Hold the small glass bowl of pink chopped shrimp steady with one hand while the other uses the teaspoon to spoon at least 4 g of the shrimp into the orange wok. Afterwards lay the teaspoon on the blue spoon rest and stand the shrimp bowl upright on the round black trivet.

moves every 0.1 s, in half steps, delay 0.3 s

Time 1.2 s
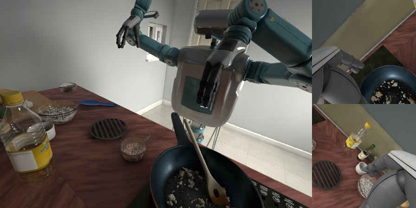C525 R471513441500600500443500418096t515488623i521606624m504606625e465505519 L540530338500600500557500582096t515512623i521394624m504394625e620513352

hold
R500504500e496508494 L500504500e496510498
R498516498e489528486 L498516498e488534496
R498532498e483548477 L498534498e482556491
R498546496e483558479 L498548498e484568489
R498546498e485556481 L500548498e487564487
R498544500e487554483 L500544500e486560489
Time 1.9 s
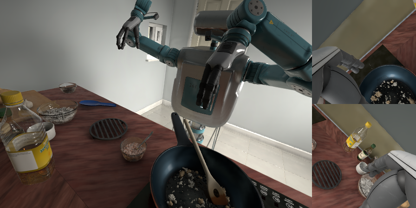C525 R471515441500600500443500418096t515488623i521606624m504606625e463507517 L540531338500600500557500582096t515512623i521394624m504394625e619516352

R500536500e489546484 L500536500e486550491
R500532500502500498500e491540486 L498532500502500498500e488544492
R500536500e491544484 L500536500e486548489
R500544500e489554482 L500544500e487560487
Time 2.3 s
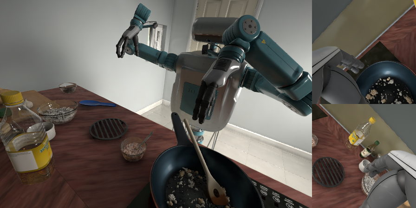C525 R470525440500600500443500418096t515488623i521606624m504606625e460519514 L539543337500600500557500582096t515512623i521394624m504394625e616530349

R500546498e487558479 L498546498e485564487
R500544500e487558479 L500544500e485562487
R500544500e487558479 L502544500e485562487
R502544500e485558477 L500544500e483564487
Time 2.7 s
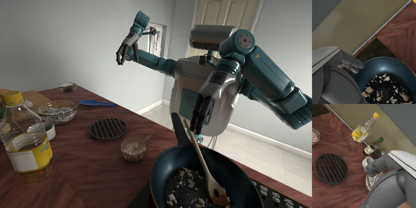C525 R470534440501600501443501418096t515488623i521606624m504606625e458529511 L539551337501600501557499582096t515512623i521394624m504394625e613541347

R502540502500500500500e485554475 L500540502e483558487
R502530502e489544478 L502528504498500500500e487542487
R502516504e494524490 L502512504e496518492
R502504504500500502500 L502500502
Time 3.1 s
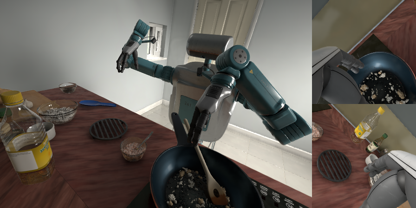C525 R470543440501600500443501418096t515488623i521606624m504606625e455542506 L539560337501600501557499582096t515512623i521394624m504394625e610554344

R502498502
R500502500500500500500
hold
hold
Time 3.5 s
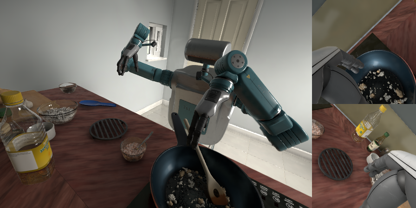C525 R471545441500600500443500418096t515488623i521606624m504606625e454547503 L540562338500600500557500582096t515512623i521394624m504394625e608559343

hold
Lt500503499i500496498m500498499
Lt500511495i500488494m500492496
R500500500 Lt500518490i500479487m500487492
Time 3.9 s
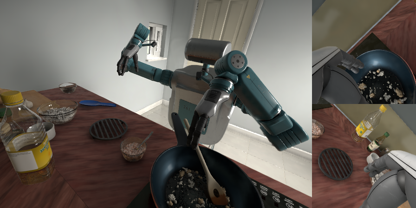C525 R471546441500600500443500418096t515488623i521606624m504606625e454547504 L540562338500600500557500582096t515512623i521394624m504394625e608559343

Lt504521485i500479485m500481486
Lt500514488m500486489
Lt501508492i500492491m500490492
Lt496503496i500496495m500494495
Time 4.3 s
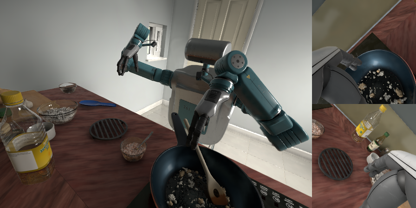C525 R471546441500600500443500418096t515488623i521606624m504606625e454547504 L540562338500600500557500582096t515525617i521382619m504384620e608559343

Lt499501498
hold
Le516482497
Le532462495
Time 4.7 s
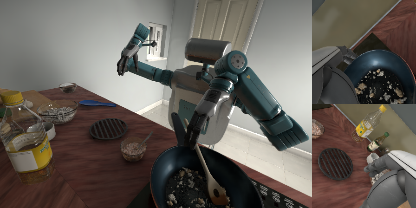C525 R471546441500600500443500418096t515488623i521606624m504606625e454547504 L540563338500600500557499582096t515536606i521370607m504371609e608559343

Le536452497
Le538450500
Le534450503
Le532448507
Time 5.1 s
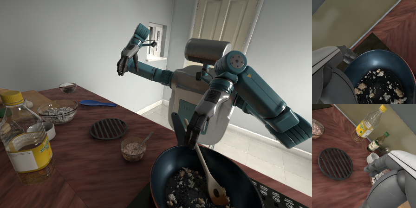C525 R471546441500600500443500418096t515488623i521606624m504606625e454548503 L540563338501600500557500582096t516536606i521370607m504369608e611556342

Le528458507
hold
hold
hold
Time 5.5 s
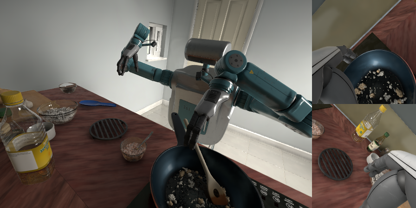C525 R471546441500600500443500418096t515488623i521606624m504606625e454547503 L540563338501600500557499582096t516536606i521370607m504369608e618545343

hold
hold
R502500494500496500500t500502501i500498501m500498500 L496504500502502502500t500498502i500502502m500502502
R507498486502492502500t500507501i500493501m500492500e500490492 L492506502502504502500t500492508i500508507m500508507
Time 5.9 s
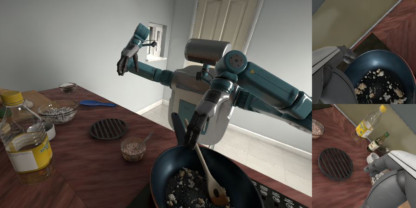C525 R471546441500600500443500418096t515488623i521606624m504606625e454548503 L540562338500600500557500582096t516536606i521370607m504369608e620542344

R513496475504484506500t500511501i500489501m500488500e501482486 L488508504504506504500t500488510i500512510m500512510
R519494465506476508500t500512501i500487500m500488500e501476480 L480510505506508506500i500513509m500512509
R524494455506470508500t500512500i500489500m500488500e499474468 L474514507508512508500t500492505i500506504m500505504e498512496
R528492449506468510500t500512500i500489500m500488500e502470460 L470514507508514508500t500495503i500505503m500505503
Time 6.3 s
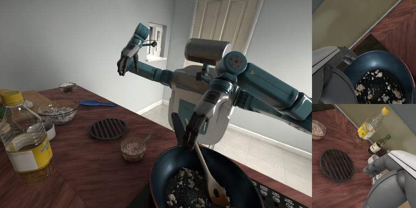C525 R472545439499600501446500416093t515493624i521600626m504601625e454547502 L539563338499600501558499581096t515532610i521374611m504374612e620543343

R530492449506466512500t500511500i500488500m500488500e504468460 L470514507508514510500t500496502i500503502m500504502
R530494449506464512500t500512500i500488500m500488500 L470516509510514510500t500501500i500502501m500502501
R528494447504464512500t500511500i500488500m500488500 L468516509510516508500t500493502i500511504m500507502
R528494449504464512500t500510500i500488500m500488500 L466516509508516508500t500503499i500500501m500501501
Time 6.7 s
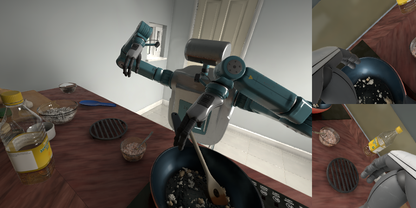C525 R477544430491599504466501406063t515507625i521585626m504586625e454541496 L533566339494600507565499576096t516522617i521384618m504383619e619545343

R530494451504466512500t500509500i500489500m500489500 L464516509508516508500t500498501i500498499m500499500
R530494451501466514500t500510500i500494500m500495500 L464514507508514508500t500488504i500505502m500503501
R530496453501466514500t500504500i500497500m500496500 L464516507508514508500t499500500i500499499m500499500
R530496455501464514500t500504500 L464516509508516506500t500503499
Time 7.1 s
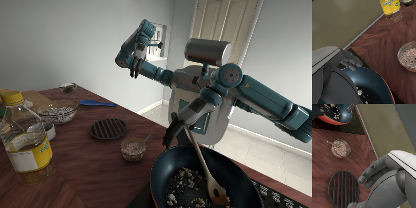C525 R482542419481598504491503400036t515520625i521570626m504571625e454537486 L526569342489598514573499568096t516520619i521389621m504388621e617549342

R532496455501464514500t500504499i500496499m500497499 L462516510506516506500
R530498455499466514500t500502500i500499500m500499500 L460514510506516506500
R532500457499466514500 L460514508508516506500i500499500
R532500457497466514500e511492466 L458516508508516504500
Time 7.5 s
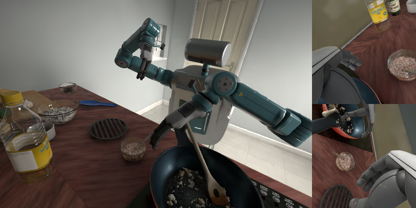C525 R488541410471596500513504401025t515526625i521566626m504566625e456535476 L519572343486597520580499560096t515517620i521389620m504387621e613553342

R532500457497466516500i500501500 L458516508508516504500
R530500461497466516500 L456514510508518504500
R532502461497466516500 L456514510506518504500
R532502461495464514500 L454516510506516504500
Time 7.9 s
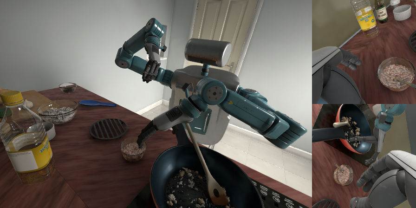C525 R495541399461592490539507408022t515528625i521565626m504565625e458533467 L509576345486595528587499549096t515520619i521386619m504386621e606557343

R532504463495466516500 L456514508508516504500
R531504465495466516500 L456514508508516504500
R531504467495470514500 L460512508506514504500
R525504473496474512500 L464512509506512502500
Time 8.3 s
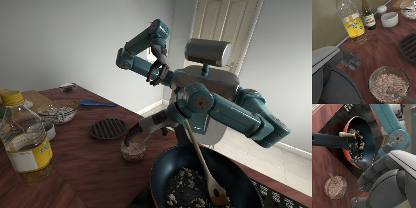C525 R502541391455587477560510421022t515528625i521565625m504565625e461533460 L499579348487593534593499538096t516520619i521386620m504386621e597560346

R517504483496482508500 L474508505504508502500
R510502488498488506500 L484504503502504502500
hold
R502500498
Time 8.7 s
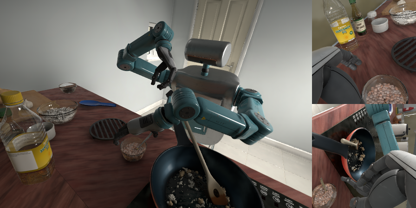C525 R507542384453581465574515434022t515528625i521565625m504565625e463534453 L491581349489591540596500528096t516520619i521386620m504386621e588561350

L500502500500500500500
hold
L500500500
L500502500
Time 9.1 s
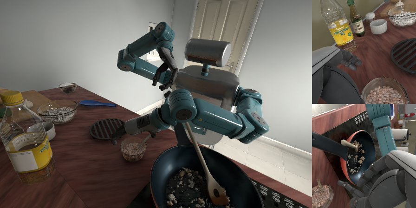C525 R508542383452580463576516437022t515528625i521565625m504565625e464534452 L490581350488591541596500527096t516520619i521386620m504386621e586561352

L498508502
L498522506e504506498
L498538512
L497548516
L495552518
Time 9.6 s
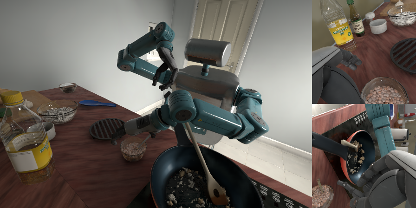C525 R508542383453580463576516437022t515528625i521565625m504565625e464534452 L490582350488591541596500527096t516520619i521386620m504386621e586562352

L495548516
L497540514
L498528512
L498518508
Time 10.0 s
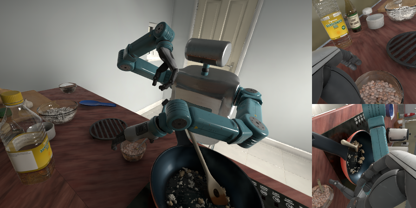C525 R508542383453580463576516437022t515528625i521565625m504565625e464534452 L489591353488591541596500527096t516520619i521386620m504386621e587567351

L498508504
hold
hold
L500500500
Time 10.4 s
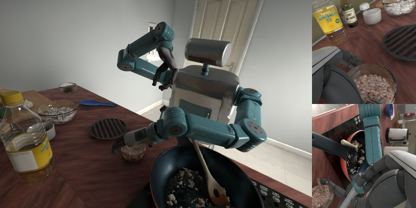C525 R508542383453580463576516437022t515528625i521565625m504565625e464534452 L489598355489591541596500527096t516520619i521386620m504386621e587571351

hold
Lt500496502i500503502m500503502
Lt500494503i500505503m500505503
Li500506503m500505503
Lt500496502i500506503m500505502
Lt500497502i500505503m500505502
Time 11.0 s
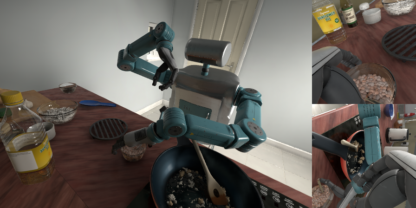C525 R508542383453580463576516437022t515528625i521565625m504565625e464534452 L488598356488591541596500527096t516519620i521387620m504387622e587571351

Lt500502499i500499500m500505501
Lm500504501
L500502500m500506500
Lm500505500
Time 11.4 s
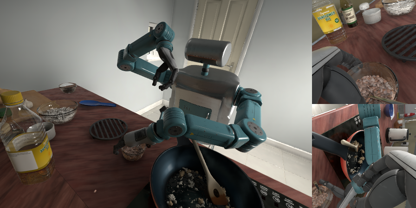C525 R508542383453580463576516437022t515528625i521565625m504565625e464534452 L488598356489591541596500527096t516515622i521392623m504393625e587571351

Lm500505500
Lm500505500
Lm500505500
Lm500505500
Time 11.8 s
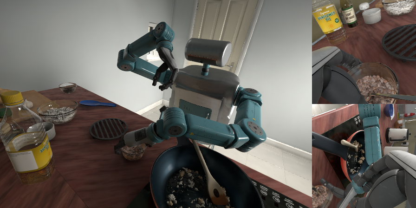C525 R508542383453580463576516437022t515528625i521565625m504565625e464534452 L489598355489591541596500527096t516520620i521391623m504400625e587571351

Lm500505500
Lt499492503i500504501m500501500
Lt499485506i500507502m500501500
Lt499484506
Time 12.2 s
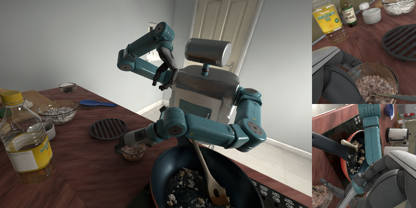C525 R508542383453580463576516437022t515528625i521565625m504565625e464534452 L489598355489591541596500527096t516520619i521391623m504405625e587571351

Lm500502500
Li500506502
Lt499487504
hold
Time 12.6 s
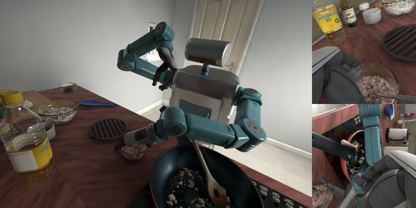C525 R508542383453580463576516437022t515528625i521565625m504565625e464534452 L489598355489591541596500527096t516517621i521393624m504405625e587571351

hold
hold
hold
hold
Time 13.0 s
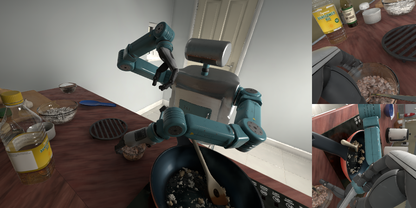C525 R508542383453580463576516437022t515528625i521565625m504565625e464534452 L488598356489591541596500527096t516516622i521393624m504406625e587571351

hold
hold
Lt499489503i499506502m500502500
hold
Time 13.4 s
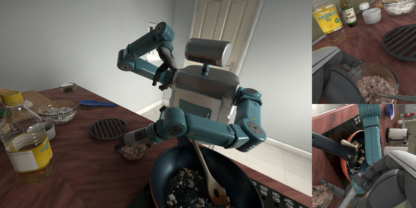C525 R508542383453580463576516437022t515528625i521565625m504565625e464534452 L488598356489591541596500527096t516516622i521393624m504406625e587571351

R502500500498498500500 L500500500
R504500500498494500500 L500494500
R506498500496490504500 L500486500t500489503i500506502m500503500
R512496500492482506500 L500472500
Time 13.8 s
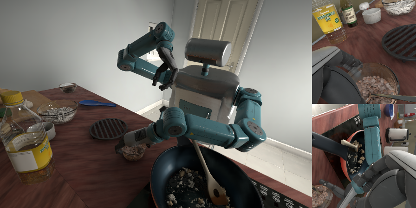C525 R508542383453580463576516437022t515528625i521565625m504565625e464534452 L488598356489591541596500527096t516516622i521393624m504406625e587571351

R518494501488476508500 L502458498
R522494501486470509500 L506446494
R526496501483468513500 L512444489
R526498499483468513500 L519442483
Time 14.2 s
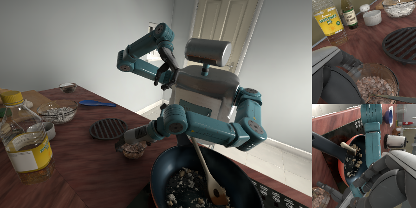C525 R510541383455577455582515444022t515528625i521565625m504565625e463535452 L489594355488591541596500527096t515515622i521394624m504406625e587570351

R526498497483468513500 L527444479500502500500e512466491
R526500495481468515500 L533448475500506500500e518468489
R526502493481468515500e496514500 L541456474500508500500
R528504491481468515500 L547462470500510500500t502489503i499507502
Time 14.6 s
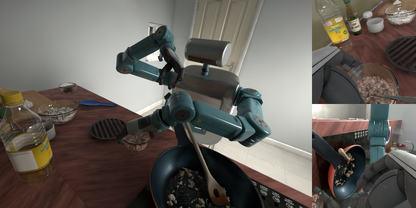C525 R516540382461566436591517462022t515528625i521565625m504565625e462538453 L492583353488591541596500527096t515515622i521394624m504406625e588564351

R530506489479470515500 L549466470500510500500
R531508485479470517500 L551472468500510498500
R531510483481470517500 L551474468500510498500
R533514481481472517500 L551476468502512500500
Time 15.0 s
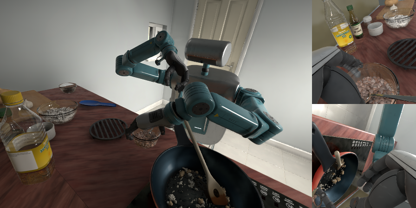C525 R522540380471552420595524481022t515528625i521565625m504565625e461541452 L501574347491591541598501521096t516515622i521394624m504406625e593559348

R535516477481472519500 L551478470500512500500
R537518474481470519500 L551482470500510500500
R537520472481470519500 L553484470500510498500
R539524470481472519500 L553488472500510498500
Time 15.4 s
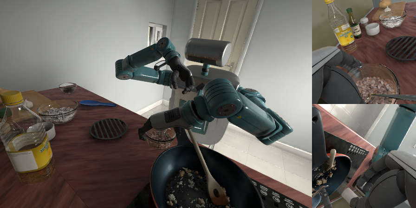C525 R528541376482539410594533495022t515528625i521565625m504565625e461546449 L510569341494591542599500514096t516515622i521394624m504407625e598557346

R539526466479472519500 L553492474500510500500
R542528464479472519500 L553498474500512500500t500488504
R544530462481472519500 L553502474500512498500
R544532458481472519500 L555502474500510498500
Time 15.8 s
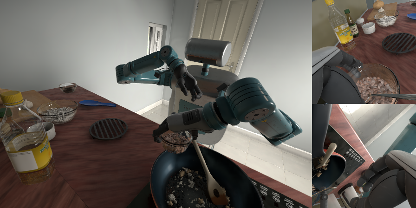C525 R538545369499522403587548510022t515528625i521565625m504565625e463551444 L523566335498591542600500506096t516515622i521394624m504407625e603556344

R546534454481470519500 L555506474500510500500e532500493
R546536452481470519500 L557510474500510500500
R548538450481470519500 L555512476500512500500
R548538450481472519500 L555514478500512500500
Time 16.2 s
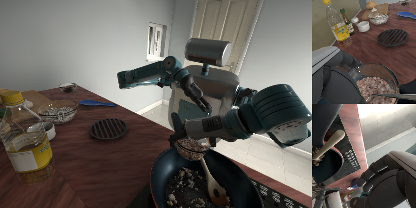C525 R548551361517509402577561520022t515528625i521565625m504565625e467557438 L535566329501591542600500498096t516518621i521394624m504407625e608556343

R548538450483472517500 L553516478500510500500
R544536454483474515500 L549518480500508498500
R540532458485478513500 L545518484500508498500
R536530461486480511500 L541516486500508500500
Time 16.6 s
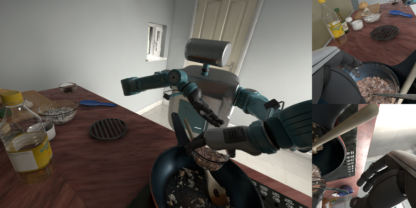C525 R559559350537500407562574525022t515528625i521565625m504565625e474562430 L546569325504591542599500490096t516518621i521394624m504407625e615557342

R534526463488482509500 L537514487500508500500
R527524469490484508500 L531512487500506498500
R521520475492486508500 L524510491500504498500
R515512483494490506500 L516506495500504500500
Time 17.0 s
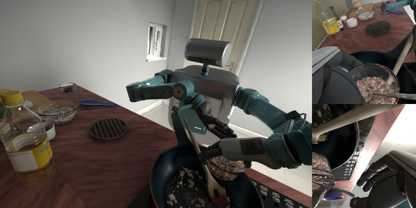C525 R567565343551496414552581527022t515528625i521565625m504565625e482567424 L555572322506591542599500485096t516518621i521394624m504407625e619560341

R510506490e508496494 L510504496
hold
hold
hold
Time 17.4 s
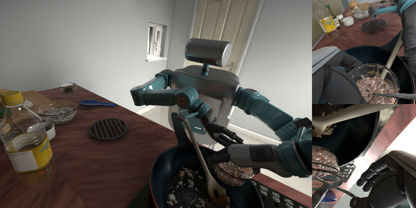C525 R573569337560493420545585526022t515528625i521565625m504565625e489570420 L561575319508591541598500481096t516518621i521394624m504407625e621561341

R500500500
Li499505501m500501500
hold
hold
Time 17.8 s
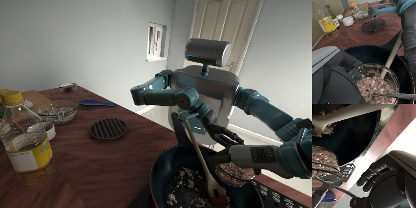C525 R573569337560493420545585526022t515528625i521565625m504565625e489569420 L561575319508591541598500481096t516518621i521394624m504407625e622561341

hold
hold
hold
hold
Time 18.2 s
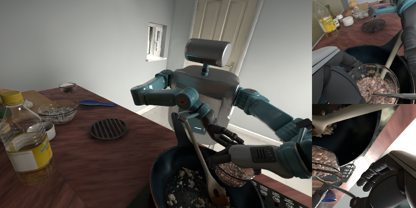C525 R573569337560493420545585526022t515528625i521565625m504565625e489569420 L561575319508591541598500481096t516518621i520394624m504406625e622561341

hold
hold
hold
hold
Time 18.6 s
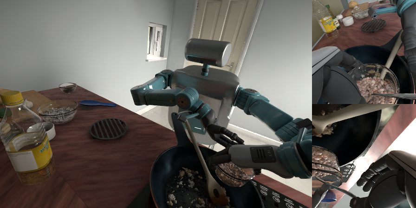C525 R573569337560493420545585526022t515528625i521565625m504565625e489569420 L561575319508591541598500481096t516518621i520394624m504406625e622561341

hold
hold
hold
hold
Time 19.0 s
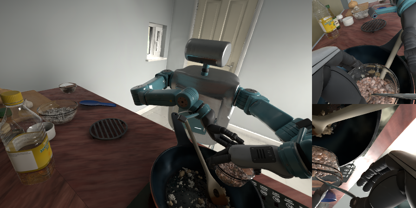C525 R573569337560493420545585526022t515528625i521565625m504565625e489569420 L561575319508591541598500481096t516518621i520394624m504406625e622561341

hold
hold
hold
hold
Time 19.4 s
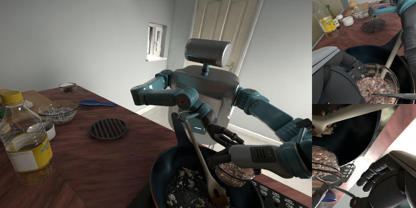C525 R573569337560493420545585526022t515528625i521565625m504565625e489569420 L561575319508591541598500481096t516518621i520394624m504406625e622561341

hold
hold
hold
hold
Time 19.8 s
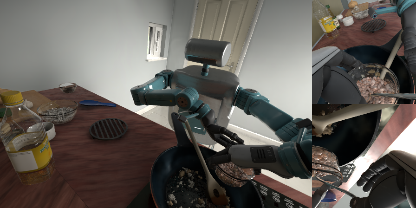C525 R573569337560493420545585526022t515528625i521565625m504565625e489569420 L561575319508591541598500481096t516518621i520394624m504406625e622561341

hold
hold
hold
hold
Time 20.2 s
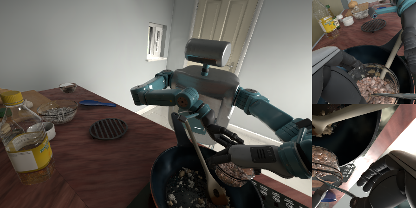C525 R573569337560493420545585526022t515528625i521565625m504565625e489569420 L561575319508591541598500481096t516518621i520394624m504406625e622561341

hold
hold
hold
hold
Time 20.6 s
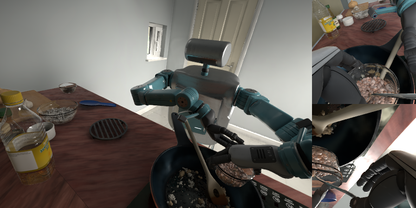C525 R573569337560493420545585526022t515528625i521565625m504565625e489569420 L561575319508591541598500481096t516518621i520394624m504406625e622561341

hold
hold
hold
R502500496498498502500
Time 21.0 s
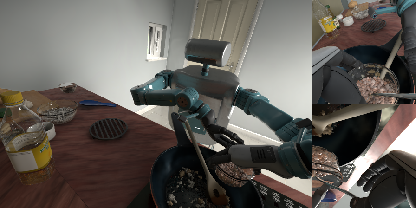C525 R573569337560493420545585526022t515528625i521565625m504565625e489569420 L561575319508591541598500481096t516518621i520394624m504406625e622561341

R504500490496498502500
R509502484496498502500
R509504480496498502500e514490491
R511502482496498502500e514486491
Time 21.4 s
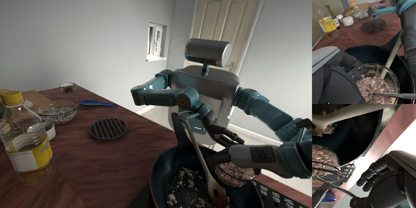C525 R573569337560493420544586526022t515528625i521565625m504565625e489569420 L561575319508591541598500481096t516518621i520394624m504406625e622561341

R509500484496498502500e512484492
R506502488498498502500e510486494
R504502490e506488496
hold
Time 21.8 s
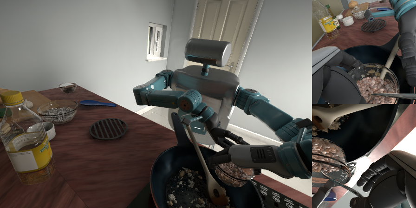C525 R575570333562491422543587524022t515528625i521565625m504565625e492568418 L561575319508591541598500481096t516518621i520394624m504406625e622561341

R500500498500500502500
hold
hold
hold
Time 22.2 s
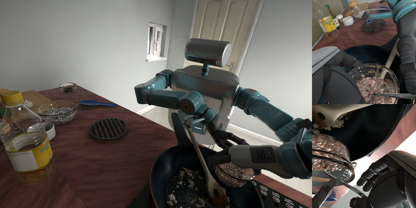C525 R576570331562491422542588523022t515528625i521565625m504565625e493565417 L561575319508591542598500481096t516518621i520394624m504406625e622561341

Rt500506500i500495500m500495500
hold
Rt500506500i500495500m500494500
Rt500506500i500494500m500494500
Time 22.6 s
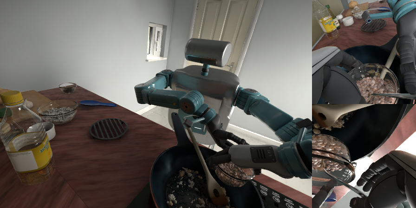C525 R576570331562491422541588523022t515528625i521565625m504565625e494565417 L561575319508591541598500481096t516518621i520394624m504406625e622561341

Rt500505500i500495500m500494500
Rt500505500i500494500m500494500
Rt500506500i500494500m500494500
Rm500498500
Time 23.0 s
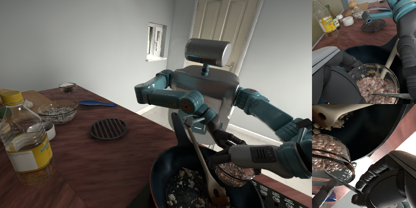C525 R576570331562491422541588523007t515536625i521558626m504558626e494565417 L561575319508591541598500481096t516517621i520394624m504406625e622561341

Rt500507497i500496498m500498498
Rt501513494i499494496m500496496
Rt502517492i499491495m500494496
hold
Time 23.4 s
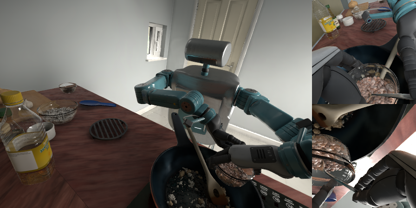C525 R576570331562491422541588523000t515539626i521553626m504554627e494565417 L561575319508591541598500481096t516517621i520394624m504406625e622561341

Rt502515494
Rm501494497
hold
hold
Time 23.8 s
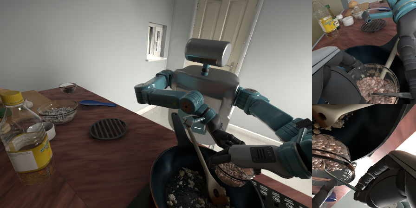C525 R576570331562491422541588523000t515541624i521552625m504554625e494565417 L561575319508591541598500481096t516517621i520394624m504406625e622561341

hold
R500500500500500504500
R502498500500498510500e502474498
R504496502497498520500e506450496
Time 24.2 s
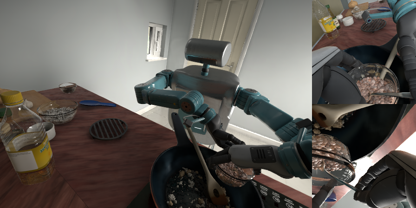C525 R576570331562491422541588523000t515541624i521552625m504554625e494565417 L561575319508591541598500481096t516517621i520394624m504406625e622561341

R506494502497496528500e512436498
R508494504497498532500e520430497
R508496502497500532500e524438497
R508498500493504530500e524446499
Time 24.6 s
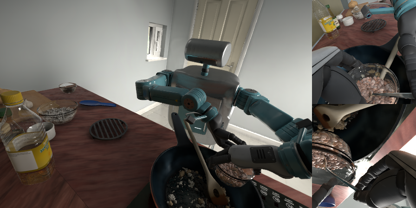C525 R577570331564495423534591523000t515541624i521553625m504553625e494560417 L561575319508591542598500481096t516517621i520394624m504406625e622561341

R508498498489510528500e524452501
R514500499485516527500e528456501
R514502497485520525500e534460499
R514502497487520523500
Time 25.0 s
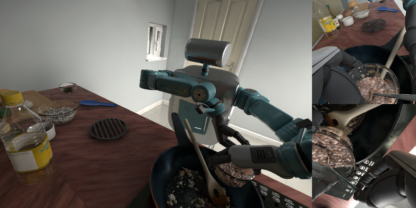C525 R578569331562507422511598518000t515541624i521553625m504552624e498547416 L561575319508591542598500481096t516517621i520394624m504406625e622561341

R514498497487520521500e540472500
R512498498489516516500e532492495
R506498498494510510500e522498495
R502498498
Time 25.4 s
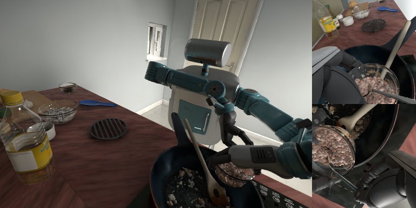C525 R581570330550509414495600507000t515541624i521553625m504552624e505538416 L561575319508591542598500481096t516517621i520394624m504406625e622561341

Li501505501m500502500
hold
Ri499490496m500496499
hold
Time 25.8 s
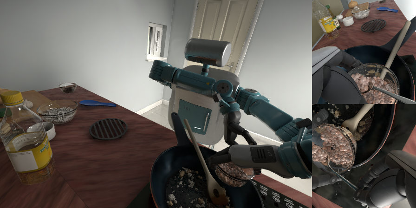C525 R582569330544508410489599504000t515541624i521553625m504552624e510537416 L561575319508591541598500481096t516517621i520394624m504406625e622561341

hold
hold
hold
hold
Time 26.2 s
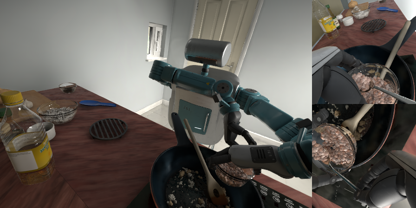C525 R582569330544508410489599504000t515541624i521553625m504552625e510537416 L561575319508591541598500481096t516517621i521394624m504406625e622561341

hold
hold
hold
hold
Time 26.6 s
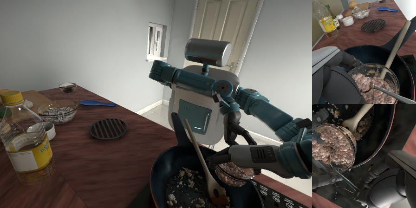C525 R582569330544508411489599504000t515541624i521553625m504552625e510537416 L561575319508591541598500481096t516517621i521394624m504406625e622561341

hold
R498496508500506500500
R497490520500512500500
R491480534500520498500 Li499505501
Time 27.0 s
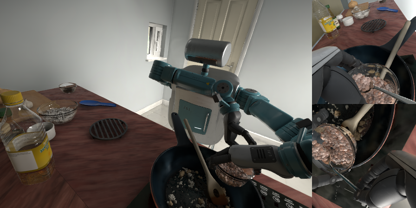C525 R582569330544508411489599504000t515541624i521553625m504552625e510537416 L561575319508591541598500481096t516517621i521394624m504406625e622561341

R482476541500526496500
R472482537502528494500
R469490529504526488500
R469496515507516478500
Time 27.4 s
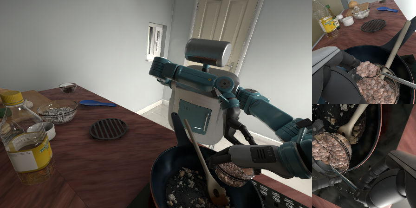C525 R580566335534508406491599505000t515541624i521553625m504552625e510534417 L561575319508591541598500481096t516517621i521394624m504406625e622561341

R472500505507508470500
R472502497509502464500
R472504495510500462500
R468504495510500460500
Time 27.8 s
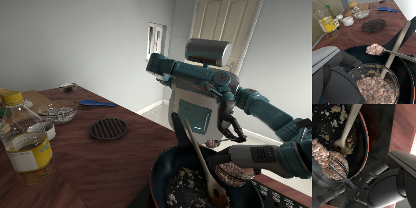C525 R573565340521508403503600509000t515541624i521553625m504552625e506530419 L561575319508591541598500481096t516517621i521394624m504406625e622561341

R466506495508500460500
R466506493508500460500
R464506493510500462500
R462504492510498462500
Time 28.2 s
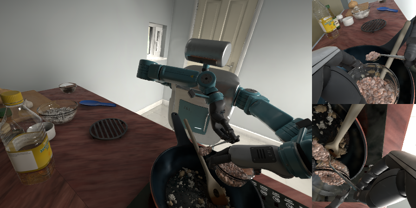C525 R568565339522509403527595515000t515541624i521553625m504552625e495538421 L561575319508591541598500481096t516517621i521394624m504406625e622561341

R460502492508498460500
R458500492508500460500
R460498492510500462500
R460496490510500462500
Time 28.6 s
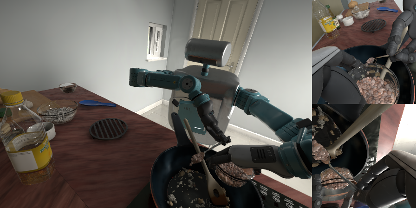C525 R559566337526509404555580522000t515541624i521553625m504552625e484548424 L561575319508591541598500481096t516517621i521394624m504406625e622561341

R460496490508500462500
R458494490508500460500
R458494492510500460500
R458494490510500462500
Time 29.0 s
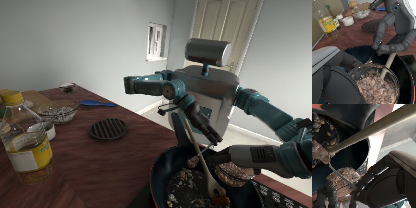C525 R552566335528509404573563527000t515541624i521553625m504552625e478559427 L561575319508591541598500481096t516517621i521394624m504406625e622561341

R462494490507500464500
R470494493505500472500
R480496495505500480500
R490498498t500515495
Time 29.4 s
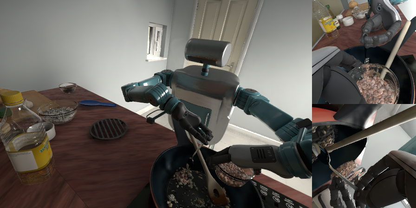C525 R542565333530507405589535531000t515541624i521553625m504552625e475570430 L561575319508591541598500481096t516517621i521394624m504406625e622561341

hold
hold
hold
hold
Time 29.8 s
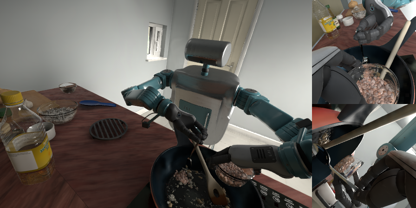C525 R538564332531506405592523532000t515541624i521553625m504552625e475576431 L561575319508591541598500481096t516517621i521394624m504406625e622561341

hold
hold
hold
hold
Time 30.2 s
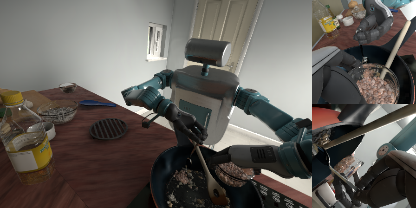C525 R538564332531506405592523531000t515541624i521553625m504553625e475576431 L561575319508591541598500481096t516517621i521394624m504406625e622561341

Li498505501m501502500
hold
hold
hold
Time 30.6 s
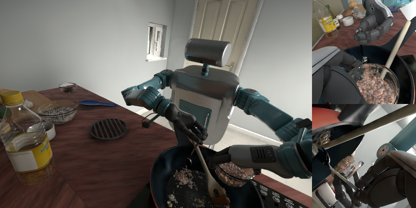C525 R538564332531506405592523531000t515541624i521553625m504553625e475576431 L561575319508591541598500481096t516517621i521394624m504406625e622561341

hold
hold
hold
hold
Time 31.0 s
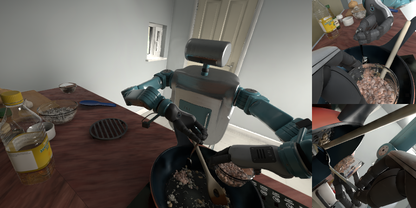C525 R538564332531506405592523531000t515541624i521553625m504553625e475576431 L561575319508591541598500481096t516517621i520394624m504406625e622561341

hold
hold
hold
hold
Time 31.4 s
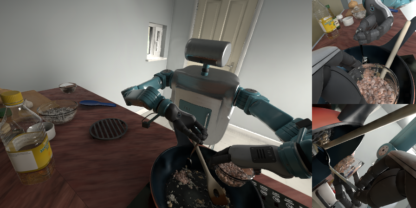C525 R538564332531506405592523531000t515541624i521553625m504553625e475576431 L561575319508591541598500481096t516517621i520394624m504406625e622561341

hold
Li500505502m500502500
hold
hold
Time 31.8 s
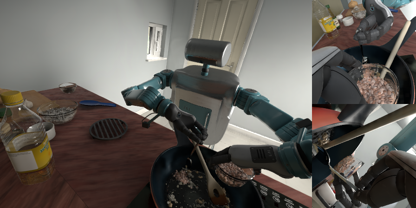C525 R538564332531506405592523531000t515541624i521553625m504553625e475576431 L561575319508591541598500481096t516517621i520394624m504406625e622561341

hold
hold
hold
hold
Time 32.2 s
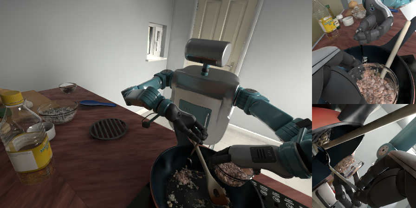C525 R538564332531506405592523531000t515541624i521553625m504553625e475576431 L561575319508591541598500481096t516516622i520393624m504406625e622561341

hold
hold
hold
hold
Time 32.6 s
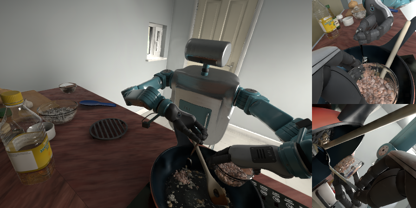C525 R538564332531506405592523531000t515541624i521553625m504553625e475576431 L561575319508591541598500481096t516516622i520393624m504405625e622561341

Lt499488503i501506502
hold
hold
Rt500515494m500495497
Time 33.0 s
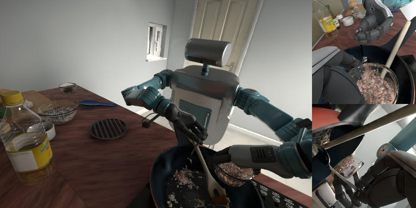C525 R538564332531506405592523531000t515541624i521553625m504553625e475576431 L561575319508591541598500481096t516516622i520393624m504405625e622561341

hold
Lt502489504i499506502
hold
hold
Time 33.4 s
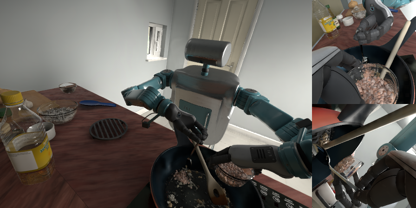C525 R538564332531506405592523531000t515541624i521553625m504552625e475576431 L561575319508591541598500481096t515515622i521394624m504406625e622561341

hold
hold
hold
hold
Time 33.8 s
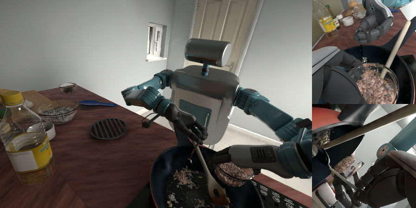C525 R538564332531506405592523531000t515542624i521553625m503552625e475576431 L561575319508591541598500481096t516516622i521394624m504405625e622561341

R506488502500498500500e498488498
R514474505498496502500e500478494
R524452507498492506500e509466486
R534436509496486508500e517456479
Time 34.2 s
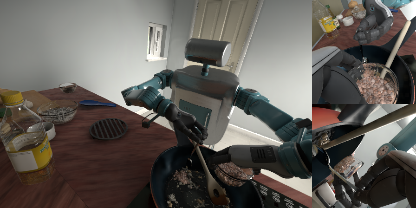C525 R539564332531506405592523532000t515542624i521553625m503552625e475576431 L561575319508591541598500481096t516515622i521394624m504405625e622561341

R542424510496482508500
R548424510496480510500
R554430506496478512500
R562442503493476514500
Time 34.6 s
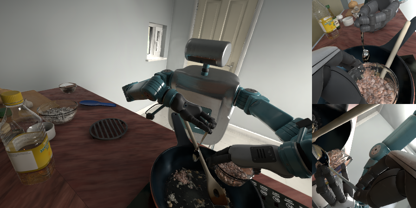C525 R543555334536506407589527536000t515542624i521553625m503552625e477569428 L561575319508591541598500481096t516515622i521394624m504405625e622561341

R572464493493472514500e564444465
R575488485493472516500e571442467
R567514483491476516500e563454475
R555532488491480514500e551476480
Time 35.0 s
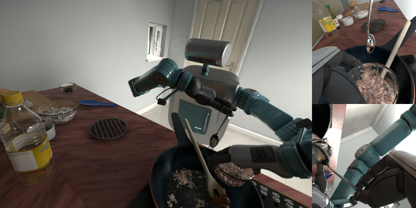C525 R557540335552506415578537551000t515542624i521553625m503552625e486558421 L561575319508591541598500481096t516515622i521394624m504405625e622561341

R532542493494488512500e524492491
R516544501494494510500e496498504
R506540506490498512500e482496507
R504536510487500515500e480492507
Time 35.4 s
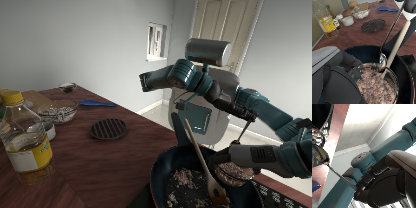C525 R570542333564508424565546560000t515542624i521553625m503552625e499549416 L561575319508591541598500481096t516515622i521394624m504405625e622561341

R504530510487500517500e482490509
R506528510487500519500
R504526508485500521500
R504526510483498521500
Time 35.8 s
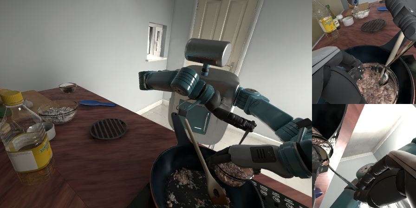C525 R572552334566508425558558557000t515542624i521554625m503552625e497548417 L561575319508591541598500481096t516515622i521394624m504405625e622561341

R502526508481498523500
R500526506481498525500
R500526506481498525500
R500526504479498525500
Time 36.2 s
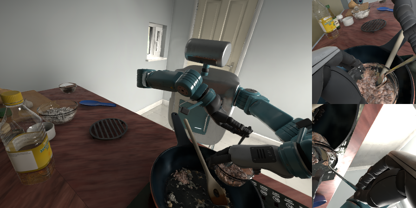C525 R573557336565509424548572550000t515542624i521554625m503552625e494547418 L561575319508591541598500481096t516515622i521394624m504405625e622561341

R498528502479498525500
R498526500479498527500
R500524500479498527500
R502520500477498527500
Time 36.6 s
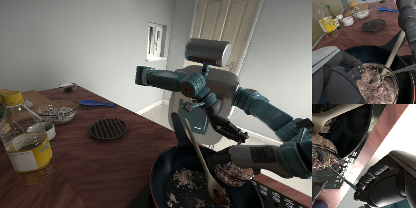C525 R573563337564509424533586539000t515542624i521554625m503552625e493544420 L561575319508591541598500481096t516515622i521394624m504405625e622561341

R504514502477498527500e504478506
R504508504475498529500e506488500
R508506502475498531500e508490500
R508504500475498529500e514480501 Lt500489503i500507502m500504500
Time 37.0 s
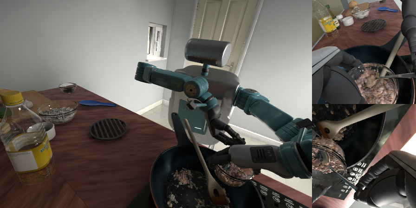C525 R573568337564509423515596524000t515542624i521554625m503552625e493541421 L561575319508591541598500481096t516515622i521394624m504405625e622561341

R510502500475498527500e516482499
R512500502477496525500t500512495i500492497m501497499e512494496
R510500500483498521500t500510496i500493498e512496496
R506498500489498514500
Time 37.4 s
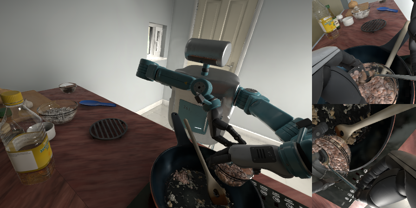C525 R574569337563508423494600505000t515542624i521554625m503552625e495537421 L561575319508591541598500481096t516515622i521394624m504405625e622561341

R504498502494500506500
R500500500i499493497
R498502498500500500500
R500500500
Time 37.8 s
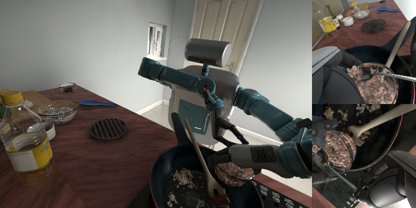C525 R576569337564507423481598494000t515541624i521554626m504553625e497536420 L561575319508591541598500481096t516514622i521395624m504405625e622561341

hold
hold
hold
hold
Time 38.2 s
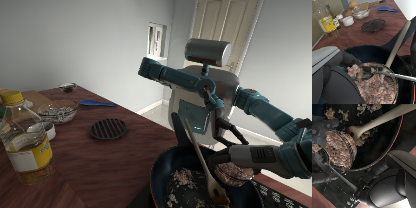C525 R576569337563507423481598493000t515541624i521554625m504553625e497536420 L561575319508591541598500481096t516514622i521395624m504405625e622561341

hold
hold
hold
hold
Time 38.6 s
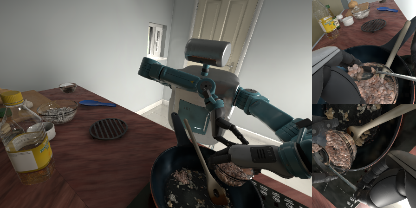C525 R576569337563507423481598493000t515541624i521554625m504553625e497536420 L561575319508591541598500481096t516514622i521395624m504405625e622561341

hold
hold
hold
hold
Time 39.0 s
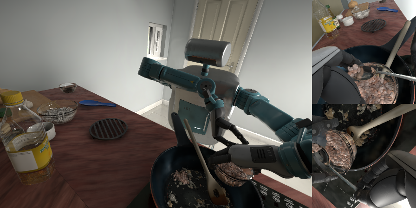C525 R576569337563507423481598493000t515541624i521554625m504553625e497536420 L561575319508591541598500481096t516514622i521395624m504405625e622561341

hold
hold
hold
hold
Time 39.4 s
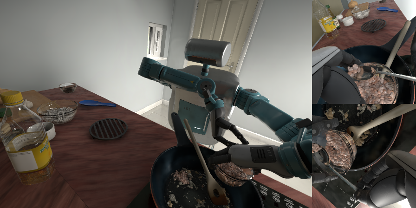C525 R576569337563507423481598493000t515541624i521554625m504553625e497536420 L561575319508591541598500481096t516514622i521395624m504405625e622561341

hold
hold
hold
hold
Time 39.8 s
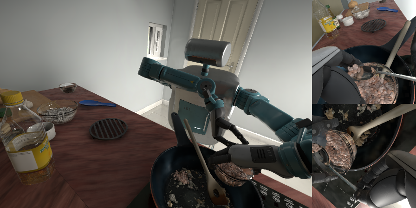C525 R576569337563507423481598493000t515541624i521554625m504553625e497536420 L561575319508591541598500481096t516514622i521395624m504405625e622561341

hold
hold
hold
hold
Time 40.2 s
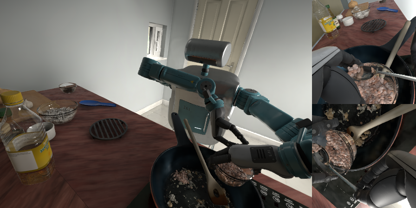C525 R576569337563507423481598493000t515541624i521554625m504553625e497536420 L561575319508591541598500481096t516514622i521395624m504405625e622561341

hold
hold
hold
hold
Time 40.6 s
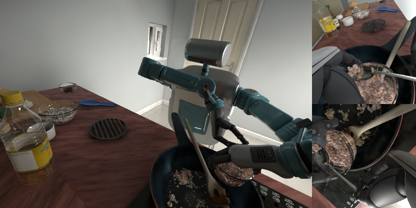C525 R576569337563507423481598493000t515541624i521554625m504553625e497536420 L561575319508591541598500481096t516514622i521395624m504405625e622561341

hold
hold
hold
hold
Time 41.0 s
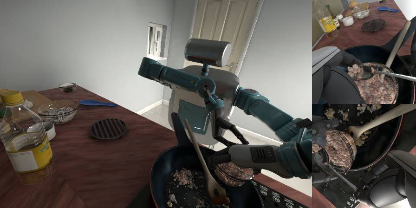C525 R576569337563507423481598493000t515541624i521554625m504553625e497536420 L561575319508591541598500481096t516514622i521395624m504405625e622561341

hold
hold
hold
hold
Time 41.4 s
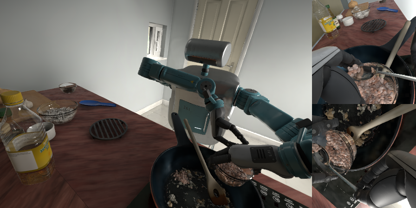C525 R576569337563507423481598493000t515541624i521554625m504553625e497536420 L561575319508591541598500481096t516514622i521395624m504405625e622561341

hold
hold
hold
hold
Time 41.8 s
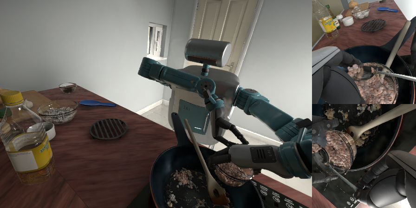C525 R576569337563507423481598493000t515541624i521554625m504553625e497536420 L561575319508591541598500481096t516514622i521395624m504405625e622561341

hold
hold
hold
hold
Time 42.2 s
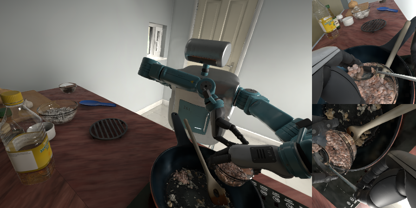C525 R576569337563507423481598493000t515541624i521554625m504553625e497536420 L561575319508591541598500481096t516514622i521395624m504405625e622561341

Rt501510496
hold
hold
hold
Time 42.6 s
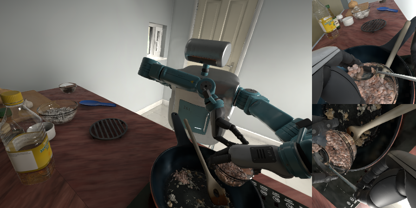C525 R576569337563507423481598493000t515541624i521554625m504553625e497536420 L561575319508591541598500481096t516514622i521395624m504405625e622561341

hold
hold
hold
hold
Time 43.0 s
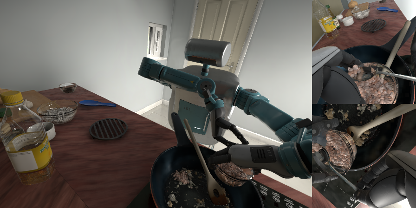C525 R576569337563507423481598493000t515541624i521554625m504553625e497536420 L561575319508591541598500481096t516514622i521395624m504405625e622561341

hold
hold
hold
hold
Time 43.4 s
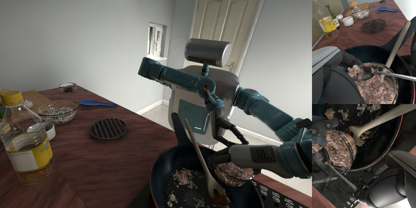C525 R576569337563507423481598493000t515541624i521554625m504553625e497536420 L561575319508591541598500481096t516514622i521395624m504405625e622561341

hold
hold
hold
hold
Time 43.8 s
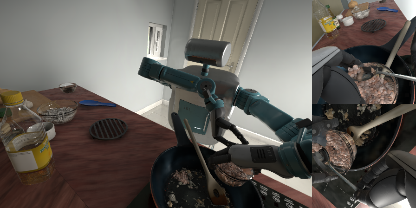C525 R576569337563507423481598493000t515541624i521554625m504553625e497536420 L561575319508591541598500481096t516514622i521395624m504405625e622561341

hold
hold
hold
hold
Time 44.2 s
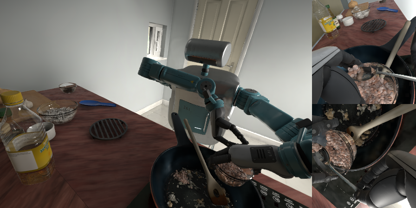C525 R576569337563507423481598493000t515541624i521554625m504553625e497536420 L561575319508591541598500481096t516514622i521395624m504405625e622561341

hold
hold
hold
hold
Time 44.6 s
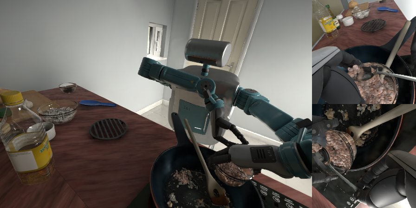C525 R576569337563507423481598493000t515541624i521554625m504553625e497536420 L561575319508591541598500481096t516514622i521395624m504405625e622561341

hold
hold
hold
hold
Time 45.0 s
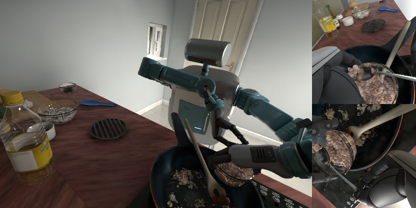C525 R576569337563507423481598493000t515541624i521554625m504553625e497536420 L561575319508591541598500481096t516514622i521395624m504405625e622561341

hold
hold
hold
R502494504500506498500
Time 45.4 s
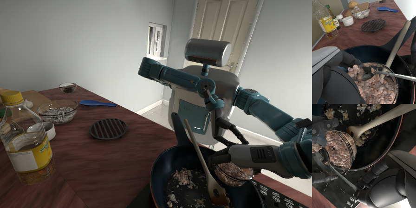C525 R576569337563507423481598493000t515541624i521554625m504553625e497536420 L561575319508591541598500481096t516514622i521395624m504405625e622561341

R504488512502512496500
R505478520504520494500
R503472526506528492500
R495474524506534490500
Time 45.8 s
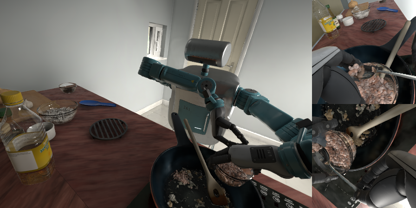C525 R576568338561507421482598494000t515541624i521554625m504553625e497535421 L561575319508591541598500481096t516514622i521395624m504405625e622561341

R487480519508534488500
R480490509509530484500
R476496503511522478500
R476502497513512473500
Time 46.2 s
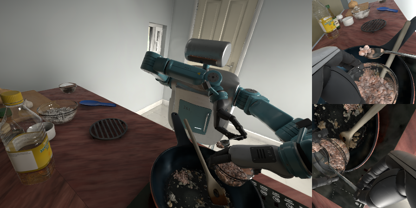C525 R575563342544507411487599502000t515541624i521554625m504553625e500529422 L561575319508591541598500481096t516514622i521395624m504405625e622561341

R478506493513504467500
R478508489513500465500
R477508487514500463500
R475510487512500462500
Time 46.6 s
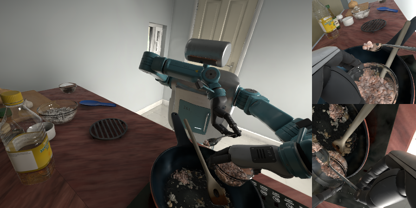C525 R570562342533509406505599512000t515541624i521554625m504553625e498530423 L561575319508591541598500481096t516514622i521395624m504405625e622561341

R473510487512500462500e462542508
R471510487513498465500e464544511
R469508487513498465500i500492497m500496498e468554507
R467508487513500465500t500509497i500493497m500497498e470562507
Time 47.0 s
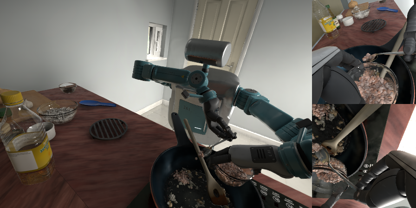C525 R565564340535509407532593521000t515541624i521554625m504553625e489539423 L561575319508591541598500481096t516514622i521395624m504405625e622561341

R465506485512500462500e474558509
R465502487512500462500
R465500487514500463500
R465500485513500465500
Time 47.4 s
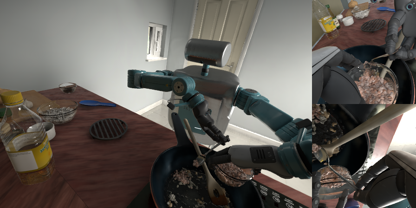C525 R558566337538509408554579530000t515541624i522553625m504552625e482550425 L561575319508591542598500481096t516514622i521395624m504405625e622561341

R465498485513500465500
R465494487512500462500
R463494486512500462500
R463496486511500464500
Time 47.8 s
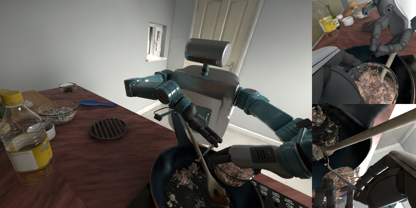C525 R551566334540507409573558537000t515541624i522553625m504553625e479562426 L561575319508591541598500481096t516514622i521395624m504405625e622561341

R466496489511500468500
R476496491509500476500
R484496493507500484500
R492498498502500492500
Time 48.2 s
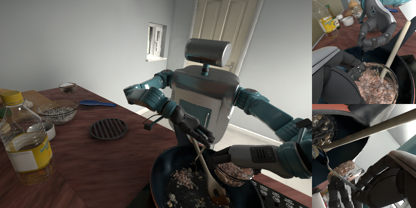C525 R543565331542505409585533541000t515541624i522553625m504553625e479571427 L561575319508591541598500481096t516514622i521395624m504405625e622561341

hold
hold
hold
hold
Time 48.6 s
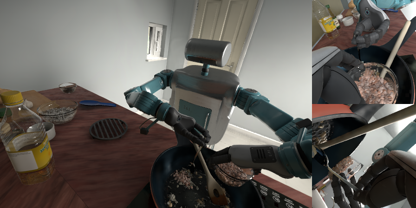C525 R540564330543504410587523543000t515541624i522553625m504553625e480575427 L561575319508591541598500481096t516514622i521395624m504405625e622561341

hold
hold
hold
hold
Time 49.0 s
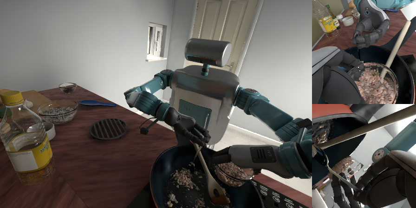C525 R540564330543504410588523542000t515541624i522553625m504553625e480575427 L561575319508591541598500481096t516514622i521395624m504405625e622561341

hold
hold
hold
hold
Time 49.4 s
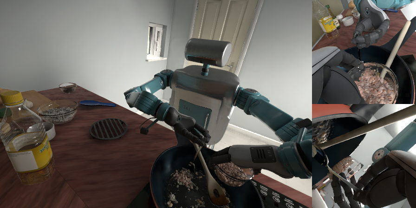C525 R540564330543504410588523542000t515541624i522553625m504553625e480575427 L561575319508591541598500481096t516514622i521395624m504405625e622561341

Lt500490503i500507502
hold
Rt501510497i499494498
hold
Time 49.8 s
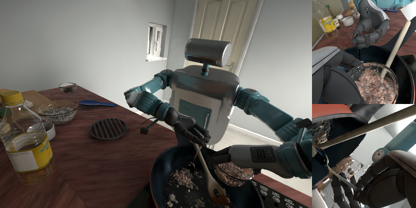C525 R540564330543504410588523542000t515541624i522553625m504553625e480575427 L561575319508591541598500481096t516514622i521395624m504405625e622561341

hold
hold
hold
hold
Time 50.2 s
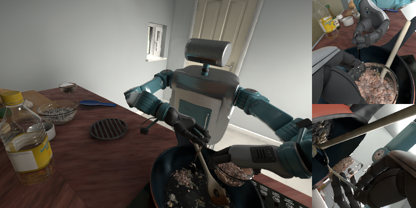C525 R540564330543504410588523542000t515541624i521554625m504553625e480575427 L561575319508591541598500481096t516515622i521396624m504405625e622561341

hold
hold
hold
hold
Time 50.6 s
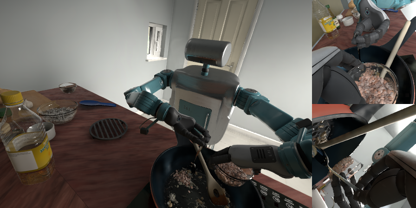C525 R540564330543504410588523542000t515541624i521554625m504553625e480575427 L561575319508591541598500481096t516515622i521396624m504405625e622561341

hold
hold
hold
hold
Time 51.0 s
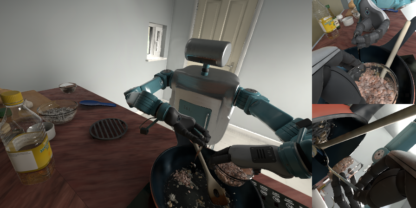C525 R540564330543504410588523542000t515541624i521554625m504553625e480575427 L561575319508591541598500481096t516515622i521396624m504405625e622561341

hold
hold
hold
hold
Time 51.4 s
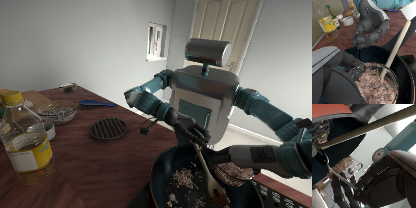C525 R540564330543504410588523542000t515541624i521554625m504553625e480575427 L561575319508591541598500481096t516515622i521396624m504405625e622561341

hold
hold
hold
hold
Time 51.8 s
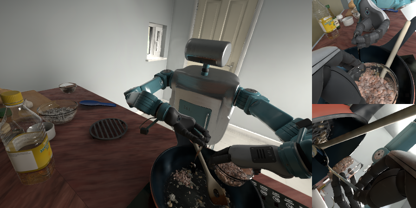C525 R540564330543504410588523542000t515541624i521554625m504553625e480575427 L561575319508591541598500481096t516515622i521396624m504405625e622561341

hold
hold
hold
hold
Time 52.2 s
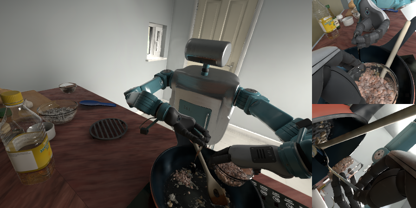C525 R540564330543504410588523542000t515541624i521554625m504553625e480575427 L561575319508591541598500481096t516515622i521396624m504405625e622561341

hold
hold
hold
hold
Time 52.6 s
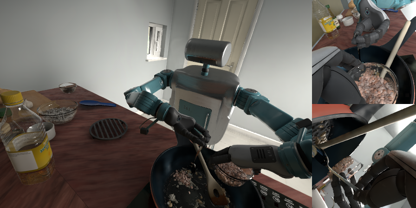C525 R540564330543504410588523542000t515541624i521554625m504553625e480575427 L561575319508591541598500481096t516515622i521396624m504405625e622561341

hold
hold
hold
hold
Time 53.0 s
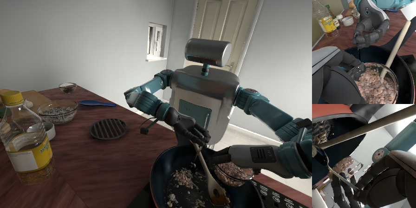C525 R540564330543504410588523542000t515541624i521554625m504553625e480575427 L561575319508591541598500481096t516515622i521396624m504405625e622561341

hold
hold
hold
hold
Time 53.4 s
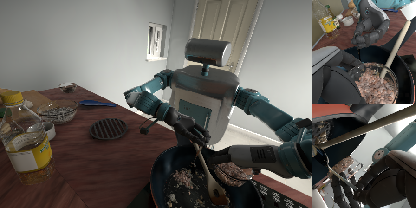C525 R540564330543504410588523542000t515541624i521554625m504553625e480575427 L561575319508591541598500481096t516515622i521396624m504405625e622561341

hold
hold
hold
hold
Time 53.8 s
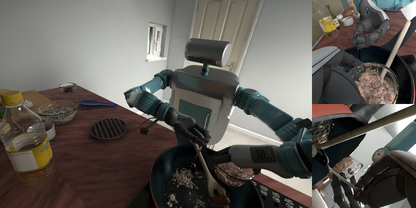C525 R540564330543504410588523542000t515541624i521554625m504553625e480575427 L561575319508591541598500481096t516515622i521396624m504405625e622561341

hold
hold
hold
hold
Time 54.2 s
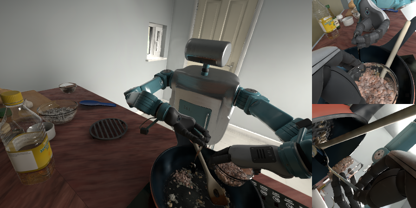C525 R540564330543504410588523542000t515541624i521554625m504553625e480575427 L561575319508591541598500481096t516515622i521396624m504405625e622561341

hold
hold
hold
hold
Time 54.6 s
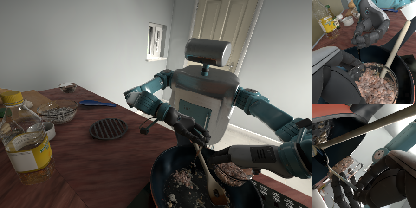C525 R540564330543504410588523542000t515541624i521554625m504553625e480575427 L561575319508591541598500481096t516515622i521396624m504405625e622561341

hold
hold
hold
hold
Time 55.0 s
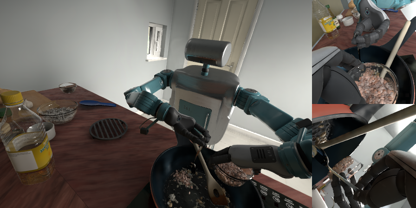C525 R540564330543504410588523542000t515541624i521554625m504553625e480575427 L561575319508591541598500481096t516515622i521396624m504405625e622561341

R506490502
R514478509500498502500e496480498
R527456515498496504500e496466498
R537442522498494506500t501510496i499492497m500498499e500460494
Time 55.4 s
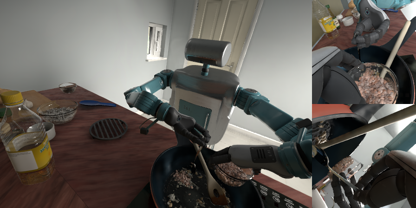C525 R540564330543504410588523542000t515541624i521554625m504553625e480575427 L561575319508591541598500481096t516515622i521396624m504405625e622561341

R545432524496494508500e504452490
R551430522496492508500e510448488
R557434516496490508500
R566442509494490510500
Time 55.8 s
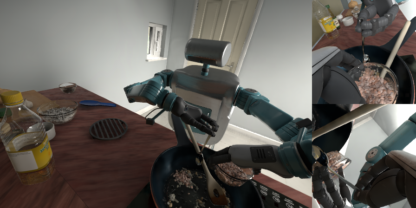C525 R545556333545504411586526544000t515541624i521554625m504553625e480569426 L561575319508591541598500481096t516515622i521396624m504405625e622561341

R570462495494488512500
R573482481492488512500e559460466
R569504471492488512500e561462470
R557522466494490512500e559468476
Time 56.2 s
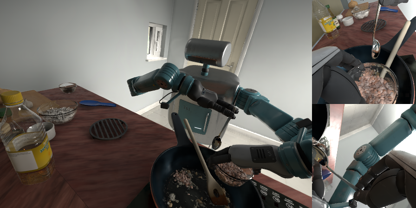C525 R559542336551504414580534549000t515541624i521553625m504553625e484559422 L561575319508591541598500481096t516515622i521396624m504405625e622561341

R539536476494494512500e537484487
R525542487494498510500e514494495
R512542498494498510500e496496504
R508538504491498514500e494492502
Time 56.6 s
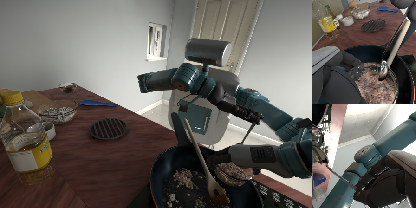C525 R573544331557505418572543553000t515541624i521553625m504553625e497551416 L561575319508591541598500481096t516515622i521396624m504405625e622561341

R504532508489498518500e490492506
R506528510489496520500e494492504
R504526508489496522500e498492502
R504526508487496523500e496488506
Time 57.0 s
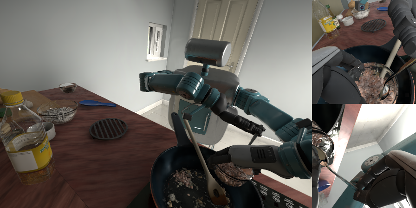C525 R576552330558505419567553552000t515541624i521553625m504553625e498550416 L561575319508591541598500481096t516515622i521396624m504405625e622561341

R504524508485494523500e498486504
R502526508485494523500
R500526504485494525500
R496524504483494525500
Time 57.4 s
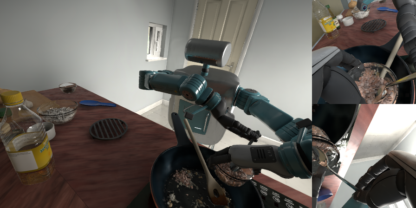C525 R577558332560506420557567548000t515541624i521553625m504553625e497548417 L561575319508591541598500481096t516515622i521396624m504405625e622561341

R494524504483494525500
R490524502483494523500
R488522498483494523500
R486522495483494523500
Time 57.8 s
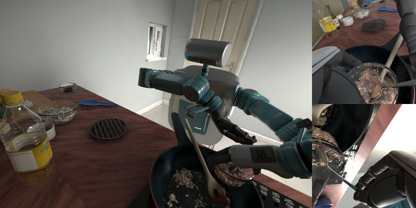C525 R577563333562508422541581541000t515541624i521553625m504553625e496546417 L561575319508591541598500481096t516515622i521396624m504405625e622561341

R488518498483494523500
R492514500481494525500
R498510502479498527500
R504506504477500529500e504482504
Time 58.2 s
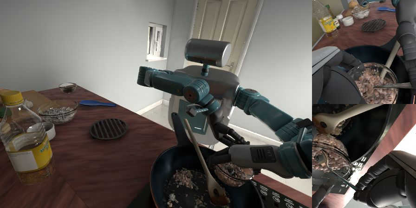C525 R574568333564508424525592531000t515541624i521553625m504553625e496544418 L561575319508591541598500481096t515515622i521396624m504405625e622561341

R510504502477504529500
R512502500479508527500e518476501
R518498499481512527500e530478495
R520496499481514525500e534480491
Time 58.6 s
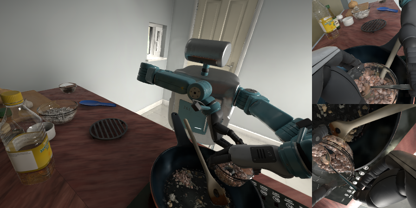C525 R574570333564509424508598518000t515541624i521554625m504553625e496541419 L561575319508591541598500481096t515515622i521396624m504405625e622561341

R518494499485512519500e530486491
R512496498491508514500e520496493
R506498498496504506500
hold
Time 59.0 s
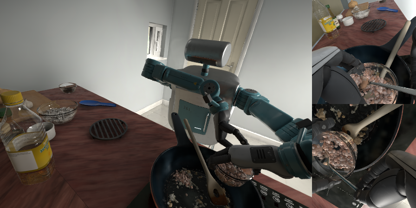C525 R577570333555509417488599502000t515541624i521554625m504553625e501536418 L561575319508591541598500481096t515515622i521396624m504405625e621561341

hold
R500500502
hold
hold
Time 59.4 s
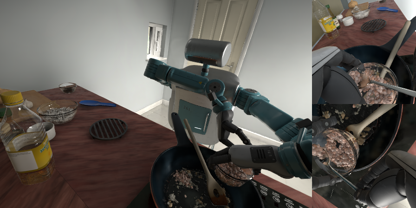C525 R578569332553508416484599499000t515541624i521554625m504553625e504536418 L561575319508591541598500481096t515515622i521396624m504405625e622561341

hold
hold
hold
hold
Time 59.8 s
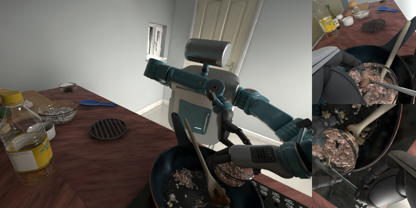C525 R578569333553508416484599500000t515541624i521554625m504553625e504536418 L561575319508591541598500481096t515515622i521396624m504405625e622561341

hold
hold
hold
hold
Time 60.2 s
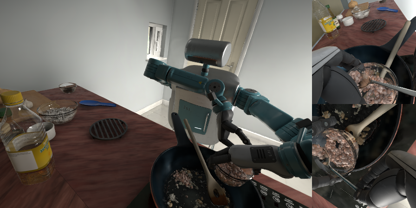C525 R578569333553508416484599500000t515541624i521554625m504553625e504536418 L561575319508591541598500481096t515515622i521396624m504405625e622561341

hold
hold
hold
hold
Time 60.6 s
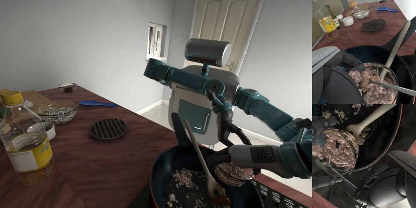C525 R578569333553508416484599500000t515541624i521554625m504553625e504536418 L561575319508591541598500481096t515515622i521396624m504405625e622561341

hold
hold
hold
hold
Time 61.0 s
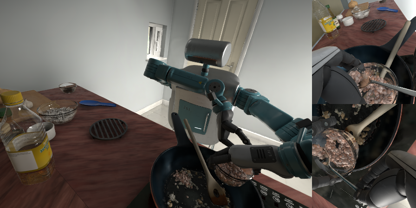C525 R578569333553508416484599500000t515541624i521554625m504553625e504536418 L561575319508591541598500481096t515515622i521396624m504405625e622561341

hold
hold
hold
hold
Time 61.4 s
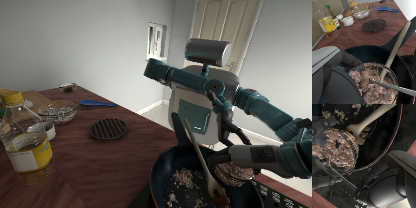C525 R578569333553508416484599500000t515541624i521554625m504553625e504536418 L561575319508591541598500481096t515515622i521396624m504405625e622561341

hold
Rt500510497m500498500
hold
hold
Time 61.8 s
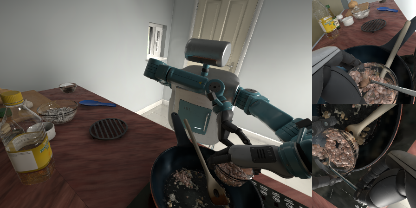C525 R578569333553508416484599500000t515541624i521554625m504553625e504536418 L561575319508591541598500481096t515515622i521396624m504405625e622561341

hold
hold
hold
hold
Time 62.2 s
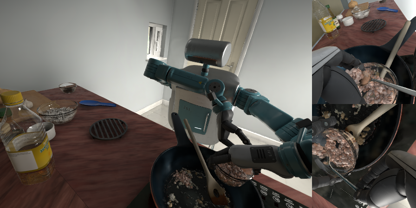C525 R578569333553508416484599500000t515541624i521554625m504553625e504536418 L561575319508591541598500481096t515515622i521396624m504405625e622561341

hold
hold
hold
hold
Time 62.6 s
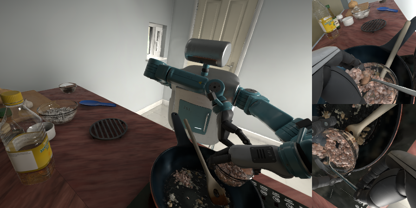C525 R578569333553508416484599500000t515541624i521554625m504553625e504536418 L561575319508591541598500481096t515515622i521396624m504405625e622561341

R500496506500504500500
R499490516502510498500
R497480530502518494500
R492474538504524490500
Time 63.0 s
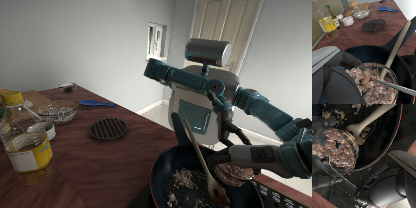C525 R578569333553508415484599500000t515541624i521554625m504553625e504536418 L561575319508591541598500481096t515515622i521396624m504405625e622561341

R486472539504528488500
R481474535507528484500
R479484523509522478500
R476494507509514472500
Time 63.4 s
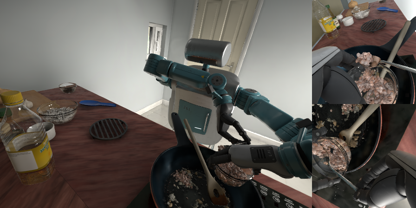C525 R577566338543508410488599503000t515541624i521554625m504553625e504531420 L561575319508591541598500481096t515515622i521396624m504405625e622561341

R474502495511506468500 Lt501489503i499506502
R474506491511502466500
R475508487511500464500
R473510487509500464500t500510496i499491496m501497498
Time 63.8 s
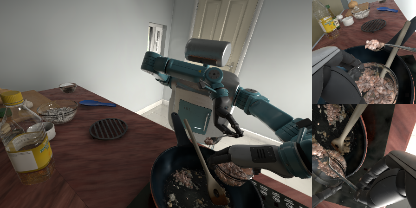C525 R572562342529508405504599510000t515541624i521554625m504553626e500529422 L561575319508591541598500481096t515515622i521396624m504405625e622561341

R469512485509500464500t500509496
R467512487509500464500
R465510485510500462500i500492497m500498499e461544512
R465510485511500464500e468548511
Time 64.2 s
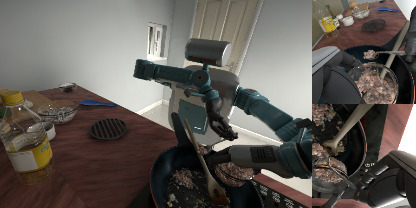C525 R567564340530509405529594518000t515541624i521554625m504553625e491538423 L561575319508591541598500481096t516514622i520394624m504405625e622561341

R465508485511498464500t500511496e472554509
R465506487511498464500t500510497
R463502486509500464500
R462500488509500464500
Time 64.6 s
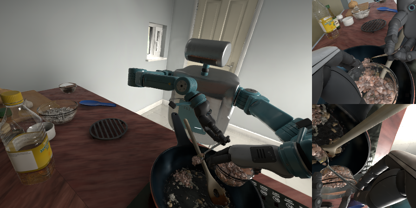C525 R559566336533508406555580526000t515541624i521553625m504553625e483548425 L561575319508591541598500481096t516514622i520394624m504405625e622561341

R462500488509500464500
R463498486511500464500
R463496486512500462500
R464496489510502462500
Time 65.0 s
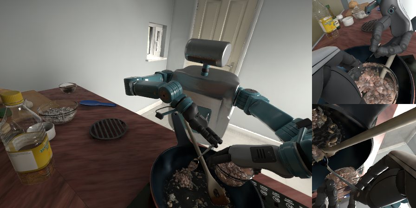C525 R551567334535507407573560532000t515541624i521553625m504553625e478560427 L561575319508591541598500481096t516514622i520394624m504405625e622561341

R464496489509502466500
R466496489509500468500
R476496493507500476500
R484498495505500484500
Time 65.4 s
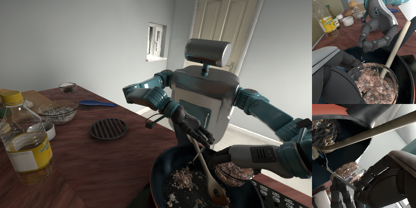C525 R543566331536505407586536536000t515541624i521553625m504553625e477571428 L561575319508591541598500481096t516514622i520394624m504405625e622561341

R492498498502500492500
hold
hold
hold
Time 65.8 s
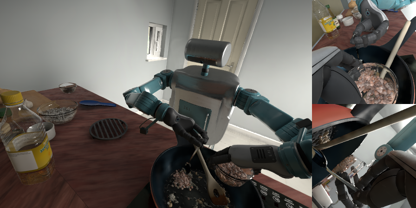C525 R538565329537504407590520537000t514541624i521553625m504553625e478577428 L561575319508591541598500481096t516514622i520394624m504405625e622561341

hold
hold
hold
Rt502510496i499493497m500496498
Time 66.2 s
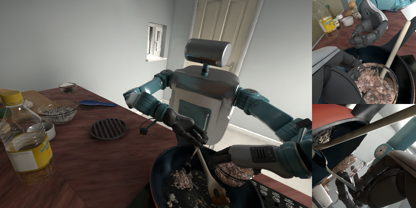C525 R538565329537504407591520537000t514541624i521553625m504553625e478577428 L561575319508591541598500481096t516514622i520394624m504405625e622561341

hold
hold
hold
hold
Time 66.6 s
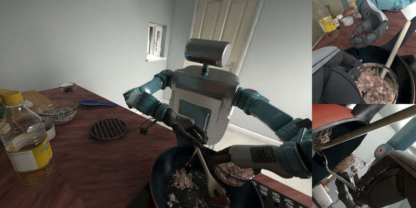C525 R538565329537504407591520537000t515541624i521553625m504553625e478577428 L561575319508591541598500481096t516514622i520394624m504405625e622561341

hold
hold
hold
Lt499490503i501508502
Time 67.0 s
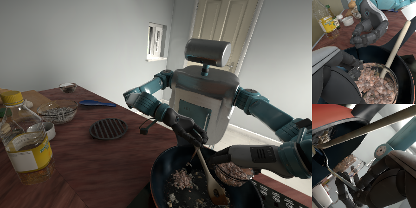C525 R538565329537504407591520537000t515541624i521553625m504553625e478577428 L561575319508591541598500481096t516514622i520394624m504405625e622561341

hold
hold
hold
hold
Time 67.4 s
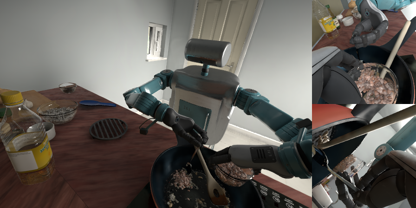C525 R538565329537504407591520537000t515541624i521553625m504553625e478577428 L561575319508591541598500481096t516514622i520395624m504405625e622561341

hold
hold
hold
Lt501489503i499505502
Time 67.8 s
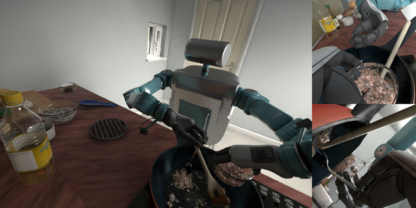C525 R538565329537504407591520537000t515541624i521553625m504553625e478577428 L561575319508591541598500481096t515515622i521396624m504405625e622561341

hold
hold
hold
hold
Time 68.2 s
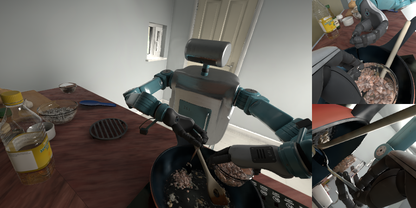C525 R538565329537504407591520537000t515541624i521553625m504553625e478577428 L561575319508591541598500481096t515515622i521395624m504405625e622561341

hold
hold
hold
hold
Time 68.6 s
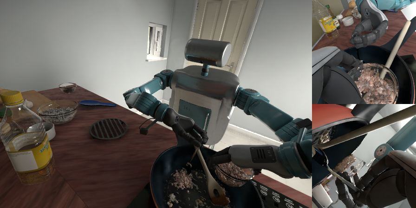C525 R538565329537504407591520537000t515541624i521553625m504553625e478577428 L561575319508591541598500481096t515515622i520394624m504406625e622561341

hold
hold
hold
hold
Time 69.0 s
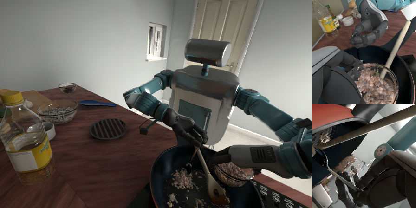C525 R538565329537504407591520537000t515541624i521553625m504553625e478577428 L561575319508591541598500481096t515515622i520394624m504406625e622561341

hold
hold
hold
hold
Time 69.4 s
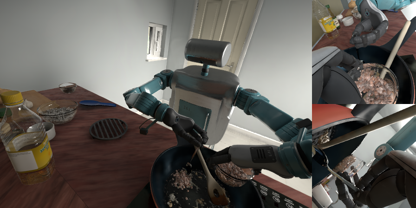C525 R538565329537504407591520537000t515541624i521553625m504553625e478577428 L561575319508591541598500481096t515515622i520394624m504406625e622561341

hold
hold
hold
hold
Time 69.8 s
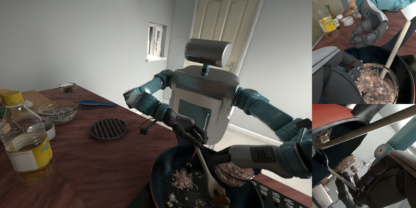C525 R538565329537504407591520537000t515541624i521553625m504553625e478577428 L561575319508591541598500481096t515515622i520394624m504406625e622561341

hold
hold
hold
hold
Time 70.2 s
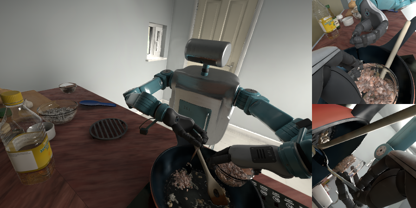C525 R538565329537504407591520537000t515541624i521553625m504553625e478577428 L561575319508591541598500481096t515515622i520394624m504406625e622561341

hold
hold
hold
hold
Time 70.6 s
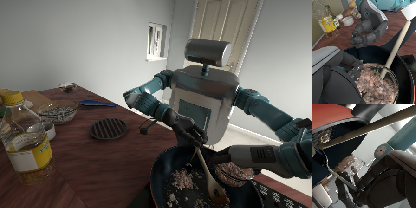C525 R538565329537504407591520537000t515541624i521553625m504553625e478577428 L561575319508591541598500481096t515515622i520394624m504406625e622561341

hold
hold
hold
hold
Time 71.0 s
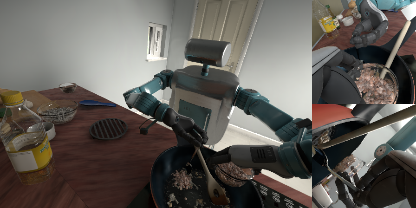C525 R538565329537504407591520537000t515541624i521553625m504553625e478577428 L561575319508591541598500481096t515515622i520394624m504406625e622561341

hold
hold
hold
Lt502489503i500508502
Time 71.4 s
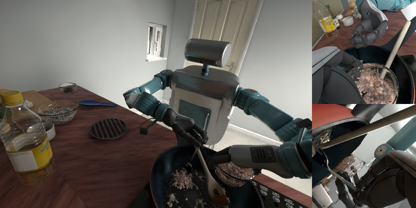C525 R538565329537504407591520537000t515541624i521553625m504553625e478577428 L561575319508591541598500481096t515515622i520394624m504406625e622561341

hold
hold
Rt502510497i500494498m500496498
hold
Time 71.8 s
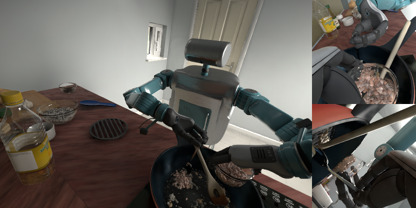C525 R538565329537504407591520537000t515541624i521553625m504553625e478577428 L561575319508591541598500481096t515514622i520394624m504406625e622561341

hold
hold
hold
Lt499490503i500505502
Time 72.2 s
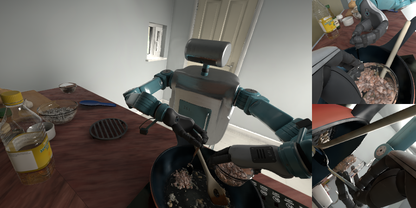C525 R538565329537504407591520537000t515541624i521553625m504553625e478577428 L561575319508591541598500481096t517514622i520396624m504406625e622561341

hold
R500494500 L498498502
R502486500e498486500 L496496502
R500468502e496474498 L488490504500498500500
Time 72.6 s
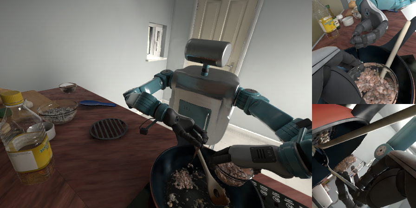C525 R538565329537504407591520537000t515541624i521554625m504553625e478577428 L561575319508591541598500481096t516514622i521394624m504405625e622561341

R498450504e496464498 L480484505500496500500
R488442511504504498500 L472480509500496500500
R475442523510508498500 L463476513500494500500
R456456540518512497500 L457472514500494500500
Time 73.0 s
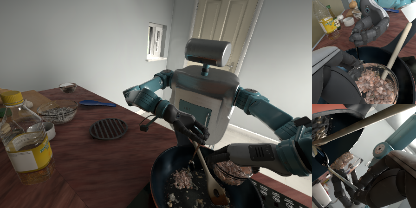C525 R538561329537504407591520537000t515541624i521554625m504553625e478574428 L559574320508591542598500482096t515515622i521394624m504406625e621560341

R440474558524516497500 L451468516500492500500
R427488569528520495500e435464575 L449466518500492500500
R421494573530522493500i499492497e439462582 L449466518500492500500
R421498573530522491500t502512496i499491496m501495498e449468580 L449470518500492500500
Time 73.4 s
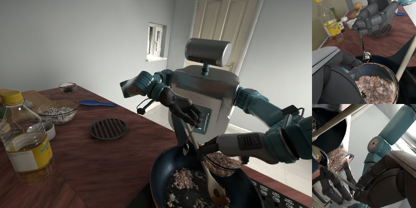C525 R531550335531512406593515533000t515541624i521554625m504553625e473566432 L551569322506591542599500486096t515515622i521394624m504406625e616557342

R421500571530524491500t502514495i499490496e457472582 L449472518500492500500
R423500571530526491500t502515494e465472579 L449474520500492500500
R423500569528526489500m500495497e471478579 L451474522500492502500
R423502569528526489500e477482577 L451476522500492502500
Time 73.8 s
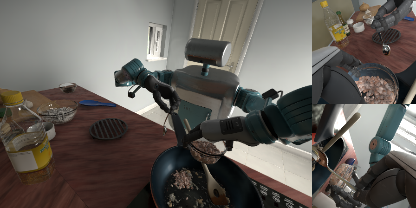C525 R514550350517531406598505519000t515541624i521553625m504553625e460559448 L540562326504590543600499492096t515515622i521394624m504406625e609553343

R425504567528526489500e481486577 L453478522498492500500
R425506567526526489500e487486574 L453482526498492500500e476482511
R425506565527528487500e491490570 L453484526500494500500e475482515
R425506563525528487500e495490566 L455484526500494502500
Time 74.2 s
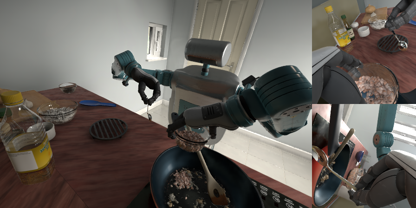C525 R497551365502550413600496500000t515542624i521554625m504553625e453554465 L529557330501590543600500497096t515515622i521394624m504406625e602549346

R425510563525528487500 L453488528500492500500
R425512561525528487500 L455490528500492500500
R427514561525528485500 L455494530500492500500
R427514561525528485500 L455494532500494502500
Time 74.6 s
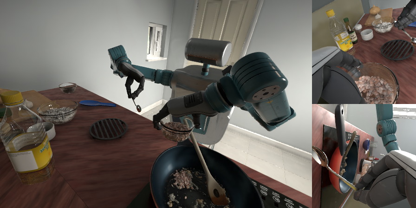C525 R481553379491565424597489479000t515542624i521554625m504553625e451552480 L520554335499591542600500502096t515515622i521394624m504406625e596545348

R427516561525528487500 L457496534500494500500
R427518561525530487500 L457498534500492500500
R425518561525530487500e505496536 L456502536500492500500
R426520559523530487500e507494536 L456504536500492500500
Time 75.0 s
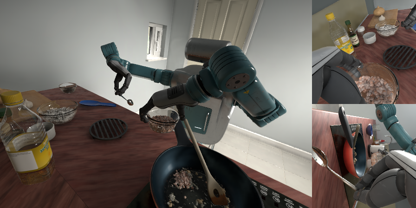C525 R467556391485577438590485460000t515542624i521554625m504553624e451552492 L511553341497591542600500507096t515515622i521394624m504406625e591544351

R426522559523530487500 L456504538500494500500
R428524559523530487500 L456502540500494502500
R428526559522532489500 L456508540500494502500
R426528559522532489500 L456512540500492500500
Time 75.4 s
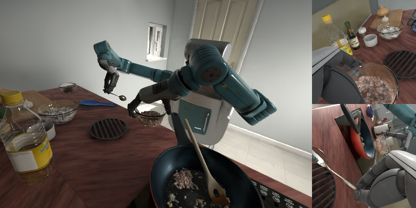C525 R451561404482588456578486439000t515542624i521554625m504553624e452552500 L502554348495591542599499512096t515515622i521394624m504406625e586544354

R426528559522532489500 L456512542500492500500e481496515
R426528559520532489500 L456512546500494500500
R426530559520532491500t501514495i500489495 L458514544500494500500
R423532561520532491500 L456516546500492502500
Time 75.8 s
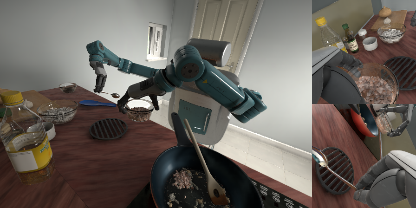C525 R433567419482596477558491419000t515542624i521554625m504553624e453553504 L491555358493591542598500518096t515515622i521394624m504406625e581545357

R423534561520534493500 L456518548500492502500e479494519
R423534561520534493500 L456518548500492500500e481482525
R423536561520534493500t501515494i498491496 L456518548500494500500e477478531
R423538561518534495500 L456520548500494500500e479484533
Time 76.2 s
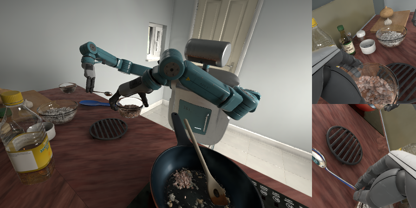C525 R417574432487599495537500407000t515541624i522553625m504553624e453554505 L481559368490591541597500523096t515515622i521394624m504406625e576545361

R426538557518534497500 L458520546500492500500e477488533
R434542551516530499500 L464516543500492500500e479492531
R448544540512522498500 L471512533e479500529
R467546527508514500500 L481506521500498500500e487500521
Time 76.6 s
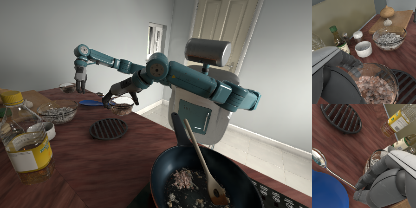C525 R401582446492599511514512402000t515541624i521553625m504553624e453554503 L472563378489591541596500528096t515515622i521394624m504406625e571541367

R484546511 L492504510
R494540504502504502500 L498502502
R500530500
R500518500500500500500 Lt502489503i499508502
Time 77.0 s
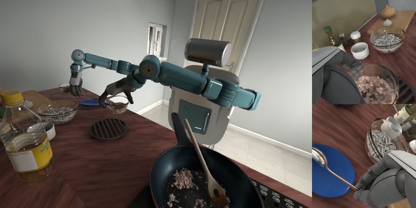C525 R392590453496598519500519402000t515541624i521553625m504553624e452554499 L467565384488591540595500530096t515515622i521394624m504406625e566540373

R500510498
R500506498
L500498500
Lt499490503i500505502
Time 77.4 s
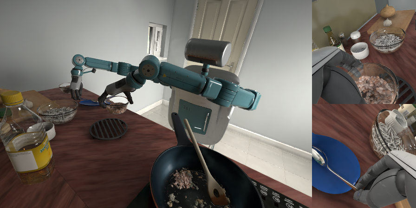C525 R392597454496598520499520402000t515541624i521553625m504553625e452557500 L466566384487591540595500531096t516515622i520395624m504406625e566540374

hold
hold
Rt502512496i499491497m501496499
hold
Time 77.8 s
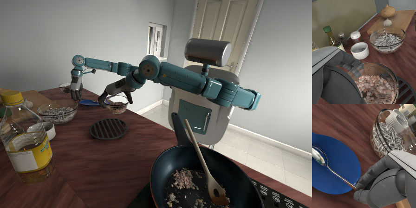C525 R392598454496598520499520402000t515541624i521553625m504553625e452557500 L466566384488591540595500531096t516514622i520394624m504406625e566540374

Rm500495498
hold
hold
hold
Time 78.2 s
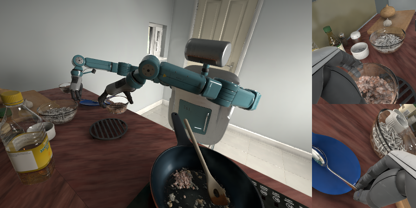C525 R392598454496598520499520402000t515541624i521553625m504553625e452557500 L466566384488591540595500531096t516515622i520394624m504406625e566540374

hold
hold
hold
hold
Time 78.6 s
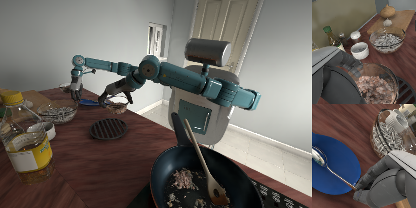C525 R392598454496598520499520402000t515541624i521553625m503553625e452557500 L466566384487591540595500531096t516515622i520394624m504406625e566540374

hold
hold
hold
hold
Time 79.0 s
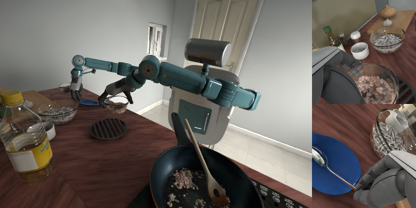C525 R392598454496598520499520402000t515541624i521553625m503553625e452557500 L466566384488591540595500531096t516515622i520394624m504406625e566540374

hold
hold
hold
hold
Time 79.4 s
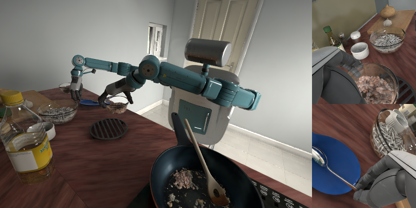C525 R392598454496598520499520402000t515541624i521553625m503553625e452557500 L466566384487591540595500531096t516515622i520394624m504406625e566540374

hold
hold
hold
hold
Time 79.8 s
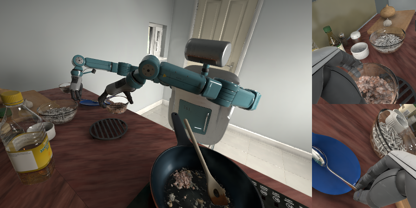C525 R392598454496598520499520402000t515541624i521553625m503553625e452557500 L466566384487591540595500531096t516515622i520394624m504406625e566540374

hold
hold
hold
hold
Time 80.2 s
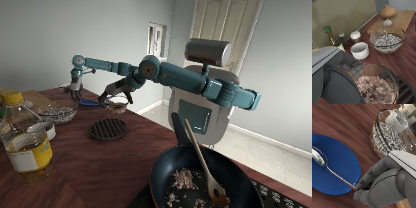C525 R392598454496598520499520402000t515541624i521553625m503553625e452557500 L466566384487591540595500531096t516515622i520394624m504406625e566540374

hold
hold
hold
hold
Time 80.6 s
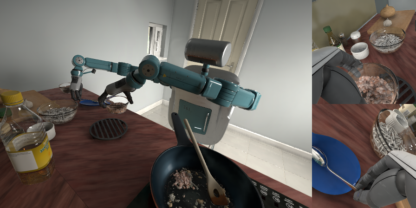C525 R392598454496598520499520402000t515541624i521553625m503553625e452557500 L466566384488591540595500531096t516515622i520394624m504406625e566540374

hold
hold
hold
hold
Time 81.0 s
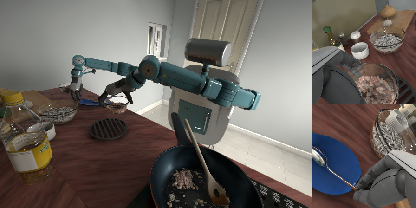C525 R392598454496598520499520402000t515541624i521553625m503553625e452557500 L466566384488591540595500531096t516515622i520394624m504406625e566540374

hold
hold
hold
hold
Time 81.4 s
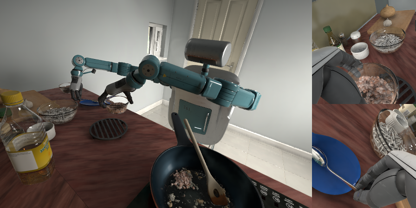C525 R392598454496598520499520402000t515541624i521553625m503553625e452557500 L466566384487591540595500531096t516515622i520394624m504406625e566540374

hold
hold
hold
hold
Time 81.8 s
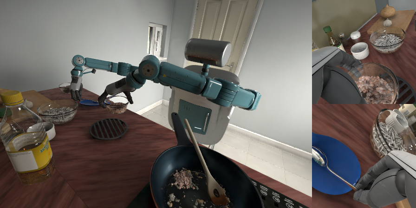C525 R392598454496598520499520402000t515541624i521553625m503553625e452557500 L466566384487591540595500531096t516515622i520394624m504406625e566540374

hold
hold
hold
hold
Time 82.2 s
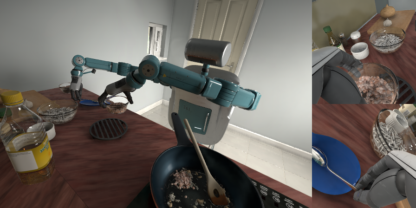C525 R392598454496598520499520402000t515541624i521553625m503553625e452557500 L466566384488591540595500531096t516515622i520394624m504406625e566540374

hold
hold
hold
hold
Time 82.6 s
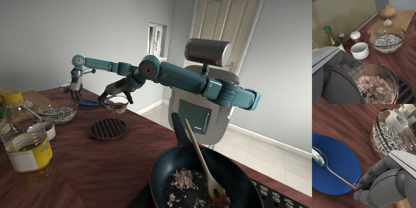C525 R392598454496598520499520402000t515541624i521553625m503553625e452557500 L466566384488591540595500531096t516515622i520394624m504406625e566540374

hold
hold
hold
Rt501512495i500492496m501495497
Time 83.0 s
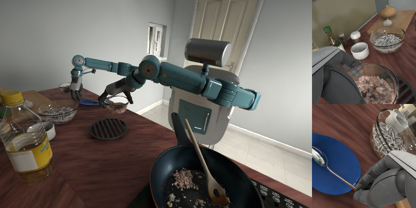C525 R392598454496598520499520402000t515541624i521553625m503553625e452557500 L466566384487591540595500531096t516515622i520394624m504406625e566540374

hold
hold
hold
hold
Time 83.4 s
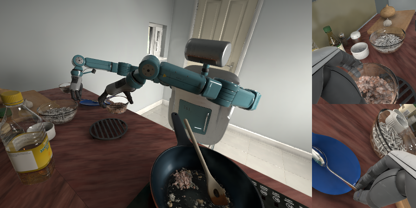C525 R392598454496598520499520402000t515541624i521553625m504553625e452557500 L466566384488591540595500531096t516515622i520394624m504406625e566540374

hold
hold
Rt501510497i499494498m500496498 Li500508502
hold
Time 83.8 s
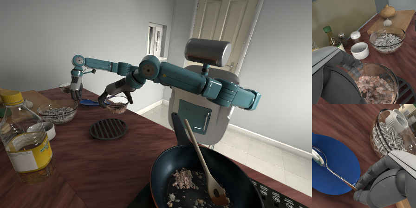C525 R392598453496598520499520402000t515541624i521553625m504553625e452557500 L466566384487591540595500531096t516515622i520394624m504406625e566540374

hold
hold
hold
hold
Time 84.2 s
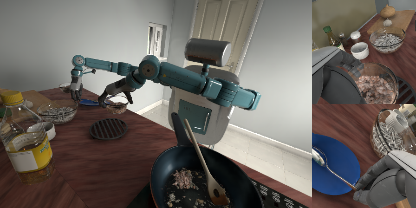C525 R392598454496598520499520402000t515541624i521553625m504553625e452557500 L466566384487591540595500531096t516515622i520396624m504405625e566540374

hold
hold
hold
hold
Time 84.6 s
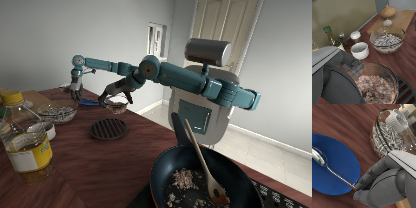C525 R392598454496598520499520402000t515541624i521553625m503553625e452557500 L466566384487591540595500531096t516515622i520396624m504405625e566540374

hold
hold
hold
hold
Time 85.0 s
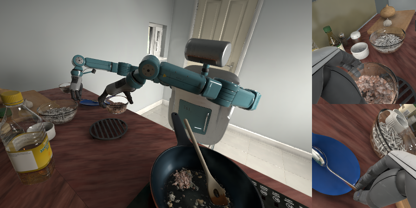C525 R392598454496598520499520402000t515541624i521553625m503553625e452557500 L466566384488591540595500531096t516515622i520396624m504405625e566540374

hold
hold
hold
hold
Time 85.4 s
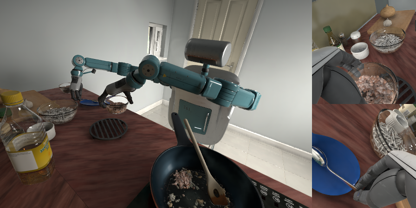C525 R392598454496598520499520402000t515541624i521553625m503553625e452557500 L466566384488591540595500531096t516515622i520396624m504405625e566540374

hold
hold
Rt500504498i500497499m500498499
Rt500499500i500501500m500501500
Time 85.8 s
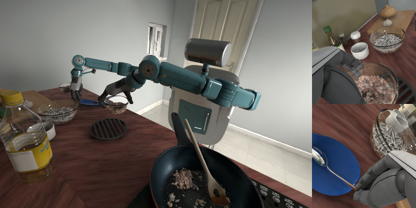C525 R392598454496598520499520402000t515541624i521553625m503553625e452557500 L466566384488591540595500531096t516515622i520396624m504405625e566540374

Rt500499500
Rt500499500i500502500m500502500
Rt500498500i500502500m500502500
Rt500496500i500504500m500504500
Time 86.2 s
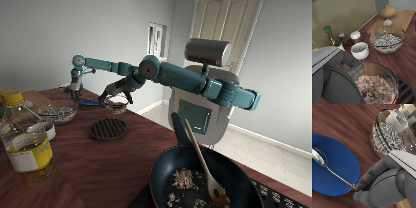C525 R392598454496598520499520402000t515539624i521554625m503554625e452557500 L466566384488591540595500531096t516515622i520396624m504405625e566540374

Rt500493500i500507500m500507500
Rm500507500
Rt501495500m501505500
hold
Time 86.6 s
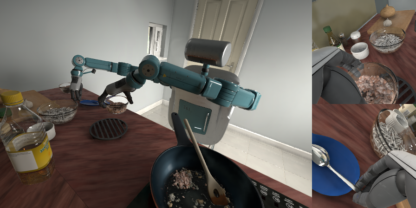C525 R392598453496598520499520402005t514537624i521557625m503557625e452557500 L466566384488591540595500531096t516515622i520396624m504405625e566540374

hold
hold
hold
R500492500t500496500i500504500m500504500 L498504502500498500500
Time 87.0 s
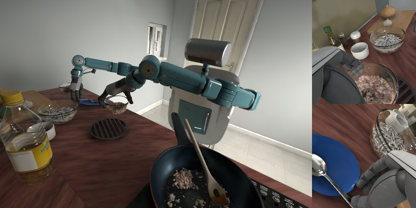C525 R392598454496598520499520402016t515531624i521562625m504563625e452557500 L466566384488591540595500531096t516515622i520396624m504405625e566540374

R500482500t500493500i500507500m500506500 L496508504500496500500
R500468500t500494500 L494518508500492500500
R502456500 L490528512500488500500
R502450500 L483540515500482500500
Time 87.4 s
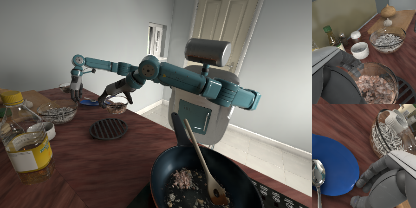C525 R392597454496598520499520402020t515529624i521564625m504565625e452557500 L466566384487591540595500531096t516515622i520396624m504405625e566541374

R502450498 L477550521500478500500
R504458500 L475560523500478500500
R504466500 L477564521500478500500
R504476500 L483562517500482500500
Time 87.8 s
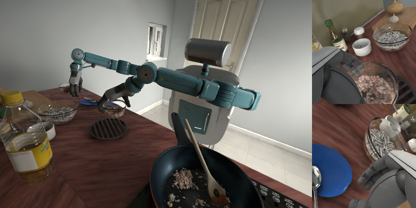C525 R392587453496598520499520402030t515524624i521569625m504569625e452554498 L463573387483591538591499541096t516515622i520396624m504405625e566542373

R504482498e502486500 L490556512500488502500
R504488500 L494546506e496530496
R502488500 L498532502500498500500e498532494
R502494500 L500522500e498524496
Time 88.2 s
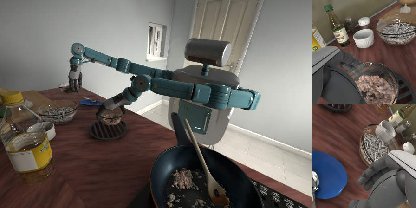C525 R393581453496598520499520402030t515524624i521569625m504569625e452551496 L458586391478591536584499553096t516515622i520396624m504405625e563546376

L500508498e498512498
hold
R500500500
hold
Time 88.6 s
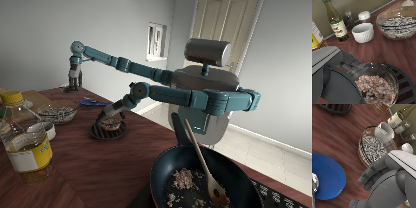C525 R393579453496598520499520402030t515524624i521569625m504569625e452550496 L458592391477591536584500555096t516515622i520396624m504405625e562551375

hold
hold
hold
hold
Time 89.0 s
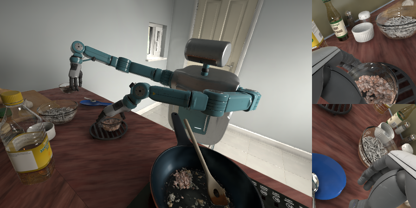C525 R393579453496598520499520402030t515524624i521569625m504569625e452550496 L458593391477591536584500555096t516515622i520396624m504405625e562552375

hold
hold
L500500500t500491503i500504502
Lt500496501i500502501m500502500
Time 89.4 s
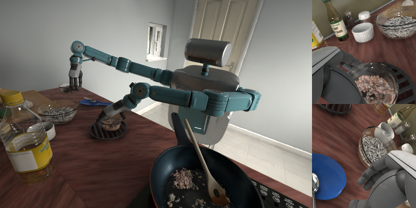C525 R393579453496598520499520402030t515524624i521569625m504569625e452550496 L458593391477591536584500555096t516515622i520396624m504405625e562552375

Lt500501500i500501500m500499500
Li500501500
Lt500500499i500499500m500498500
Lt500501499i500498500m500498500
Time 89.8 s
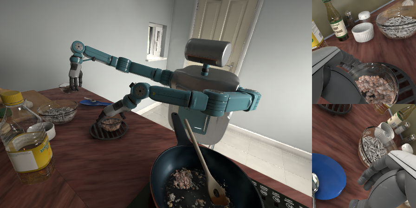C525 R393579453496598520499520402030t515524624i521569625m504569625e452550496 L458593391477591536584500555096t515517621i521394624m504405625e562552375

Lt500504498i500496499m500495500
Lt499508495i500493496m500486497
Lt500507496i500495497m500486497
Lt500502498
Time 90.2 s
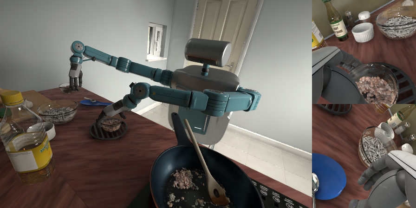C525 R393579453496598520499520402030t515524624i521569625m504569625e452550496 L458593391477591536584500555096t515519620i521392624m504402625e562552375

Lt500497502
Lt500495503
Lt500496502i501501500
Lt500497500
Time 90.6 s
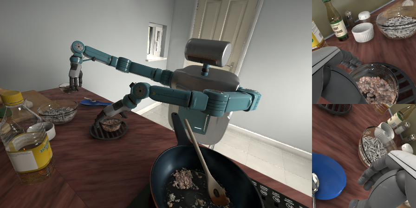C525 R393579453496598520499520402030t515524624i521569625m504569625e452550496 L458593391477591536584500555096t515525616i521388621m504388623e562552375

Lt500498500
L500496500
L502490498
L504478492
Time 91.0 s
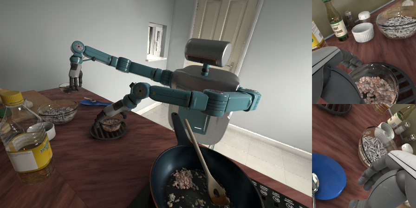C525 R393579453496598520499520402030t515524624i521569625m504569625e452550496 L458593391477591536584500555096t515519619i521389621m504388622e562552375

L506466488
L509450484
L513436481
L513432481
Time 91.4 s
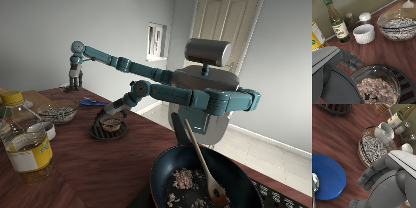C525 R393579453496598520499520402030t515524624i521569625m504569625e452550496 L458590390477591536584500555096t515518619i522389621m504388622e562551375

L511434482
L506450488
L504468492
L502486496
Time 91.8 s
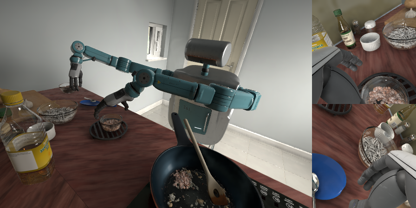C525 R393579453496598520499520402030t515524624i521569625m504569625e452550496 L461577386477591536584500555096t515518619i522389621m504388622e564546373

hold
hold
hold
hold
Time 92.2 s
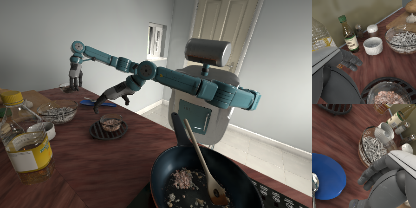C525 R393579453496598520499520402030t515524624i521569625m504569625e452550496 L462571385477591536584500555096t515518619i522389621m504388622e565543374

hold
hold
hold
hold
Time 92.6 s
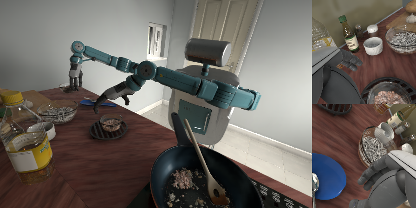C525 R393579453496598520499520402030t515524624i521569625m504569625e452550496 L462571385477591536584500555096t515518619i522389621m504388622e565543374

hold
hold
hold
hold
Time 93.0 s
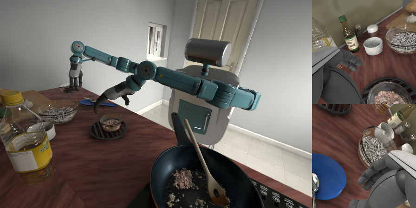C525 R393579453496598520499520402030t515524624i521569625m504569625e452550496 L462571385477591536584500555096t515518619i522389621m504388622e565543374

hold
hold
hold
hold
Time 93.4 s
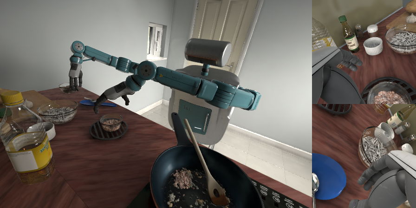C525 R393579453496598520499520402030t515524624i521569625m504569625e452550496 L462571385477591536584500555096t515518619i522389621m504388622e565543374

hold
hold
hold
hold
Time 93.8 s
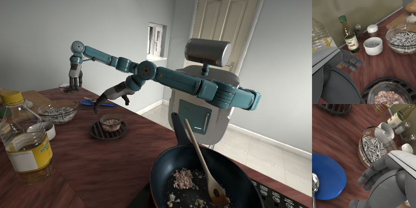C525 R393579453496598520499520402030t515524624i521569625m504569625e452550496 L462571385477591536584500555096t515518619i522389621m504388622e565543374

hold
hold
hold
hold
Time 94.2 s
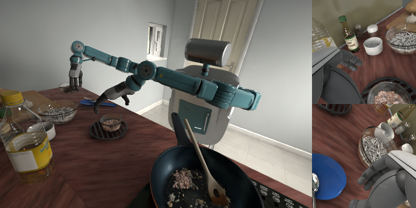C525 R393579453496598520499520402030t515524624i521569625m504569625e452550496 L462571385477591536584500555096t515518619i522389621m504388622e565543374

hold
hold
hold
hold
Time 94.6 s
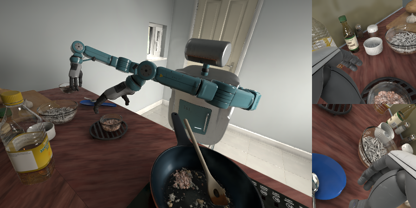C525 R393579453496598520499520402030t515524624i521569625m504569625e452550496 L462571385477591536584500555096t515518619i522389621m504388622e565543374

hold
hold
hold
hold
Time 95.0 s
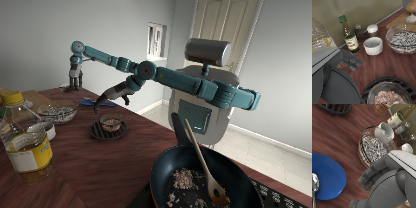C525 R393579453496598520499520402030t515524624i521569625m504569625e452550496 L462571385477591536584500555096t515518619i522389621m504388622e565543374

hold
hold
hold
hold
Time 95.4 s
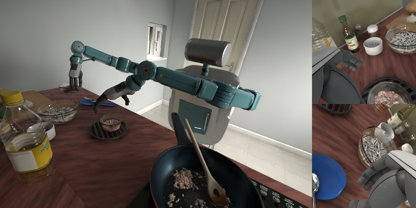C525 R393579453496598520499520402030t515524624i521569625m504569625e452550496 L462571385477591536584500555096t515518619i522389621m504388622e565543374

hold
hold
hold
hold
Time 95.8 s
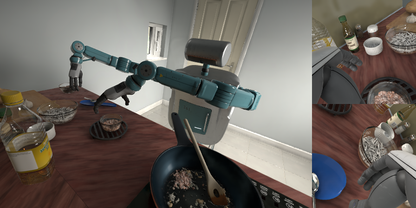C525 R393579453496598520499520402030t515524624i521569625m504569625e452550496 L462571385477591536584500555096t515518619i522389621m504388622e565543374

hold
hold
hold
hold
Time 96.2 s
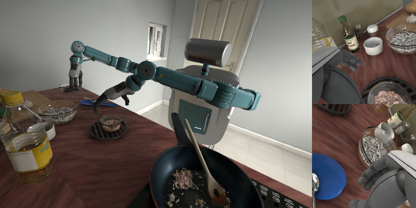C525 R393579453496598520499520402030t515524624i521569625m504569625e452550496 L462571385477591536584500555096t515518619i522389621m504388622e565543374

hold
hold
hold
hold
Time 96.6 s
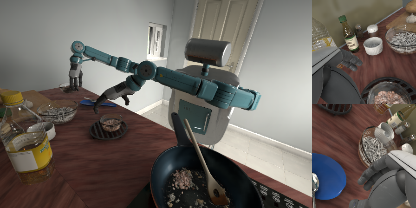C525 R393579453496598520499520402030t515524624i521569625m504569625e452550496 L462571385477591536584500555096t515518619i522389621m504388622e565543374

hold
hold
hold
hold
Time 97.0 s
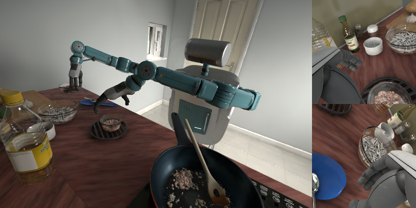C525 R393579453496598520499520402030t515524624i521569625m504569625e452550496 L462571385477591536584500555096t515518619i522389621m504388622e565543374

hold
hold
hold
hold
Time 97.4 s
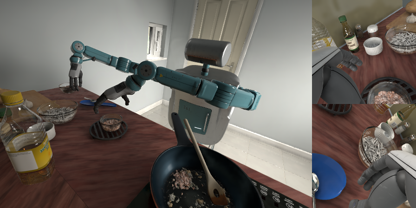C525 R393579453496598520499520402030t515524624i521569625m504569625e452550496 L462571385477591536584500555096t515518619i522389621m504388622e565543374

hold
hold
hold
hold
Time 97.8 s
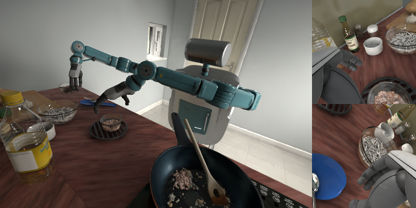C525 R393579453496598520499520402030t515524624i521569625m504569625e452550496 L462571385477591536584500555096t515518619i522389621m504388622e565543374

hold
hold
hold
hold
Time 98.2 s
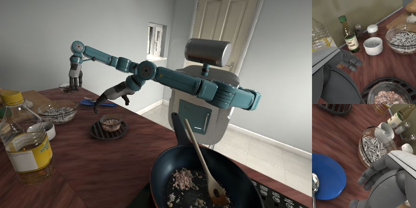C525 R393579453496598520499520402030t515524624i521569625m504569625e452550496 L462571385477591536584500555096t515518619i522389621m504388622e565543374

hold
hold
hold
hold
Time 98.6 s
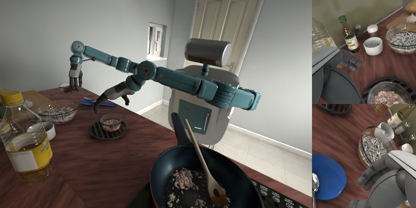C525 R393579453496598520499520402030t515524624i521569625m504569625e452550496 L462571385477591536584500555096t515518619i522389621m504388622e565543374

hold
hold
hold
hold
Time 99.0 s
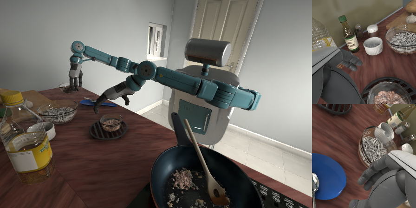C525 R393579453496598520499520402030t515524624i521569625m504569625e452550496 L462571385477591536584500555096t515518619i522389621m504388622e565543374

hold
hold
hold
hold
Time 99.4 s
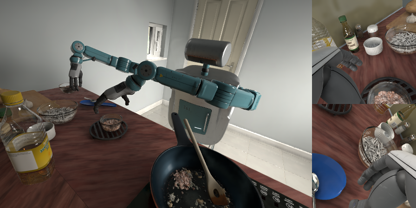C525 R393579453496598520499520402030t515524624i521569625m504569625e452550496 L462571385477591536584500555096t515518619i522389621m504388622e565543374

hold
hold
hold
hold
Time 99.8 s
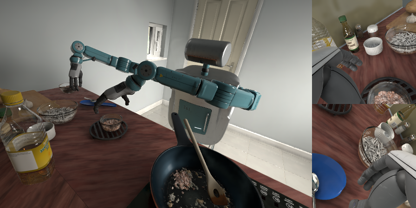C525 R393579453496598520499520402030t515524624i521569625m504569625e452550496 L462571385477591536584500555096t515518619i522389621m504388622e565543374

hold
hold
hold
hold
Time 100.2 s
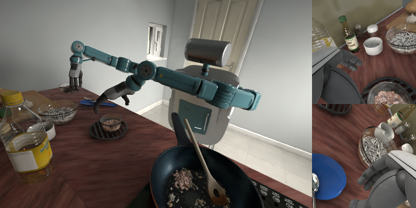C525 R393579453496598520499520402030t515524624i521569625m504569625e452550496 L462571385477591536584500555096t515518619i522389621m504388622e565543374

hold
hold
hold
hold
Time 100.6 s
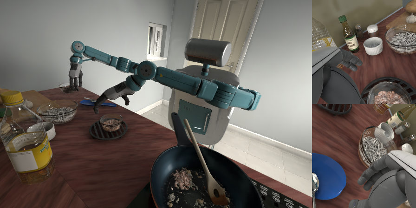C525 R393579453496598520499520402030t515524624i521569625m504569625e452550496 L462571385477591536584500555096t515518619i522389621m504388622e565543374

hold
hold
hold
hold
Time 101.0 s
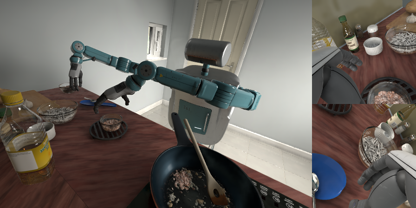C525 R393579453496598520499520402030t515524624i521569625m504569625e452550496 L462571385477591536584500555096t515518619i522389621m504388622e565543374

hold
hold
hold
hold
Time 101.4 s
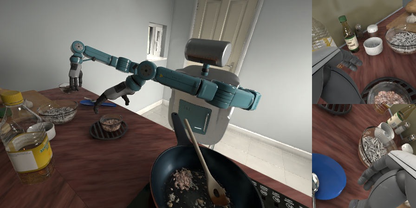C525 R393579453496598520499520402030t515524624i521569625m504569625e452550496 L462571385477591536584500555096t515518619i522389621m504388622e565543374

R500504502498504498500t500501500
R502508506496510496500t500505500i500496500m500496500
R504516512494518494500
R505522518492524490500i500496500m500496500
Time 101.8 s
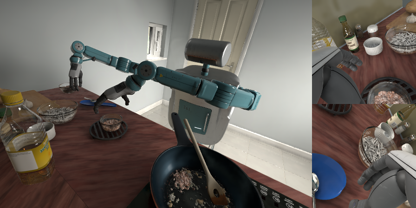C525 R393579453496598520499520402030t515524624i521569625m504569625e452550496 L462571385477591536584500555096t515518619i522389621m504388622e565543374

R507528522489530488500t500503500m500499500
R509530524489534488500t500501500m500499500
R509530526489536488500t500504499i500497499m500499500
R509530526489536486500t500499500i500499500
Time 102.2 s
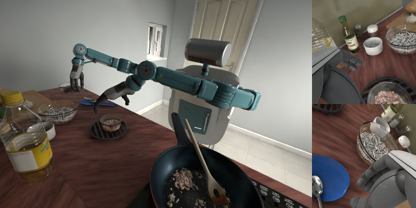C525 R394583456504599516486516402021t515529624i521565625m504565625e452552501 L462571385477591536584500555096t515518619i522389621m504388622e565543374

R509530526487534485500
R509532526489534486500
R509532524489534488500
R509532522489532488500
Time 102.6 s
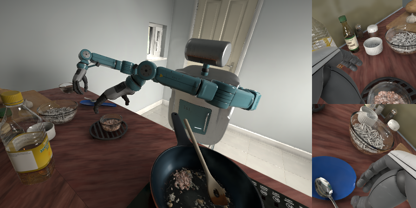C525 R396588460515599506465511407017t515531624i521563625m504564625e455557512 L462571385477591536584500555096t515518619i522389621m504388622e565543374

R505532518490524490500
R503532514494516494500
R502530506498510496500
R502526502
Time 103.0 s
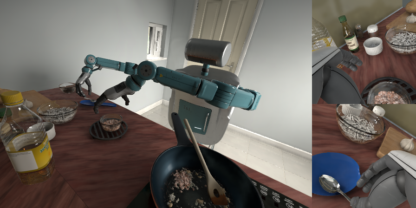C525 R399596465525596492443508419020t515529624i521564625m504564625e460560522 L462571385477591536584500555096t515518619i522389621m504388622e565543374

R500520500500500500500
R500514500
hold
Rm500502501 L500500500
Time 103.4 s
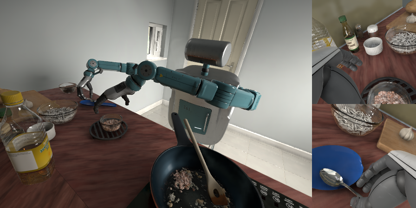C525 R399602467527596489438509422020t515529624i521564625m504564625e462561525 L462571385477591536584500555096t515518619i522389621m504388622e565543374

hold
Rm499503502
hold
hold
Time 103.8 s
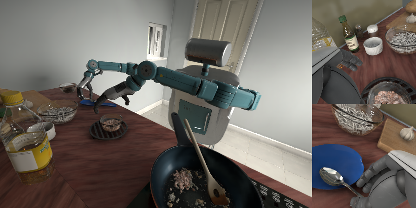C525 R399602466527596488438508422019t515529624i521564625m504563624e462561526 L462571385477591536584500555096t515518619i522389621m504388622e565543374

Rm500504502
hold
Rm500504503
hold
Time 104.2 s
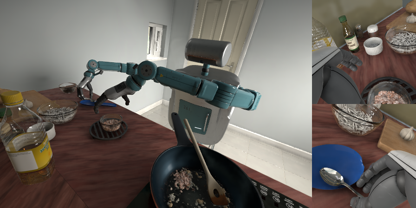C525 R399602466527596488438508422019t515529624i521564625m504563624e462561526 L462571385477591536584500555096t515518619i522389621m504388622e565543374

R500506502t500501500
Rt500504500i500496500m500497501
Rm500496500
Rt500504500i500496500m500496500
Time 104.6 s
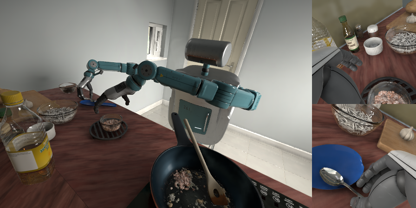C525 R399602466526596488438507422019t515529624i521564625m504563625e462561526 L462571385477591536584500555096t515518619i522389621m504388622e565543374

Rt500504500i500495500m500496500
Rt500504500m500497501
Rt500504500i500495500m500497501
Rt500504500i500495500m500497501
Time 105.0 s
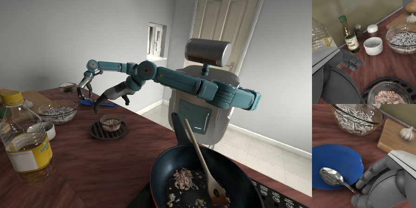C525 R399602466527596488438508422011t515533624i521560625m504559624e462561526 L462571385477591536584500555096t515518619i522389621m504388622e565543374

Rt500499500i500495500m500502501
Rt500502499i500499499m500501500
Rt500507498i500497498m500500499
Rt501512496i500496497m500498499
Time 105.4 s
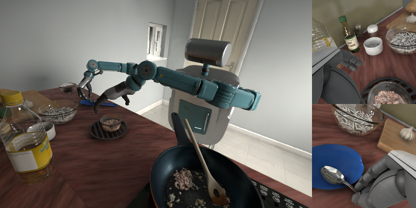C525 R399602466527596488438508422004t515536625i521555626m504555625e462561526 L462571385477591536584500555096t515518619i522389621m504388622e565543374

Rt501513496i499494498m500497500
Ri499493498m500497500
Rt501510497
Rm500497499
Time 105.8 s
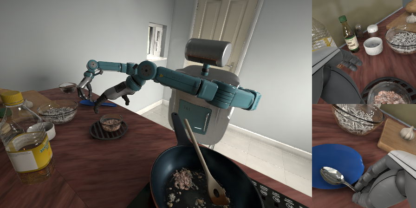C525 R399602466527596488438508422003t515537624i521554625m504556624e462561526 L462571385477591536584500555096t515518619i522389621m504388622e565543374

hold
hold
hold
hold
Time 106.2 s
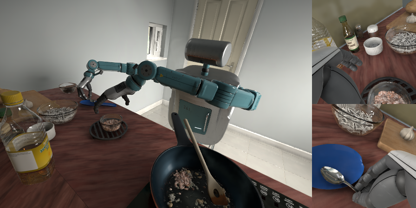C525 R399602466527596488438508422002t515538624i521554625m504555624e462561526 L462571385477591536584500555096t515518619i522389621m504388622e565543374

hold
hold
hold
hold
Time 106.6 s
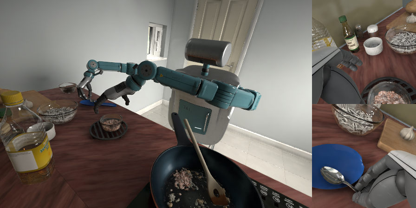C525 R399602466527596488438508422002t515537624i521554625m504555624e462561526 L462571385477591536584500555096t515518619i522389621m504388622e565543374

hold
hold
hold
hold
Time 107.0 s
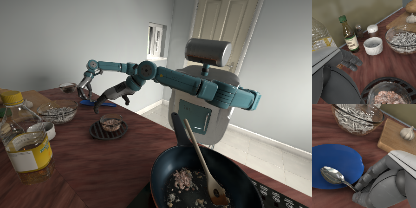C525 R399602466527596488438508422002t515537624i521554625m504555624e462561526 L462571385477591536584500555096t515518619i522389621m504388622e565543374

hold
hold
hold
hold
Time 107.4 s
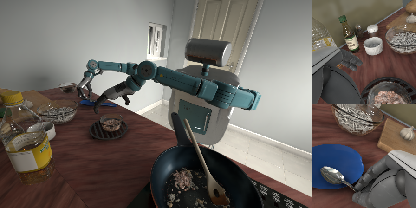C525 R399602466527596488438508422002t515537624i521554625m504555624e462561526 L462571385477591536584500555096t515518619i522389621m504388622e565543374

hold
hold
hold
hold
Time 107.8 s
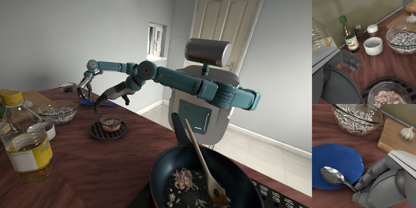C525 R399602466527596488438508422002t515537624i521554625m504555624e462561526 L462571385477591536584500555096t515518619i522389621m504388622e565543374

hold
hold
hold
hold
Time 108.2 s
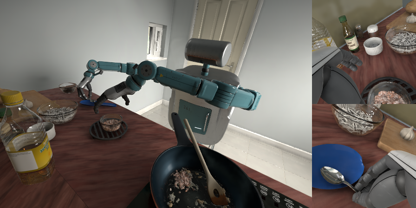C525 R399602466527596488438508422002t515537624i521554625m504555624e462561526 L462571385477591536584500555096t515518619i522389621m504388622e565543374

hold
hold
hold
hold
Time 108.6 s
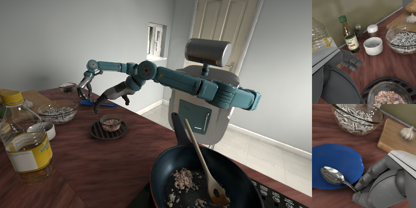C525 R399602466527596488438508422002t515537624i521554625m504555624e462561526 L462571385477591536584500555096t515518619i522389621m504388622e565543374

hold
hold
hold
hold
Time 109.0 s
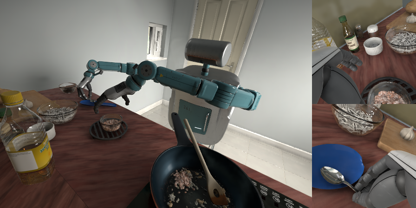C525 R399602466527596488438508422002t515537624i521554625m504555624e462561526 L462571385477591536584500555096t515518619i522389621m504388622e565543374

hold
hold
hold
hold
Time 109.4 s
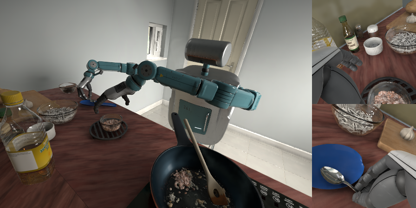C525 R399602466527596488438508422002t515537624i521554625m504555624e462561526 L462571385477591536584500555096t515518619i522389621m504388622e565543374

hold
hold
R500500502
R500494502
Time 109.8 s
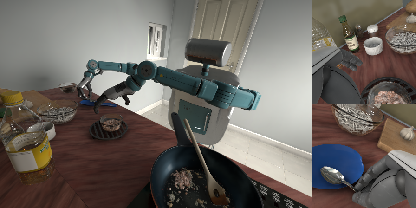C525 R399602466527596488438508422002t515537624i521554625m504555624e462561526 L462571385477591536584500555096t515518619i522389621m504388622e565543374

R500484502
R500474500500502500500t500506498i500495498m500499500
R502470498500506500500
R504474496502512500500
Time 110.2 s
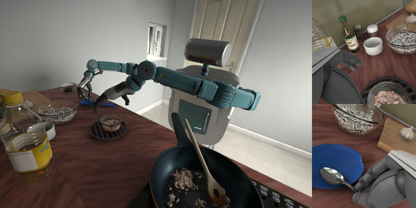C525 R399601467527596489438508422002t515538624i521554625m504555625e462561526 L462571385477591536584500555096t515518619i522389621m504388622e565543374

R506482496502522500500m500498499
R508490494502530498500
R510494492504534498500
R512498492504536498500e511508518 L500500500
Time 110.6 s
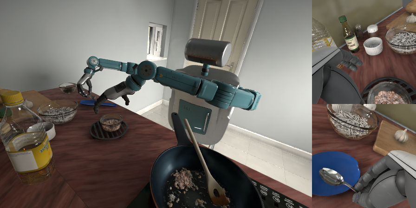C525 R400596466526596488433509426003t515537624i521554625m504556625e462561526 L462571385477591536584500555096t515518619i522389621m504388622e565543374

R512500492504538500500t501509498i499494498m500497499e511510514 Le502494502
R510500492504538500500t501510497i499493497
R512496492504538498500
R512500492504538498500t501511496i500492497m500496498
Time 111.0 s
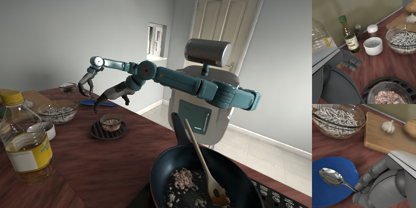C525 R402595465523596484417511445003t515537624i521554625m504556625e465561530 L462571385477591536584500555096t515518619i522389621m504388622e565543374

R510500490504538498500
R512498492504538498500
R512498492504538498500
R512500492504538498500t501510497i499493497
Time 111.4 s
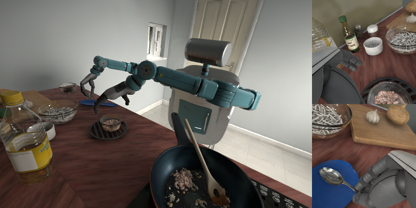C525 R404595463519596481406513467002t515537624i521554625m504555625e466562532 L462571385477591536584500555096t515518619i522389621m504388622e565542374

R512500491504538498500t501507498i499494498m500497499
R512498491504538498500
R512498491506538498500i499495498
R510500492506538500500
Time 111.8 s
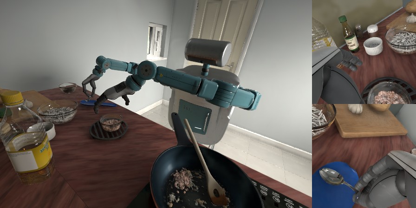C525 R406595461514597479401514498002t515537624i521554625m504555625e465561531 L462571385477591536584500555096t515518619i522389621m504388622e565542374

R512500492504538500500
R512500491504538498500
R512500491504538498500
R512502491504536498500
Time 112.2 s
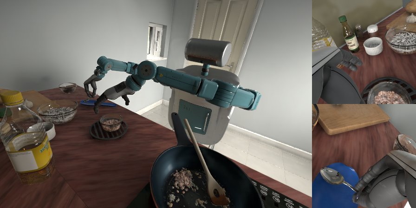C525 R409594460509597480404514526002t515537624i521554625m504555625e463560527 L462571385477591536584500555096t515518619i522389621m504388622e565542374

R512502492504536498500
R510500492506538498500
R510502490506538498500
R512502491504538498500
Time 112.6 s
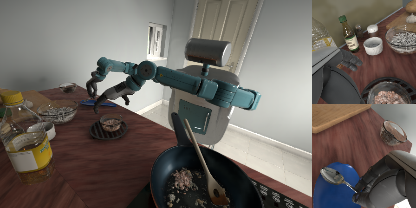C525 R411594458505598480414514548002t515537624i521554625m504555625e459560521 L462571385477591536584500555096t515518619i522389621m504388622e565542374

R512502491504536500500
R510502490504534500500e487482469
R510502490504534498500e491460470 Le500496500
R510500490504536498500e495450470 Le500496500
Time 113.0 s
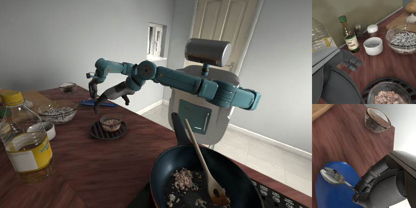C525 R413595456500599483433513573002t515537624i521554625m504555625e456559514 L462571385477591536584500555096t515518619i522389621m504388622e565542374

R510500492504536498500e497456466
R510502492506538498500e497460464
R512502492506538498500e499460464
R512502491504538500500e499466464
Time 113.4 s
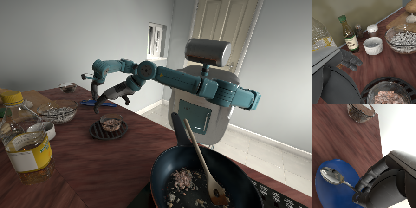C525 R416595454497599486453511588002t515537624i521554625m504555625e454553507 L462571385477591536584500555096t515518619i522389621m504388622e565541374

R508500490504534500500e499474466
R508500494504530498500e499482470
R508500496502524498500e501484478
R504502496502516500500
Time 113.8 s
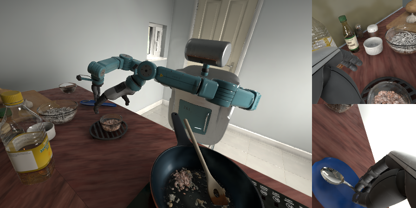C525 R418596453494599490476508597002t515537624i521554625m504555625e453545499 L462571385477591536584500555096t515518619i522389621m504388622e565541374

R502500496
R502500500500502500500
hold
hold
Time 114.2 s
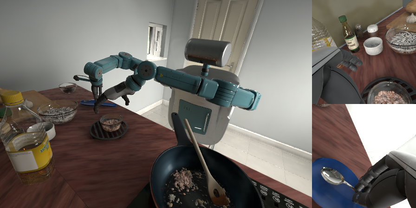C525 R419596452493600494494506600002t515537624i521554625m504555625e453542494 L462571385477591536584500555096t515518619i522389621m504388622e565541374

hold
hold
R500504500
R500508500
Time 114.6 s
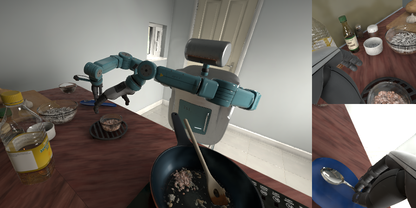C525 R419596452493600494495506600002t515537624i521554625m504555625e453542494 L462571385477591536584500555096t515518619i522389621m504388622e565541374

R500512500
R500512500
R500512500
R500510500
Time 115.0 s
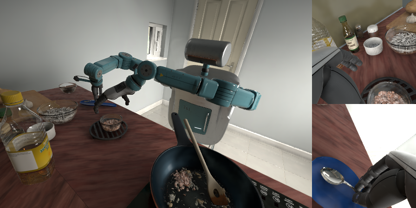C525 R419597452493600493495506600002t515537624i521554625m504555625e453542494 L462571385477591536584500555096t515518619i522389621m504388622e565541374

R500510500
R500508500
hold
R500500500t500508497m501497498
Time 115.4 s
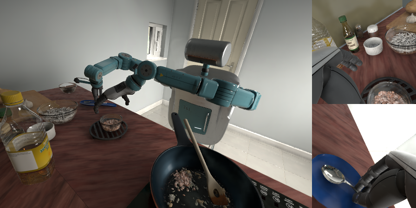C525 R419599452493600494495506600002t515537624i521554625m504555625e453543494 L462571385477591536584500555096t515518619i522389621m504388622e565541374

hold
hold
hold
hold
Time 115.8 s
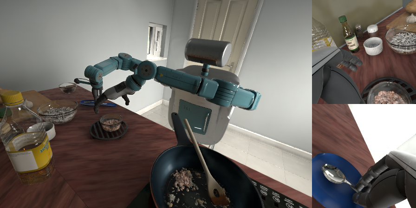C525 R419600452493600494495506600002t515537624i521554625m504555625e453543494 L462571385477591536584500555096t515518619i522389621m504388622e565541374

hold
hold
Rt500504499i500497499m500498499
Rt500501500i500499500m500499500
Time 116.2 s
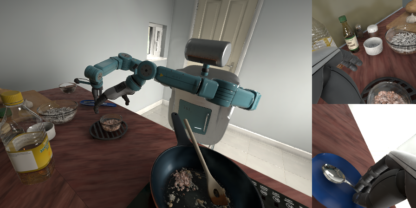C525 R419600452493600493495506600002t515537624i521554625m505555624e453543494 L462571385477591536584500555096t515518619i522389621m504388622e565541374

Rt500499500i500501500m500501500
Rt500499500i500502500m500502500
Rt500498500i500503500m500503500
Rt500497500i500503500m500503500
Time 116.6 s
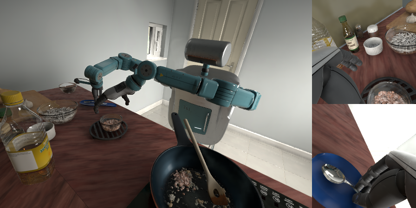C525 R419600452493600493495506600004t515536624i521554625m505555625e453543494 L462571385477591536584500555096t515518619i522389621m504388622e565541374

Rt500496500i500503500m500503500
Rt500497500
hold
Rm500501500
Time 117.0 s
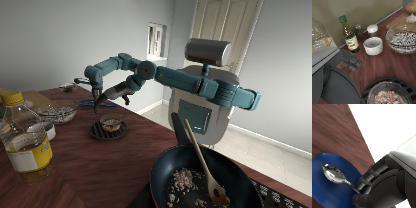C525 R419600452493600493495506600008t515534624i521557625m505558625e453543494 L462571385477591536584500555096t515518619i522389621m504388622e565541374

hold
hold
R500496500t500497500i500505500m500503500
R500488500t500491500i500511500m500509500
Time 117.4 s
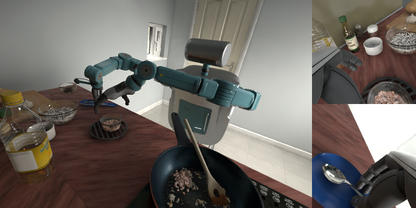C525 R419600452493600493495506600013t515532624i521559625m505560625e453543494 L462571385477591536584500555096t515518619i522389621m504388622e565541374

R500470500498500500500t500486500i500516500m500515500
R500456500494500500500i500513500m500513501e508478508
R500444502490500500500e511470514
R500440502488500500500e513468517
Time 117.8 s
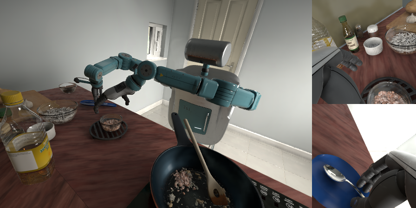C525 R419598452493600493495506600024t515526624i521566625m505566625e453543494 L462571385477591536584500555096t515518619i522389621m504388622e565541374

R500450502488498500500e511474516
R500468502492498500500e508482510
R500486500496500500500
R498496500
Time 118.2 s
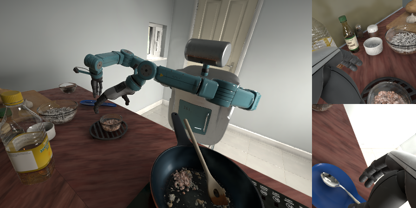C525 R419588452494599487495513599044t515517624i521576625m505576626e455538497 L462571385477591536584500555096t515518619i522389621m504388622e565541374

hold
hold
hold
hold
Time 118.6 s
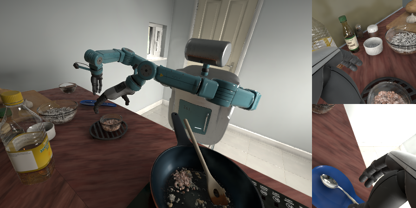C525 R419583452494598483494517598044t515517624i521576625m505576626e456535498 L462571385477591536584500555096t515518619i522389621m504388622e565541374

hold
hold
hold
hold
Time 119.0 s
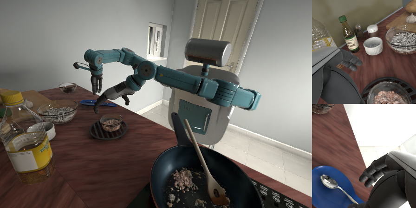C525 R419583452494598483494516598044t515517624i521576625m505576626e456535498 L462571385477591536584500555096t515518619i522389621m504388622e565541374

hold
hold
hold
hold
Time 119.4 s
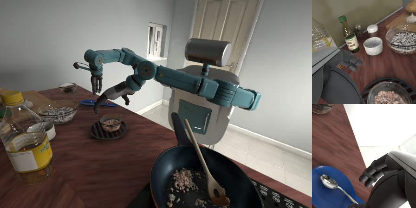C525 R419583452494598483494516598044t515517624i521576625m505576626e456535498 L462571385477591536584500555096t515518619i522389621m504388622e565541374

hold
hold
hold
hold
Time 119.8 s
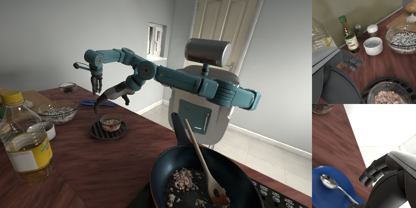C525 R419583452494598483494516598044t515517624i521576625m505576626e456535498 L462571385477591536584500555096t515518619i522389621m504388622e565541374

hold
hold
hold
hold
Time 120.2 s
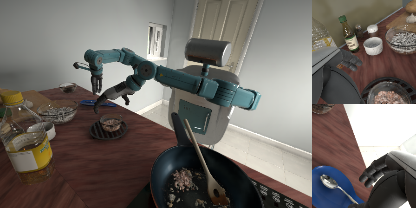C525 R419583452494598483494516598044t515517624i521576625m505576626e456535498 L462571385477591536584500555096t515518619i522389621m504388622e565541374

done
